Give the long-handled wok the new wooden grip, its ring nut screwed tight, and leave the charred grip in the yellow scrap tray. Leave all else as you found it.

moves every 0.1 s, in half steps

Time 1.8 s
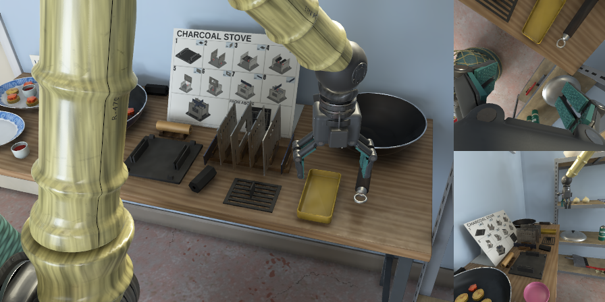C538 R537653424500600500600500493112e466513369

hold
B497500504
B490500516
B481499531
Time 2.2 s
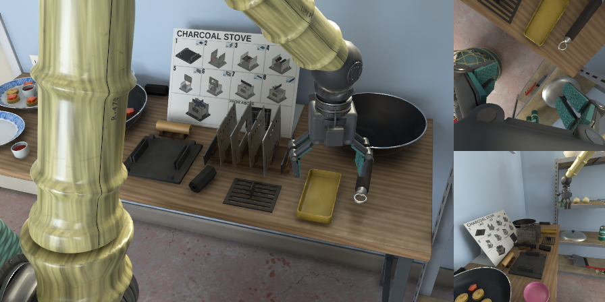C538 R534653427500600500600500496112e466513369

R496498500 B472499545
B464498556
R497498499 B459498565
B455497570
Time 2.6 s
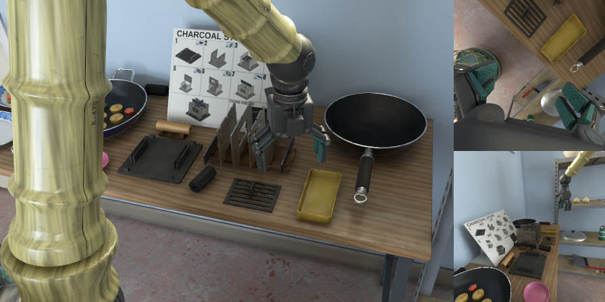C538 R514653436500600500599500514112e458513368

B454497572
B456497569
B460498562
B466498552
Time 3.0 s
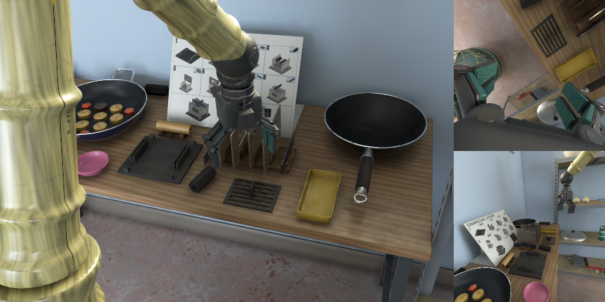C538 R490653442500600500594500533112e448513364

B474499541
R500500500 B483499525
B492500511
R503500498
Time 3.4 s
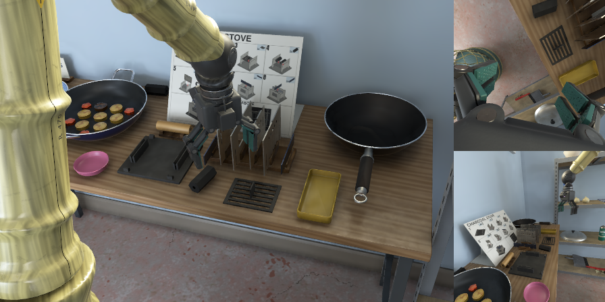C538 R483652443500600500592500539112e445513362

hold
hold
hold
hold
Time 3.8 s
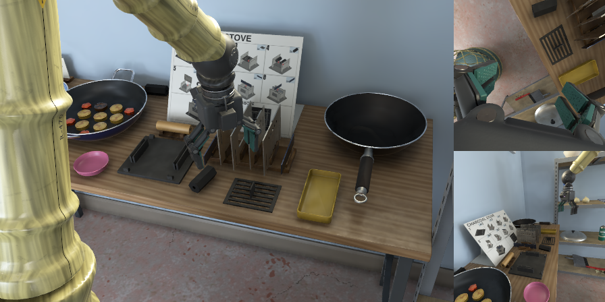C538 R483652443500600500592500539112e446513361

R500502500
R505504501502504499500
R513506502502508496500e501502506
R518510503504510495500e502504508
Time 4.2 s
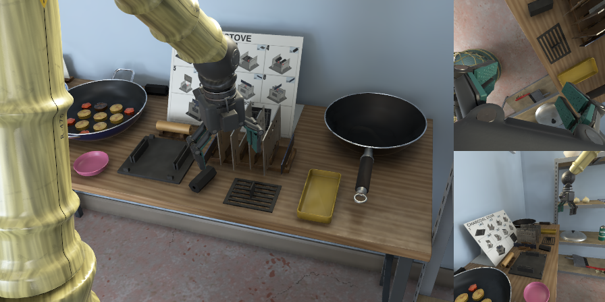C538 R485654443502600501593498536112e446514362

R524516505503514494500e504504511
R531518505505518492500e505506516
R536520507508520490500e506506518
R542524505510524489500e507506519
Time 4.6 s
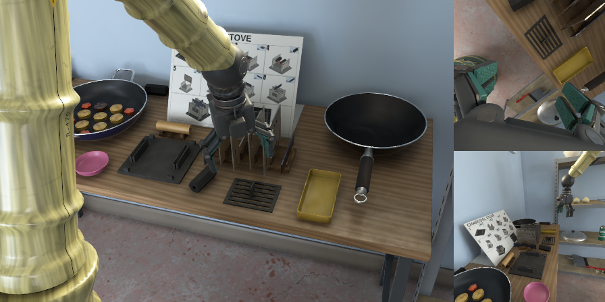C538 R492658445508600505597491522112e447515365

R545526506512528488500e507508524
R551528507513530487500e506510526
R557530506513530487500e507512528
R561530506516532488500e508514530
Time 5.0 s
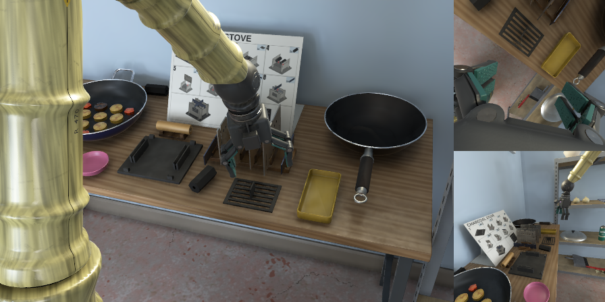C538 R504665446518598512598482499112e449517371

R563530505521536488500e508516533
R565530504523538489500e509516534
R567530503525536488500e510518536
R567528500526536489500e509520539
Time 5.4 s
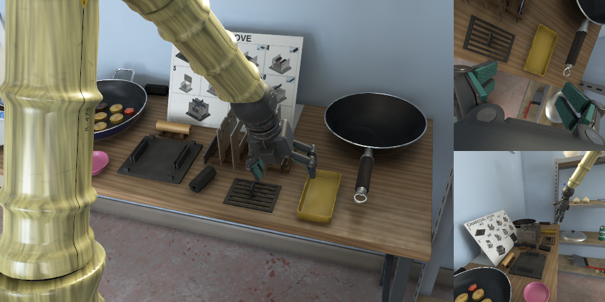C538 R518671447530593522592477469112e452521378

R569526499529538490500e510522541
R568524497533538492500
R564524495534536494500
R563522493535534496500e511526542
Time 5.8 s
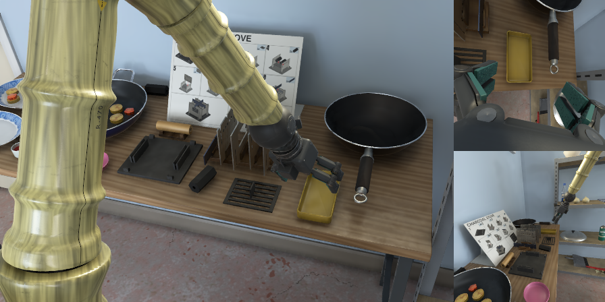C538 R533677446541585532579484441112e456526386

R558518492537532499500e513528541
R554514489539530503500e513528541
R550512487540530504500e513530541
R546510487541528506500e513532541
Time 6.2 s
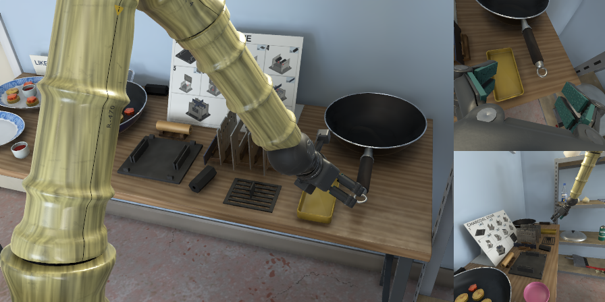C538 R544680444548575545563507423112e459531394

R540510486540524509500e513532541
R534508482539522512500e513532539
R528504481539520514500e513532539
R526502480538518517500e514532536
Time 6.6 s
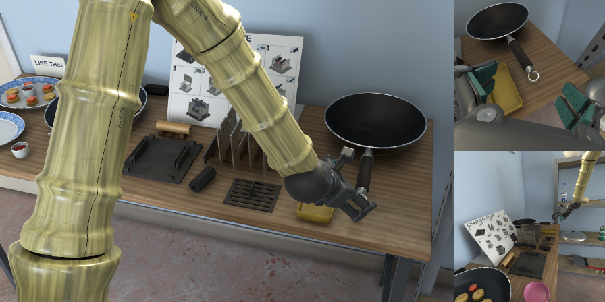C538 R551682440549565558548535420112e463538402

R520500479536516518500e515532533
R515500477535514521500e515532530
R510496478535512524500e514532529
R506496478533512525500e516530528
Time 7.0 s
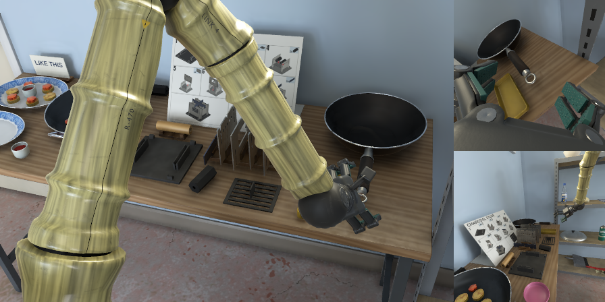C538 R554682436545557569532562428112e466545408

R503496477530510524500e517528525
R503494477529508525500e516528523
R498494478524506525500e514528520
R496492477523506524500e513524518
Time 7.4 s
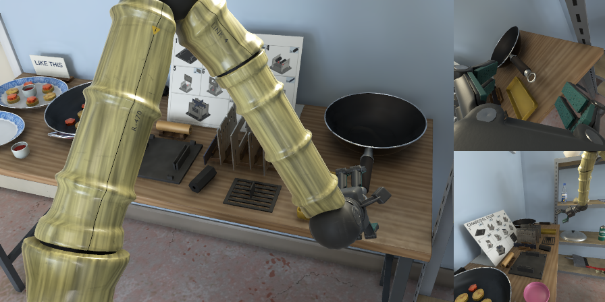C538 R555680431539550577514580441112e469550413

R494492478521504525500e515524517
R495492480519504524500e514522515
R496492481517504520500e512520512
R494492485516502519500e511518510
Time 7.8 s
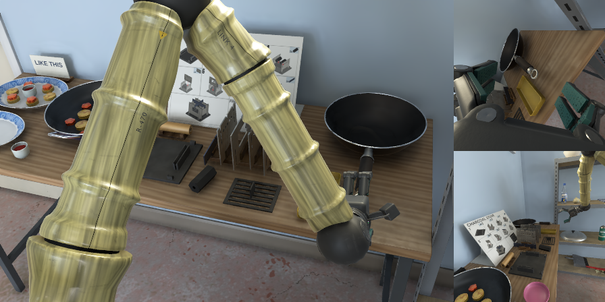C538 R553679427534546582498588452112e472555416

R494492485512502516500e510516508
R495494487511502515500e509512507
R494494490509500511500e509510507
R498496492505500509500e505508504
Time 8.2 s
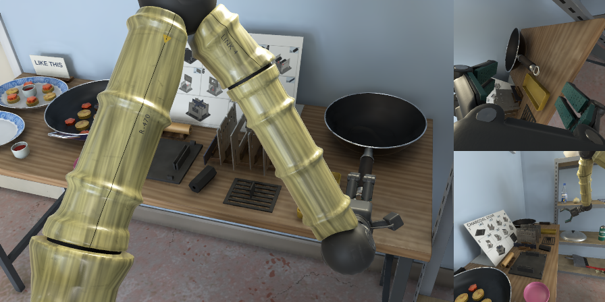C538 R552678424530543585488590459112e473558418

R499496494503500505500e504504502
R498498497504500502500e504504502
hold
hold
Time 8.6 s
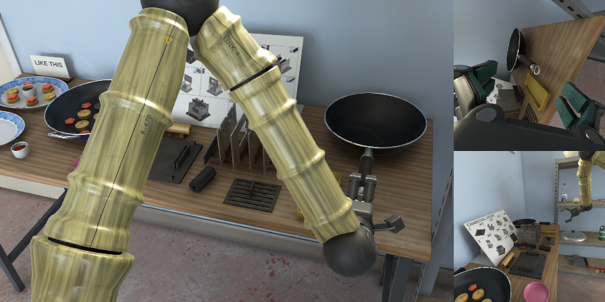C538 R552678424530542586486591460112e474558418

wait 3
R499498498
hold
hold
R499504503502500499460
R500510507506500499460
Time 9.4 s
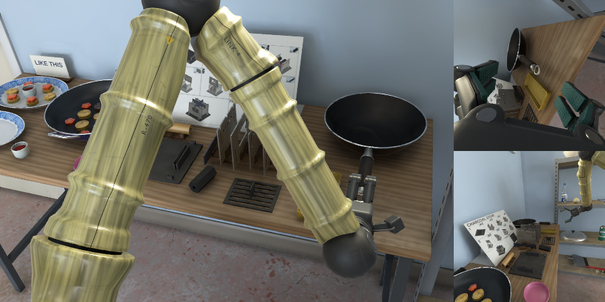C538 R552678424530541586487591461103e475559418

R505522516511500496460
R507532524518500494460
R507544531524500493473
R508548533525500492500
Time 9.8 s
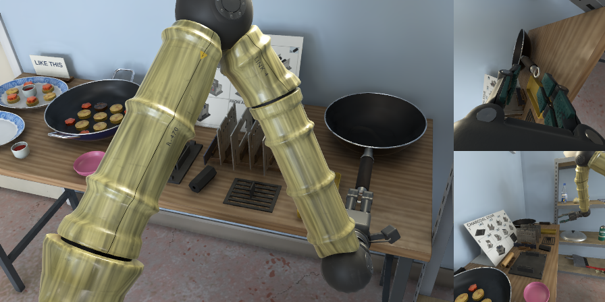C538 R554686430531527591491596475045e486564417

R509548534527502491500
R507546535525500492500
R509538534521500492500
R509528534517500493500
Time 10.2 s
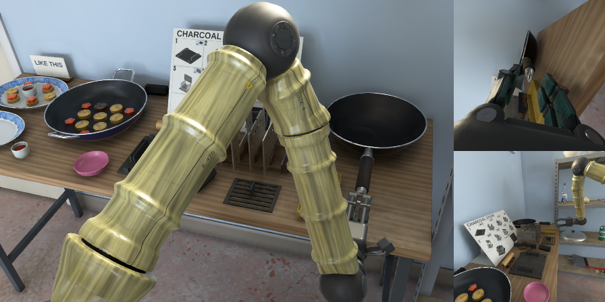C538 R556695438533509594497600492045e503576414

R510516536513500495500
R509506534510500497500
R509500532506500499500
R506498526503500498500
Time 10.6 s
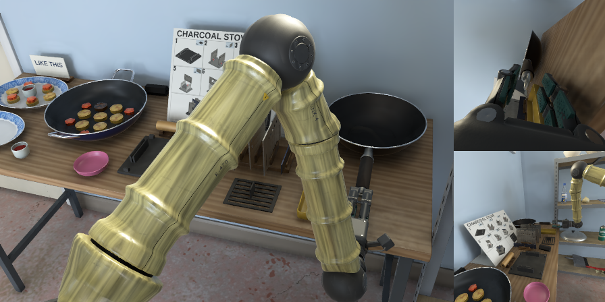C538 R559697445533502594499600498045e508580413

R502498520503500498500
R499498510
hold
hold
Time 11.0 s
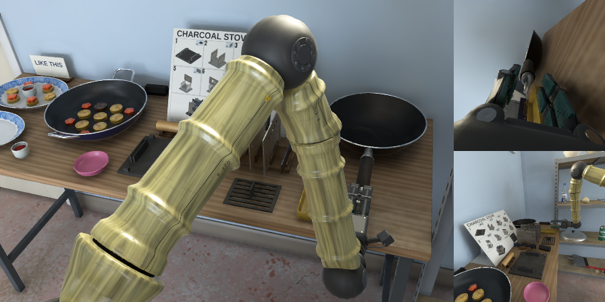C538 R559697447533501594499600499045e508581412

hold
hold
R500500500
hold
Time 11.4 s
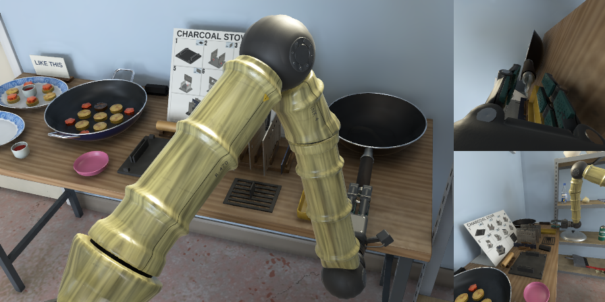C538 R559697447533501594500600499045e508581412

hold
hold
hold
R503502501
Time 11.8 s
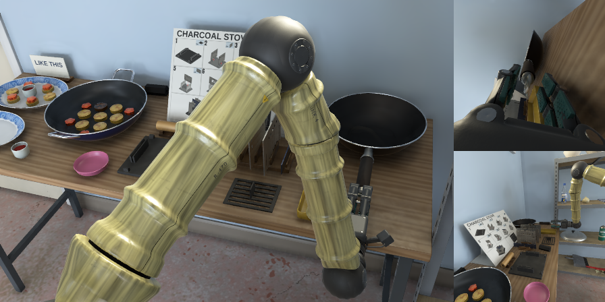C538 R559698447533501594500600499045e509581412

hold
R499498498
hold
hold
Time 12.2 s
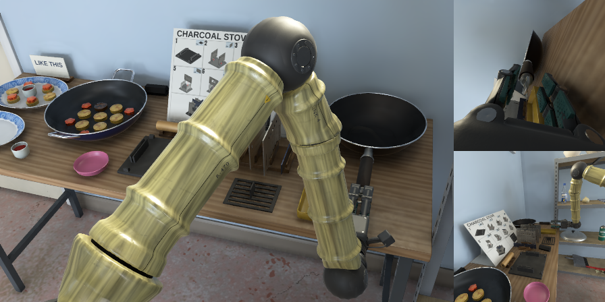C538 R560698448533501594499600499045e509581412

R496494493502500499500
R496490489
hold
hold
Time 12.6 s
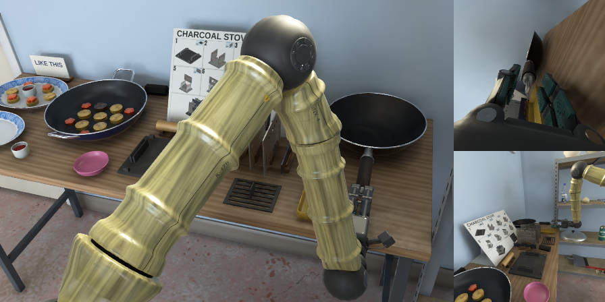C538 R559697446533500594500600500045e508581412

hold
hold
hold
hold
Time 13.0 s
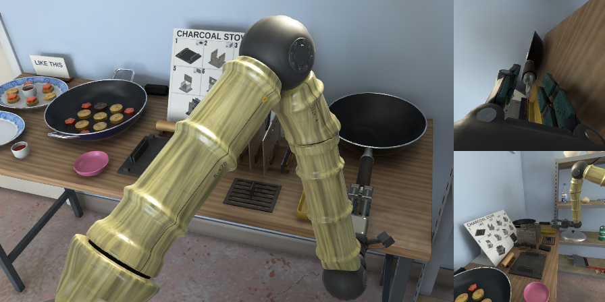C538 R559696446533500594500600500045e509581412

R502500499500498500460
R502500499499498498460
R500500500499500494460
R497498499497500488474
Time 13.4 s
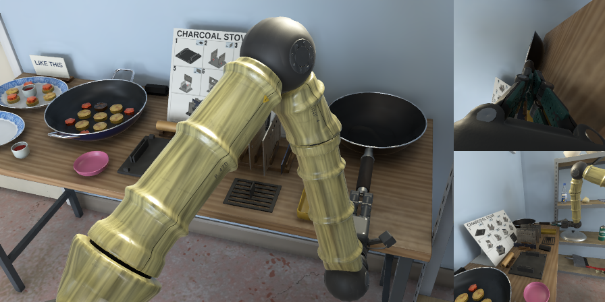C538 R560697446533500595503600499005e509582413

R497498499492500479500
R497498499490500471500
R497498499486500457500e467520538
R497498499480500442500
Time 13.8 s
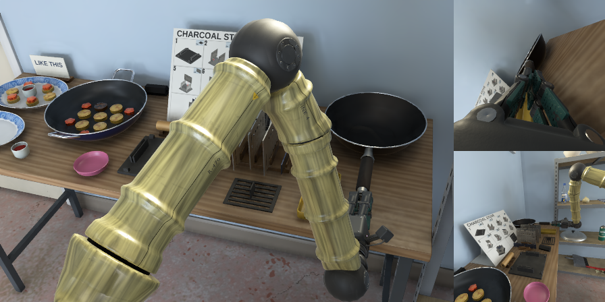C538 R560697446533499594529595491005e504584418

R497500499473500426500
R498500501469500412500
R498500501466500406500
R498500501466500406500
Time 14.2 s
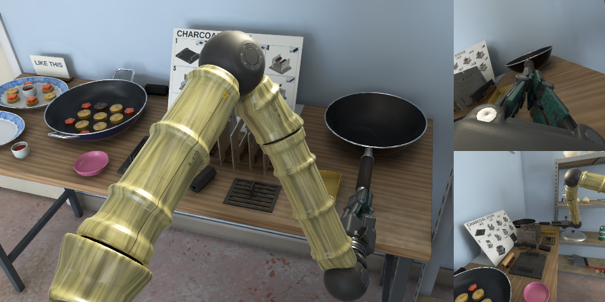C538 R560696446533499594579554473005e490594431

R498500501466500406500
R500502500466500406500
R500502500466500406500e410596560
R498500501463500406500
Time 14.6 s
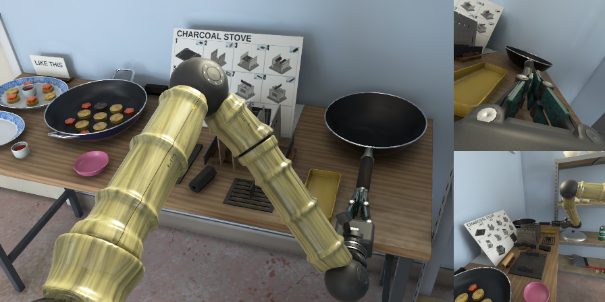C538 R560697446532499595593483468005e473612444

R498500501465502405500
R500502500466502406500
R500502500466502406500
R500500500466502406500
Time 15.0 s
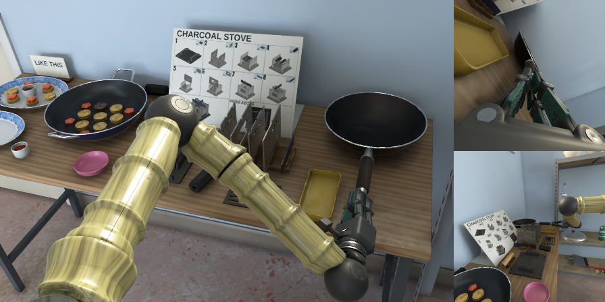C538 R560697446532500595557421480005e456636452

R498500501466502406500
R500500500465502405500
R500500500467502404500
R500500500467500408500
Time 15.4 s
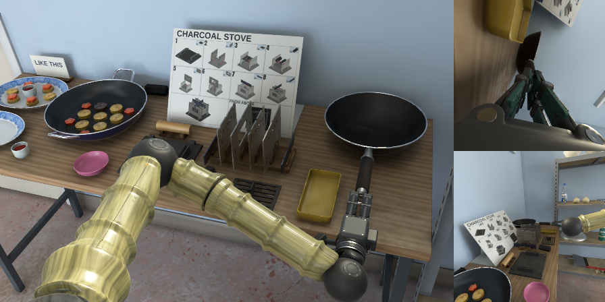C538 R560697446533500594491400503005e441663451

R498500501474500427500
R498500501482500450500
R498498501491500473500
hold
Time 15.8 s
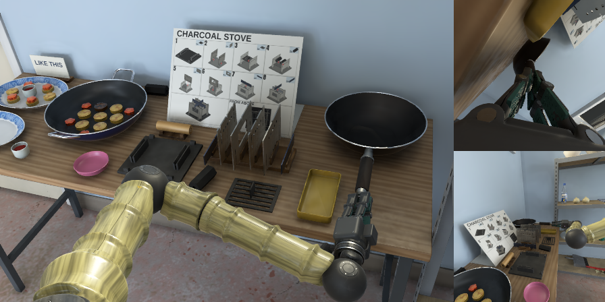C538 R559697446533500594460409514005e434679447

R500498500
hold
R500500500
hold
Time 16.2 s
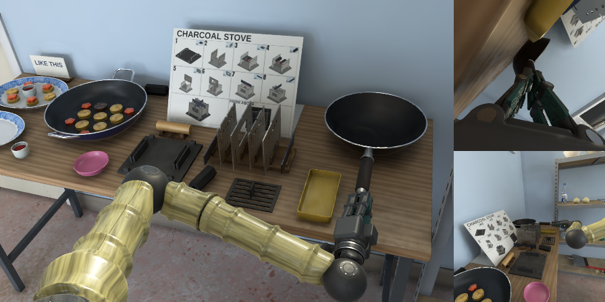C538 R560697446533499594460409514005e434679447

R500500500498500501538
R500498500501500509500
R498496501507500524500
R500496500517500545500
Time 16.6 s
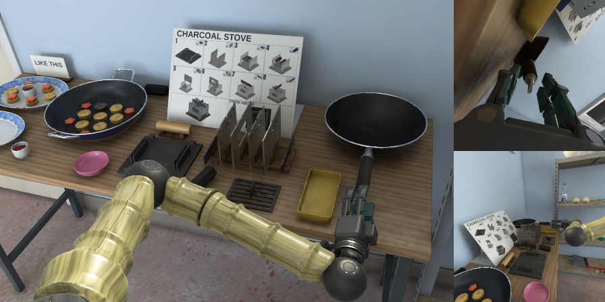C538 R559697446533500594472405510044e435676448

R499498498524500569500
R502498499531500588500
R500498500533498599500
R500498500535498603500
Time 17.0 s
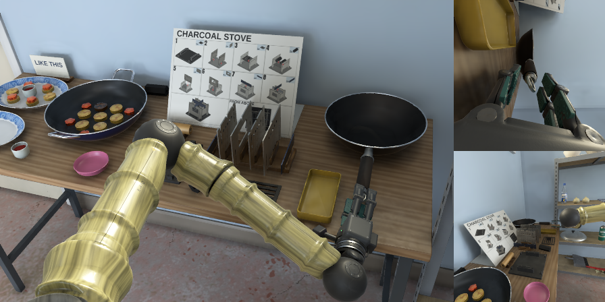C538 R560697446533500594537408487044e446651452

R499498498535498603500
R499496498536498604500e579374484
R499498498536498604500
R500498500534500605500
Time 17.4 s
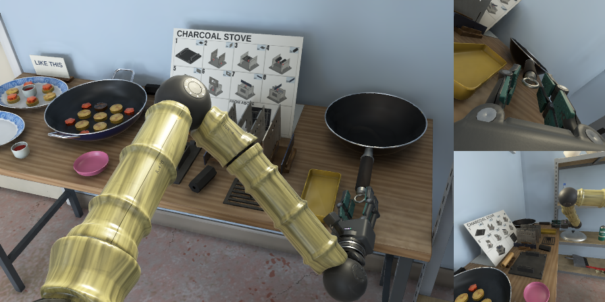C538 R559697446533499594589466469044e463623449

R500496500534498605500
R501498497536498604500
R501498497536498604500
R501498497535498603500
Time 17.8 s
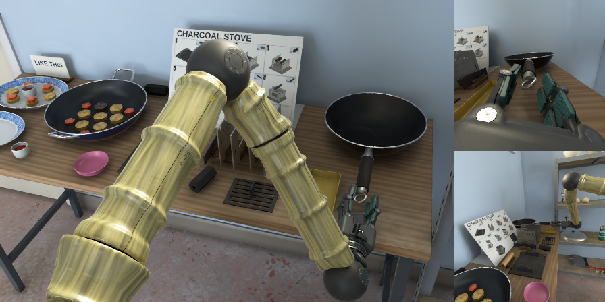C538 R560697446533500594583547471044e484600437

R499498498535498603500e584428430
R499498498529500589500
R500498500522500566500
R499498498512498537500
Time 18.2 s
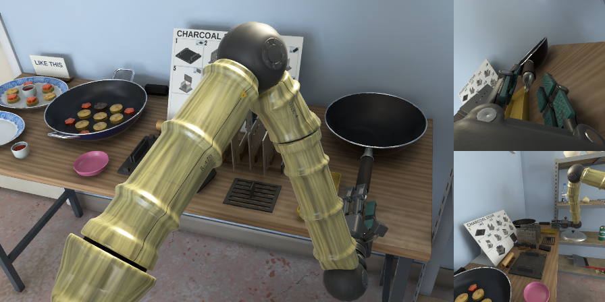C538 R560697446533500594542589486044e499587423

hold
R500498500501500502500
hold
hold
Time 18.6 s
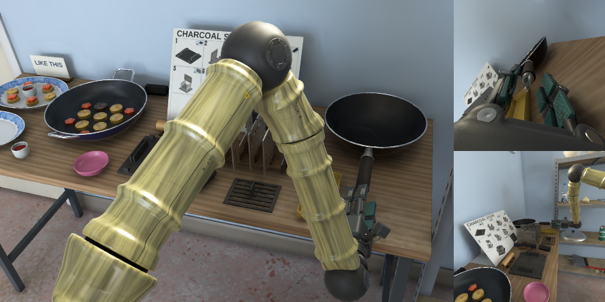C538 R560697446533500595540591487044e501587421

hold
R497498499
R496496498
R496494498
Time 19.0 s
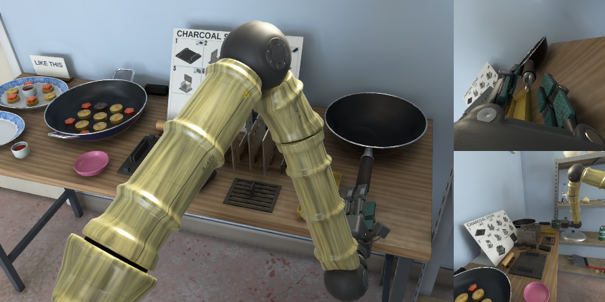C538 R559697446533500595540591487044e501586422

hold
hold
hold
hold
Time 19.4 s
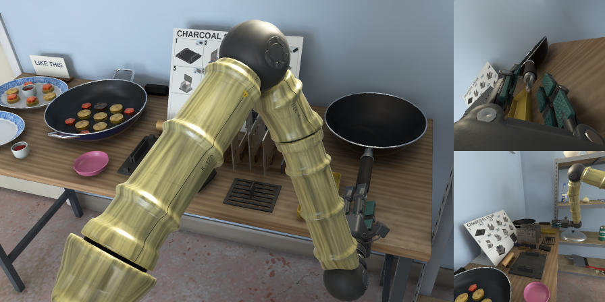C538 R559696446533500595540591487044e500586422

R498500501499500498460
R498498501494500485460
R498496501488500468460
R497498502481500444470
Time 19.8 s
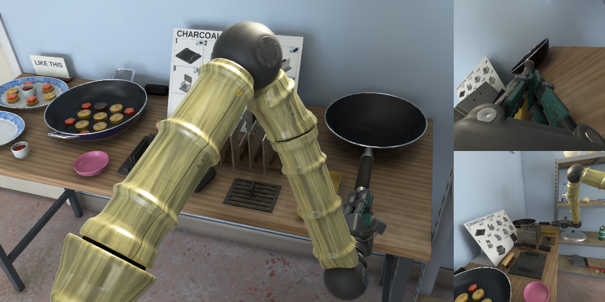C538 R559696446533500595554582481006e497587424

R497498502473500423500
R498498501468500405500
R498498501465500397500e407584575
R498498501464500396500
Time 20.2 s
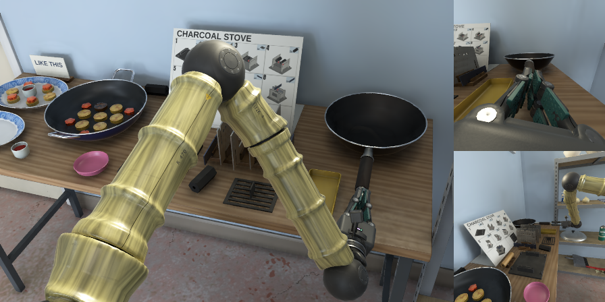C538 R559696446533500595592522468005e482601438

R498498501463500394500
R497498499463500394500
R497498499463502394500
R497498499463502394500
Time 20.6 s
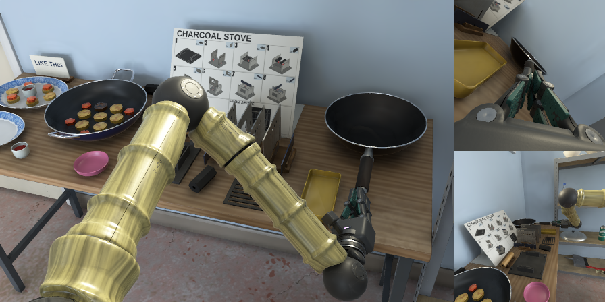C538 R559696446533500594577443473005e462624450

R497498499463502394500
R499498498463502394500
R499498498464500396500e418650499
R499498498464500396500
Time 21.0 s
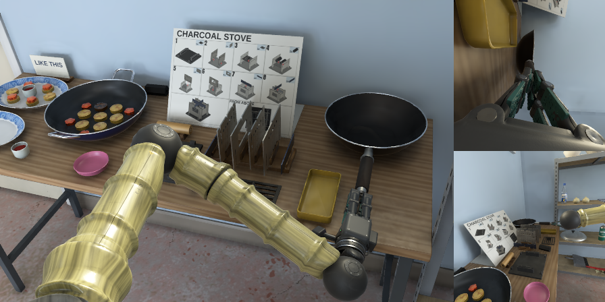C538 R559696446533501595513401496005e444654452

R499498498466502399500
R497498499474502420500
R497498499482500446500
R499498498491500473500
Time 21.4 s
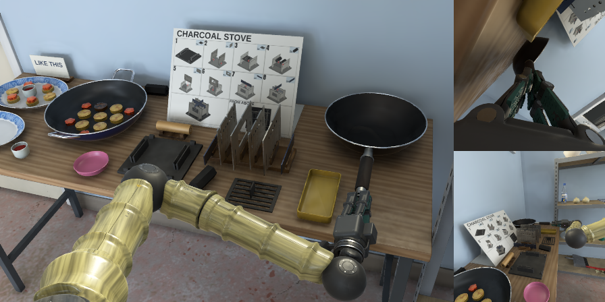C538 R559696446533500594461409514005e434678447

R499498498497500490500
hold
hold
R499496498502500503538
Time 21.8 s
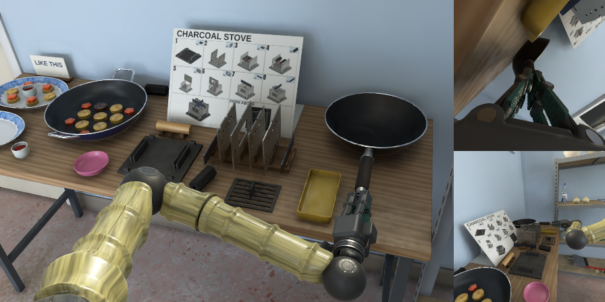C538 R559696446533500594460409514005e433680447

R499496498506500515500
R499498498511500531500
R500500500519500556500
R500500500528500579500
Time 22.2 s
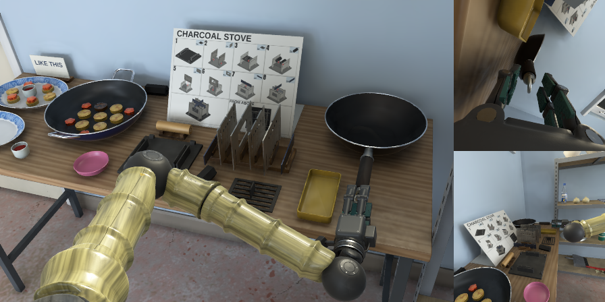C538 R559696446534500594490401503044e437670450

R500498500532500595500
R500498500534498601500
R500498500536498604500
R499498498536498604500
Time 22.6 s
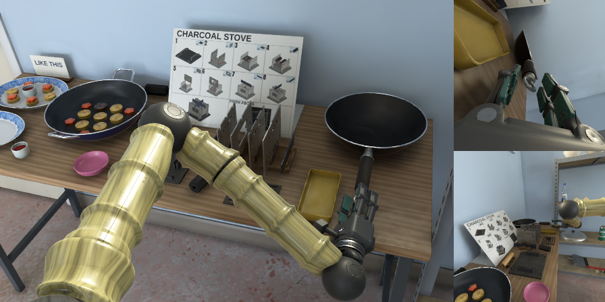C538 R559696446534499594560423478044e451640453

R499496498535498603500
R500496500536498604500
R500498500534498605500
R499498498534498605500e588394448
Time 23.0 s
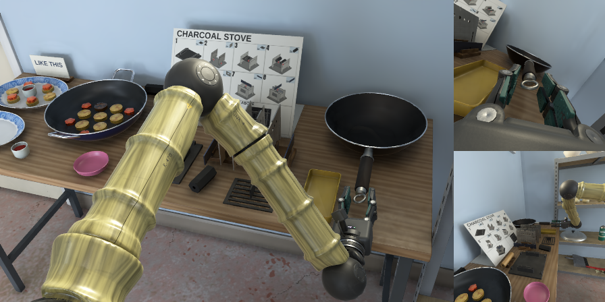C538 R559696446533500594594495467044e471613446

R499498498535498603500
R500498500535500603500
R502498499535500603500
R501498497534498601500
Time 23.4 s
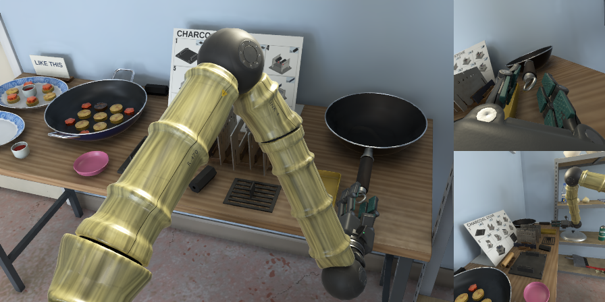C538 R559696446533500594568570476044e490593431

R499498498528498579500e562456443
R499498498518498554500
R498498501509500527500
R499498498502500508500
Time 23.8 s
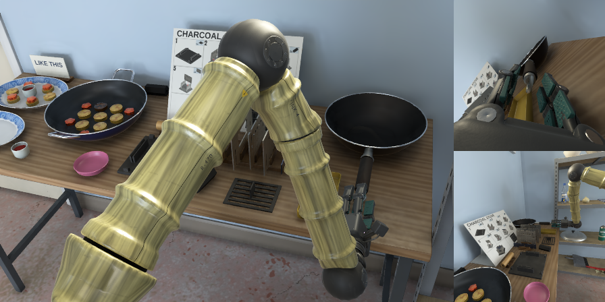C538 R559696446533500594540591486044e500586422

hold
R501498497
R500498500
hold
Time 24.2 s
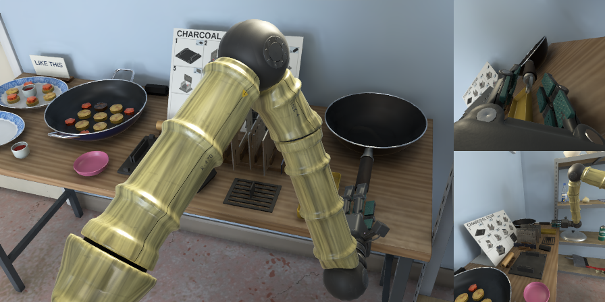C538 R559696446533500594540591486044e500586422

hold
R499498498495500484460
R499498498490500467460
R500500500481500444460
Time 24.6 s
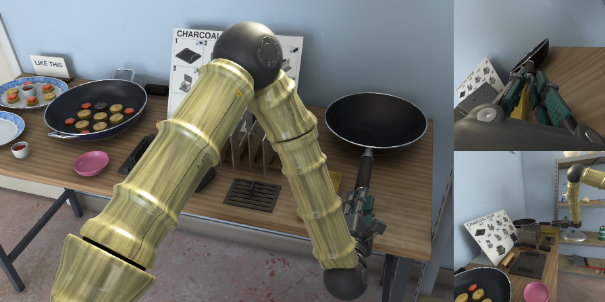C538 R559696446533500594554582481007e497588424

R498500501473500423500
R498498501466500406500
R498498501464500398500
R498500501463500394500e404596573
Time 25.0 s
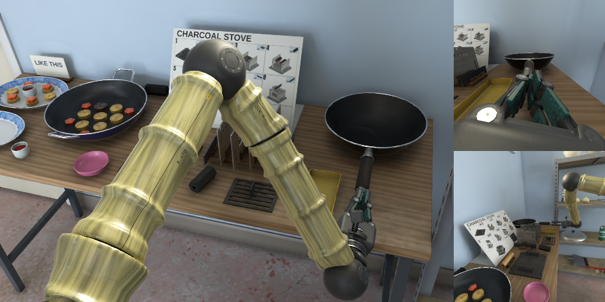C538 R559696446533500594592522468005e482600438

R497500499463500394500
R497500499462500392500
R497500499463500394500
R498500501463502394500
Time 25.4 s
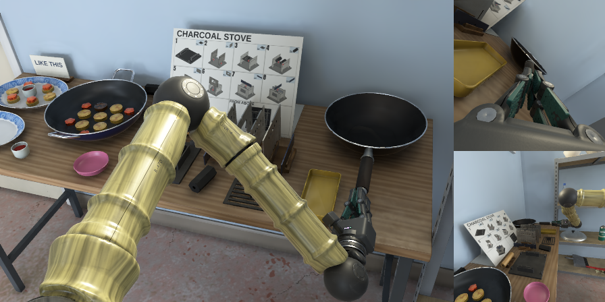C538 R559696446532500595578443473005e462624450

R498500501463502394500
R498500501463502394500
R499500498464502396500
R499498498463502394500
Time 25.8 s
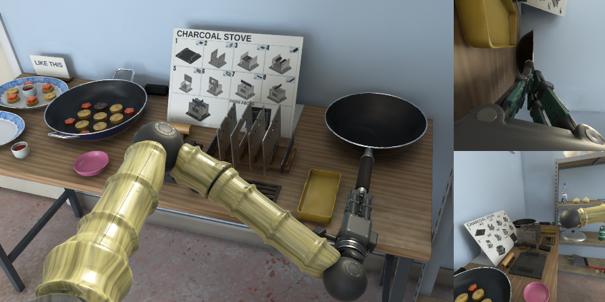C538 R559696446533500594513401495005e445653452

R499498498464502398500
R499498498471500419500
R499498498481500444500
R499498498492500470500
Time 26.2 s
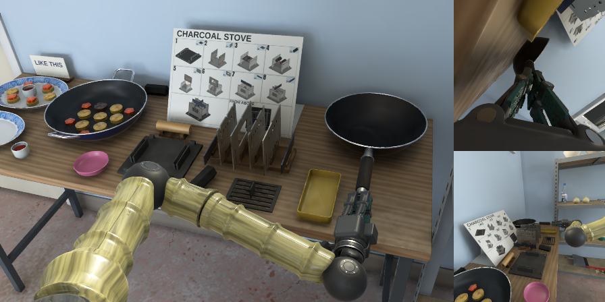C538 R559696446533501594461409514005e435677448

hold
hold
hold
R497498499506500515538
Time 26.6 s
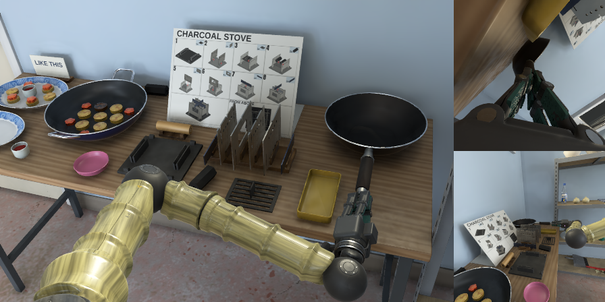C538 R559696446533500594461409514005e434679447

R497498499513500534500e513458513
R500498500520500558500
R501500502528500579500
R500498500532500595500
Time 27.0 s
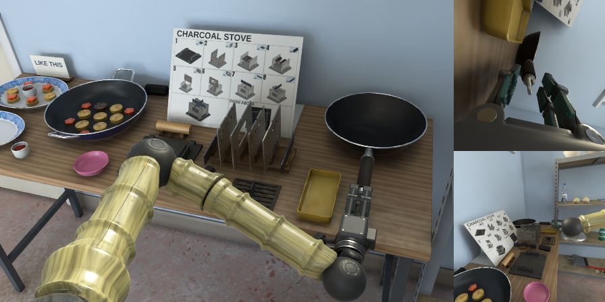C538 R559696446533499594508400497044e440663451

R499498498534498601500
R499496498535498603500
R502498499536500604500
R500498500536498604500
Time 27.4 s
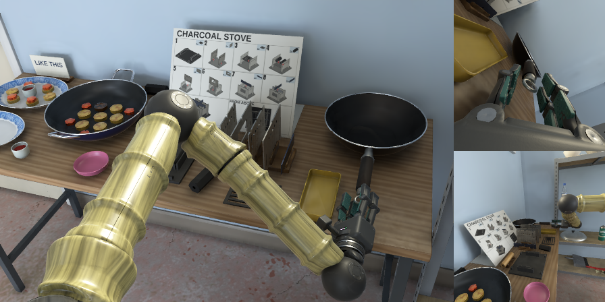C538 R559696446534499594573438473044e456633452

R499498498536498604500
R499498498534498605500
R499498498534498605500
R499496498535498603500e588406441
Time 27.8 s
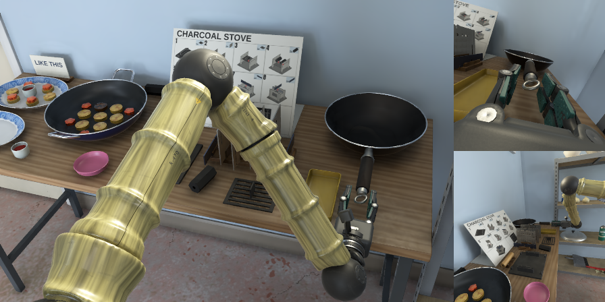C538 R559696446533500594593516467044e476607442

R502498499535498603500
R502498499536498604500
R501498497534500601500
R499498498526500580500
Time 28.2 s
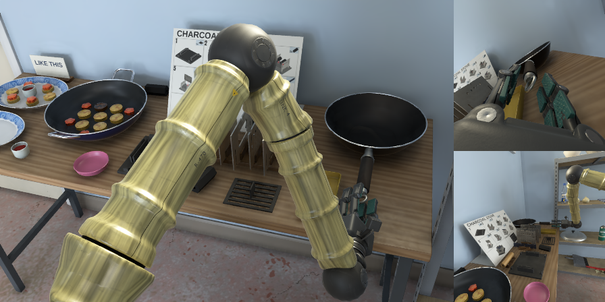C538 R559696446534500594555581481044e495589427

R499498498517498553500
R498498501509498527500
R499498498
hold
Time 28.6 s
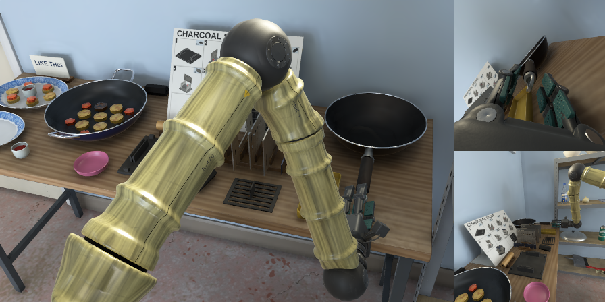C538 R559696446533500595539591486044e501585421

R501498497
R500498500
hold
R497498499498500492460
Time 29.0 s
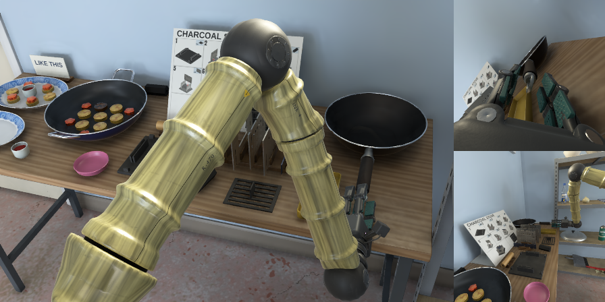C538 R559696446533500595540590486044e501585421

R501498497493500476460
R503498498485502455460e464528537
R502500499477502433474
R498498501470500413500
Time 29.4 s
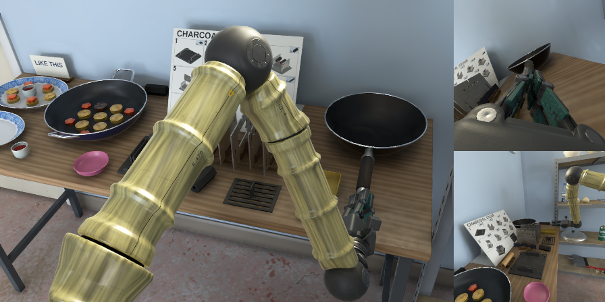C538 R560696445533500594571566475005e493591428

R498500501466500402500
R498500501464500396500
R497500499463500394500
R497500499461500393500e399610561
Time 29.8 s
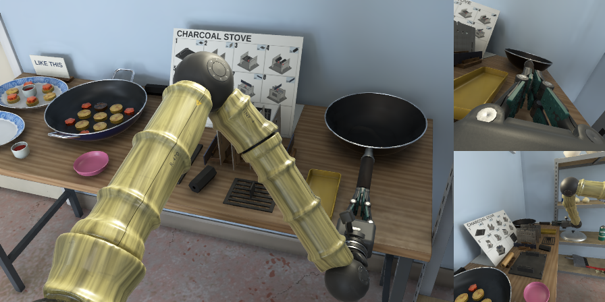C538 R560696445532499595594490468005e476608443

R498500501462502395500
R498500501462502395500
R498500501463502394500
R497500499464502396500
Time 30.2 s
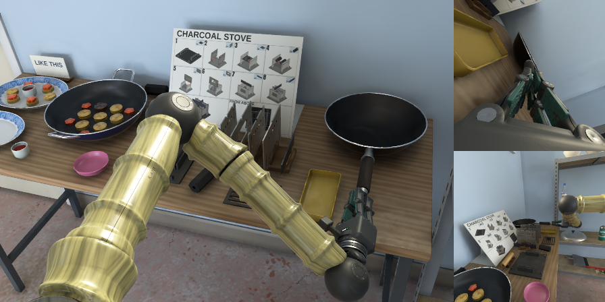C538 R560696445532500595558421480005e456634452

R497500499463502394500
R499500498462502392500
R499498498463502394500
R499498498469502407500
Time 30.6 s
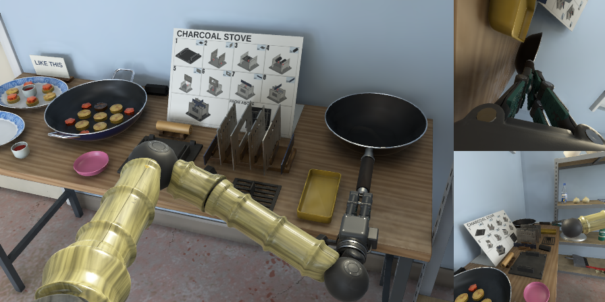C538 R560696445533501595485401506005e440665451

R497498499478500432500
R499498498487500459500
R499498498494500482500
hold
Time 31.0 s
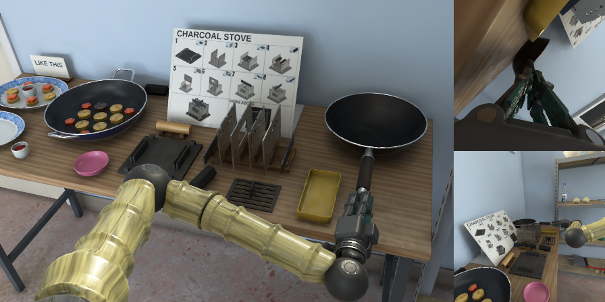C538 R560696445533500595460409514005e435679447

hold
R497498499506500515538
R499498498512500532500
R500498500519500556500
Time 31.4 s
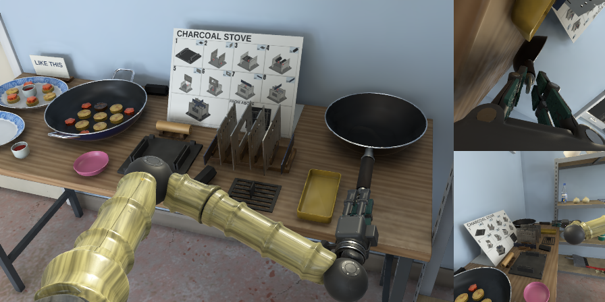C538 R560696445533500594475404508034e436674449

R500498500526500580500
R500498500532500595500
R499498498535500603500
R500498500535498603500e574366500
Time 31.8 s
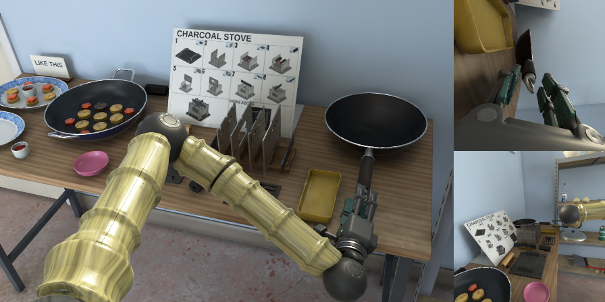C538 R560696445533500594544412484044e448647453

R500498500536498604500
R502498499536498604500
R501496497536498604500
R499496498535498603500e585388459
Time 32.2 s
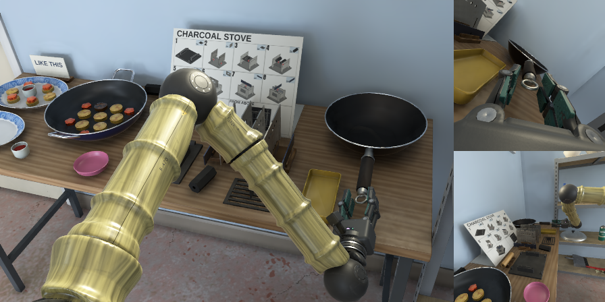C538 R560696445533499594591475468044e467619448

R499498498534498605500
R500498500533498604500
R501498497536500604500
R501498497536500604500
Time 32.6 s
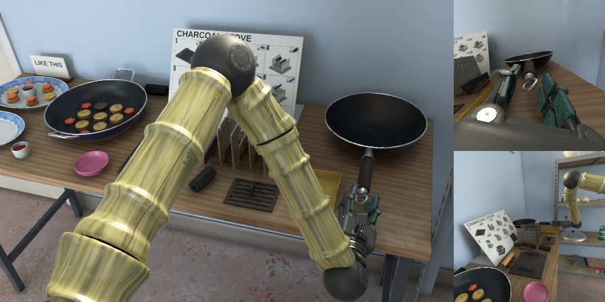C538 R560696445534499594580554472044e487597435

R499498498534498598500e579436428
R500498500528498579500
R502498499518498554500
R499498498509498527500
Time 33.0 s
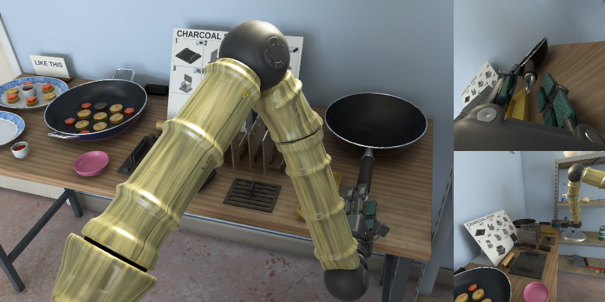C538 R560696446533500594541590486044e500586422

R499498498502500508500
hold
hold
R499498498494500485460
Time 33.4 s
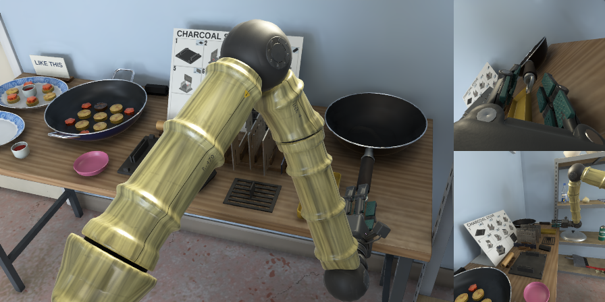C538 R560696445533500594541590486044e501586421

R499500498488500468460
R497500499480500442460
R497500499472500421474
R498498501469500407500
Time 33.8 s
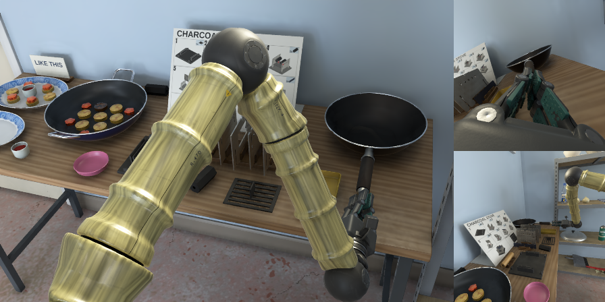C538 R560696445533500594577558473006e492592430

R498498501465500397500
R497498499464500396500e404594573
R497498499463500394500
R497498499463502394500
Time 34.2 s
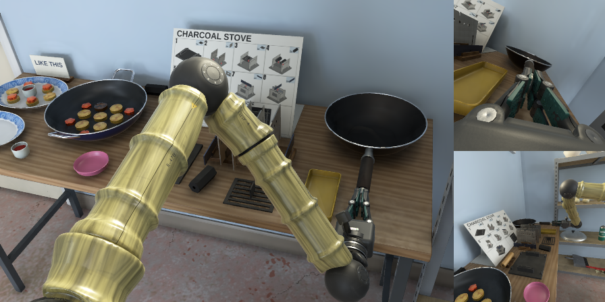C538 R560696445532500595593480468005e473612444

R497498499463502394500
R497498499463502394500
R498498501463502394500
R498498501464502396500
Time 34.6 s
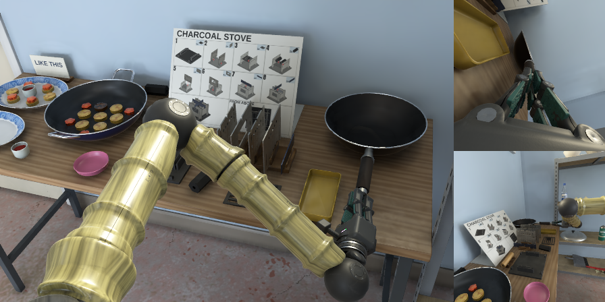C538 R560696445532500595549414483005e454638452

R499498498464502396500
R499500498463502394500
R497498499466502399500
R497498499474502420500
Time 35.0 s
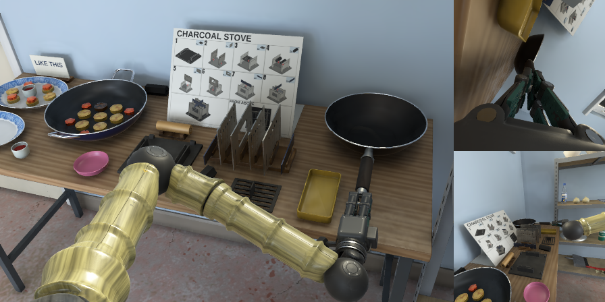C538 R559696445533500595477403508005e439668450

R499498498482500446500
R500498500491500473500
hold
hold
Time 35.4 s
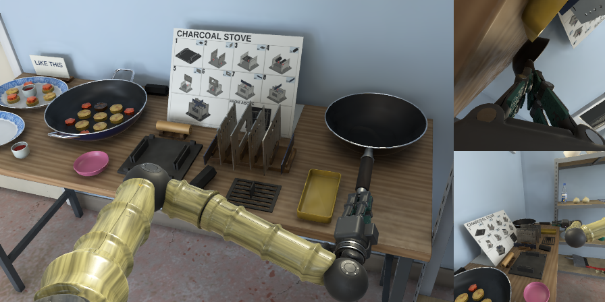C538 R559696445533500595460409514005e435678447

hold
R499498498505500513538
R500498500512500532500
R500500500520500558500
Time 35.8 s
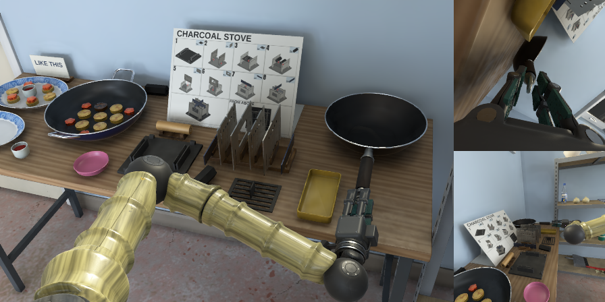C538 R559696445533500595476403508037e437673449

R499498498527500577500
R499498498531500593500
R500498500534500601500
R502498499535500603500
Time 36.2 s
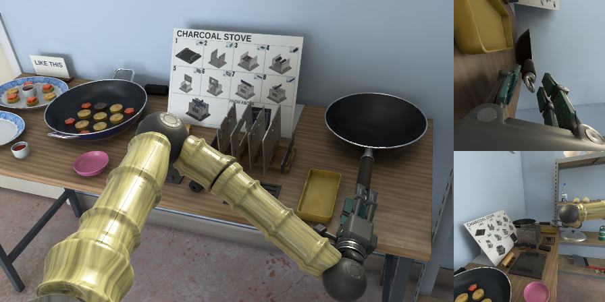C538 R560696445534499594544411484044e448647453

R501498497536498604500
R499496498536498604500e585374475
R500498500536498604500
R500498500535498603500
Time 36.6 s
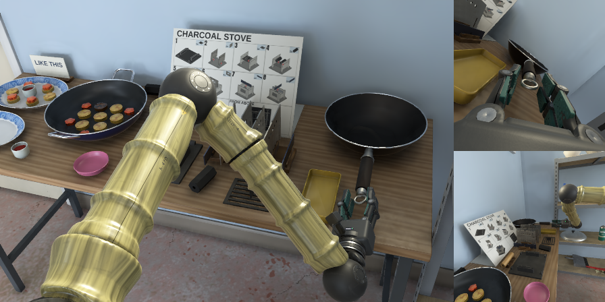C538 R559696445534499594591474467044e467619448

R501498497536498604500
R501498497534498605500e589402438
R501496497535498603500
R502496499535498603500
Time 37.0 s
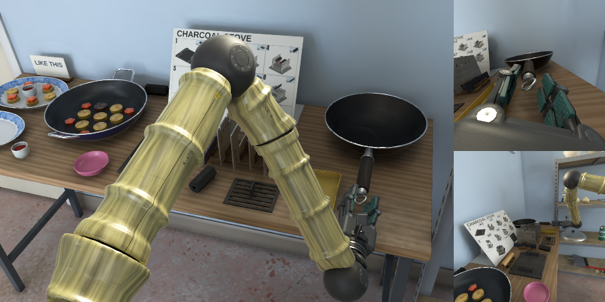C538 R560696445533499594580553472044e487597434

R501498497534498601500e580434427
R501498497526500580500
R499498498518500554500
R498498501509500527500
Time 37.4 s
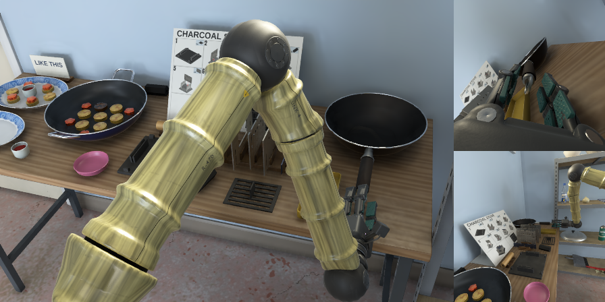C538 R560696445533500594541590485044e500586421

hold
hold
hold
R496498498495498484460
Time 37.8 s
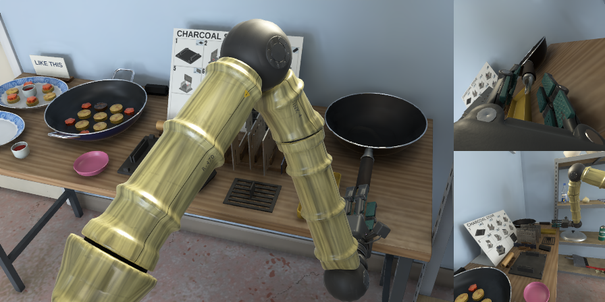C538 R560696445533500594541590485044e501585421

R495498499490498467460
R496500500481500444460
R497500499472500421470
R497498499468500405500e420566573
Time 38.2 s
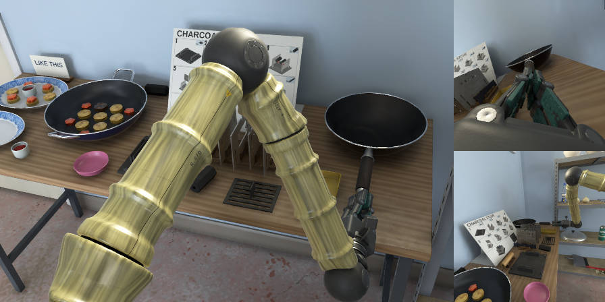C538 R559696445533500595577558473006e492592430

R497500499466500399500
R497500499464500396500
R498500501463502394500
R498500501464502396500
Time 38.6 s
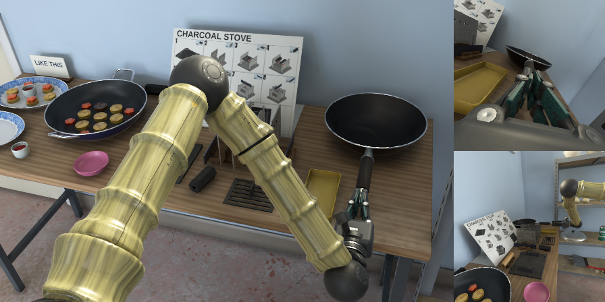C538 R559696445533500595593481468005e473610444

R498500501463500394500e403622548
R498500501463500394500
R498500501463502394500
R498500501463502394500
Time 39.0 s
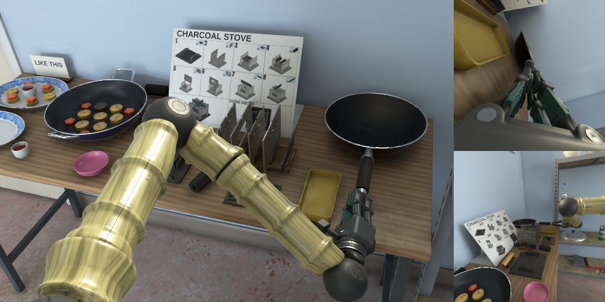C538 R559696445533500594549415483005e454637452

R500500500463502394500
R500500500463500394500
R498500501466500399500
R497500499473502418500
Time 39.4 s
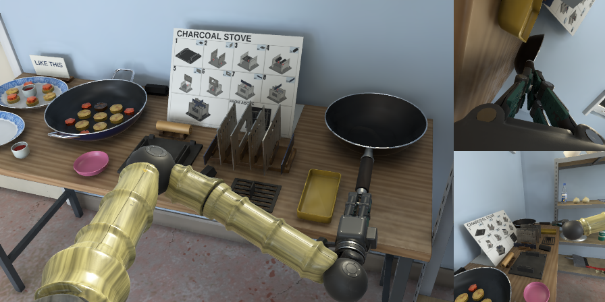C538 R559696445533500594477403508005e439668450

R497498499482502446500
R500498500490500471500
hold
hold
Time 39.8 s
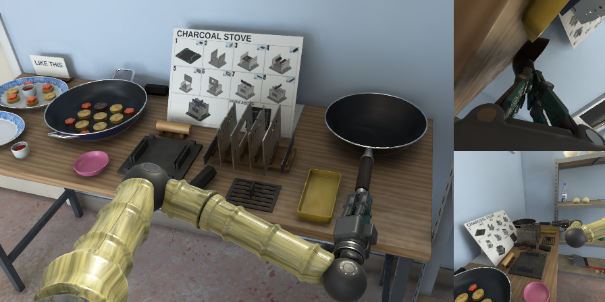C538 R559696445533500594460409514005e434678448

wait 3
R500500500
hold
hold
R500498500505500516538
R500498500512500532500
R500498500519500556500
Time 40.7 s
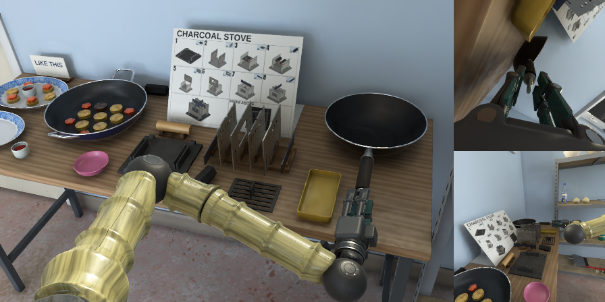C538 R559696445533500594475403509040e436673449

R500498500527500577500
R500496500532500595500
R499498498535500603500
R501498497536498604500
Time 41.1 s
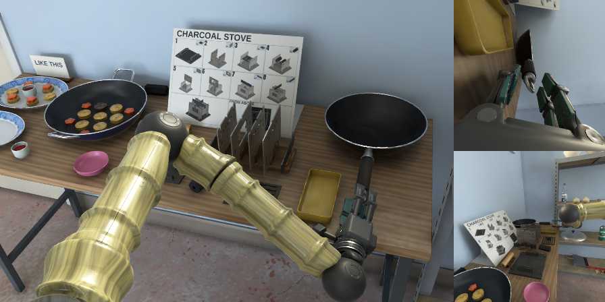C538 R559696445534500594544412484044e448646453

R500498500536498604500
R500498500536498604500e584374476
R499498498536498604500
R501498497535498603500
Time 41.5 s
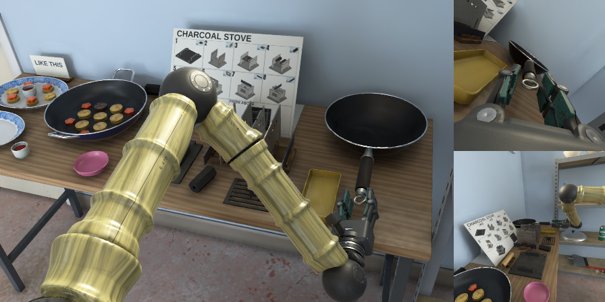C538 R559696445533499594591475468044e467618448

R502498499533498604500
R502498499534498605500
R501498497535500603500e586416433
R501498497535500603500
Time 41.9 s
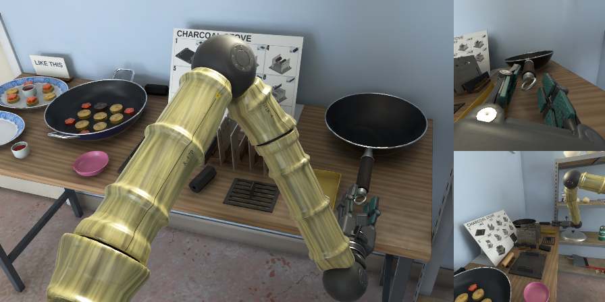C538 R559697445534500594580553472044e487597434

R499498498534498598500
R499498498529498581500
R501498497518498554500
R500498500508500525500
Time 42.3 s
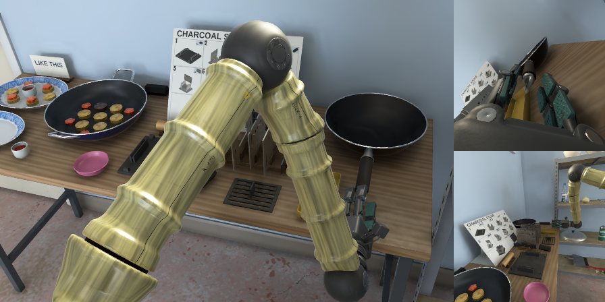C538 R559697445533500594541590486044e501586421

R498498501502500508500
hold
R500496496
R499498498498500497460
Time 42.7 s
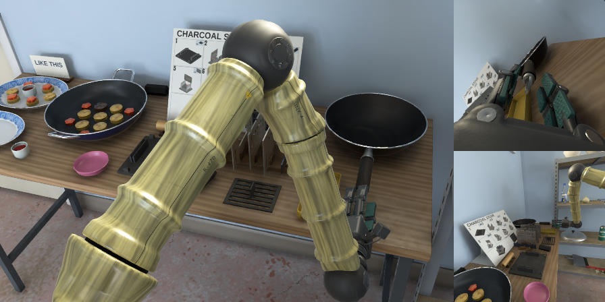C538 R560696445533500594540590486044e502586420

R496498500494500485460
R496498500489500469460
R497498499481500444500
R497500499474500420500
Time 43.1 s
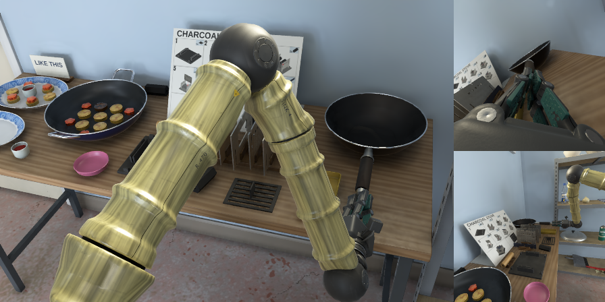C538 R559696445533500595566572477005e496589426

R497500499468500405500e417570576
R497500499465500397500
R497500499464500396500
R498500501464502396500
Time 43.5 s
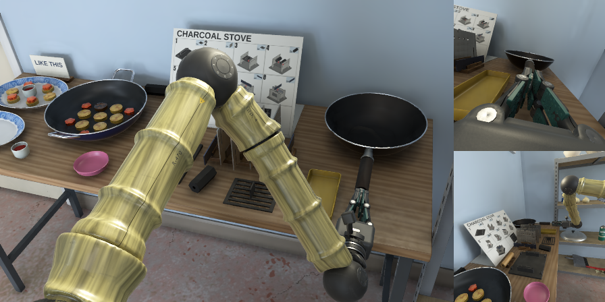C538 R559696445533500595595501467005e478606441

R500498500464502396500
R498498501463502394500
R498500501463500394500
R498500501463500394500
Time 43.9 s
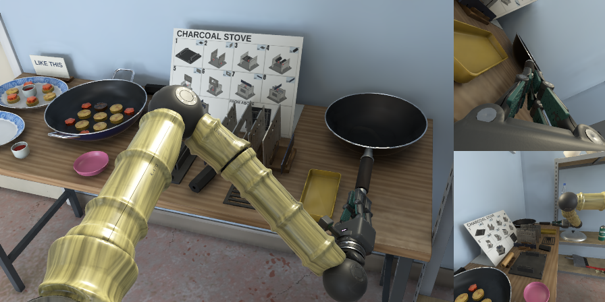C538 R559696445533500595564427478005e459630451

R498500501464500396500
R500498500464502396500
R500498500463500394500
R497498499465500397500
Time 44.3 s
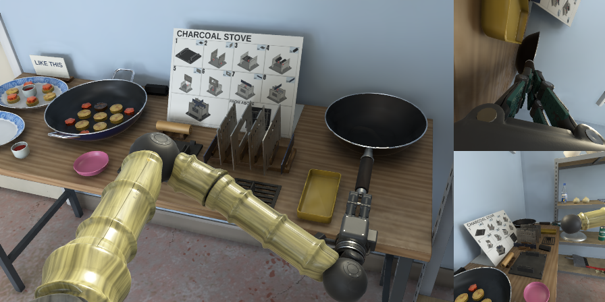C538 R559696445533501594493400503005e442659452

R497498499473500418500
R498498501482500446500
R500498500491500473500
hold
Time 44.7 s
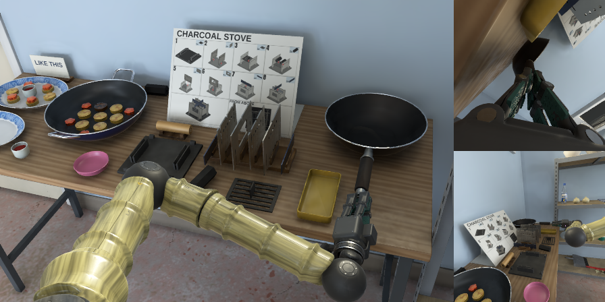C538 R559696445533500594460409514005e435677448

hold
R500498500505500513538
R500498500512500532500
R500498500520500558500
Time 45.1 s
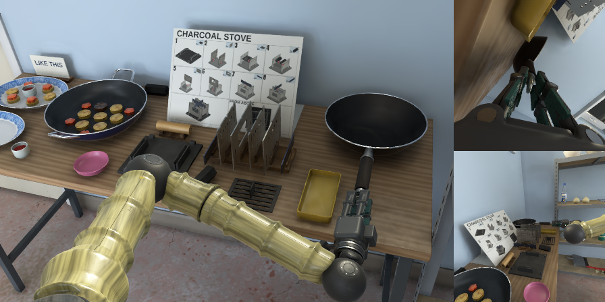C538 R559696445533500594476403509029e436673449

R499500498528500579500
R499498498533500592500e558376517
R500498500535498603500
R500498500535498603500
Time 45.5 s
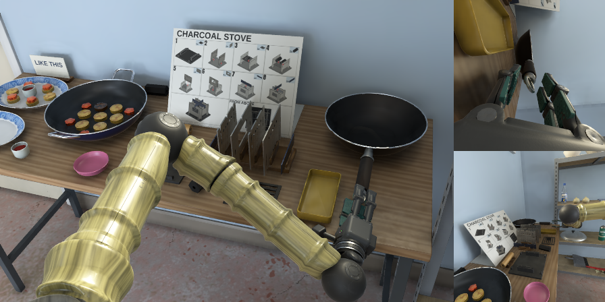C538 R559696445533500594544412484044e448647453

R499498498536498604500
R501498497536498604500
R501498497534498605500
R500498500534498605500
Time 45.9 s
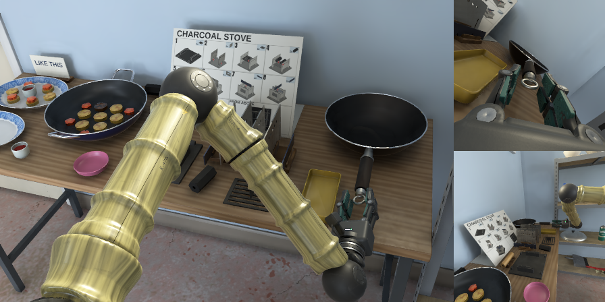C538 R559696445533500594591475468044e467618447

R500498500535500603500
R501498497535500603500e589404438
R501498497536498604500
R499498498536498604500
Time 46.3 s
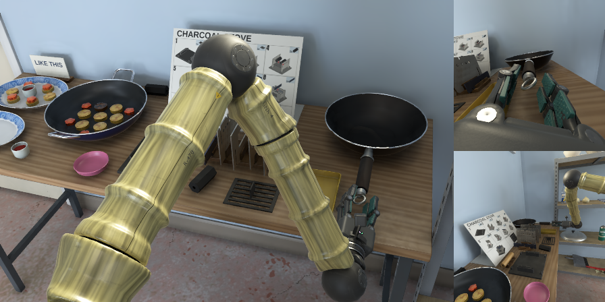C538 R559697445533499594580554472044e487597434

R499498498534498601500e579436428
R499498498526498580500
R499498498518500554500
R500498500509500527500
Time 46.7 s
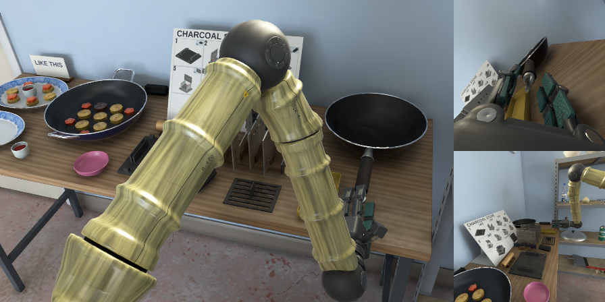C538 R559697445533500594541590485044e500586421

hold
hold
hold
R499498498495500484460
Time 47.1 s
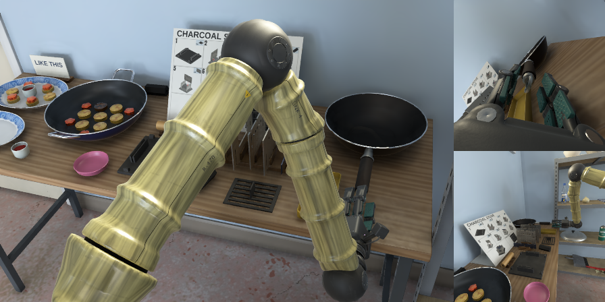C538 R559697445533500594541590485044e501585421

R499498498490500467460
R497498499480500442462
R497498499472500421500
R498498501469500407500
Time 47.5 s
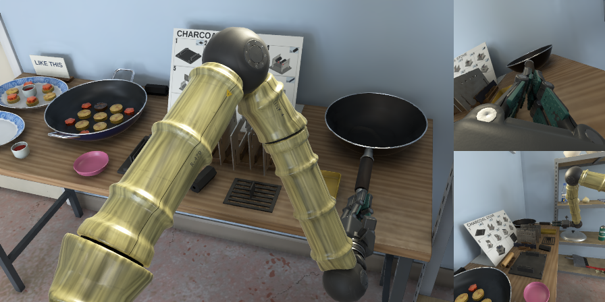C538 R559696445533500594577558473005e492592429

R498500501464500398500
R500500500463500394500e405594575
R498500501464500396500
R497500499464500396500
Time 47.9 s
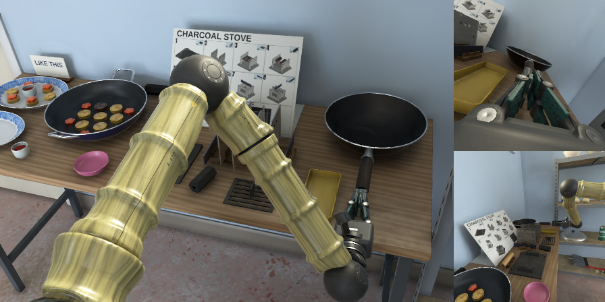C538 R559696445533500595593481468005e474610444

R497500499463500394500
R498500501463502394500
R498500501463502394500
R500500500463500394500
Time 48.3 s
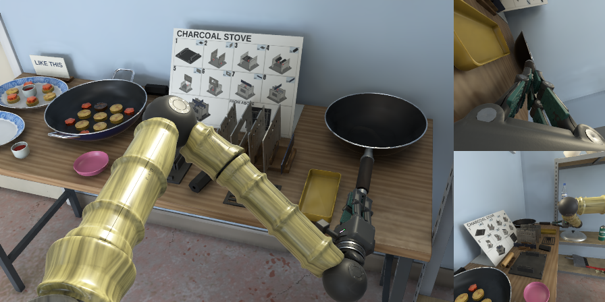C538 R559696445533500595549414483005e454636452

R500500500463500394500
R500500500464502396500
R497500499466502399500
R499498498473500418500
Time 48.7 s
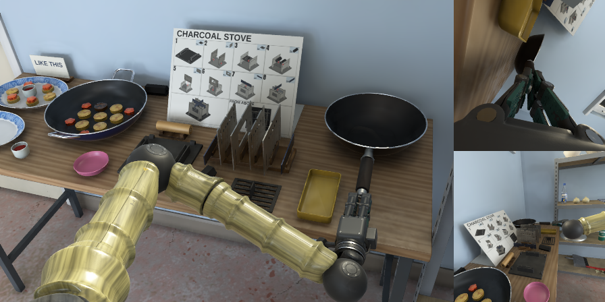C538 R559696445533501595477403509005e439666450

R499498498481500444500
R498498497490502471500
R496498493
R497498490502500499500
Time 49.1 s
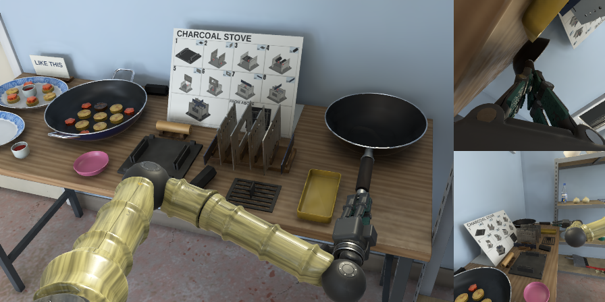C538 R559696444533501594460410515005e435677448

R497498490
hold
hold
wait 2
R498500497498502501500
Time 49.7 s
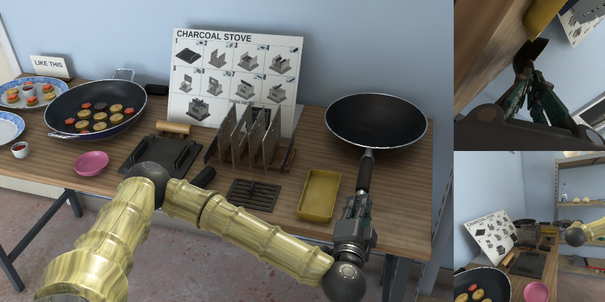C538 R558696443533500594460409514005e435677448

R498498492496502505500
R497496488490506511500
R501496486484510516500
R503496489476516523500
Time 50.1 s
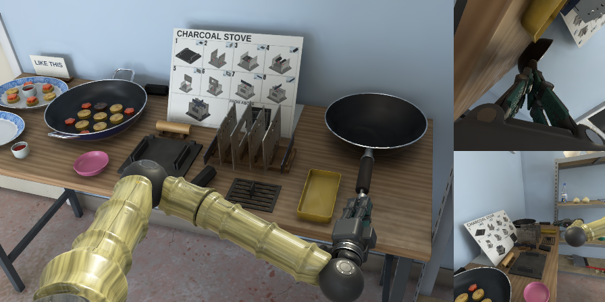C538 R558696441537509592468408522005e433676448

R508496493473518530500e475478508
R512492493468522533500
R513492495466522534500
R514492496466522534500
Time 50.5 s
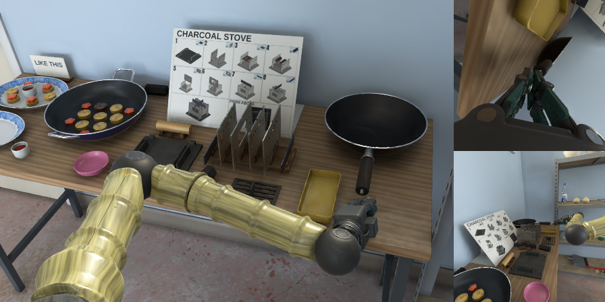C538 R561695440544539581494411546005e429669450

R513492495467524535500
R513494495466524536500
R511496496465522535500e504464507
R514498496465522535500e515470505
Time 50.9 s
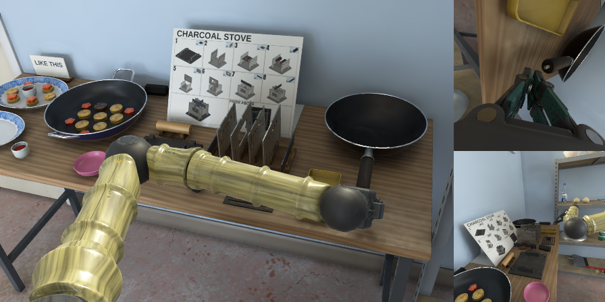C538 R564694439542568560525428564005e428660452

R514504496466522536500e524472505
R513510495467522535500e528474504
R513512495467522535500e534480503
R513512495466522536500e547488500
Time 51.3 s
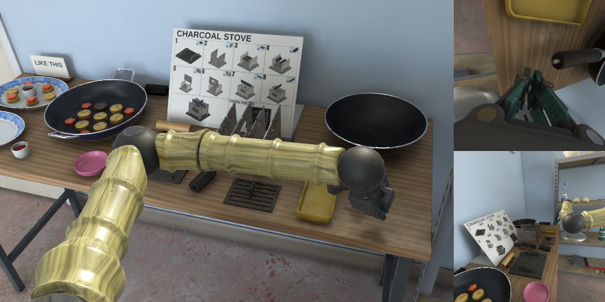C538 R567696438529590534553455572005e435655453

R513514495465522535500
R512514493468522533500
R510514494472520531500
R507514496477516525500
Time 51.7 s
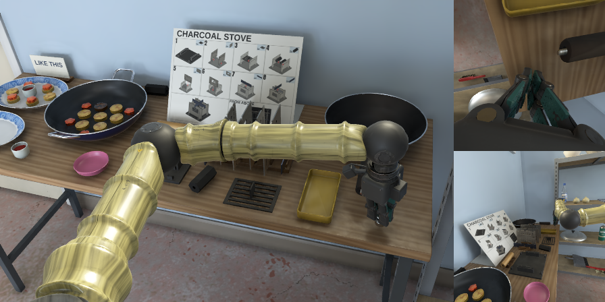C538 R570699436508599508572489569005e446653452

R505514497484510516500
R502512499492504510500
R499506498498502504500
R499502498
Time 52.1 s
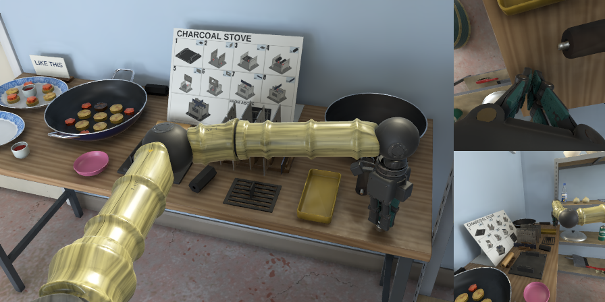C538 R571702436500600500575500566005e451653452

hold
hold
hold
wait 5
R497502499
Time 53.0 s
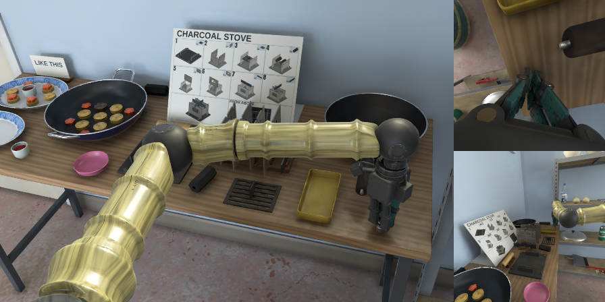C538 R571702436500600500576500566005e451653452

R497506499
R499506498
R499506498
R499508498
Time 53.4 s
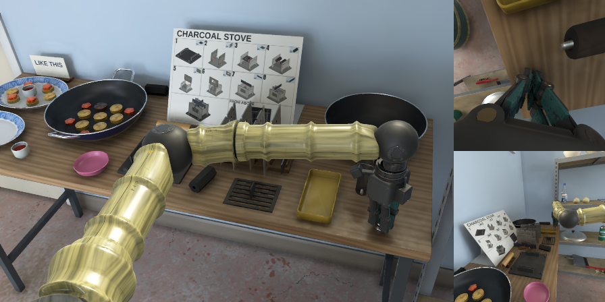C538 R570704436500600500576500566005e450654452

R500508500
R499498498
hold
hold
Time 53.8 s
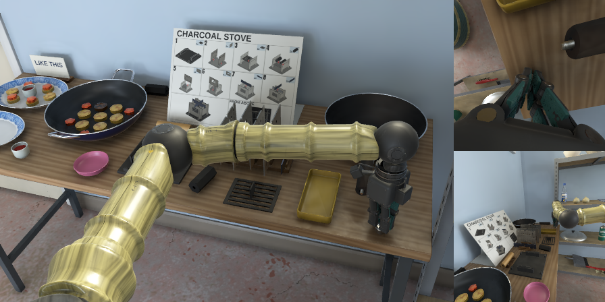C538 R571704436500600500576500566005e450654452

hold
hold
hold
R502498499500500500538
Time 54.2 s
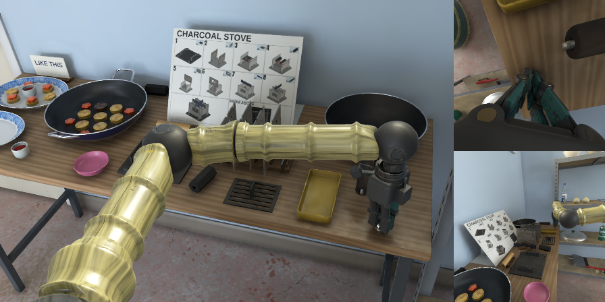C538 R570704436500600500576500566005e450654452

hold
R499498498
hold
hold
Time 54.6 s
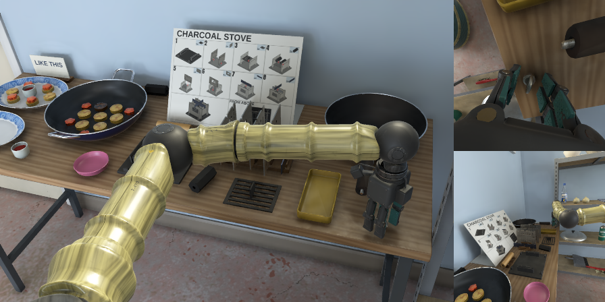C538 R571704436500600500576500566044e451654452

hold
R499494498
R498486501
R497474502
R495458503
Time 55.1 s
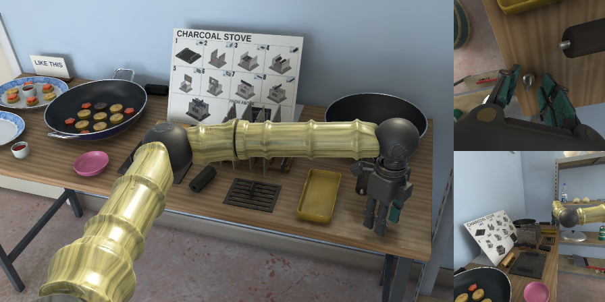C538 R570701436500600500576500566044e451653452

R495444503
R494434506500502500500
R494436513500510500500
R494446522500518500500
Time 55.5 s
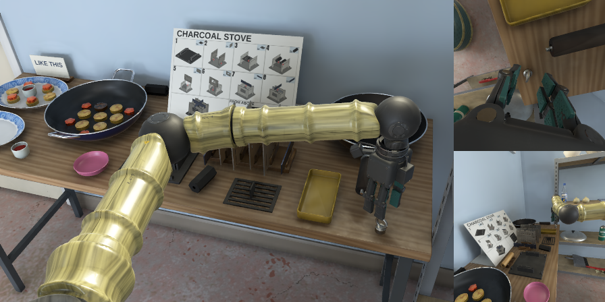C538 R569689438500600500578500563044e450646452

R495460531500528500500e495448503
R496476540500538500500e490444503
R494486545500546500500e492468502
R493494548500550500500e494494501
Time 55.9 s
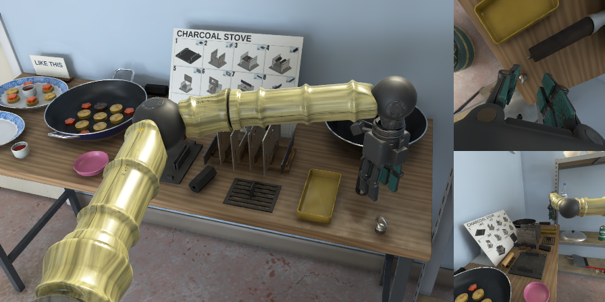C538 R569683446500600500592500540044e448637453

R494498550500550500500
R495500547500550500500
R495498547500550500500
R495498547502550499500
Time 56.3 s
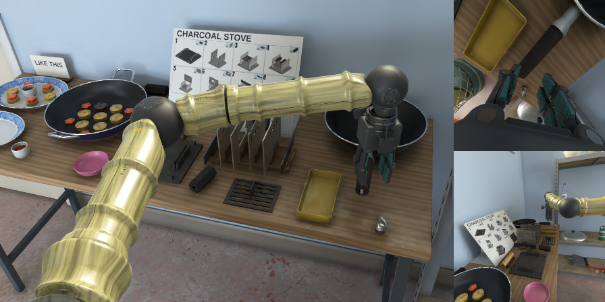C538 R568683457500600499600500504044e447637453

R496498544502546499500
R496498540503542501500
R496498533501534502500
R496498521500524500500
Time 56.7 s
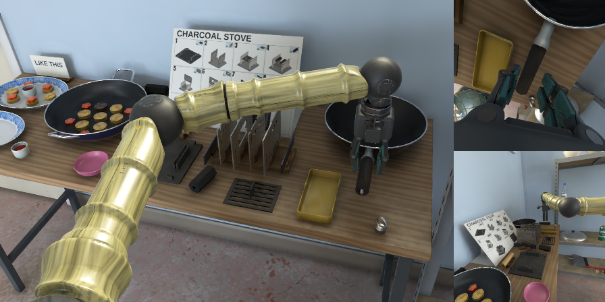C538 R567683466499600500596500473044e447636453

R497498511500514500500
R499498505
R500498500
hold
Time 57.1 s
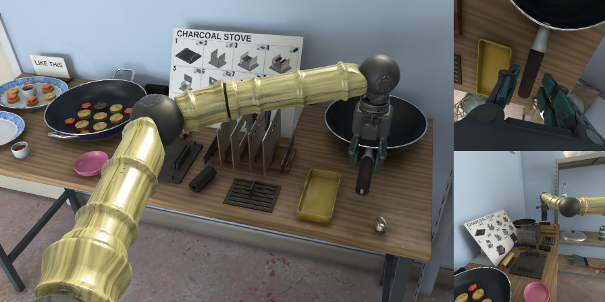C538 R567683467499600499594500467044e447636453

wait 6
R497498499
hold
R497498499
hold
hold
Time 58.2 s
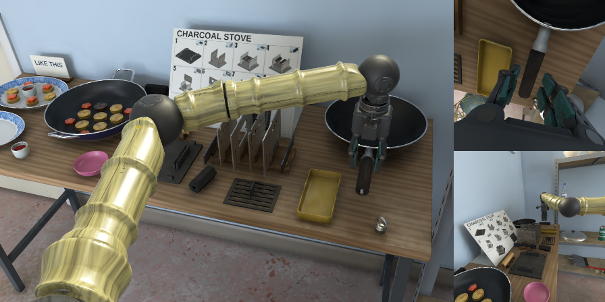C538 R567683467499600500594500467044e447636453

R499504498
R499512498
R499522498502500499500
R501532497
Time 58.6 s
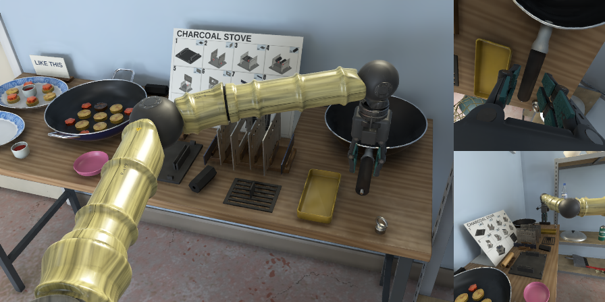C538 R567687467500600500594500467044e447637453

R501534497
R501530497e497526499
R499522498
R499512498
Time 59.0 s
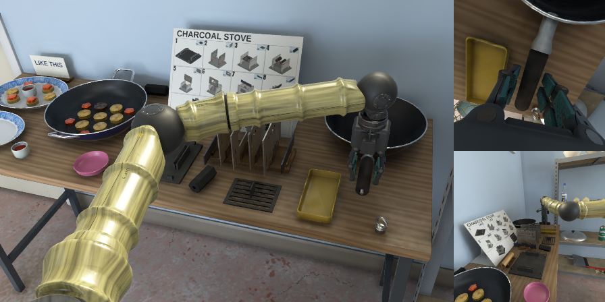C538 R567693467500600500594500467044e447642453

R499504498
hold
hold
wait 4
R497498499500500500460
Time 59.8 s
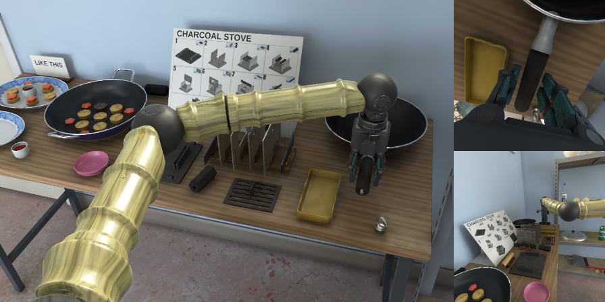C538 R567694467500600500594500467044e447642453

R497498499500500500460
R499498498500500500460
R499498498500500500490
R497496495500500500490
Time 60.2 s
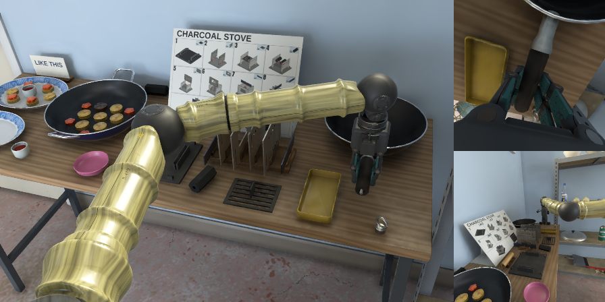C538 R567694467500600500594500467031e447642453

R494496485500500500490
R489498469
R483498452
R476498435499500498500
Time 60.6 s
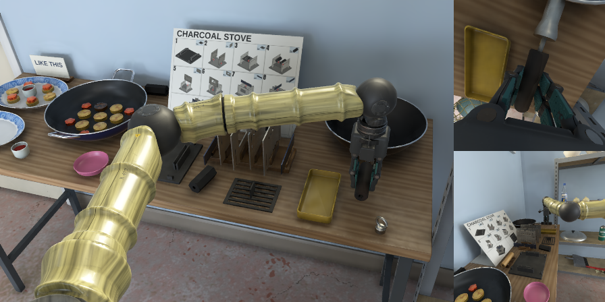C538 R565694461500600501594500467031e444642453

R472498424
R471498419
R471498419
R474498427
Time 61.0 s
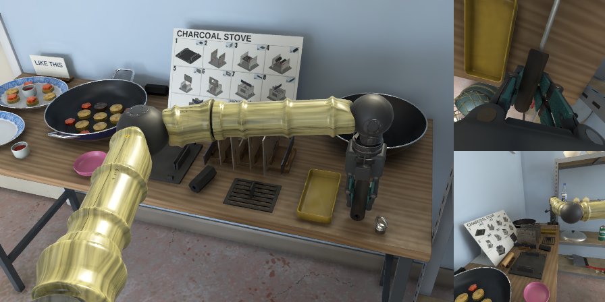C538 R559694445501600501594500467031e438642454

R477496437e488510500
R475496454
R469494472
R461490493
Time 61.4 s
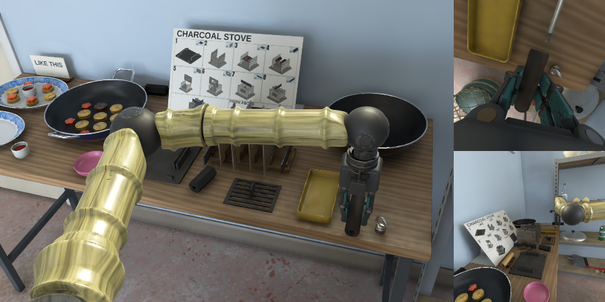C538 R554693435500600500594500467031e434643454

R453486514
R452488537
R457492558500502500500
R468500572e464500498
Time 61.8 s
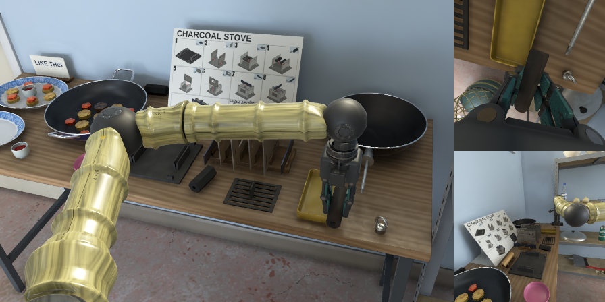C538 R544691442501600500594499466031e423642454

R478506585e476506498
R486510587e483506498
R488508579e490502499
R490506562
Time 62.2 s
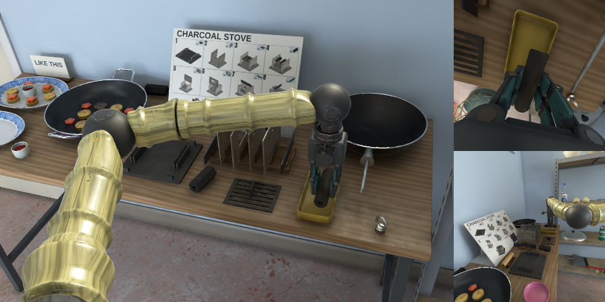C538 R541693460500600499594499466031e419643453

R494504541
R496502521
R498500508
hold
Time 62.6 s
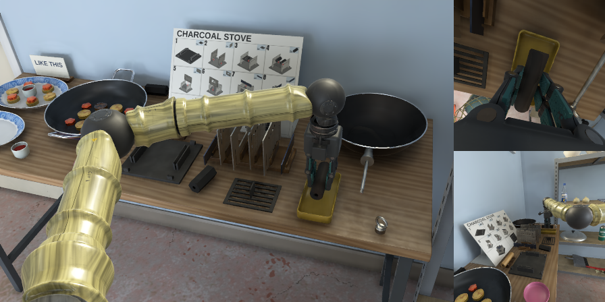C538 R540694466501600500594499466031e419643453

hold
hold
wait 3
R499502498
R499510498
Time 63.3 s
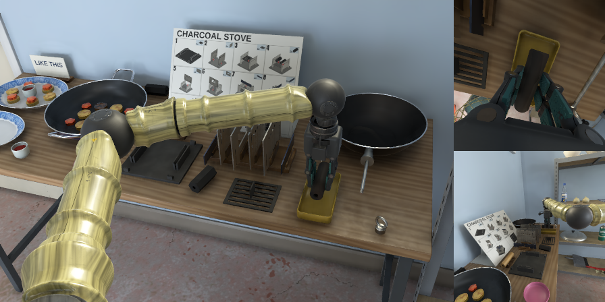C538 R540694466500600500594500466031e419643453

R499520498500498500500
R500528500
R500532500500498500500
R499532498
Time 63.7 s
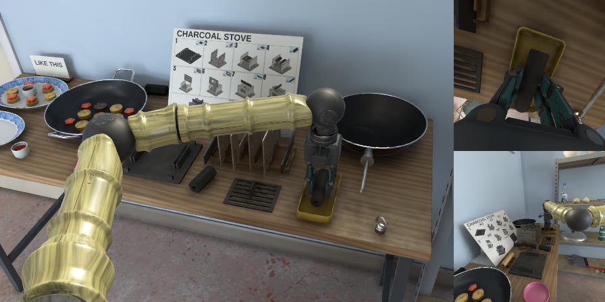C538 R540701466500600500595500467031e419646453

R499526498
R497518499
R497510499
R499504498
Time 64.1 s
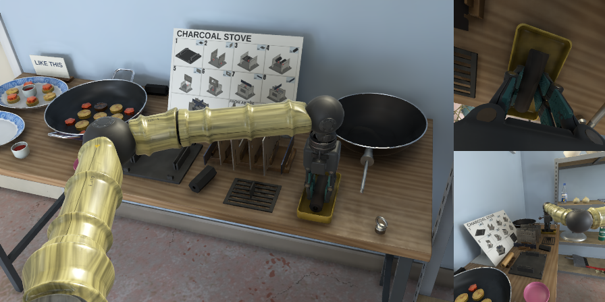C538 R540705466500600500595500468031e419648453

hold
hold
R500498500
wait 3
R499498498500500500511
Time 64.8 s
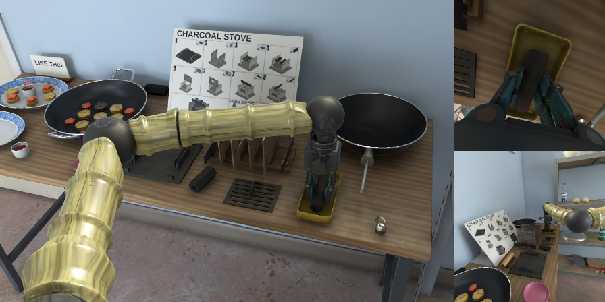C538 R540705466500600500595500468031e419648453

hold
hold
hold
R497494499e500502500
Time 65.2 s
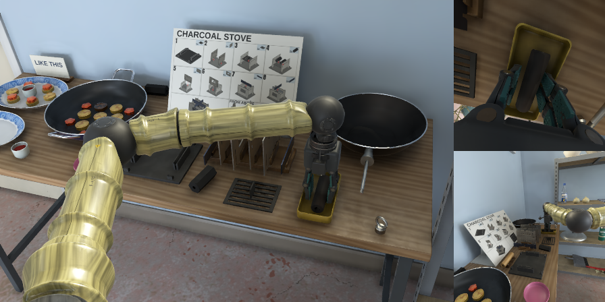C538 R540705466500600500595500468042e419648453

R497484499
R497468502
R493448504500496500500
R484430512500492500500e491470501
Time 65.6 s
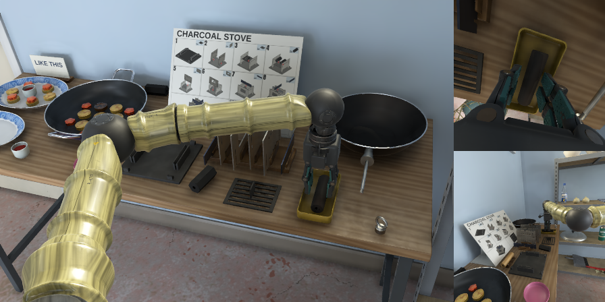C538 R539699466500600500595500469042e418645453

R471416522500488500500e481462499
R456408533500482500500e468454498
R445404541500476500500
R437404546500474500500
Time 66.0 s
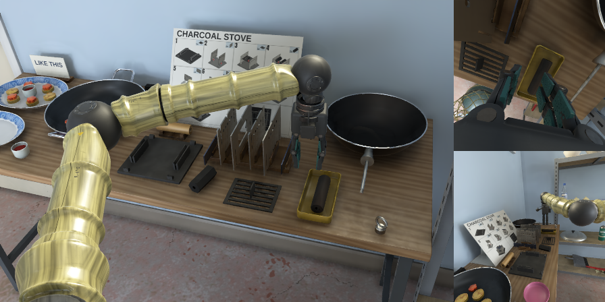C538 R531680473500600500598500481042e412636453

R434412550500472500500e455458491
R430426555500470500500e452438486
R426446560500466500500e448426482
R416462566501464502500
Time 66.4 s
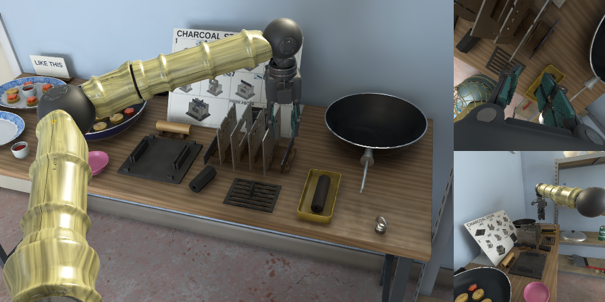C538 R516664485500600500600500504042e401623450

R409480570500460500500
R405498575500458500500
R402500578500458500500
R403498576500458500500
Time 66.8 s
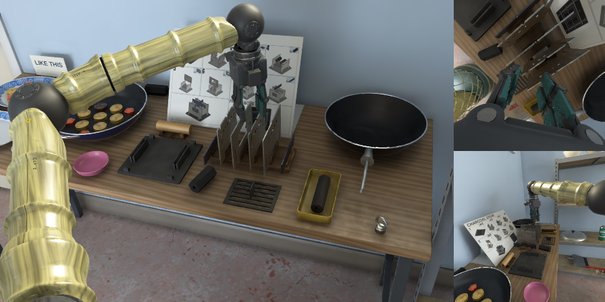C538 R496662501500600500594500534042e389620446

R404496573500458500500e459502485
R405500575501458502500e464508486
R406506574501460502500
R415514568501462502500
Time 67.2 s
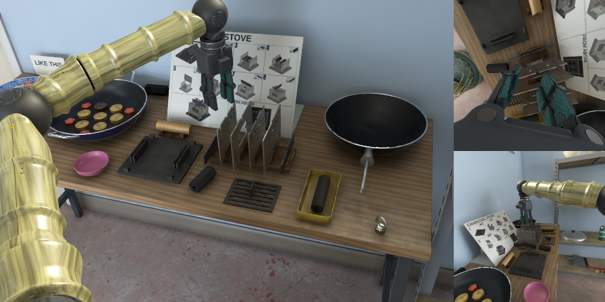C538 R476662517500600499579500561042e381621443

R421524563503464501500
R427538557503468501500
R434550553500472500500
R441556549500474500500
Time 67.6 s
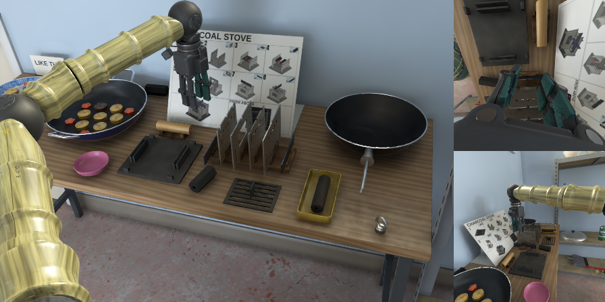C538 R460670530500600499562501578042e378624442

R441558546503474501500
R439556545503474501500
R439556545503474501500e497538502
R445554544500476500500e505534504
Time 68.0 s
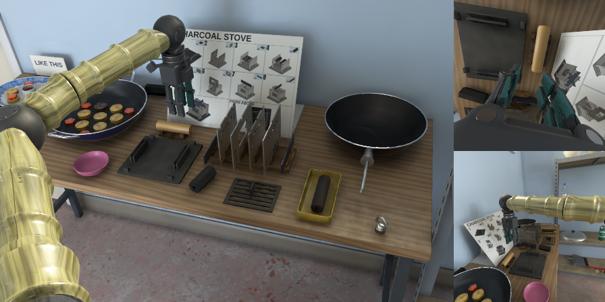C538 R447682540500600500545500589042e377631442

R452550540500478500500e505526504
R462536529503484501500
R474522520503490501500
R486514508501494502500
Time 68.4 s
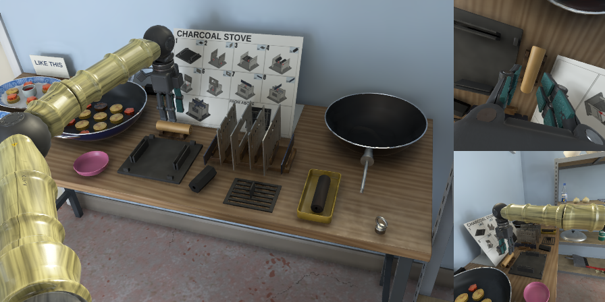C538 R438691547500600500534500594042e378635443

hold
R500500500
hold
hold
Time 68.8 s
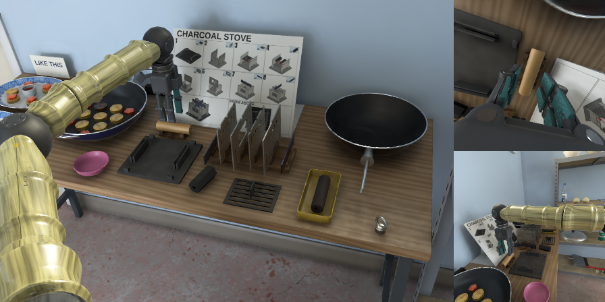C538 R437692548500600500532500595042e378636443

hold
hold
hold
R500504500
R501510502
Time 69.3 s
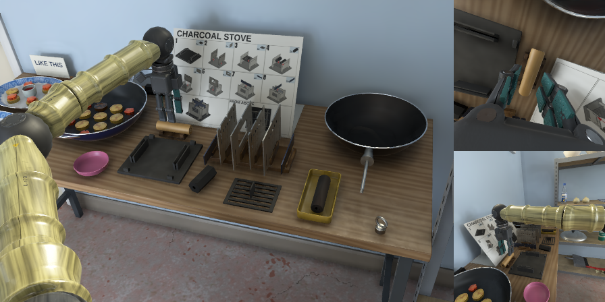C538 R438692548500600500532500595042e378636443

R501520502
R501528502501502497500
R501534502
R499534503
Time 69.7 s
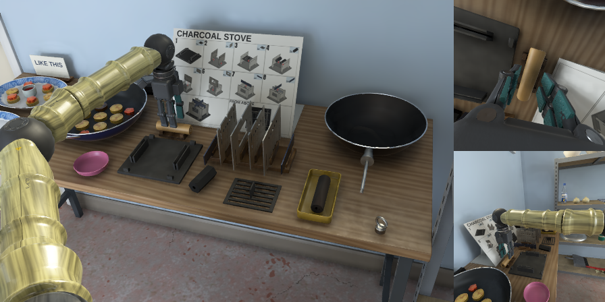C538 R438698549501600500533500594042e378639443

R500530500
R500526500
R497518499
R499510498
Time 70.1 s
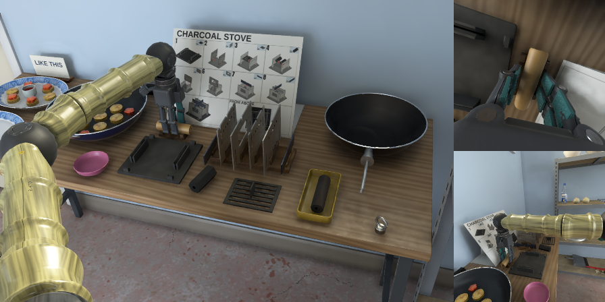C538 R438704549501600500533500594042e379642443

R499504498
R500500500
hold
hold
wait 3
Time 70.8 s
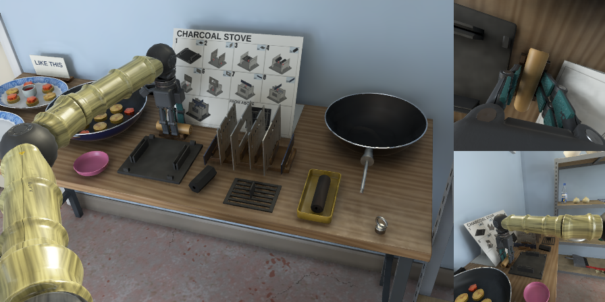C538 R438705549501600500533500594042e379642443

R499498498500500500460
R499498498500500500460
R499498498500500500461
hold
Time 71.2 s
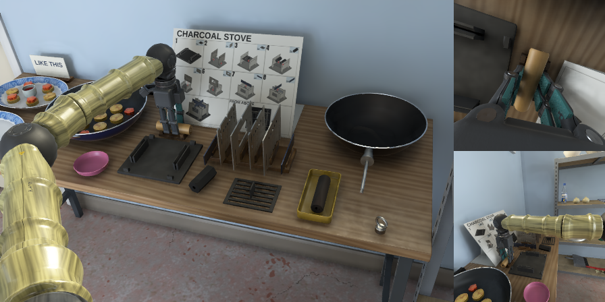C538 R438705549501600500533500594031e379642443

R500494500
R500486500
R502470496500502500500
R507454491500504500500
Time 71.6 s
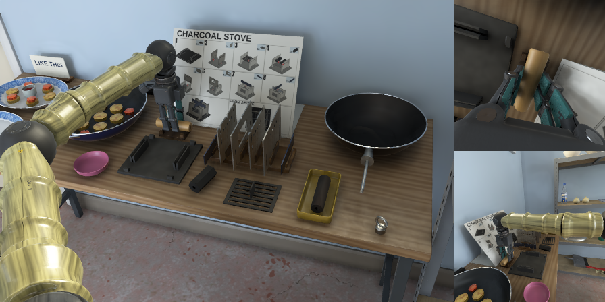C538 R438700548501600500534500594031e378641443

R518438480500508500500
R533428465500514500500
R548422451500518500500
R558422441500524500500e486468492
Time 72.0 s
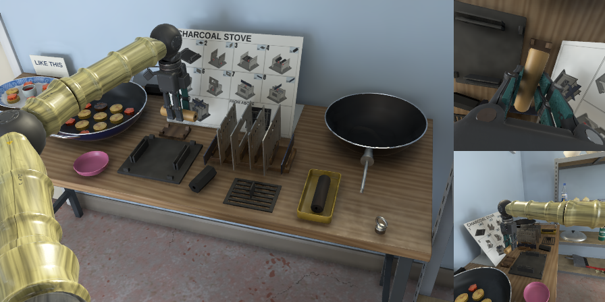C538 R446685540500600501544499590031e376633442

R565422434498528501500e495468496
R568424430497528499500
R571424428497528499500
R570422429497528499500
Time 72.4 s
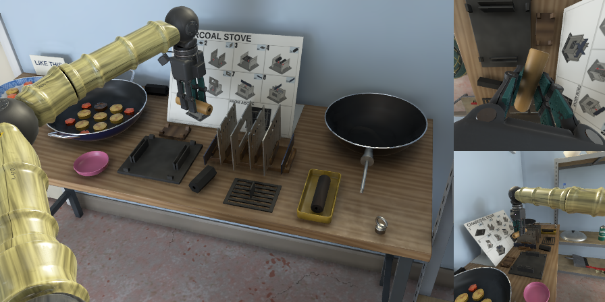C538 R461669525500600501562500578031e375625441

R572430425498528501500
R574444424500530500500e515478505
R579460421499532498500
R584478418497534499500
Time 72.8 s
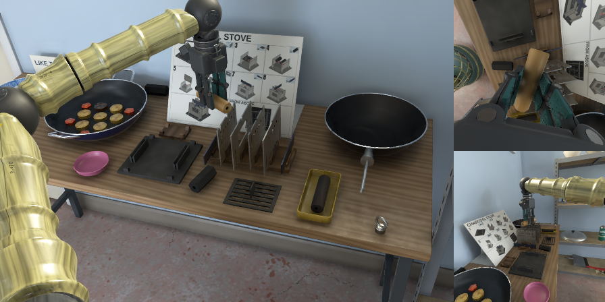C538 R477658509500600501578499563031e377619441

R587490414498534501500
R587498412497536499500
R586504413499536498500e531508514
R581512417499532498500e541512518
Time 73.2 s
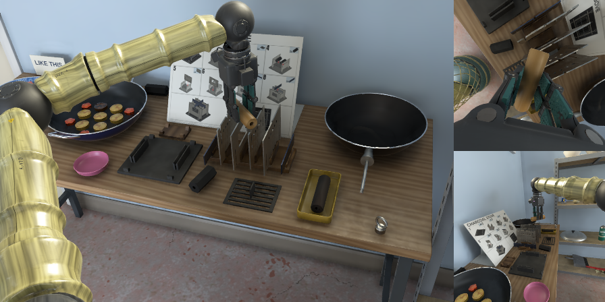C538 R495658491500600501591500540031e383618444

R581522420497532499500e543516519
R575530426498530501500e542514517
R571536428500530500500e542522517
R568538430499528498500
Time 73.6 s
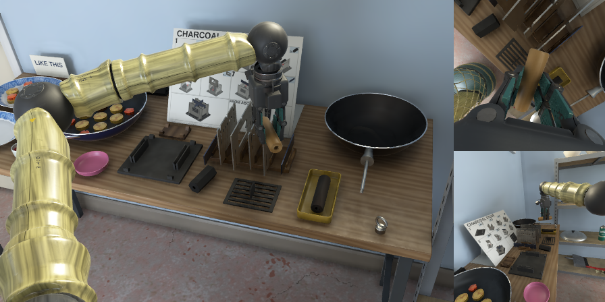C538 R511665475500600500598500519031e393621447

R568538430499528498500
R568540430500528500500
R568540430500528500500
R568540430500528500500e562524515
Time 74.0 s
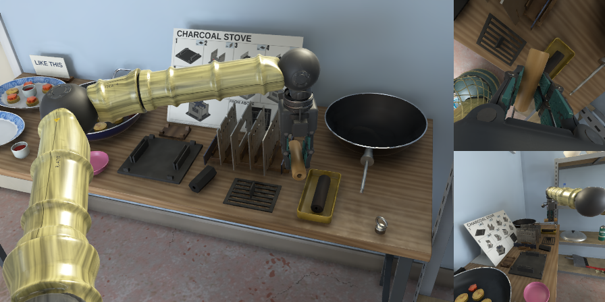C538 R526674460499600500600501498031e404625451

R568538430499528498500e564528514
R568538430499528498500e567524512
R566538431500526500500e566520510
R564540435500526500500
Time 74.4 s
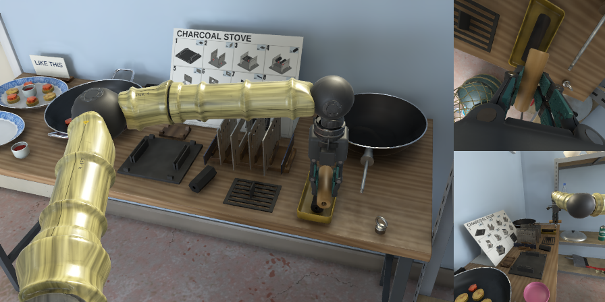C538 R540683445499600500598501478031e418630453

R563540442499522498500
R560540453499516498500
R552536467500510500500
R541528478500506500500
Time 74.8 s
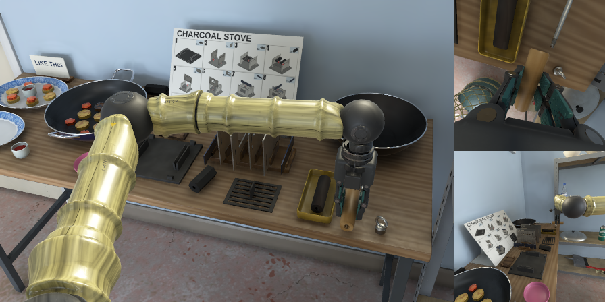C538 R553691436499600500594501467031e432633454

R528520488
R514512496
R506504499
hold
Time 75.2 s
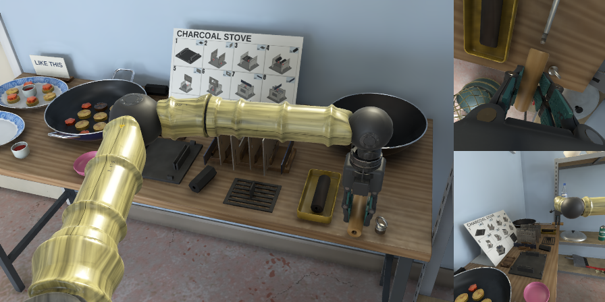C538 R556694435500600500594500467031e436635454

R499498498
hold
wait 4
R499498503
R500498504
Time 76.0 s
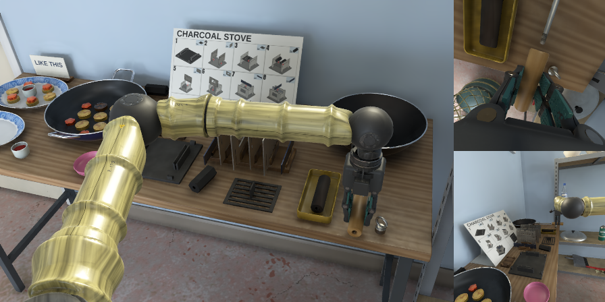C538 R556694435500600500594500467031e436635454

R502498511
R504498519
R508498530
R513498539502500499500
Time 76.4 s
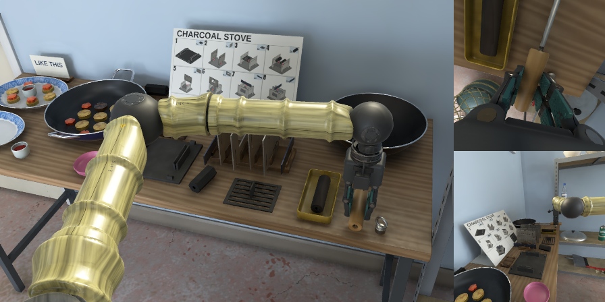C538 R558694440500600500594500467031e437635454

R518500550e512510500
R520500558e513510499
R521500564
R522498566
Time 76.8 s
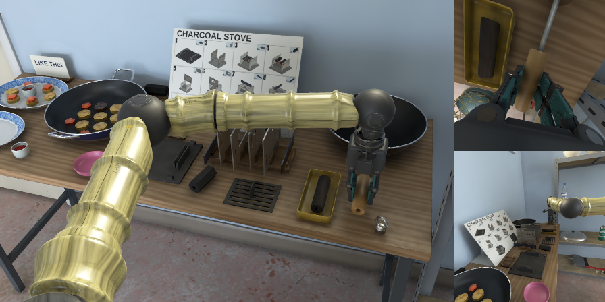C538 R562694453500600500594500467031e441636454

R520498562
R520500558
R516500546
R511500535
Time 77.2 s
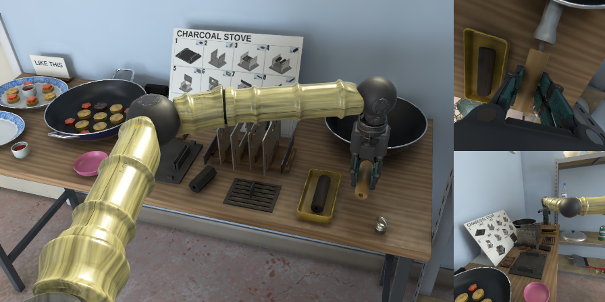C538 R566694465500600500594500467031e445636453

R505498520
R502498511
hold
R500500500
hold
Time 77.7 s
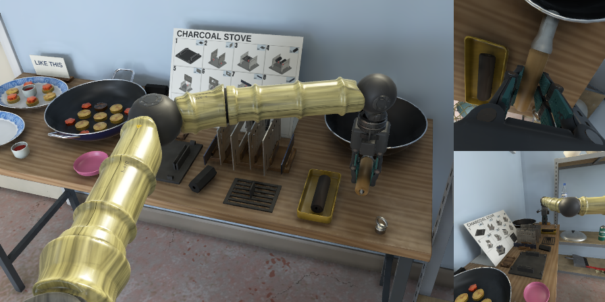C538 R567694467500600500594500467031e447635453

hold
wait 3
R499500498500500500513
hold
hold
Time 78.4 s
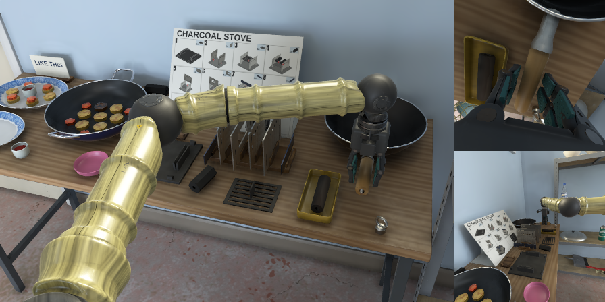C538 R567694467500600500594500467044e447635453

hold
R499492498
R498486497
R498474492
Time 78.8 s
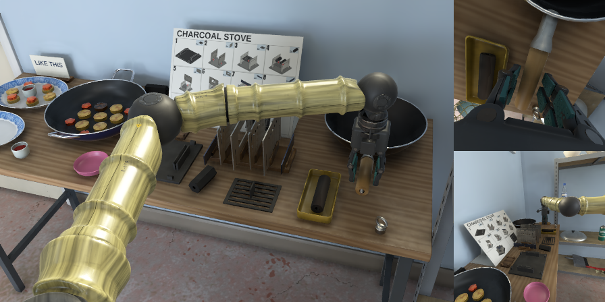C538 R567692466500600500594500467044e447635453

R496460486502496499500
R497454479502486499500
R499458470500476500500
R503470461497466499500
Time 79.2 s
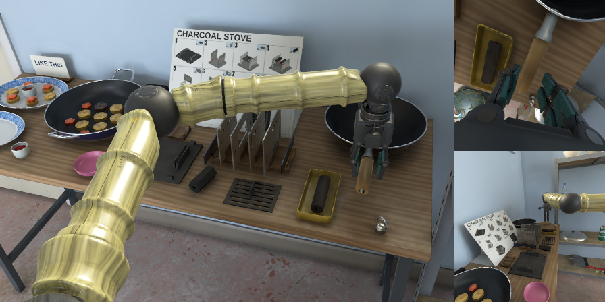C538 R567684461500600500598500479044e446630453

R504484456499458498500
R505492453500452500500
R507496452500448500500e509502499
R507498452500448500500
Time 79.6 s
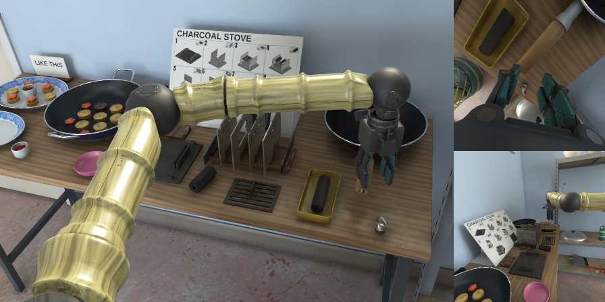C538 R568682451500600501599500516044e447629453

R507500452500450500500
R507506452500450500500
R505516453499452498500
R503530459497456499500
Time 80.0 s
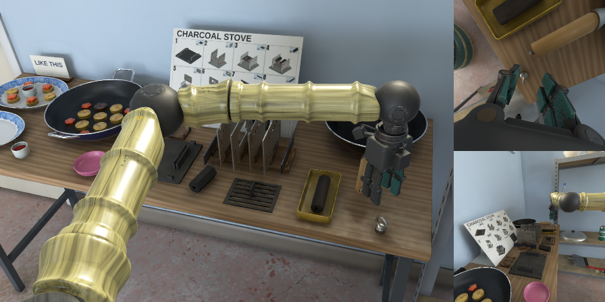C538 R570685441500600501587499550044e449629453

R503540466498462501500
R503538473500472500500
R502528480500482500500
R499516487499490498500
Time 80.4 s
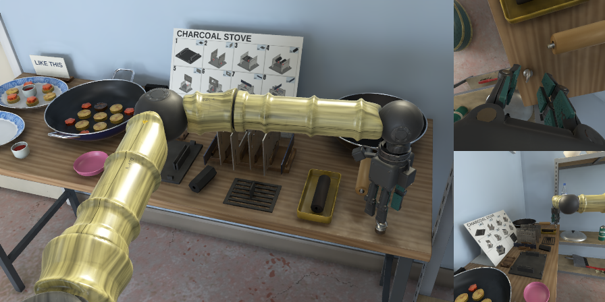C538 R571693436499600500576500565044e450632453

hold
hold
hold
hold
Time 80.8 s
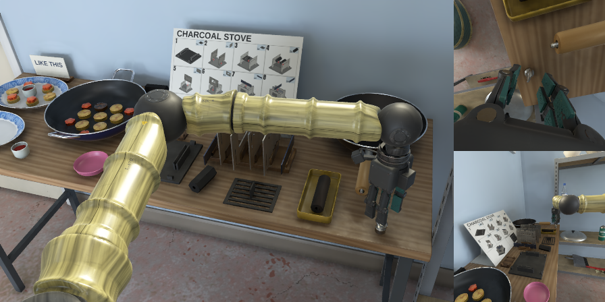C538 R570693436500600500575500566044e450633453

hold
hold
hold
R500506500
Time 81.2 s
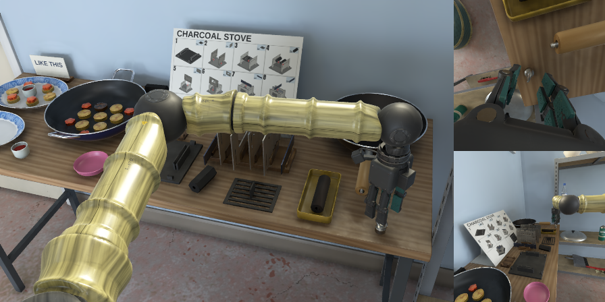C538 R570693436500600500576500566044e450633453

R500512500
R499522498
R499530498
R499534498
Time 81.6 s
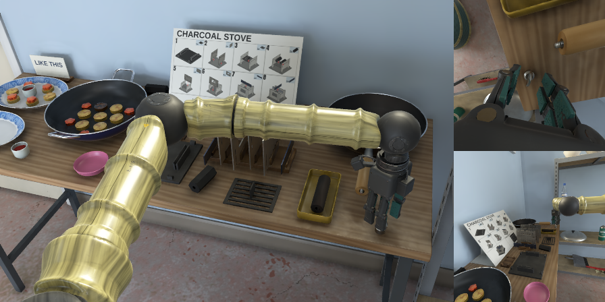C538 R570699436500600500576500566044e450635453

R500532500
R499524498
R499514498
hold
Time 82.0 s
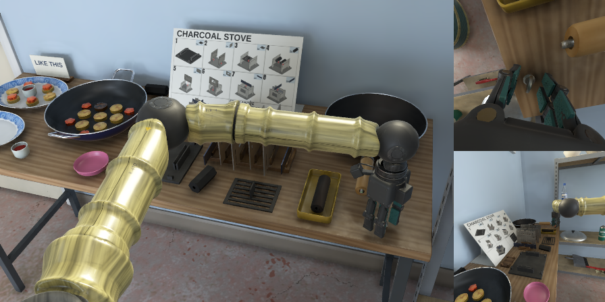C538 R571704436500600500576500566044e451637453

hold
hold
hold
hold
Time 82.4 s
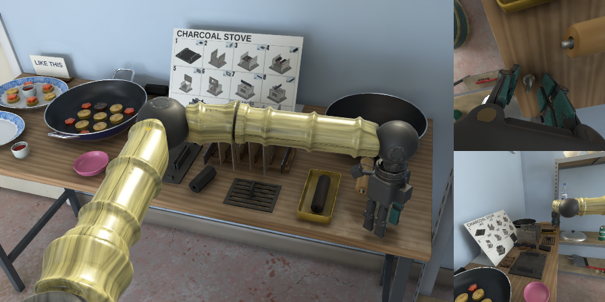C538 R571704436500600500576500566044e451637453

hold
hold
hold
hold
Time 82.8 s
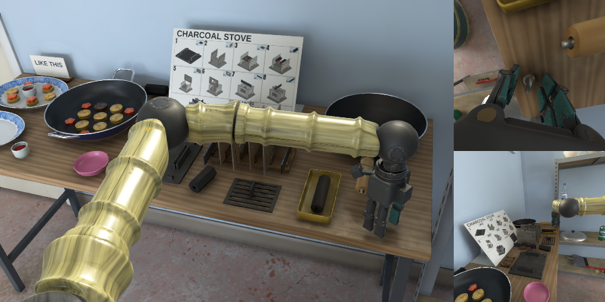C538 R571704436500600500576500566044e451637453

hold
hold
hold
hold
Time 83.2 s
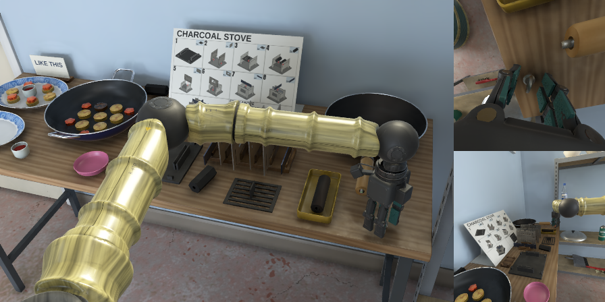C538 R571704436500600500576500566044e451637453

hold
hold
R499498498500498500460
R499498498500498500460
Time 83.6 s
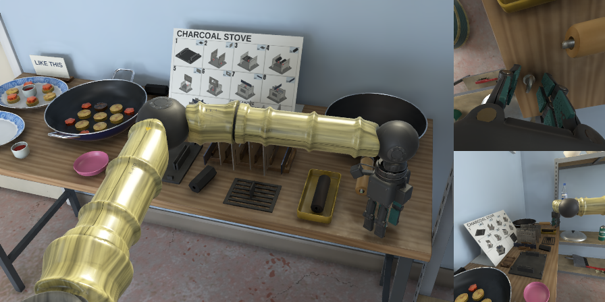C538 R571704436500600500575500566036e451637453

R499498498500500500460
R500498500500500500474
hold
hold
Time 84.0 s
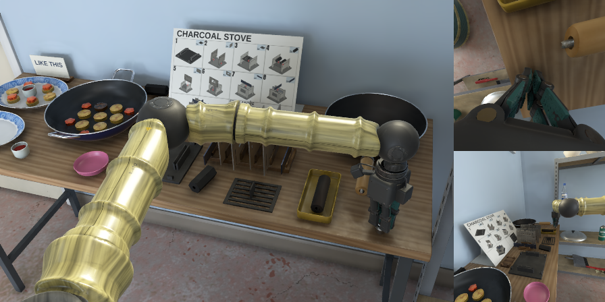C538 R571704436500600500575500566005e451637453

hold
R497494499
R497488499503502501500
R495480499508502498500
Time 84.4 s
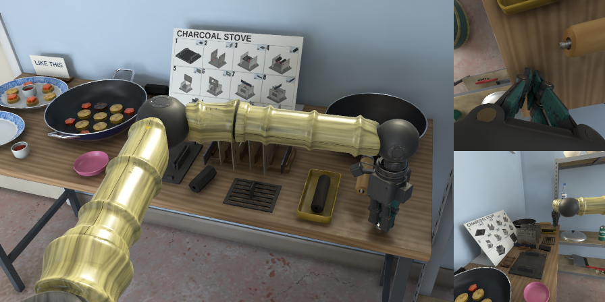C538 R571702436500600501575499566005e451636453

R490474499516500495500
R480468502527500491500
R474466504537502488500e469454502
R470466501543502486500e468446500
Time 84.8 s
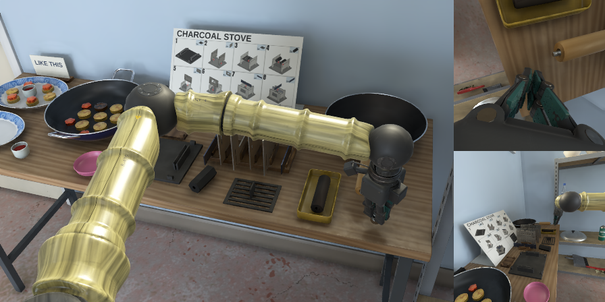C538 R567696437507597523575479563005e446628453

R469468502547502486500e477442497
R468470505550502487500e481438495
R472476503548502488500e490446494
R472480503550502487500e500454493
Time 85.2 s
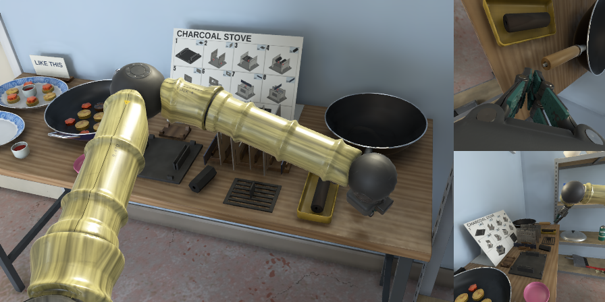C538 R560691438517581556572451548005e442616452

R474486504549502485500e511460491
R478494502549504485500e520466491
R480500502548502488500
R483504503550502487500
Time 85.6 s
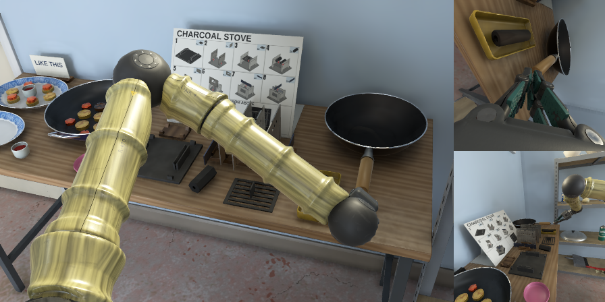C538 R555690439526553581567430525005e446609450

R485506502549502485500
R484506500549502485500
R484506500547502486500
R484504500544502488500
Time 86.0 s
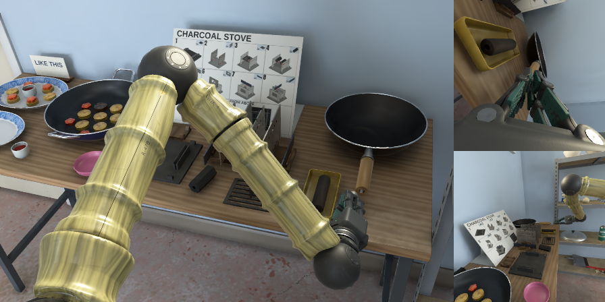C538 R552691439532518593558419496005e459606448

R486504499538500489500
R490502499525500492500
R495500499516500495500
hold
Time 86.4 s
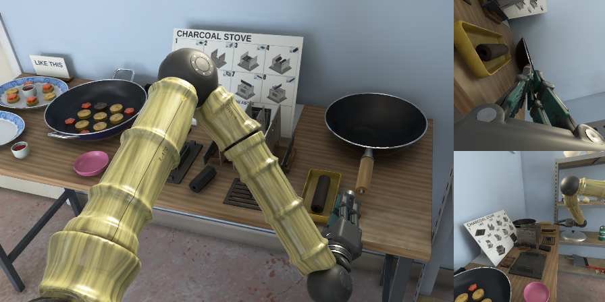C538 R550692439533500594554418481005e468607445

hold
hold
hold
hold
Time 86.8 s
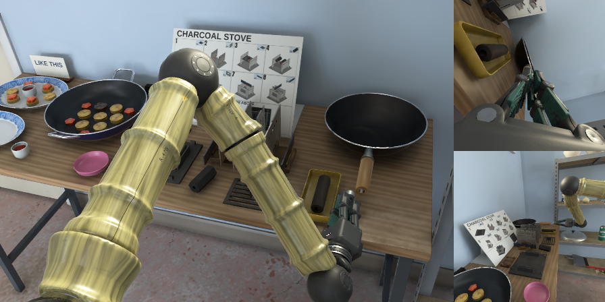C538 R550692439533500594554418481005e469607445

R497498499502500499500
hold
R500500500
hold
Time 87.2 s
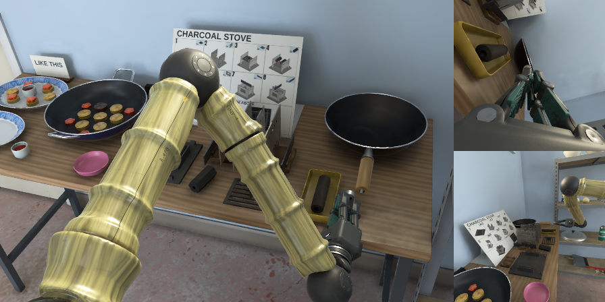C538 R550692439533500594554418481005e469607445

hold
hold
hold
hold
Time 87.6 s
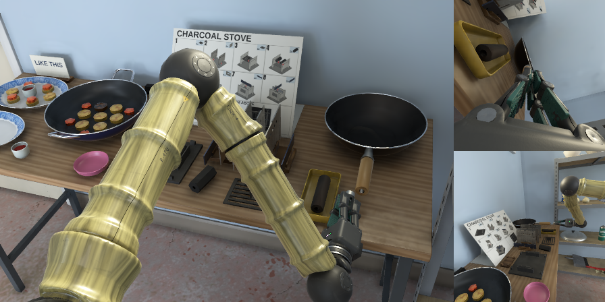C538 R550692439533500594554418481005e469607445

hold
hold
hold
hold
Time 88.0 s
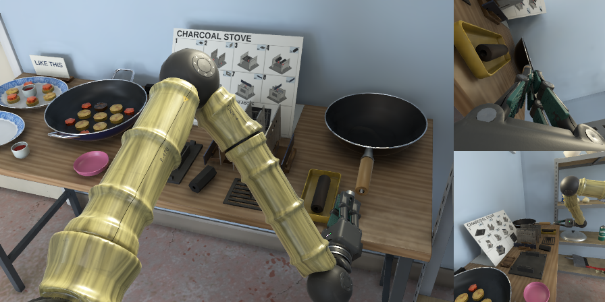C538 R550692439533500594554418481005e469607445

R502500499
R505502501
R512506505
R518510508
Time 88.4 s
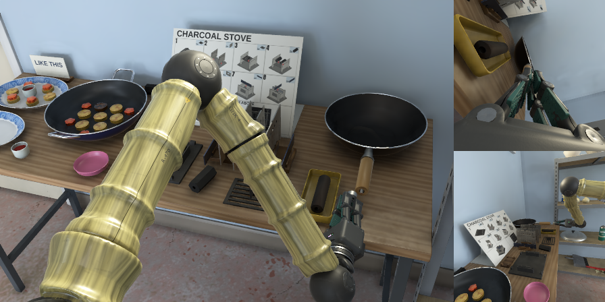C538 R552693440533500594554418481005e470608445

R523512507
R525514506498500501500
R521510508
R514506508
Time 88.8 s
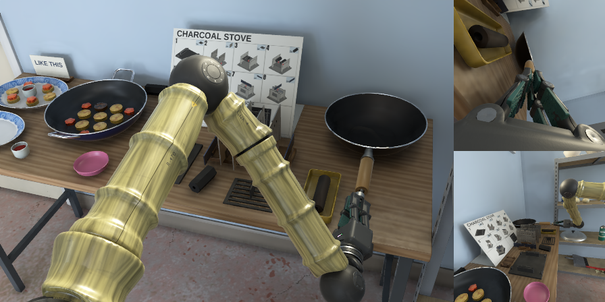C538 R557696442533500594554418481005e473611444

R506502506
R502500503
R501498502
hold
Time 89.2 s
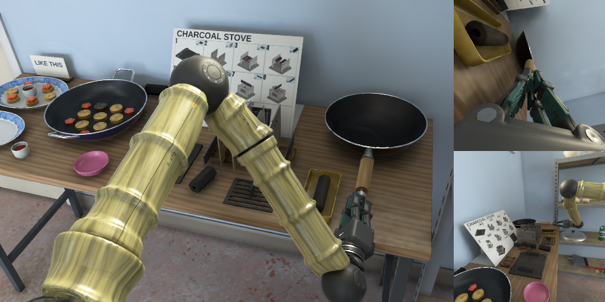C538 R558696443533501594554418481005e474611444

hold
hold
hold
R499498503
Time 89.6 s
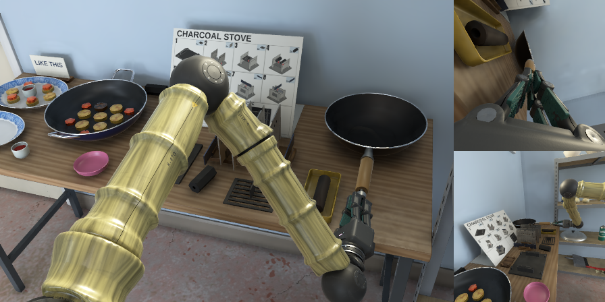C538 R558696443533501594554418481005e474611444

R500498504
R501498506503500501500
R500498504503500505500
R501500506502500508500
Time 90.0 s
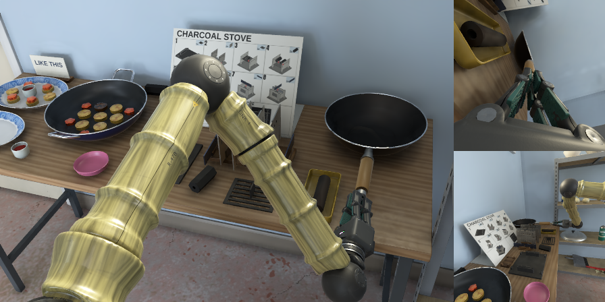C538 R559696444533500594556420480005e474610444

R501500506503500512500
R502498503508500521500
R503500505511500531500
R502500503516500546500
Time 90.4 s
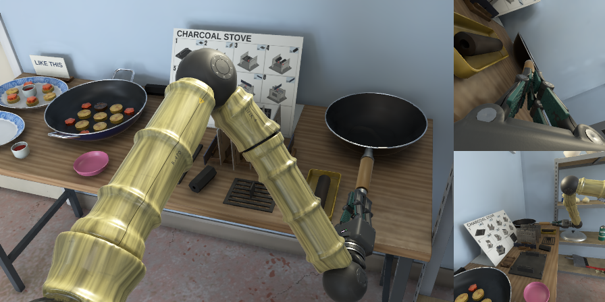C538 R559696445533500594569432475005e478606442

R500500504521500564500
R501498502528500583500
R501498502533500596500
R501498502535500600500
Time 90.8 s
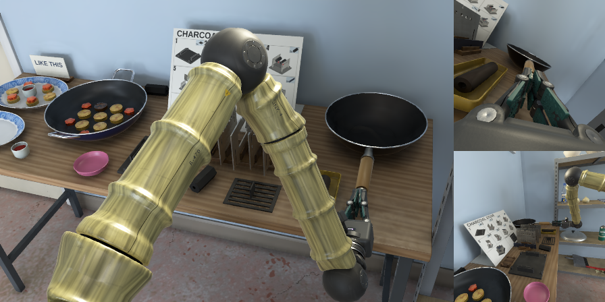C538 R559696445533500594594492467005e492592430

R500500500536500602500
R500500500536500602500
R500498500536500602500
R500498500535500600500
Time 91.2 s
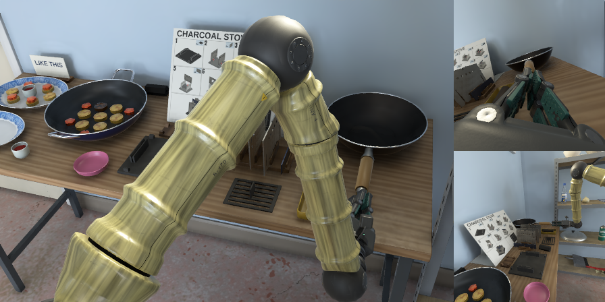C538 R559696445533500594571566475005e508582413

R500498500535500600500
R501500497535500600500
R501500497535500600500
R499498498535500600500
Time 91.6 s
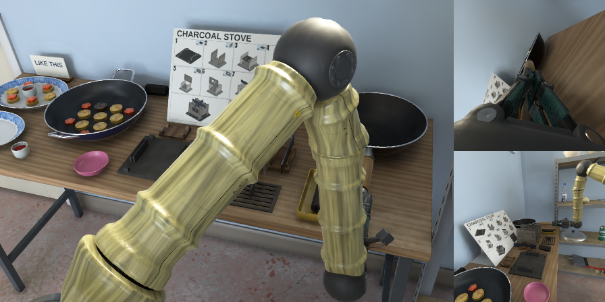C538 R559697445533500594506600498005e521577397

R499498498536500602500
R499498498535502600500
R501498497534502598500
R501498497529500581500e515500477
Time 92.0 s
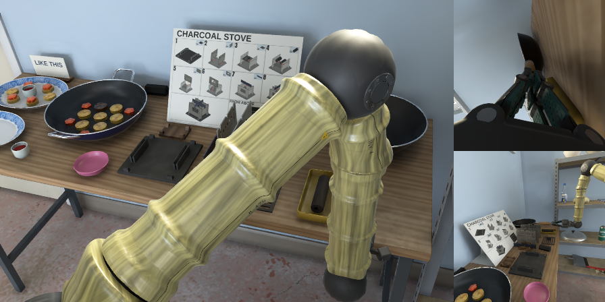C538 R559697445533500594438576521005e530576384

R499498498520500558500e491500517
R495498496510502533500e482502529
R494498494e485502523
Re490502515
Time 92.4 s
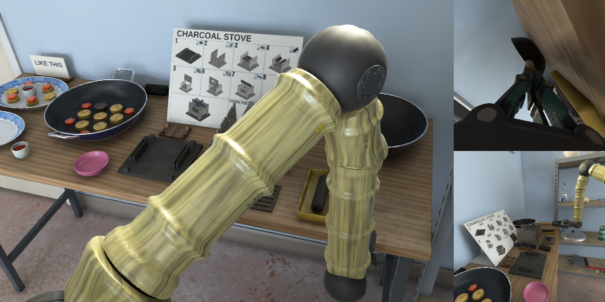C538 R559697445533500594424560526005e527576388

hold
hold
hold
hold
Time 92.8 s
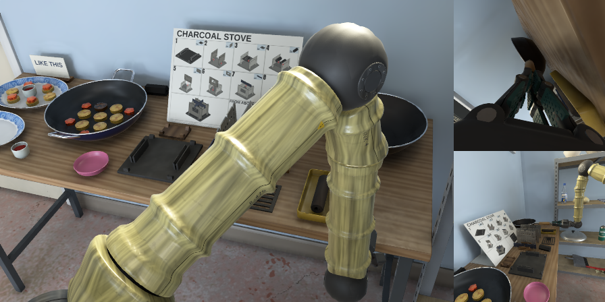C538 R559697445533500594424560526005e526575388

hold
hold
R495496496495500484538e489510525
R496496498487500466500e470514552
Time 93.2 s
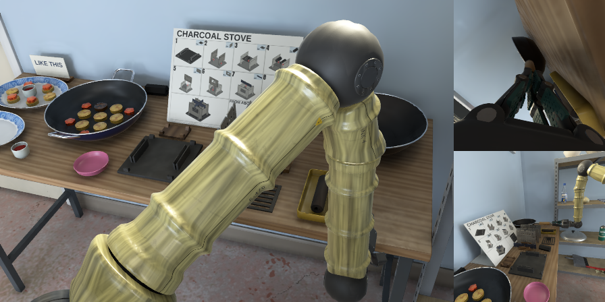C538 R559697445533500594429566525009e525575390

R496496500480502442500
R496498500474502425500
R496500498468500410500e474526550
R497500499465500400500
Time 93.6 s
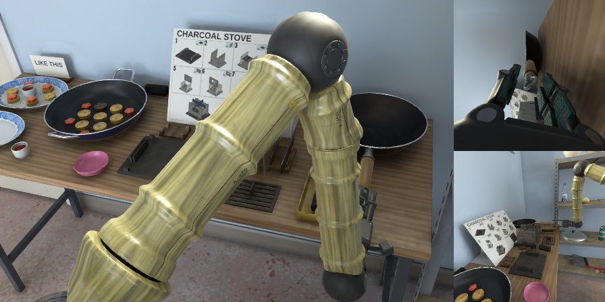C538 R559696444533500594479597507044e516576402

R500502500464500396500
R499502503464500396500
R501504502463500397500
R503504501463502397500
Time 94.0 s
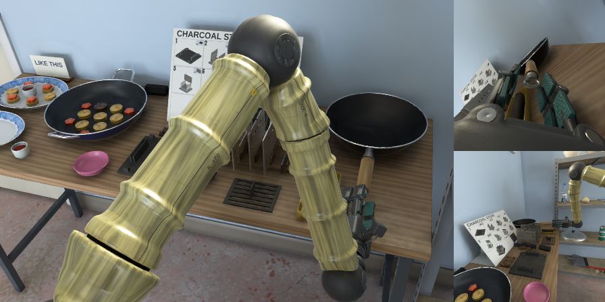C538 R558696444533500594553583481044e503583418

R503506501465502397500
R504504502464500396500
R504504502463500397500
R498502501463502397500
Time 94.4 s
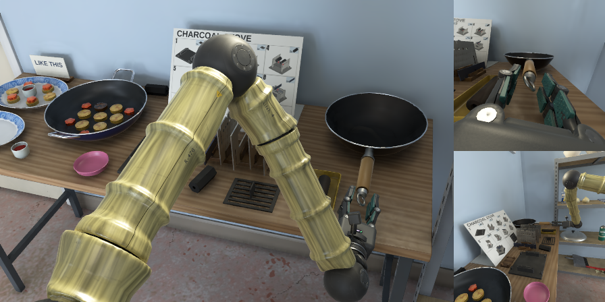C538 R559697445533500594593515467044e487597435

R495498499464502396500e405594567
R495496499466500399500
R495496499473500418500
R497498499481502444500
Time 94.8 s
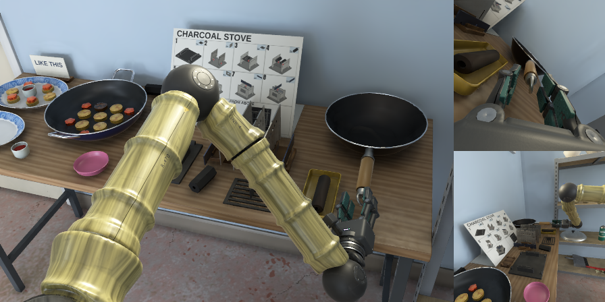C538 R558696445533500594580447472044e468616447

R501500497492502470500
hold
hold
R497496499500500500500
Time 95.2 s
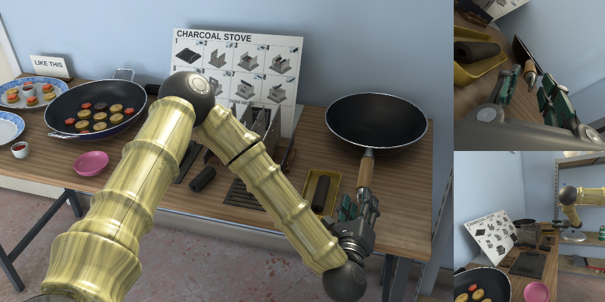C538 R559697445533500594575440473044e465621449

R497496499
hold
R502498499502500503460
R504500500505500516460
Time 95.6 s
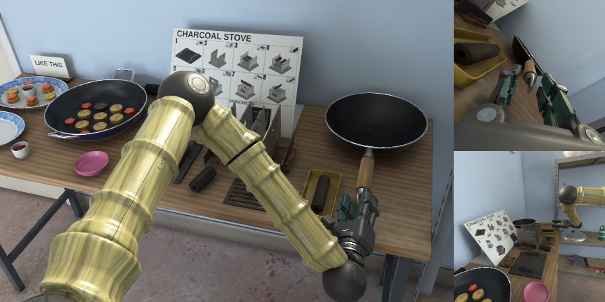C538 R559697445533500594577442473034e465620449

R504498500510500533460
R503496498521500560477
R501498497529500581500
R501496497534500594500
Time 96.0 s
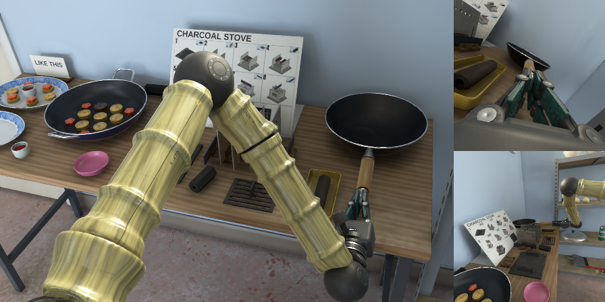C538 R560697445533500594594488467005e476608443

R499496498536500602500
R499496498538500605500
R499496498538500605500e585428424
R499496498538500605500
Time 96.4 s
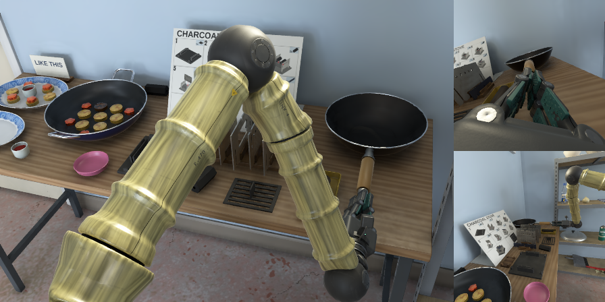C538 R560697445533500594572565474005e495590428

R499496498538502605500
R501496497538502605500
R500496496537500603500
R498496497538500605500
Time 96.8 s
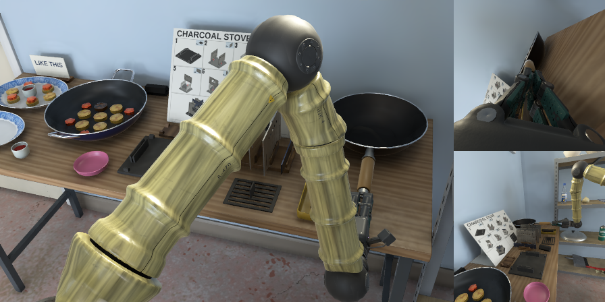C538 R560697445533500594504600498005e511580410

R498496497538502605500
R498496497537502606500
R498498497535500600500e541490443
R498498497527500577500e515500482
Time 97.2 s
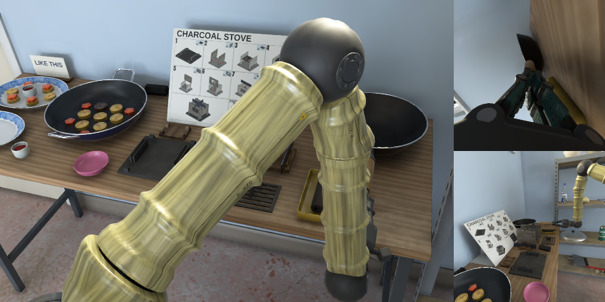C538 R560697445533500594436573522005e522576395

R498498497519500552500e494504513
R496496498510502524500
hold
R498496497501500502500
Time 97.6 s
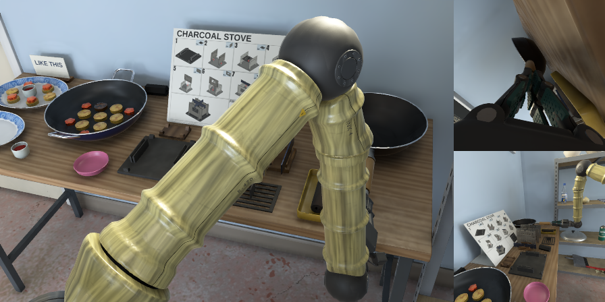C538 R560696445533500594425560526005e521576396

hold
R496498498
hold
R496498498499500494538
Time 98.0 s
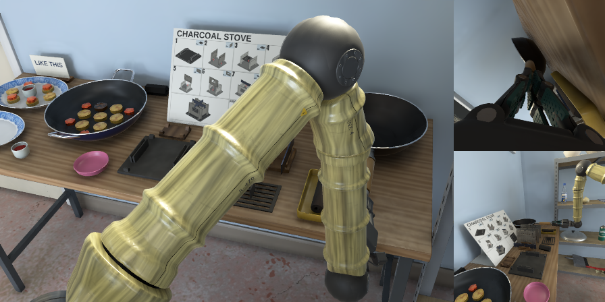C538 R560696445533500594425560526006e521575396

R496498498494500482500
R496500498488500463500
R497500499478500439500e472520547
R498500501472500417500
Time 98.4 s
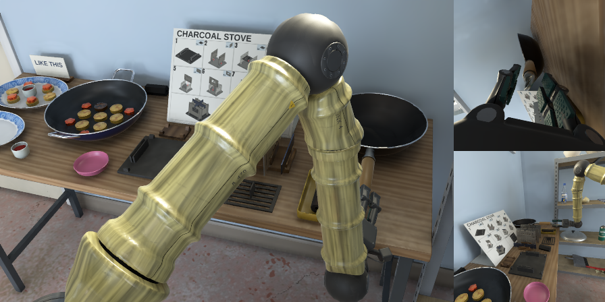C538 R559696445533500594450585517044e517577402

R498500501468500405500
R500502500465502397500
R500500500464502396500
R501502502463500397500e428552582
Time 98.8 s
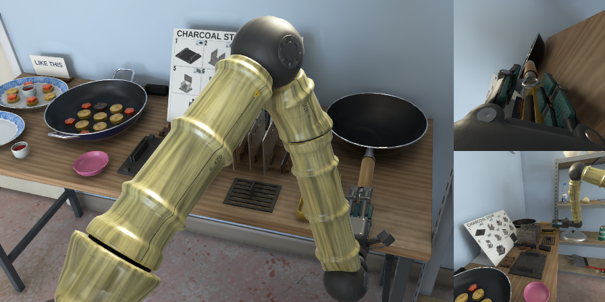C538 R559696444533500594523597492044e504583418

R501502502463500397500
R501502502464500396500
R501502502464502396500
R503504501464502396500
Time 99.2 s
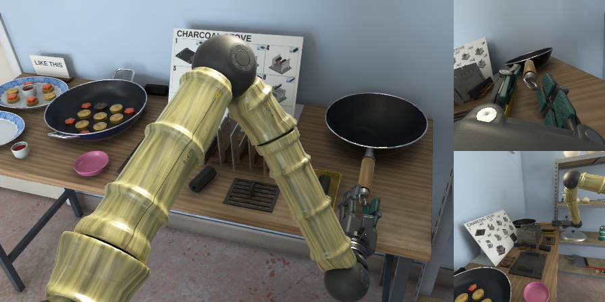C538 R560696445533500594583548471044e487597435

R498502501464500396500e408596568
R497498499464500396500
R497496499464502396500
R499498498468502403500
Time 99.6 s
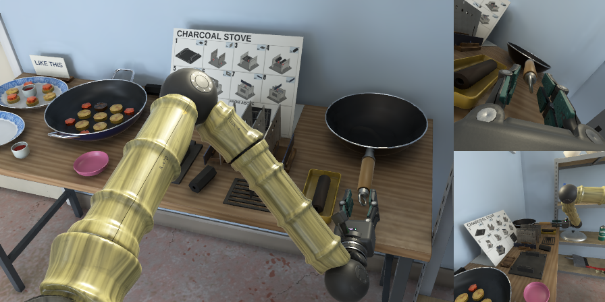C538 R560696445533500594590468469044e467619448

R500500500475502426500
R500500500483502452500
R499498498493500476500
hold
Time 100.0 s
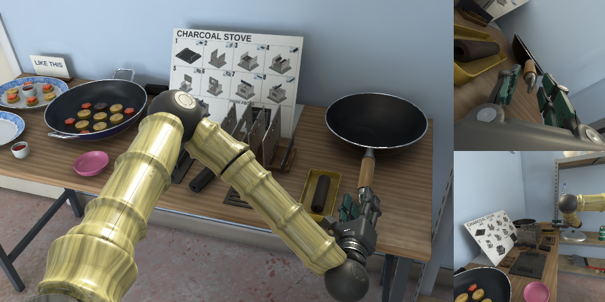C538 R560696445533500594575439474044e458633451

hold
hold
hold
hold
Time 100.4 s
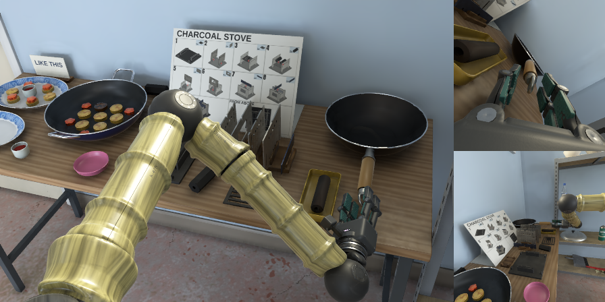C538 R560696445533500594575440474044e458632451

R499496498505502516460
R499494498510502533460
R499494498520500558460
R499496498529498578472e565416473
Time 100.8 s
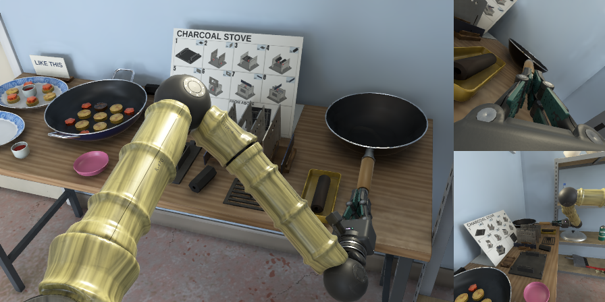C538 R560696445534500594590470468006e463623449

R501498497534500594500
R499498498535500600500
R499496498537500603500
R499496498537500606500
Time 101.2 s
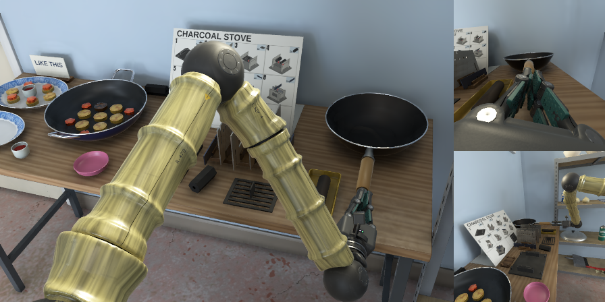C538 R560696445534500594583546470005e481602439

R501498497538500605500
R499498498538500605500e587432423
R499496498537500603500
R499496498537500603500
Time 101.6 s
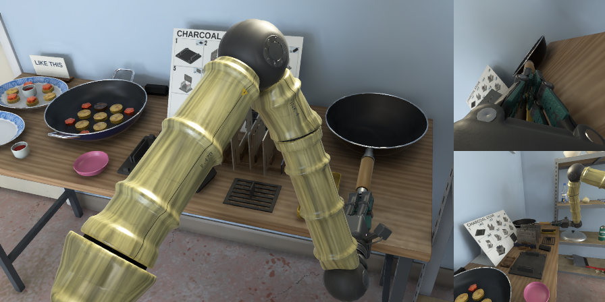C538 R560696445533501594524597491005e500586423

R499496498538500605500
R500494496537500603500
R498494497538500605500
R498494497535500600500e555480431
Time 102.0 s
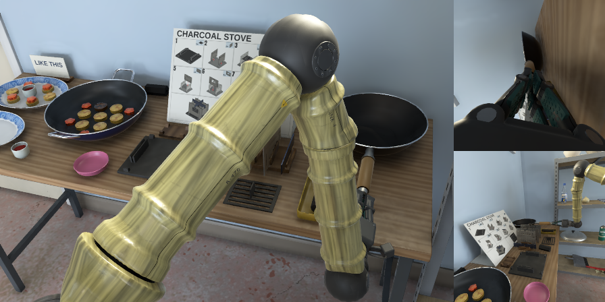C538 R560696445533501594449584517005e515578404

R496494498528500579500
R496494498520500553500
R494494497511500526500
hold
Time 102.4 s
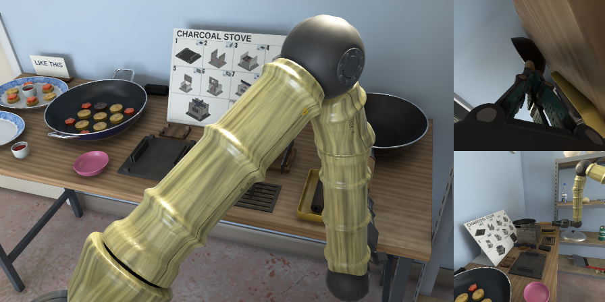C538 R560696445533501595424560526005e521575396

hold
R494494497502502499500
hold
R495494496502500499538
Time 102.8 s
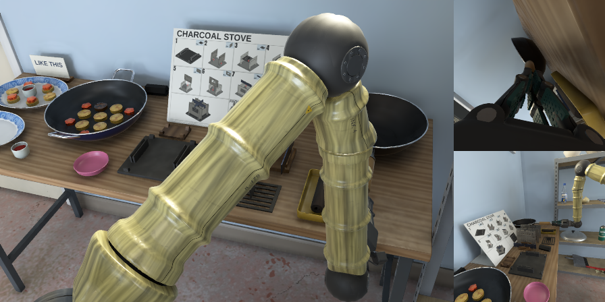C538 R560696445533501594424560526006e520574396

R495494496498500489500
R495496499493500476500
R496500500484500454500
R497502499475500429500
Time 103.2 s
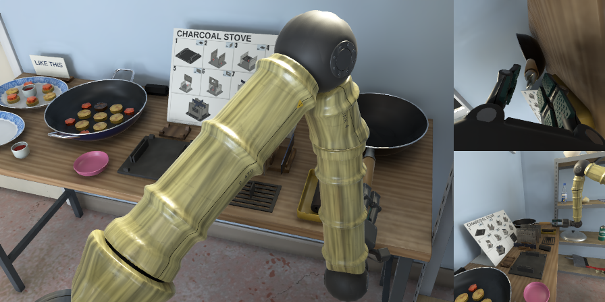C538 R559695445533500594442579520044e517574400

R500504500469500412500
R501504502466500402500
R504504502464502398500
R505506501463502397500
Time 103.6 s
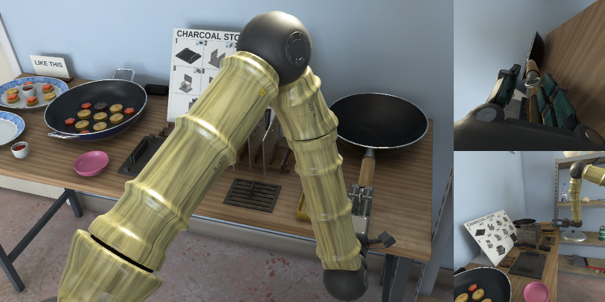C538 R559695445533500594511599496044e506580415

R504508502464500396500e431562584
R504508502464500396500
R505506501463502397500
R504502502464502396500
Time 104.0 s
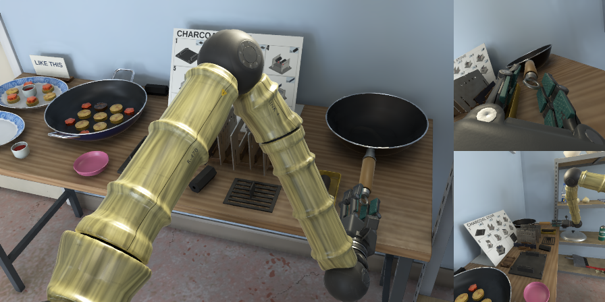C538 R560696445533501594576559473044e490594432

R498498501464500396500
R497498499464500396500
R496498498464502396500
R497498499464502396500e408614549
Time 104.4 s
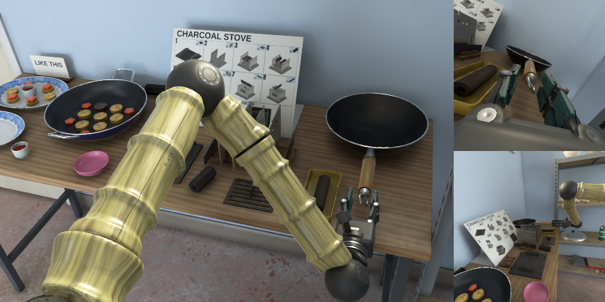C538 R560696445533500594592480468044e471613446

R498500501469500412500
R500502500479500436500
R501500497489502462500
R499496498
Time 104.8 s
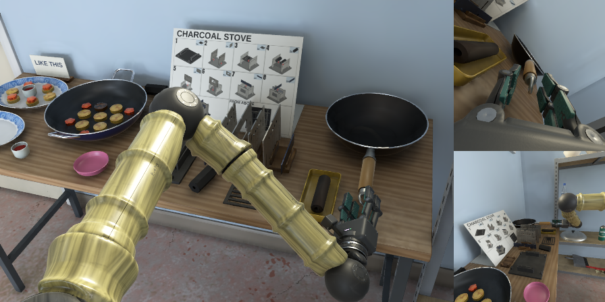C538 R560696445533500594575440473044e459631451

hold
hold
R500500500500500500500
hold
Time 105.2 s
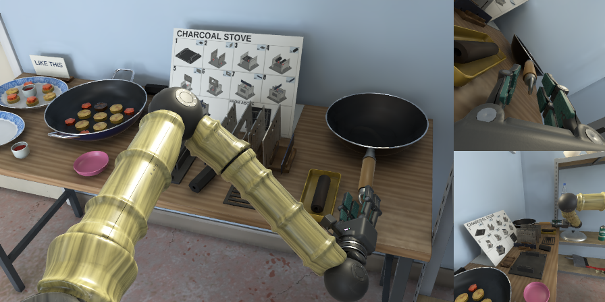C538 R560696445533500594575440473044e458631451

R499498498
hold
R501498497502500508460
R502498499508500521460
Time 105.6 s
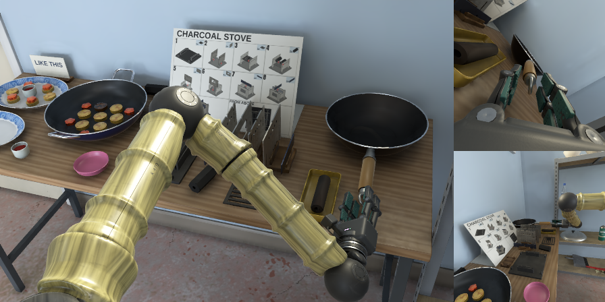C538 R560696445533500594578443472032e459630451

R502498499514500540460
R502496499521500564500
R501496497529500585500
R499498498534500598500e584398453
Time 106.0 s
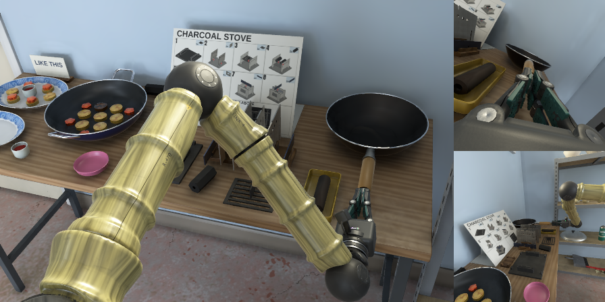C538 R561696445533501594594495467005e470615446

R499498498537500603500
R499496498537500603500
R499496498537500603500
R499498498538500605500e588426425
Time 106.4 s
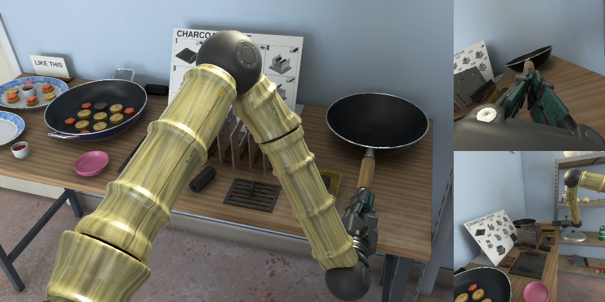C538 R560696445533501594568570476005e489594433

R499496498538500605500
R498496497538500605500
R498496497537502603500
R498494497537500603500
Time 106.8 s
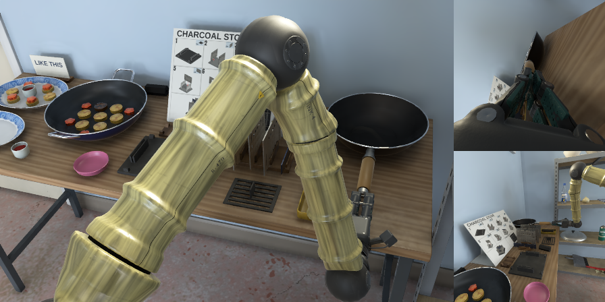C538 R560696445533501594497600500005e507582415

R498494497537500603500
R498494497537502603500e558478424
R496492498533502592500
R494494497524500569500
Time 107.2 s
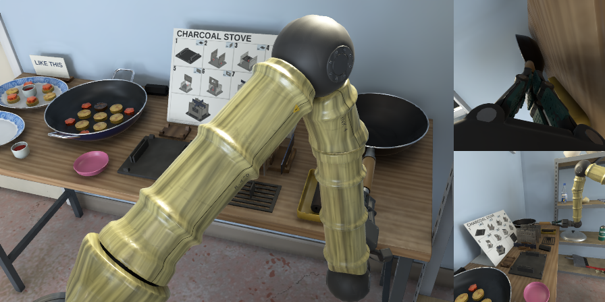C538 R561696445533501594433571523005e519576399

R494494497516500544500
R495494496508500518500
hold
hold
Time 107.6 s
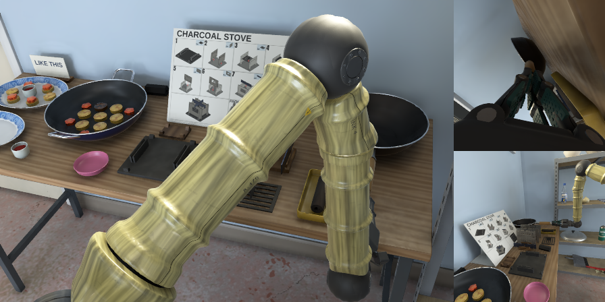C538 R561696445533501594424560526005e521574395

hold
R494494497
hold
R494494497499500491538
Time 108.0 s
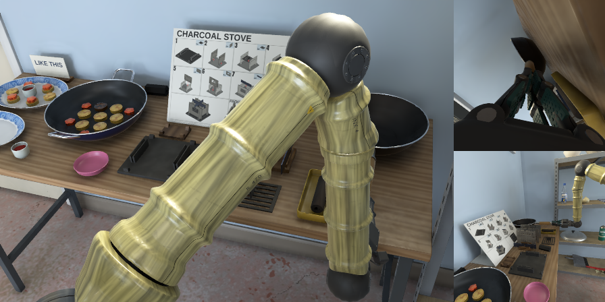C538 R560696445533501594425560526006e520573395

R495496496494500478500
R496498498485500455500
R497500499476500431500
R498502501470500413500
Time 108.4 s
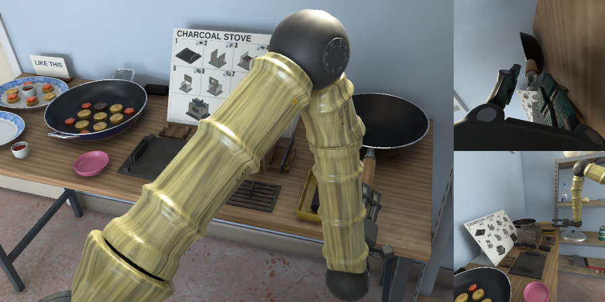C538 R560695445533500594454588516044e515574402

R501504502467500404500
R503506501465502397500
R504506502463502394500
R505508504463500397500e436562584
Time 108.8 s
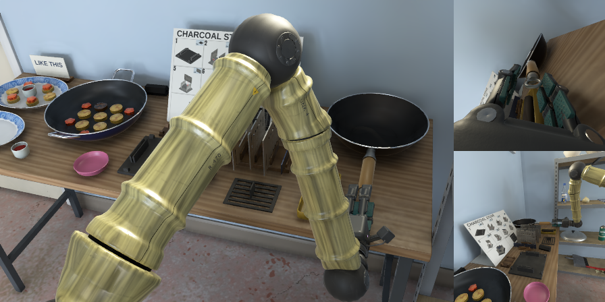C538 R560695444533500594529595490045e503582418

R506508503464500398500
R505506501464500396500
R505506501464502396500
R503504501463502397500
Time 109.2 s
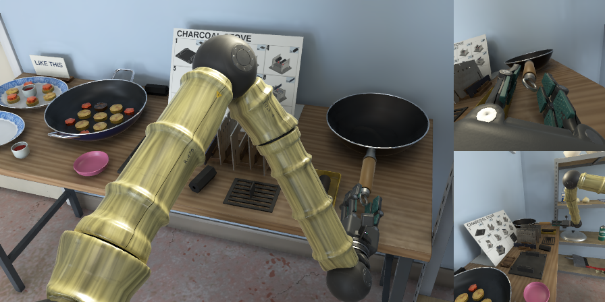C538 R561696445533500594585542470044e487597435

R498498501464502396500
R495496499464500396500e407604559
R496496498464500396500
R497498499470502409500
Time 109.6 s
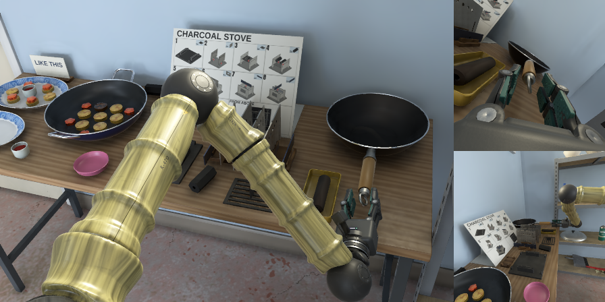C538 R561696445533501595588463470044e467619448

R498500501479502433500
R502502499488502460500
R502500499495500484500
R497496499498500497500
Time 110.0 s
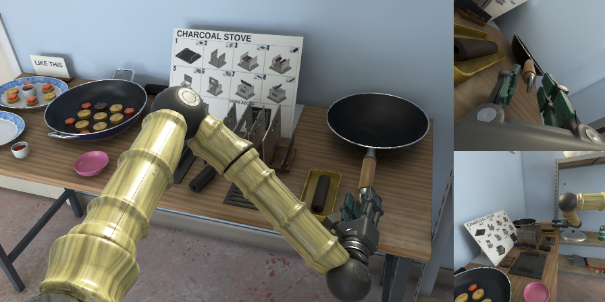C538 R561696445533500594575440474044e460630451

hold
hold
hold
R500500500506500515460
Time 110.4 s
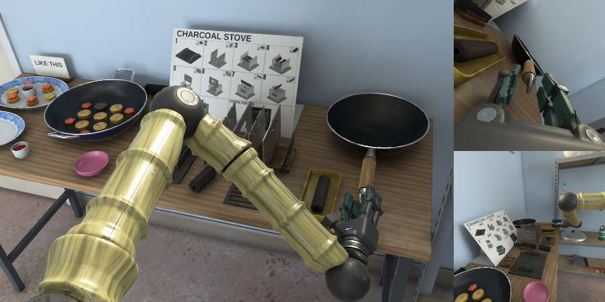C538 R561696445533500594576441474044e459630451

R499498498512500532460
R499496498522500557460
R499496498528500579477
R499498498532500595500e578400459
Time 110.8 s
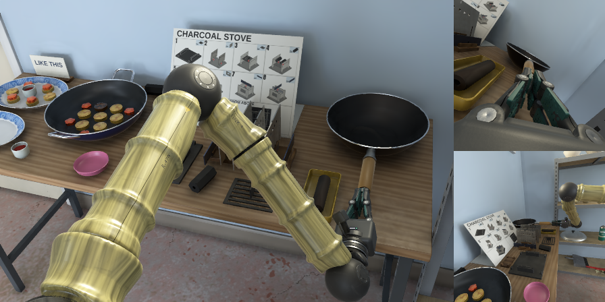C538 R561696445534500594593487467006e469616447

R499498498535500600500
R499498498537500603500
R499496498537500606500
R499496498537500606500
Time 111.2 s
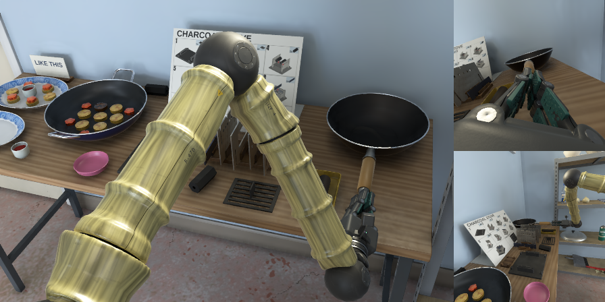C538 R560696445534501594572564474005e488595434

R499496498537500603500e585434420
R498496497537500603500
R498496497538500605500
R498494497538500605500e572460421
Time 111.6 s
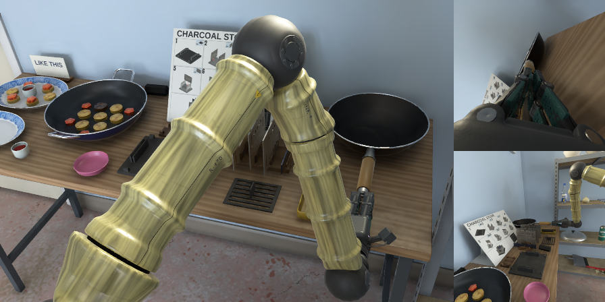C538 R560696445533501594505600497005e506582416

R498494497537500603500
R496494498538500605500
R495494496537500599500
R495492496528500579500
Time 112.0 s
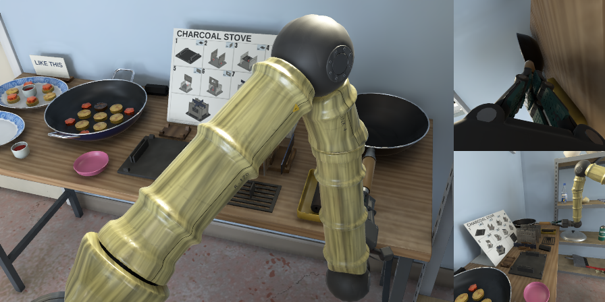C538 R560696445533501594436574522005e519576400

R495492496520500553500
R494494497511500526500
hold
hold
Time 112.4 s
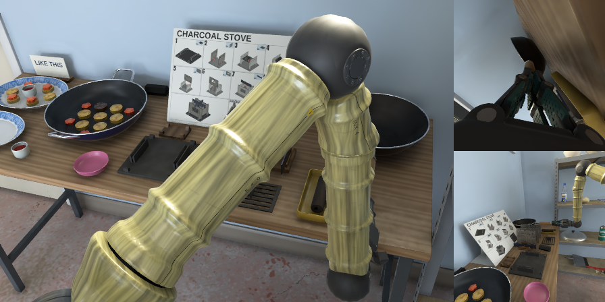C538 R560696445533501595424560526005e521574395

hold
hold
R492492495
R491492493
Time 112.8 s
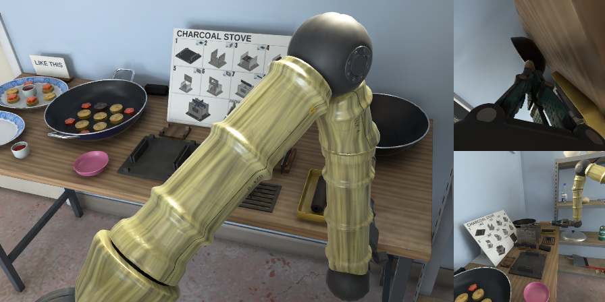C538 R560696445533501594424560526005e520573395

R492492495502500499500
R494494497
hold
hold
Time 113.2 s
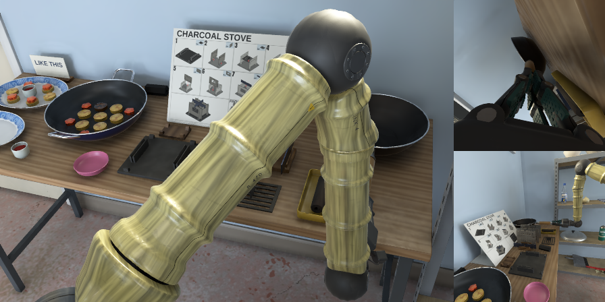C538 R560695445533501594425560526005e520572395

hold
R496500498498500485538
R496502498491500468500
R497504499481498444500
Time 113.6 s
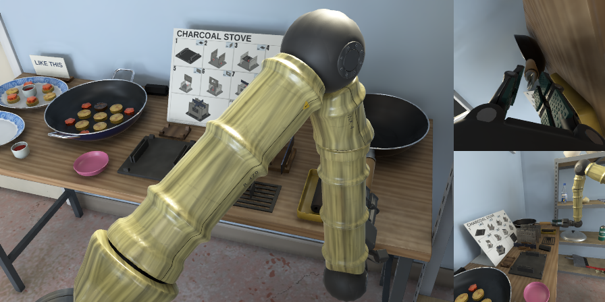C538 R559695445533501594436573522043e518573397

R500504500472498421500
R503504501469500407500
R502504503466500399500
R504504502464500396500e445552581
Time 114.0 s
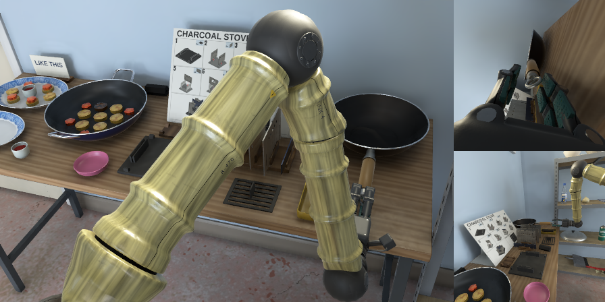C538 R559695444533500594500600500044e509578411

R505506501463500397500
R504506502463502397500
R505504501464502396500
R505504501465500397500
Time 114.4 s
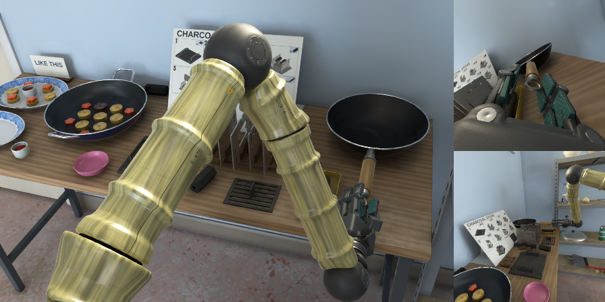C538 R560695444533500594570568476044e494590428

R504506502464500398500
R501502502463502397500e407588571
R497496499464502396500
R495496499464500396500
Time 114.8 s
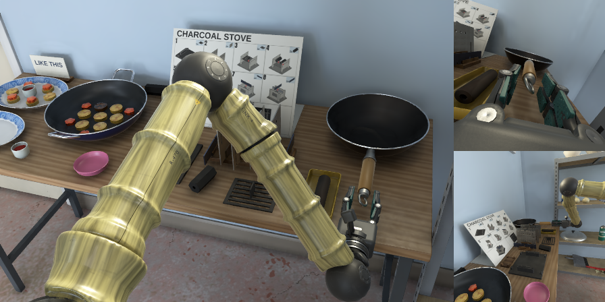C538 R560696445533501594594492467044e475608443

R496496498466500399500
R499498498474502420500
R500500500482502446500
R500500500491500473500
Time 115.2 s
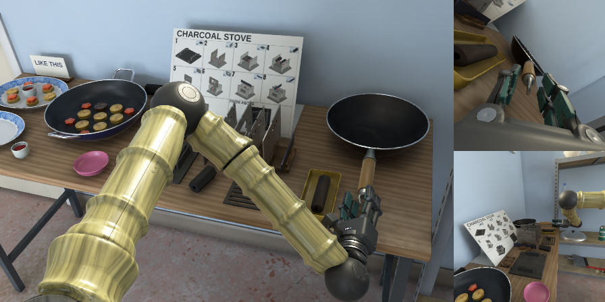C538 R560696445533501594576441473044e460627450

hold
hold
R499498498
hold
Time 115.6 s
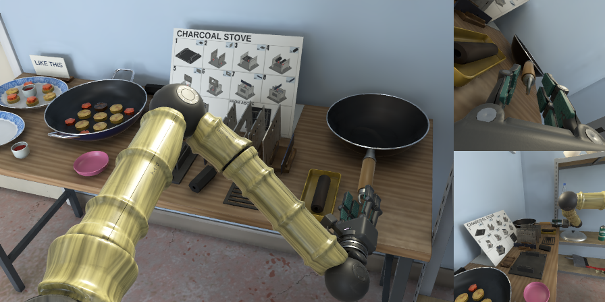C538 R560695445533500594576440474044e460629451

hold
R500500500
R503502501
R504502502
hold
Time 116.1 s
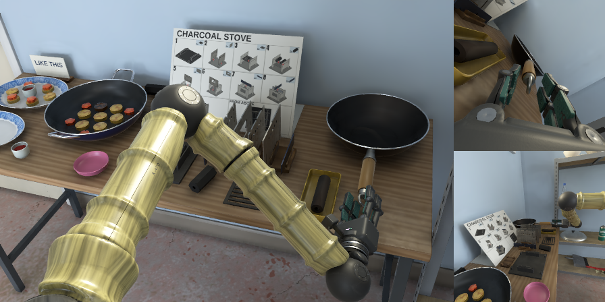C538 R561696445533500594576440474044e460629451

hold
hold
R498500497505502513460
R499500494512502532460
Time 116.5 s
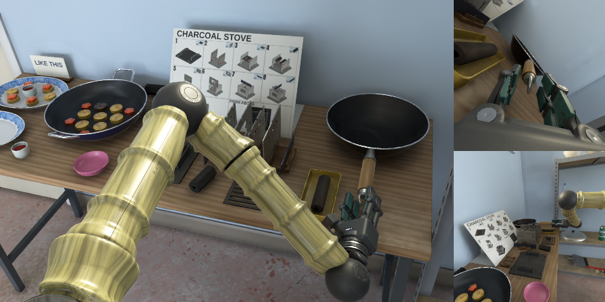C538 R561696445534500594580447471036e461628450

R499498494521500555460
R498498497528500576474e564416471
R500498500533500592500
R500498500536498602500
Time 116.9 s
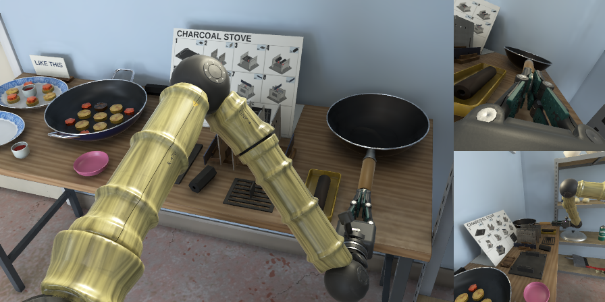C538 R560696444534500594594506466006e474611444

R500498500538498605500
R500498500538500605500
R500498500537500606500e585424424
R499498498536500604500
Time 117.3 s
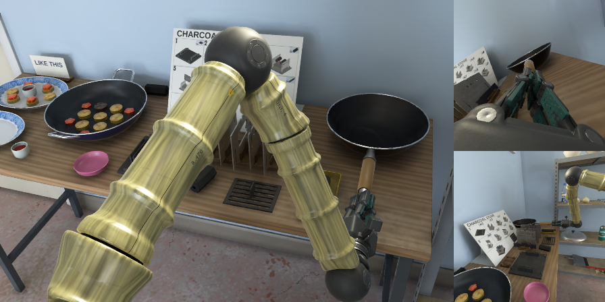C538 R560696445533501594559578479005e494592429

R499498498537500603500
R499498498538502605500
R499498498538502605500
R499498498536500604500e564470423
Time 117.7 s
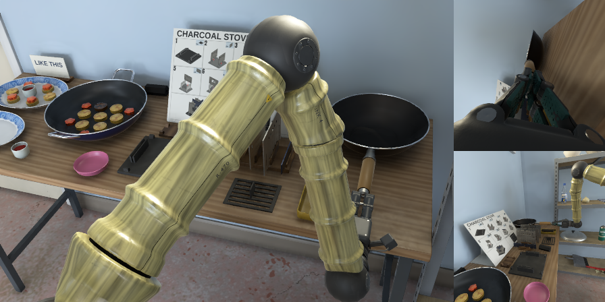C538 R560696445533500594485599505005e510581411

R499498498536500604500
R499498498535500600500
R499498498528500579500
R499498498520500553500
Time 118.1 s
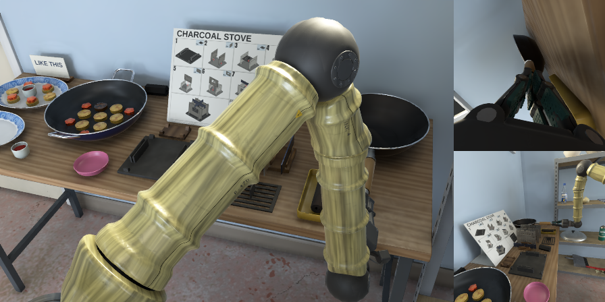C538 R560697445533500595429566524005e521577397

R499498498509500527500
R499498498502500508500
hold
hold
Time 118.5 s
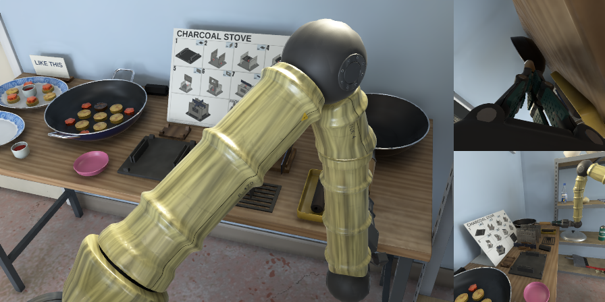C538 R560697445532500595424560526005e523576395

R497496499495502484538
R497496499488502468500
R497496499480500442500
R497498499472500421500
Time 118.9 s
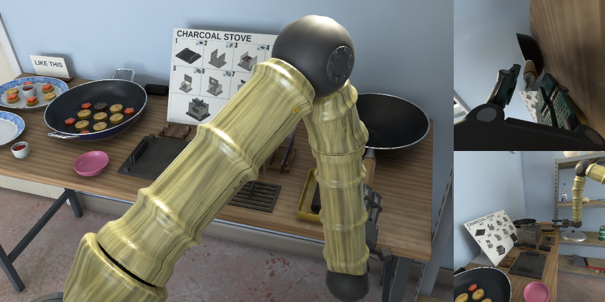C538 R560696445533500594447583518044e519576399

R499498498468500405500
R497496499465500400500
R497498499464500398500e437538579
R497500499463500394500
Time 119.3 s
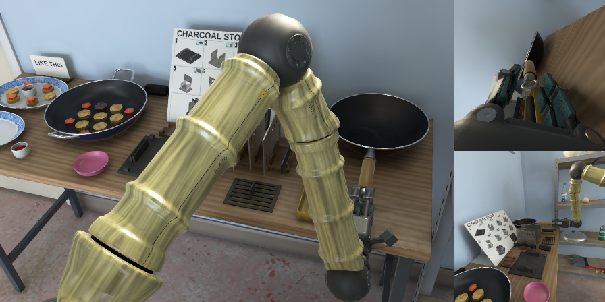C538 R560696445533501594518598493044e507581415

R499500498463500394500
R499500498464502396500
R499500498464502396500
R500502500464500396500e417584576
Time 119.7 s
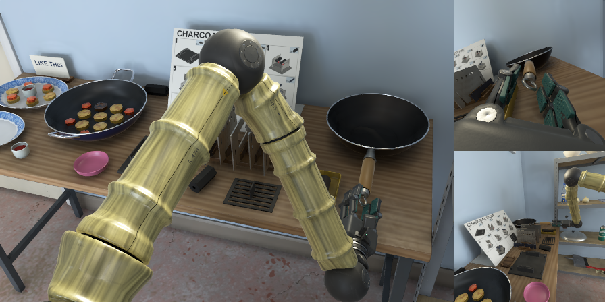C538 R560696444534500594581551471044e490593432

R503502501464500396500
R503504501464500396500
R502502499465502397500
R499498498467502401500
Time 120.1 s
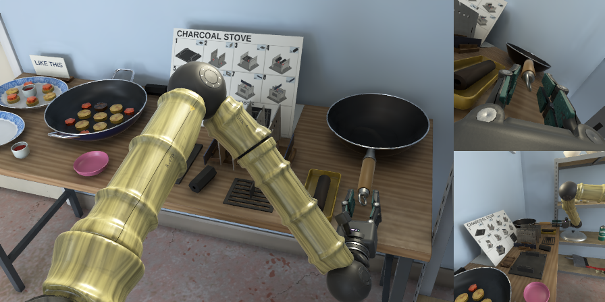C538 R561696444533500594591472468044e472614446

R497496499472502421500
R497496499482500446500
R499498498491500473500
hold
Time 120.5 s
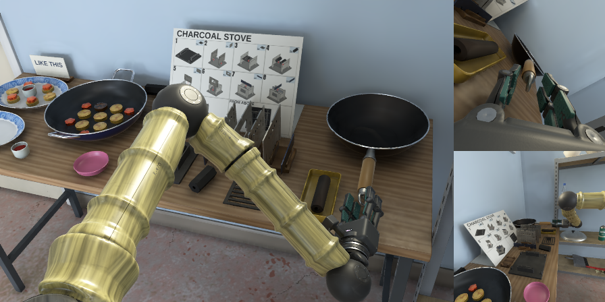C538 R561696444533500594575440474044e461629450

hold
hold
hold
hold
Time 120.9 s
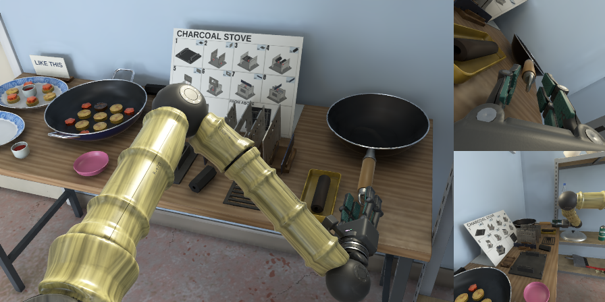C538 R561696444533500594575440474044e461628450

R497498502506500515460
R495496503512500532460
R496496500521500555460
R497496499527500577472e562416471
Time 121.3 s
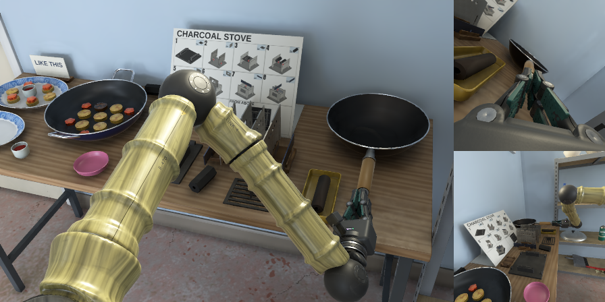C538 R560696445534499594590469468006e466620448

R499498498532500595500
R499498498535500600500
R499498498537500603500
R500496500537500606500
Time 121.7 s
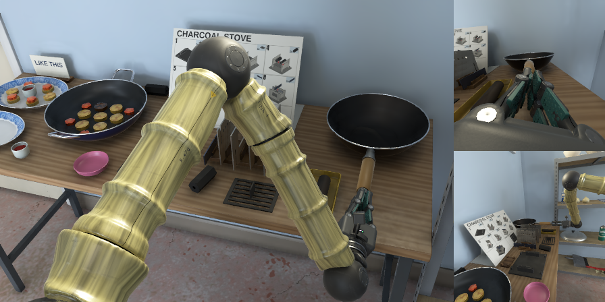C538 R560696445534500594583546470005e484599437

R500496500538500605500e584428425
R499498498538500605500
R499496498537500603500
R499496498537500603500
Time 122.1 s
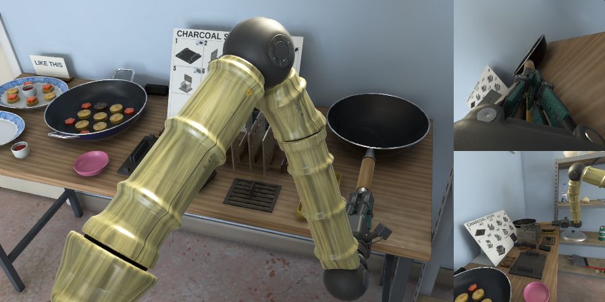C538 R560696445534501594524597491005e502584420

R499496498537500603500
R499496498537500603500
R499496498537500603500
R497494499536500602500
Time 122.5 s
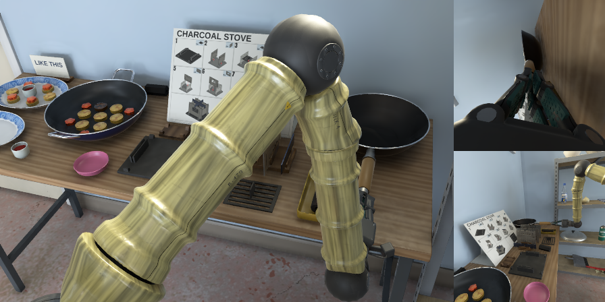C538 R560697445533501594450585517005e517577402

R496496498528500579500e531492458
R496496498520500553500e502502499
R495496499511500526500
R495494499502500508500
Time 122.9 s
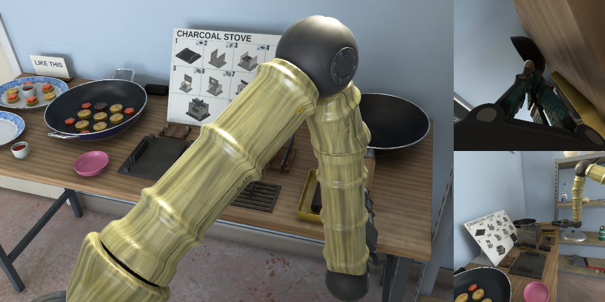C538 R560697445533500594424560526005e520576398

hold
hold
hold
hold
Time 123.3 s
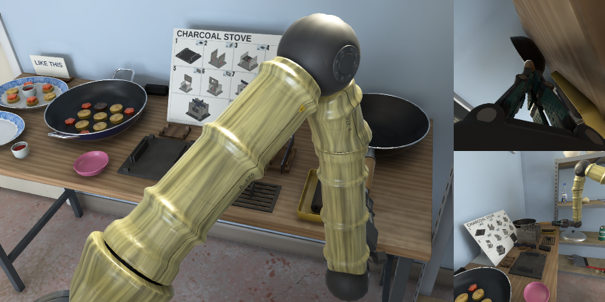C538 R560696445533501594424560526005e519575398

R494494497
R491494496
hold
hold
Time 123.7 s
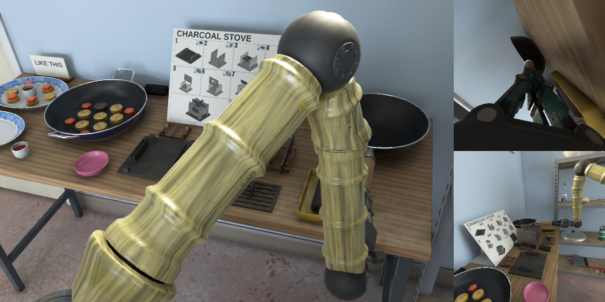C538 R559696445533501594425560526005e518574398

R495496496
hold
hold
R496496498496500486538
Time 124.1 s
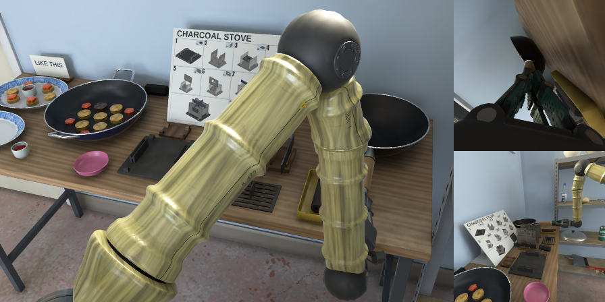C538 R559696445533501594425561526005e518573398

R496498498490500467500
R496498498482498441500
R497500499473498423500e469540562
R500502500467500408500
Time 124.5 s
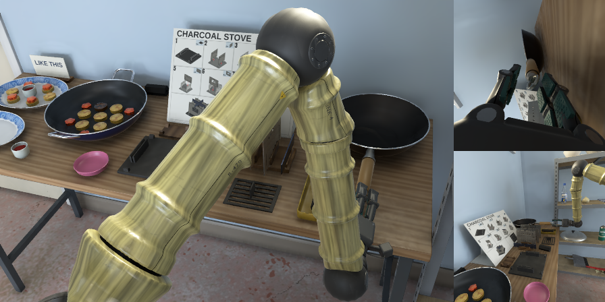C538 R559695445533501594462592513044e511576407

R501504502464500398500
R503504501464500396500
R504506502464500396500
R504508502464502396500e429572581
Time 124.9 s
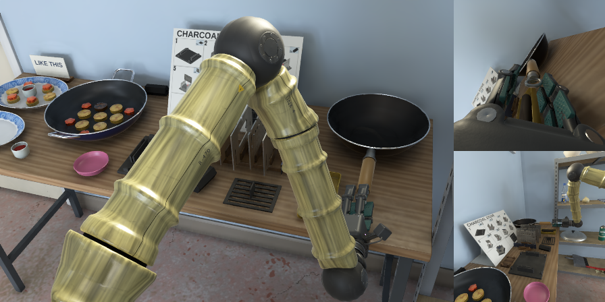C538 R559695444533500594538592486045e497585424

R505506501464502396500
R505506501463500397500
R504504500463500397500
R500500500465502397500
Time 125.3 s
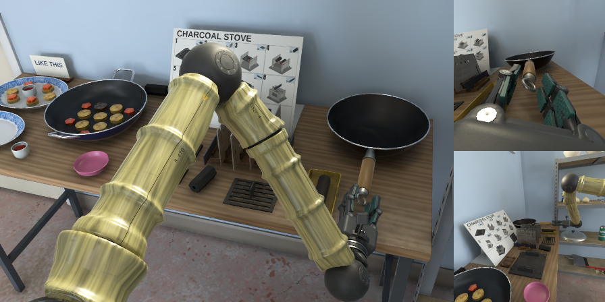C538 R560696445533501594589533468044e480603440

R497498499464502396500e408606556
R496496498464500396500
R497498499466500399500
R500500500474502420500
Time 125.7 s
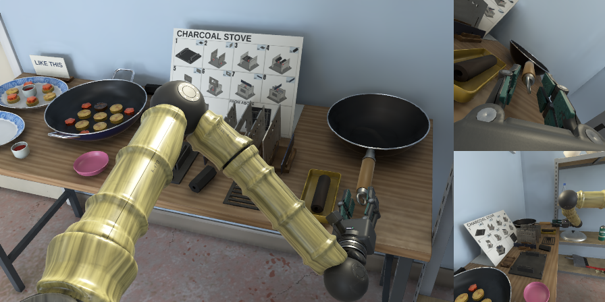C538 R560695445533500594585456471044e461627450

R500500500483502447500
R499498498493502472500
hold
R499498498500500500500
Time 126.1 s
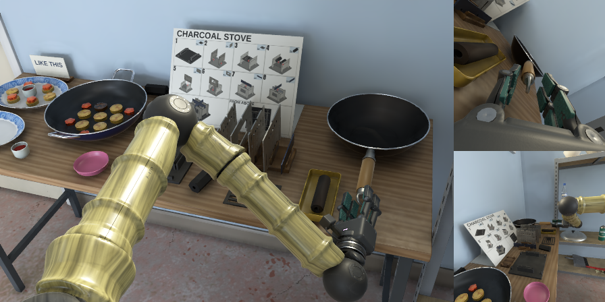C538 R560695445534499594575440473044e455636452

hold
hold
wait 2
R500498500
R503500501
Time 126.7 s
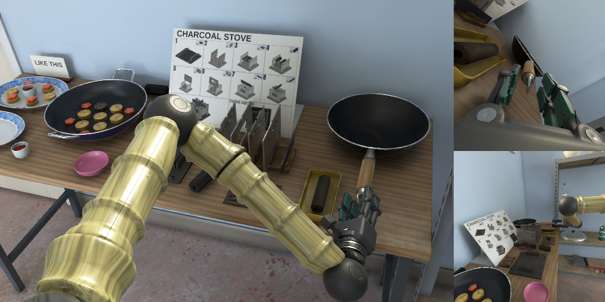C538 R560696445534500594575440473044e455636452

R503500501
hold
hold
R497500499505500513460
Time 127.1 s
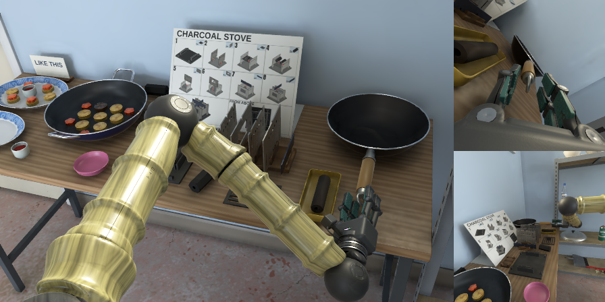C538 R560696445534500594575440473044e455636452

R497500499512500532460
R499498498520500558460e543436486
R499498498527500577470
R499498498532500590500
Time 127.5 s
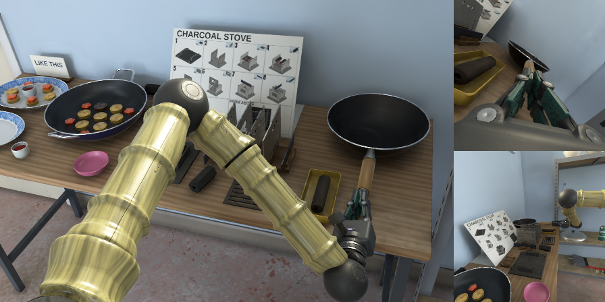C538 R560696445534500594592478467006e464623449

R499496498533498596500
R499498498534498598500
R499498498535500600500
R499498498534500598500e587416435
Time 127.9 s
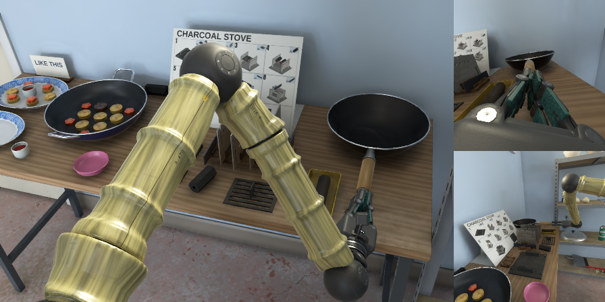C538 R560696445534501594580552471005e483600438

R499498498536500597500
R499496498536500597500e581436429
R499496498534500598500
R499496498535500600500
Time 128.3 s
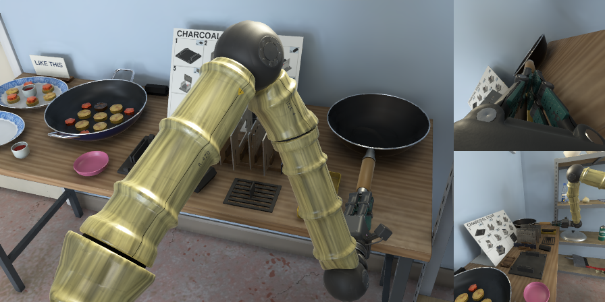C538 R560696445533501594523597491005e500586422

R499496498535500595500
R499496498529500581500
R499496498523500563500
R497496499518500550500
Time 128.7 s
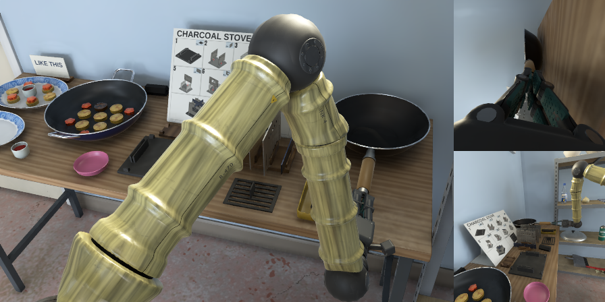C538 R560697445533500594463592513005e513579408

R497496499513500539500
R499496498510500529500
R499496498510500524500e511498487
R497496499508500521500
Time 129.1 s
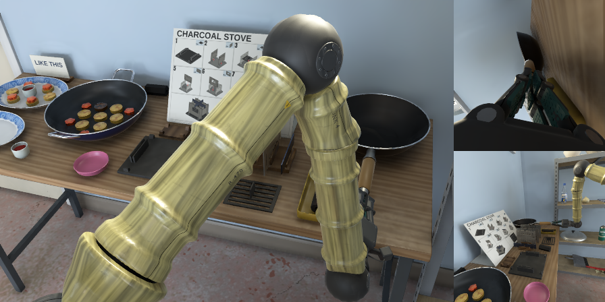C538 R560696445533500594442579520005e516577403

R496496500508502521500
R497496499509502523500
R499496498508500521500
R497496499506500518500
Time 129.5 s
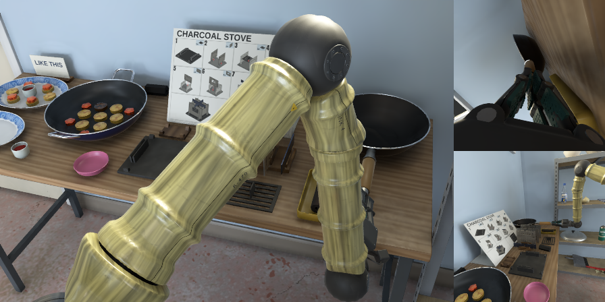C538 R560696445533500594431568524005e518576400

R497498499500500500500
hold
hold
hold
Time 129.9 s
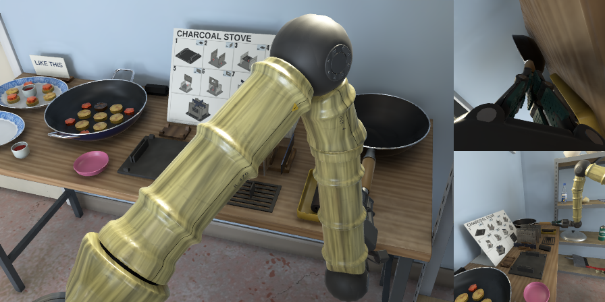C538 R560696445533500594430567524005e518576400

hold
R497498499501500502500
R497498499504500507500
R497498499504500511500
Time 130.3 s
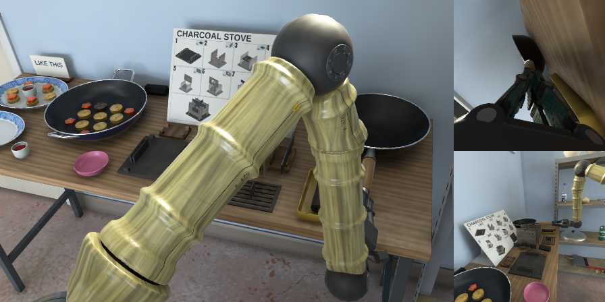C538 R560696445533500594429566525005e518576400

R499498498504500511500
hold
hold
hold
R497500499502500503538
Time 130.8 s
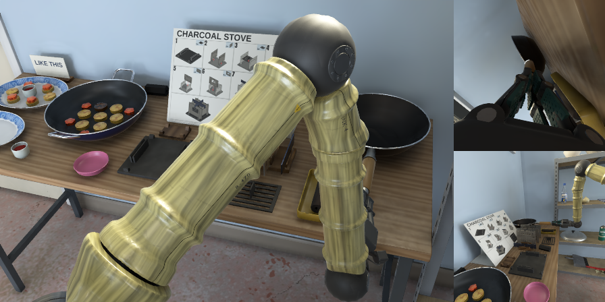C538 R560696445533500594427563526006e519576399

hold
hold
R499500498
hold
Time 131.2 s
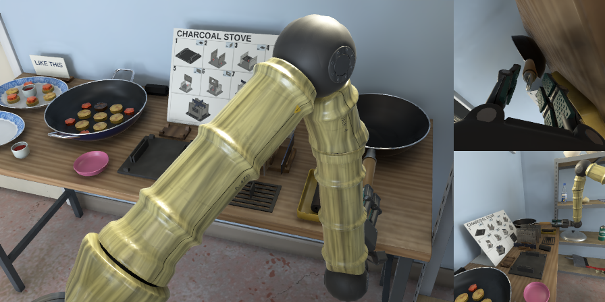C538 R560696445533500594426562526044e519576399

hold
R500500496
R497500490
R492500479
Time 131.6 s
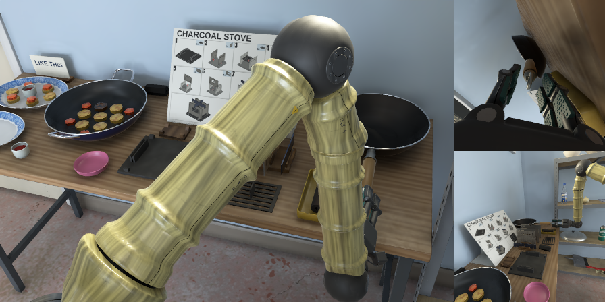C538 R559696444533500594426562526044e519576399

R489500465
R484492454
R481478448
R480464447
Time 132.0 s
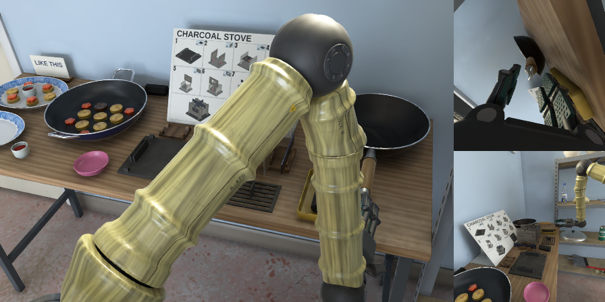C538 R556694435533500594426562526044e519575398

R480452447
R482446450
R482446457
R485458467
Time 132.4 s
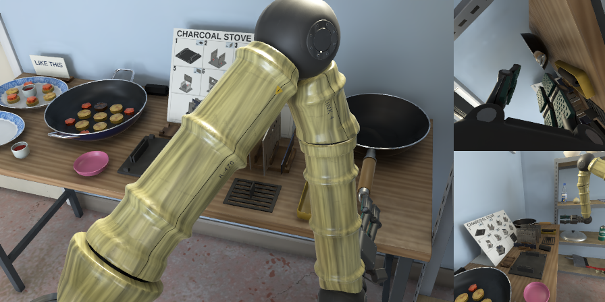C538 R553684425533501594426562526044e513567398

R490472478
R496486489
R502496496
hold
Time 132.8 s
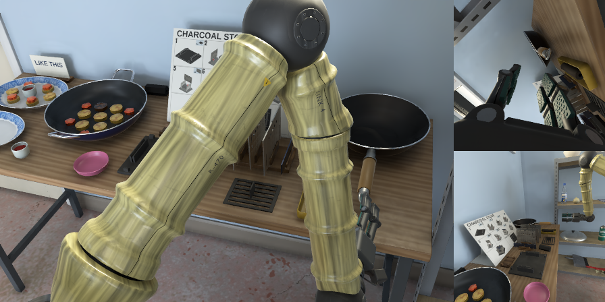C538 R551680422533500594426562526044e511565398

hold
hold
hold
hold
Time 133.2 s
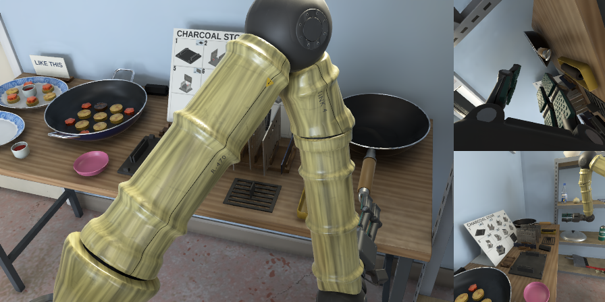C538 R552680422533500594426562526044e511564397

R496498500
R497498499
hold
hold
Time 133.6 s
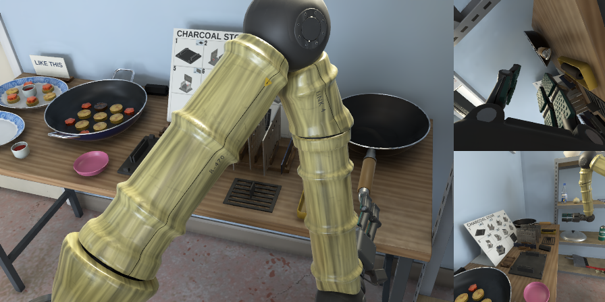C538 R551680422533500594426562526044e511564397

hold
hold
hold
hold
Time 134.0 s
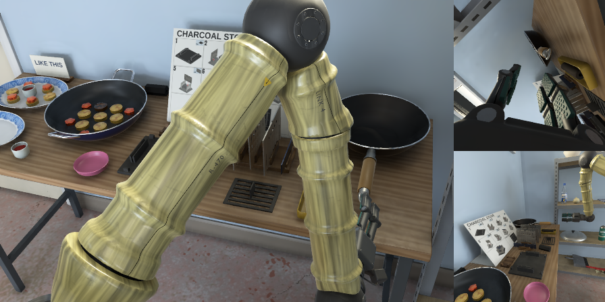C538 R551680422533500594426562526044e511564397

hold
hold
hold
hold
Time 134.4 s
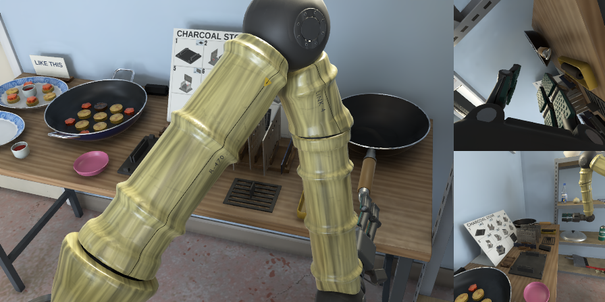C538 R551680422533500594426562526044e511564397

hold
hold
hold
hold
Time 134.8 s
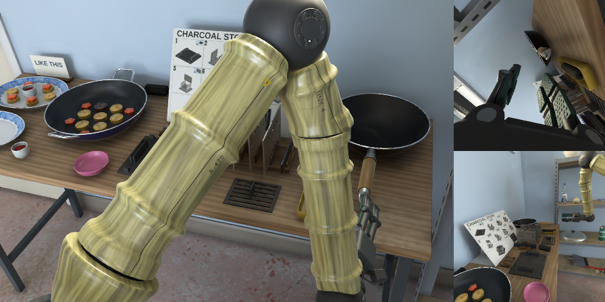C538 R551680422533500594426562526044e511564397

done
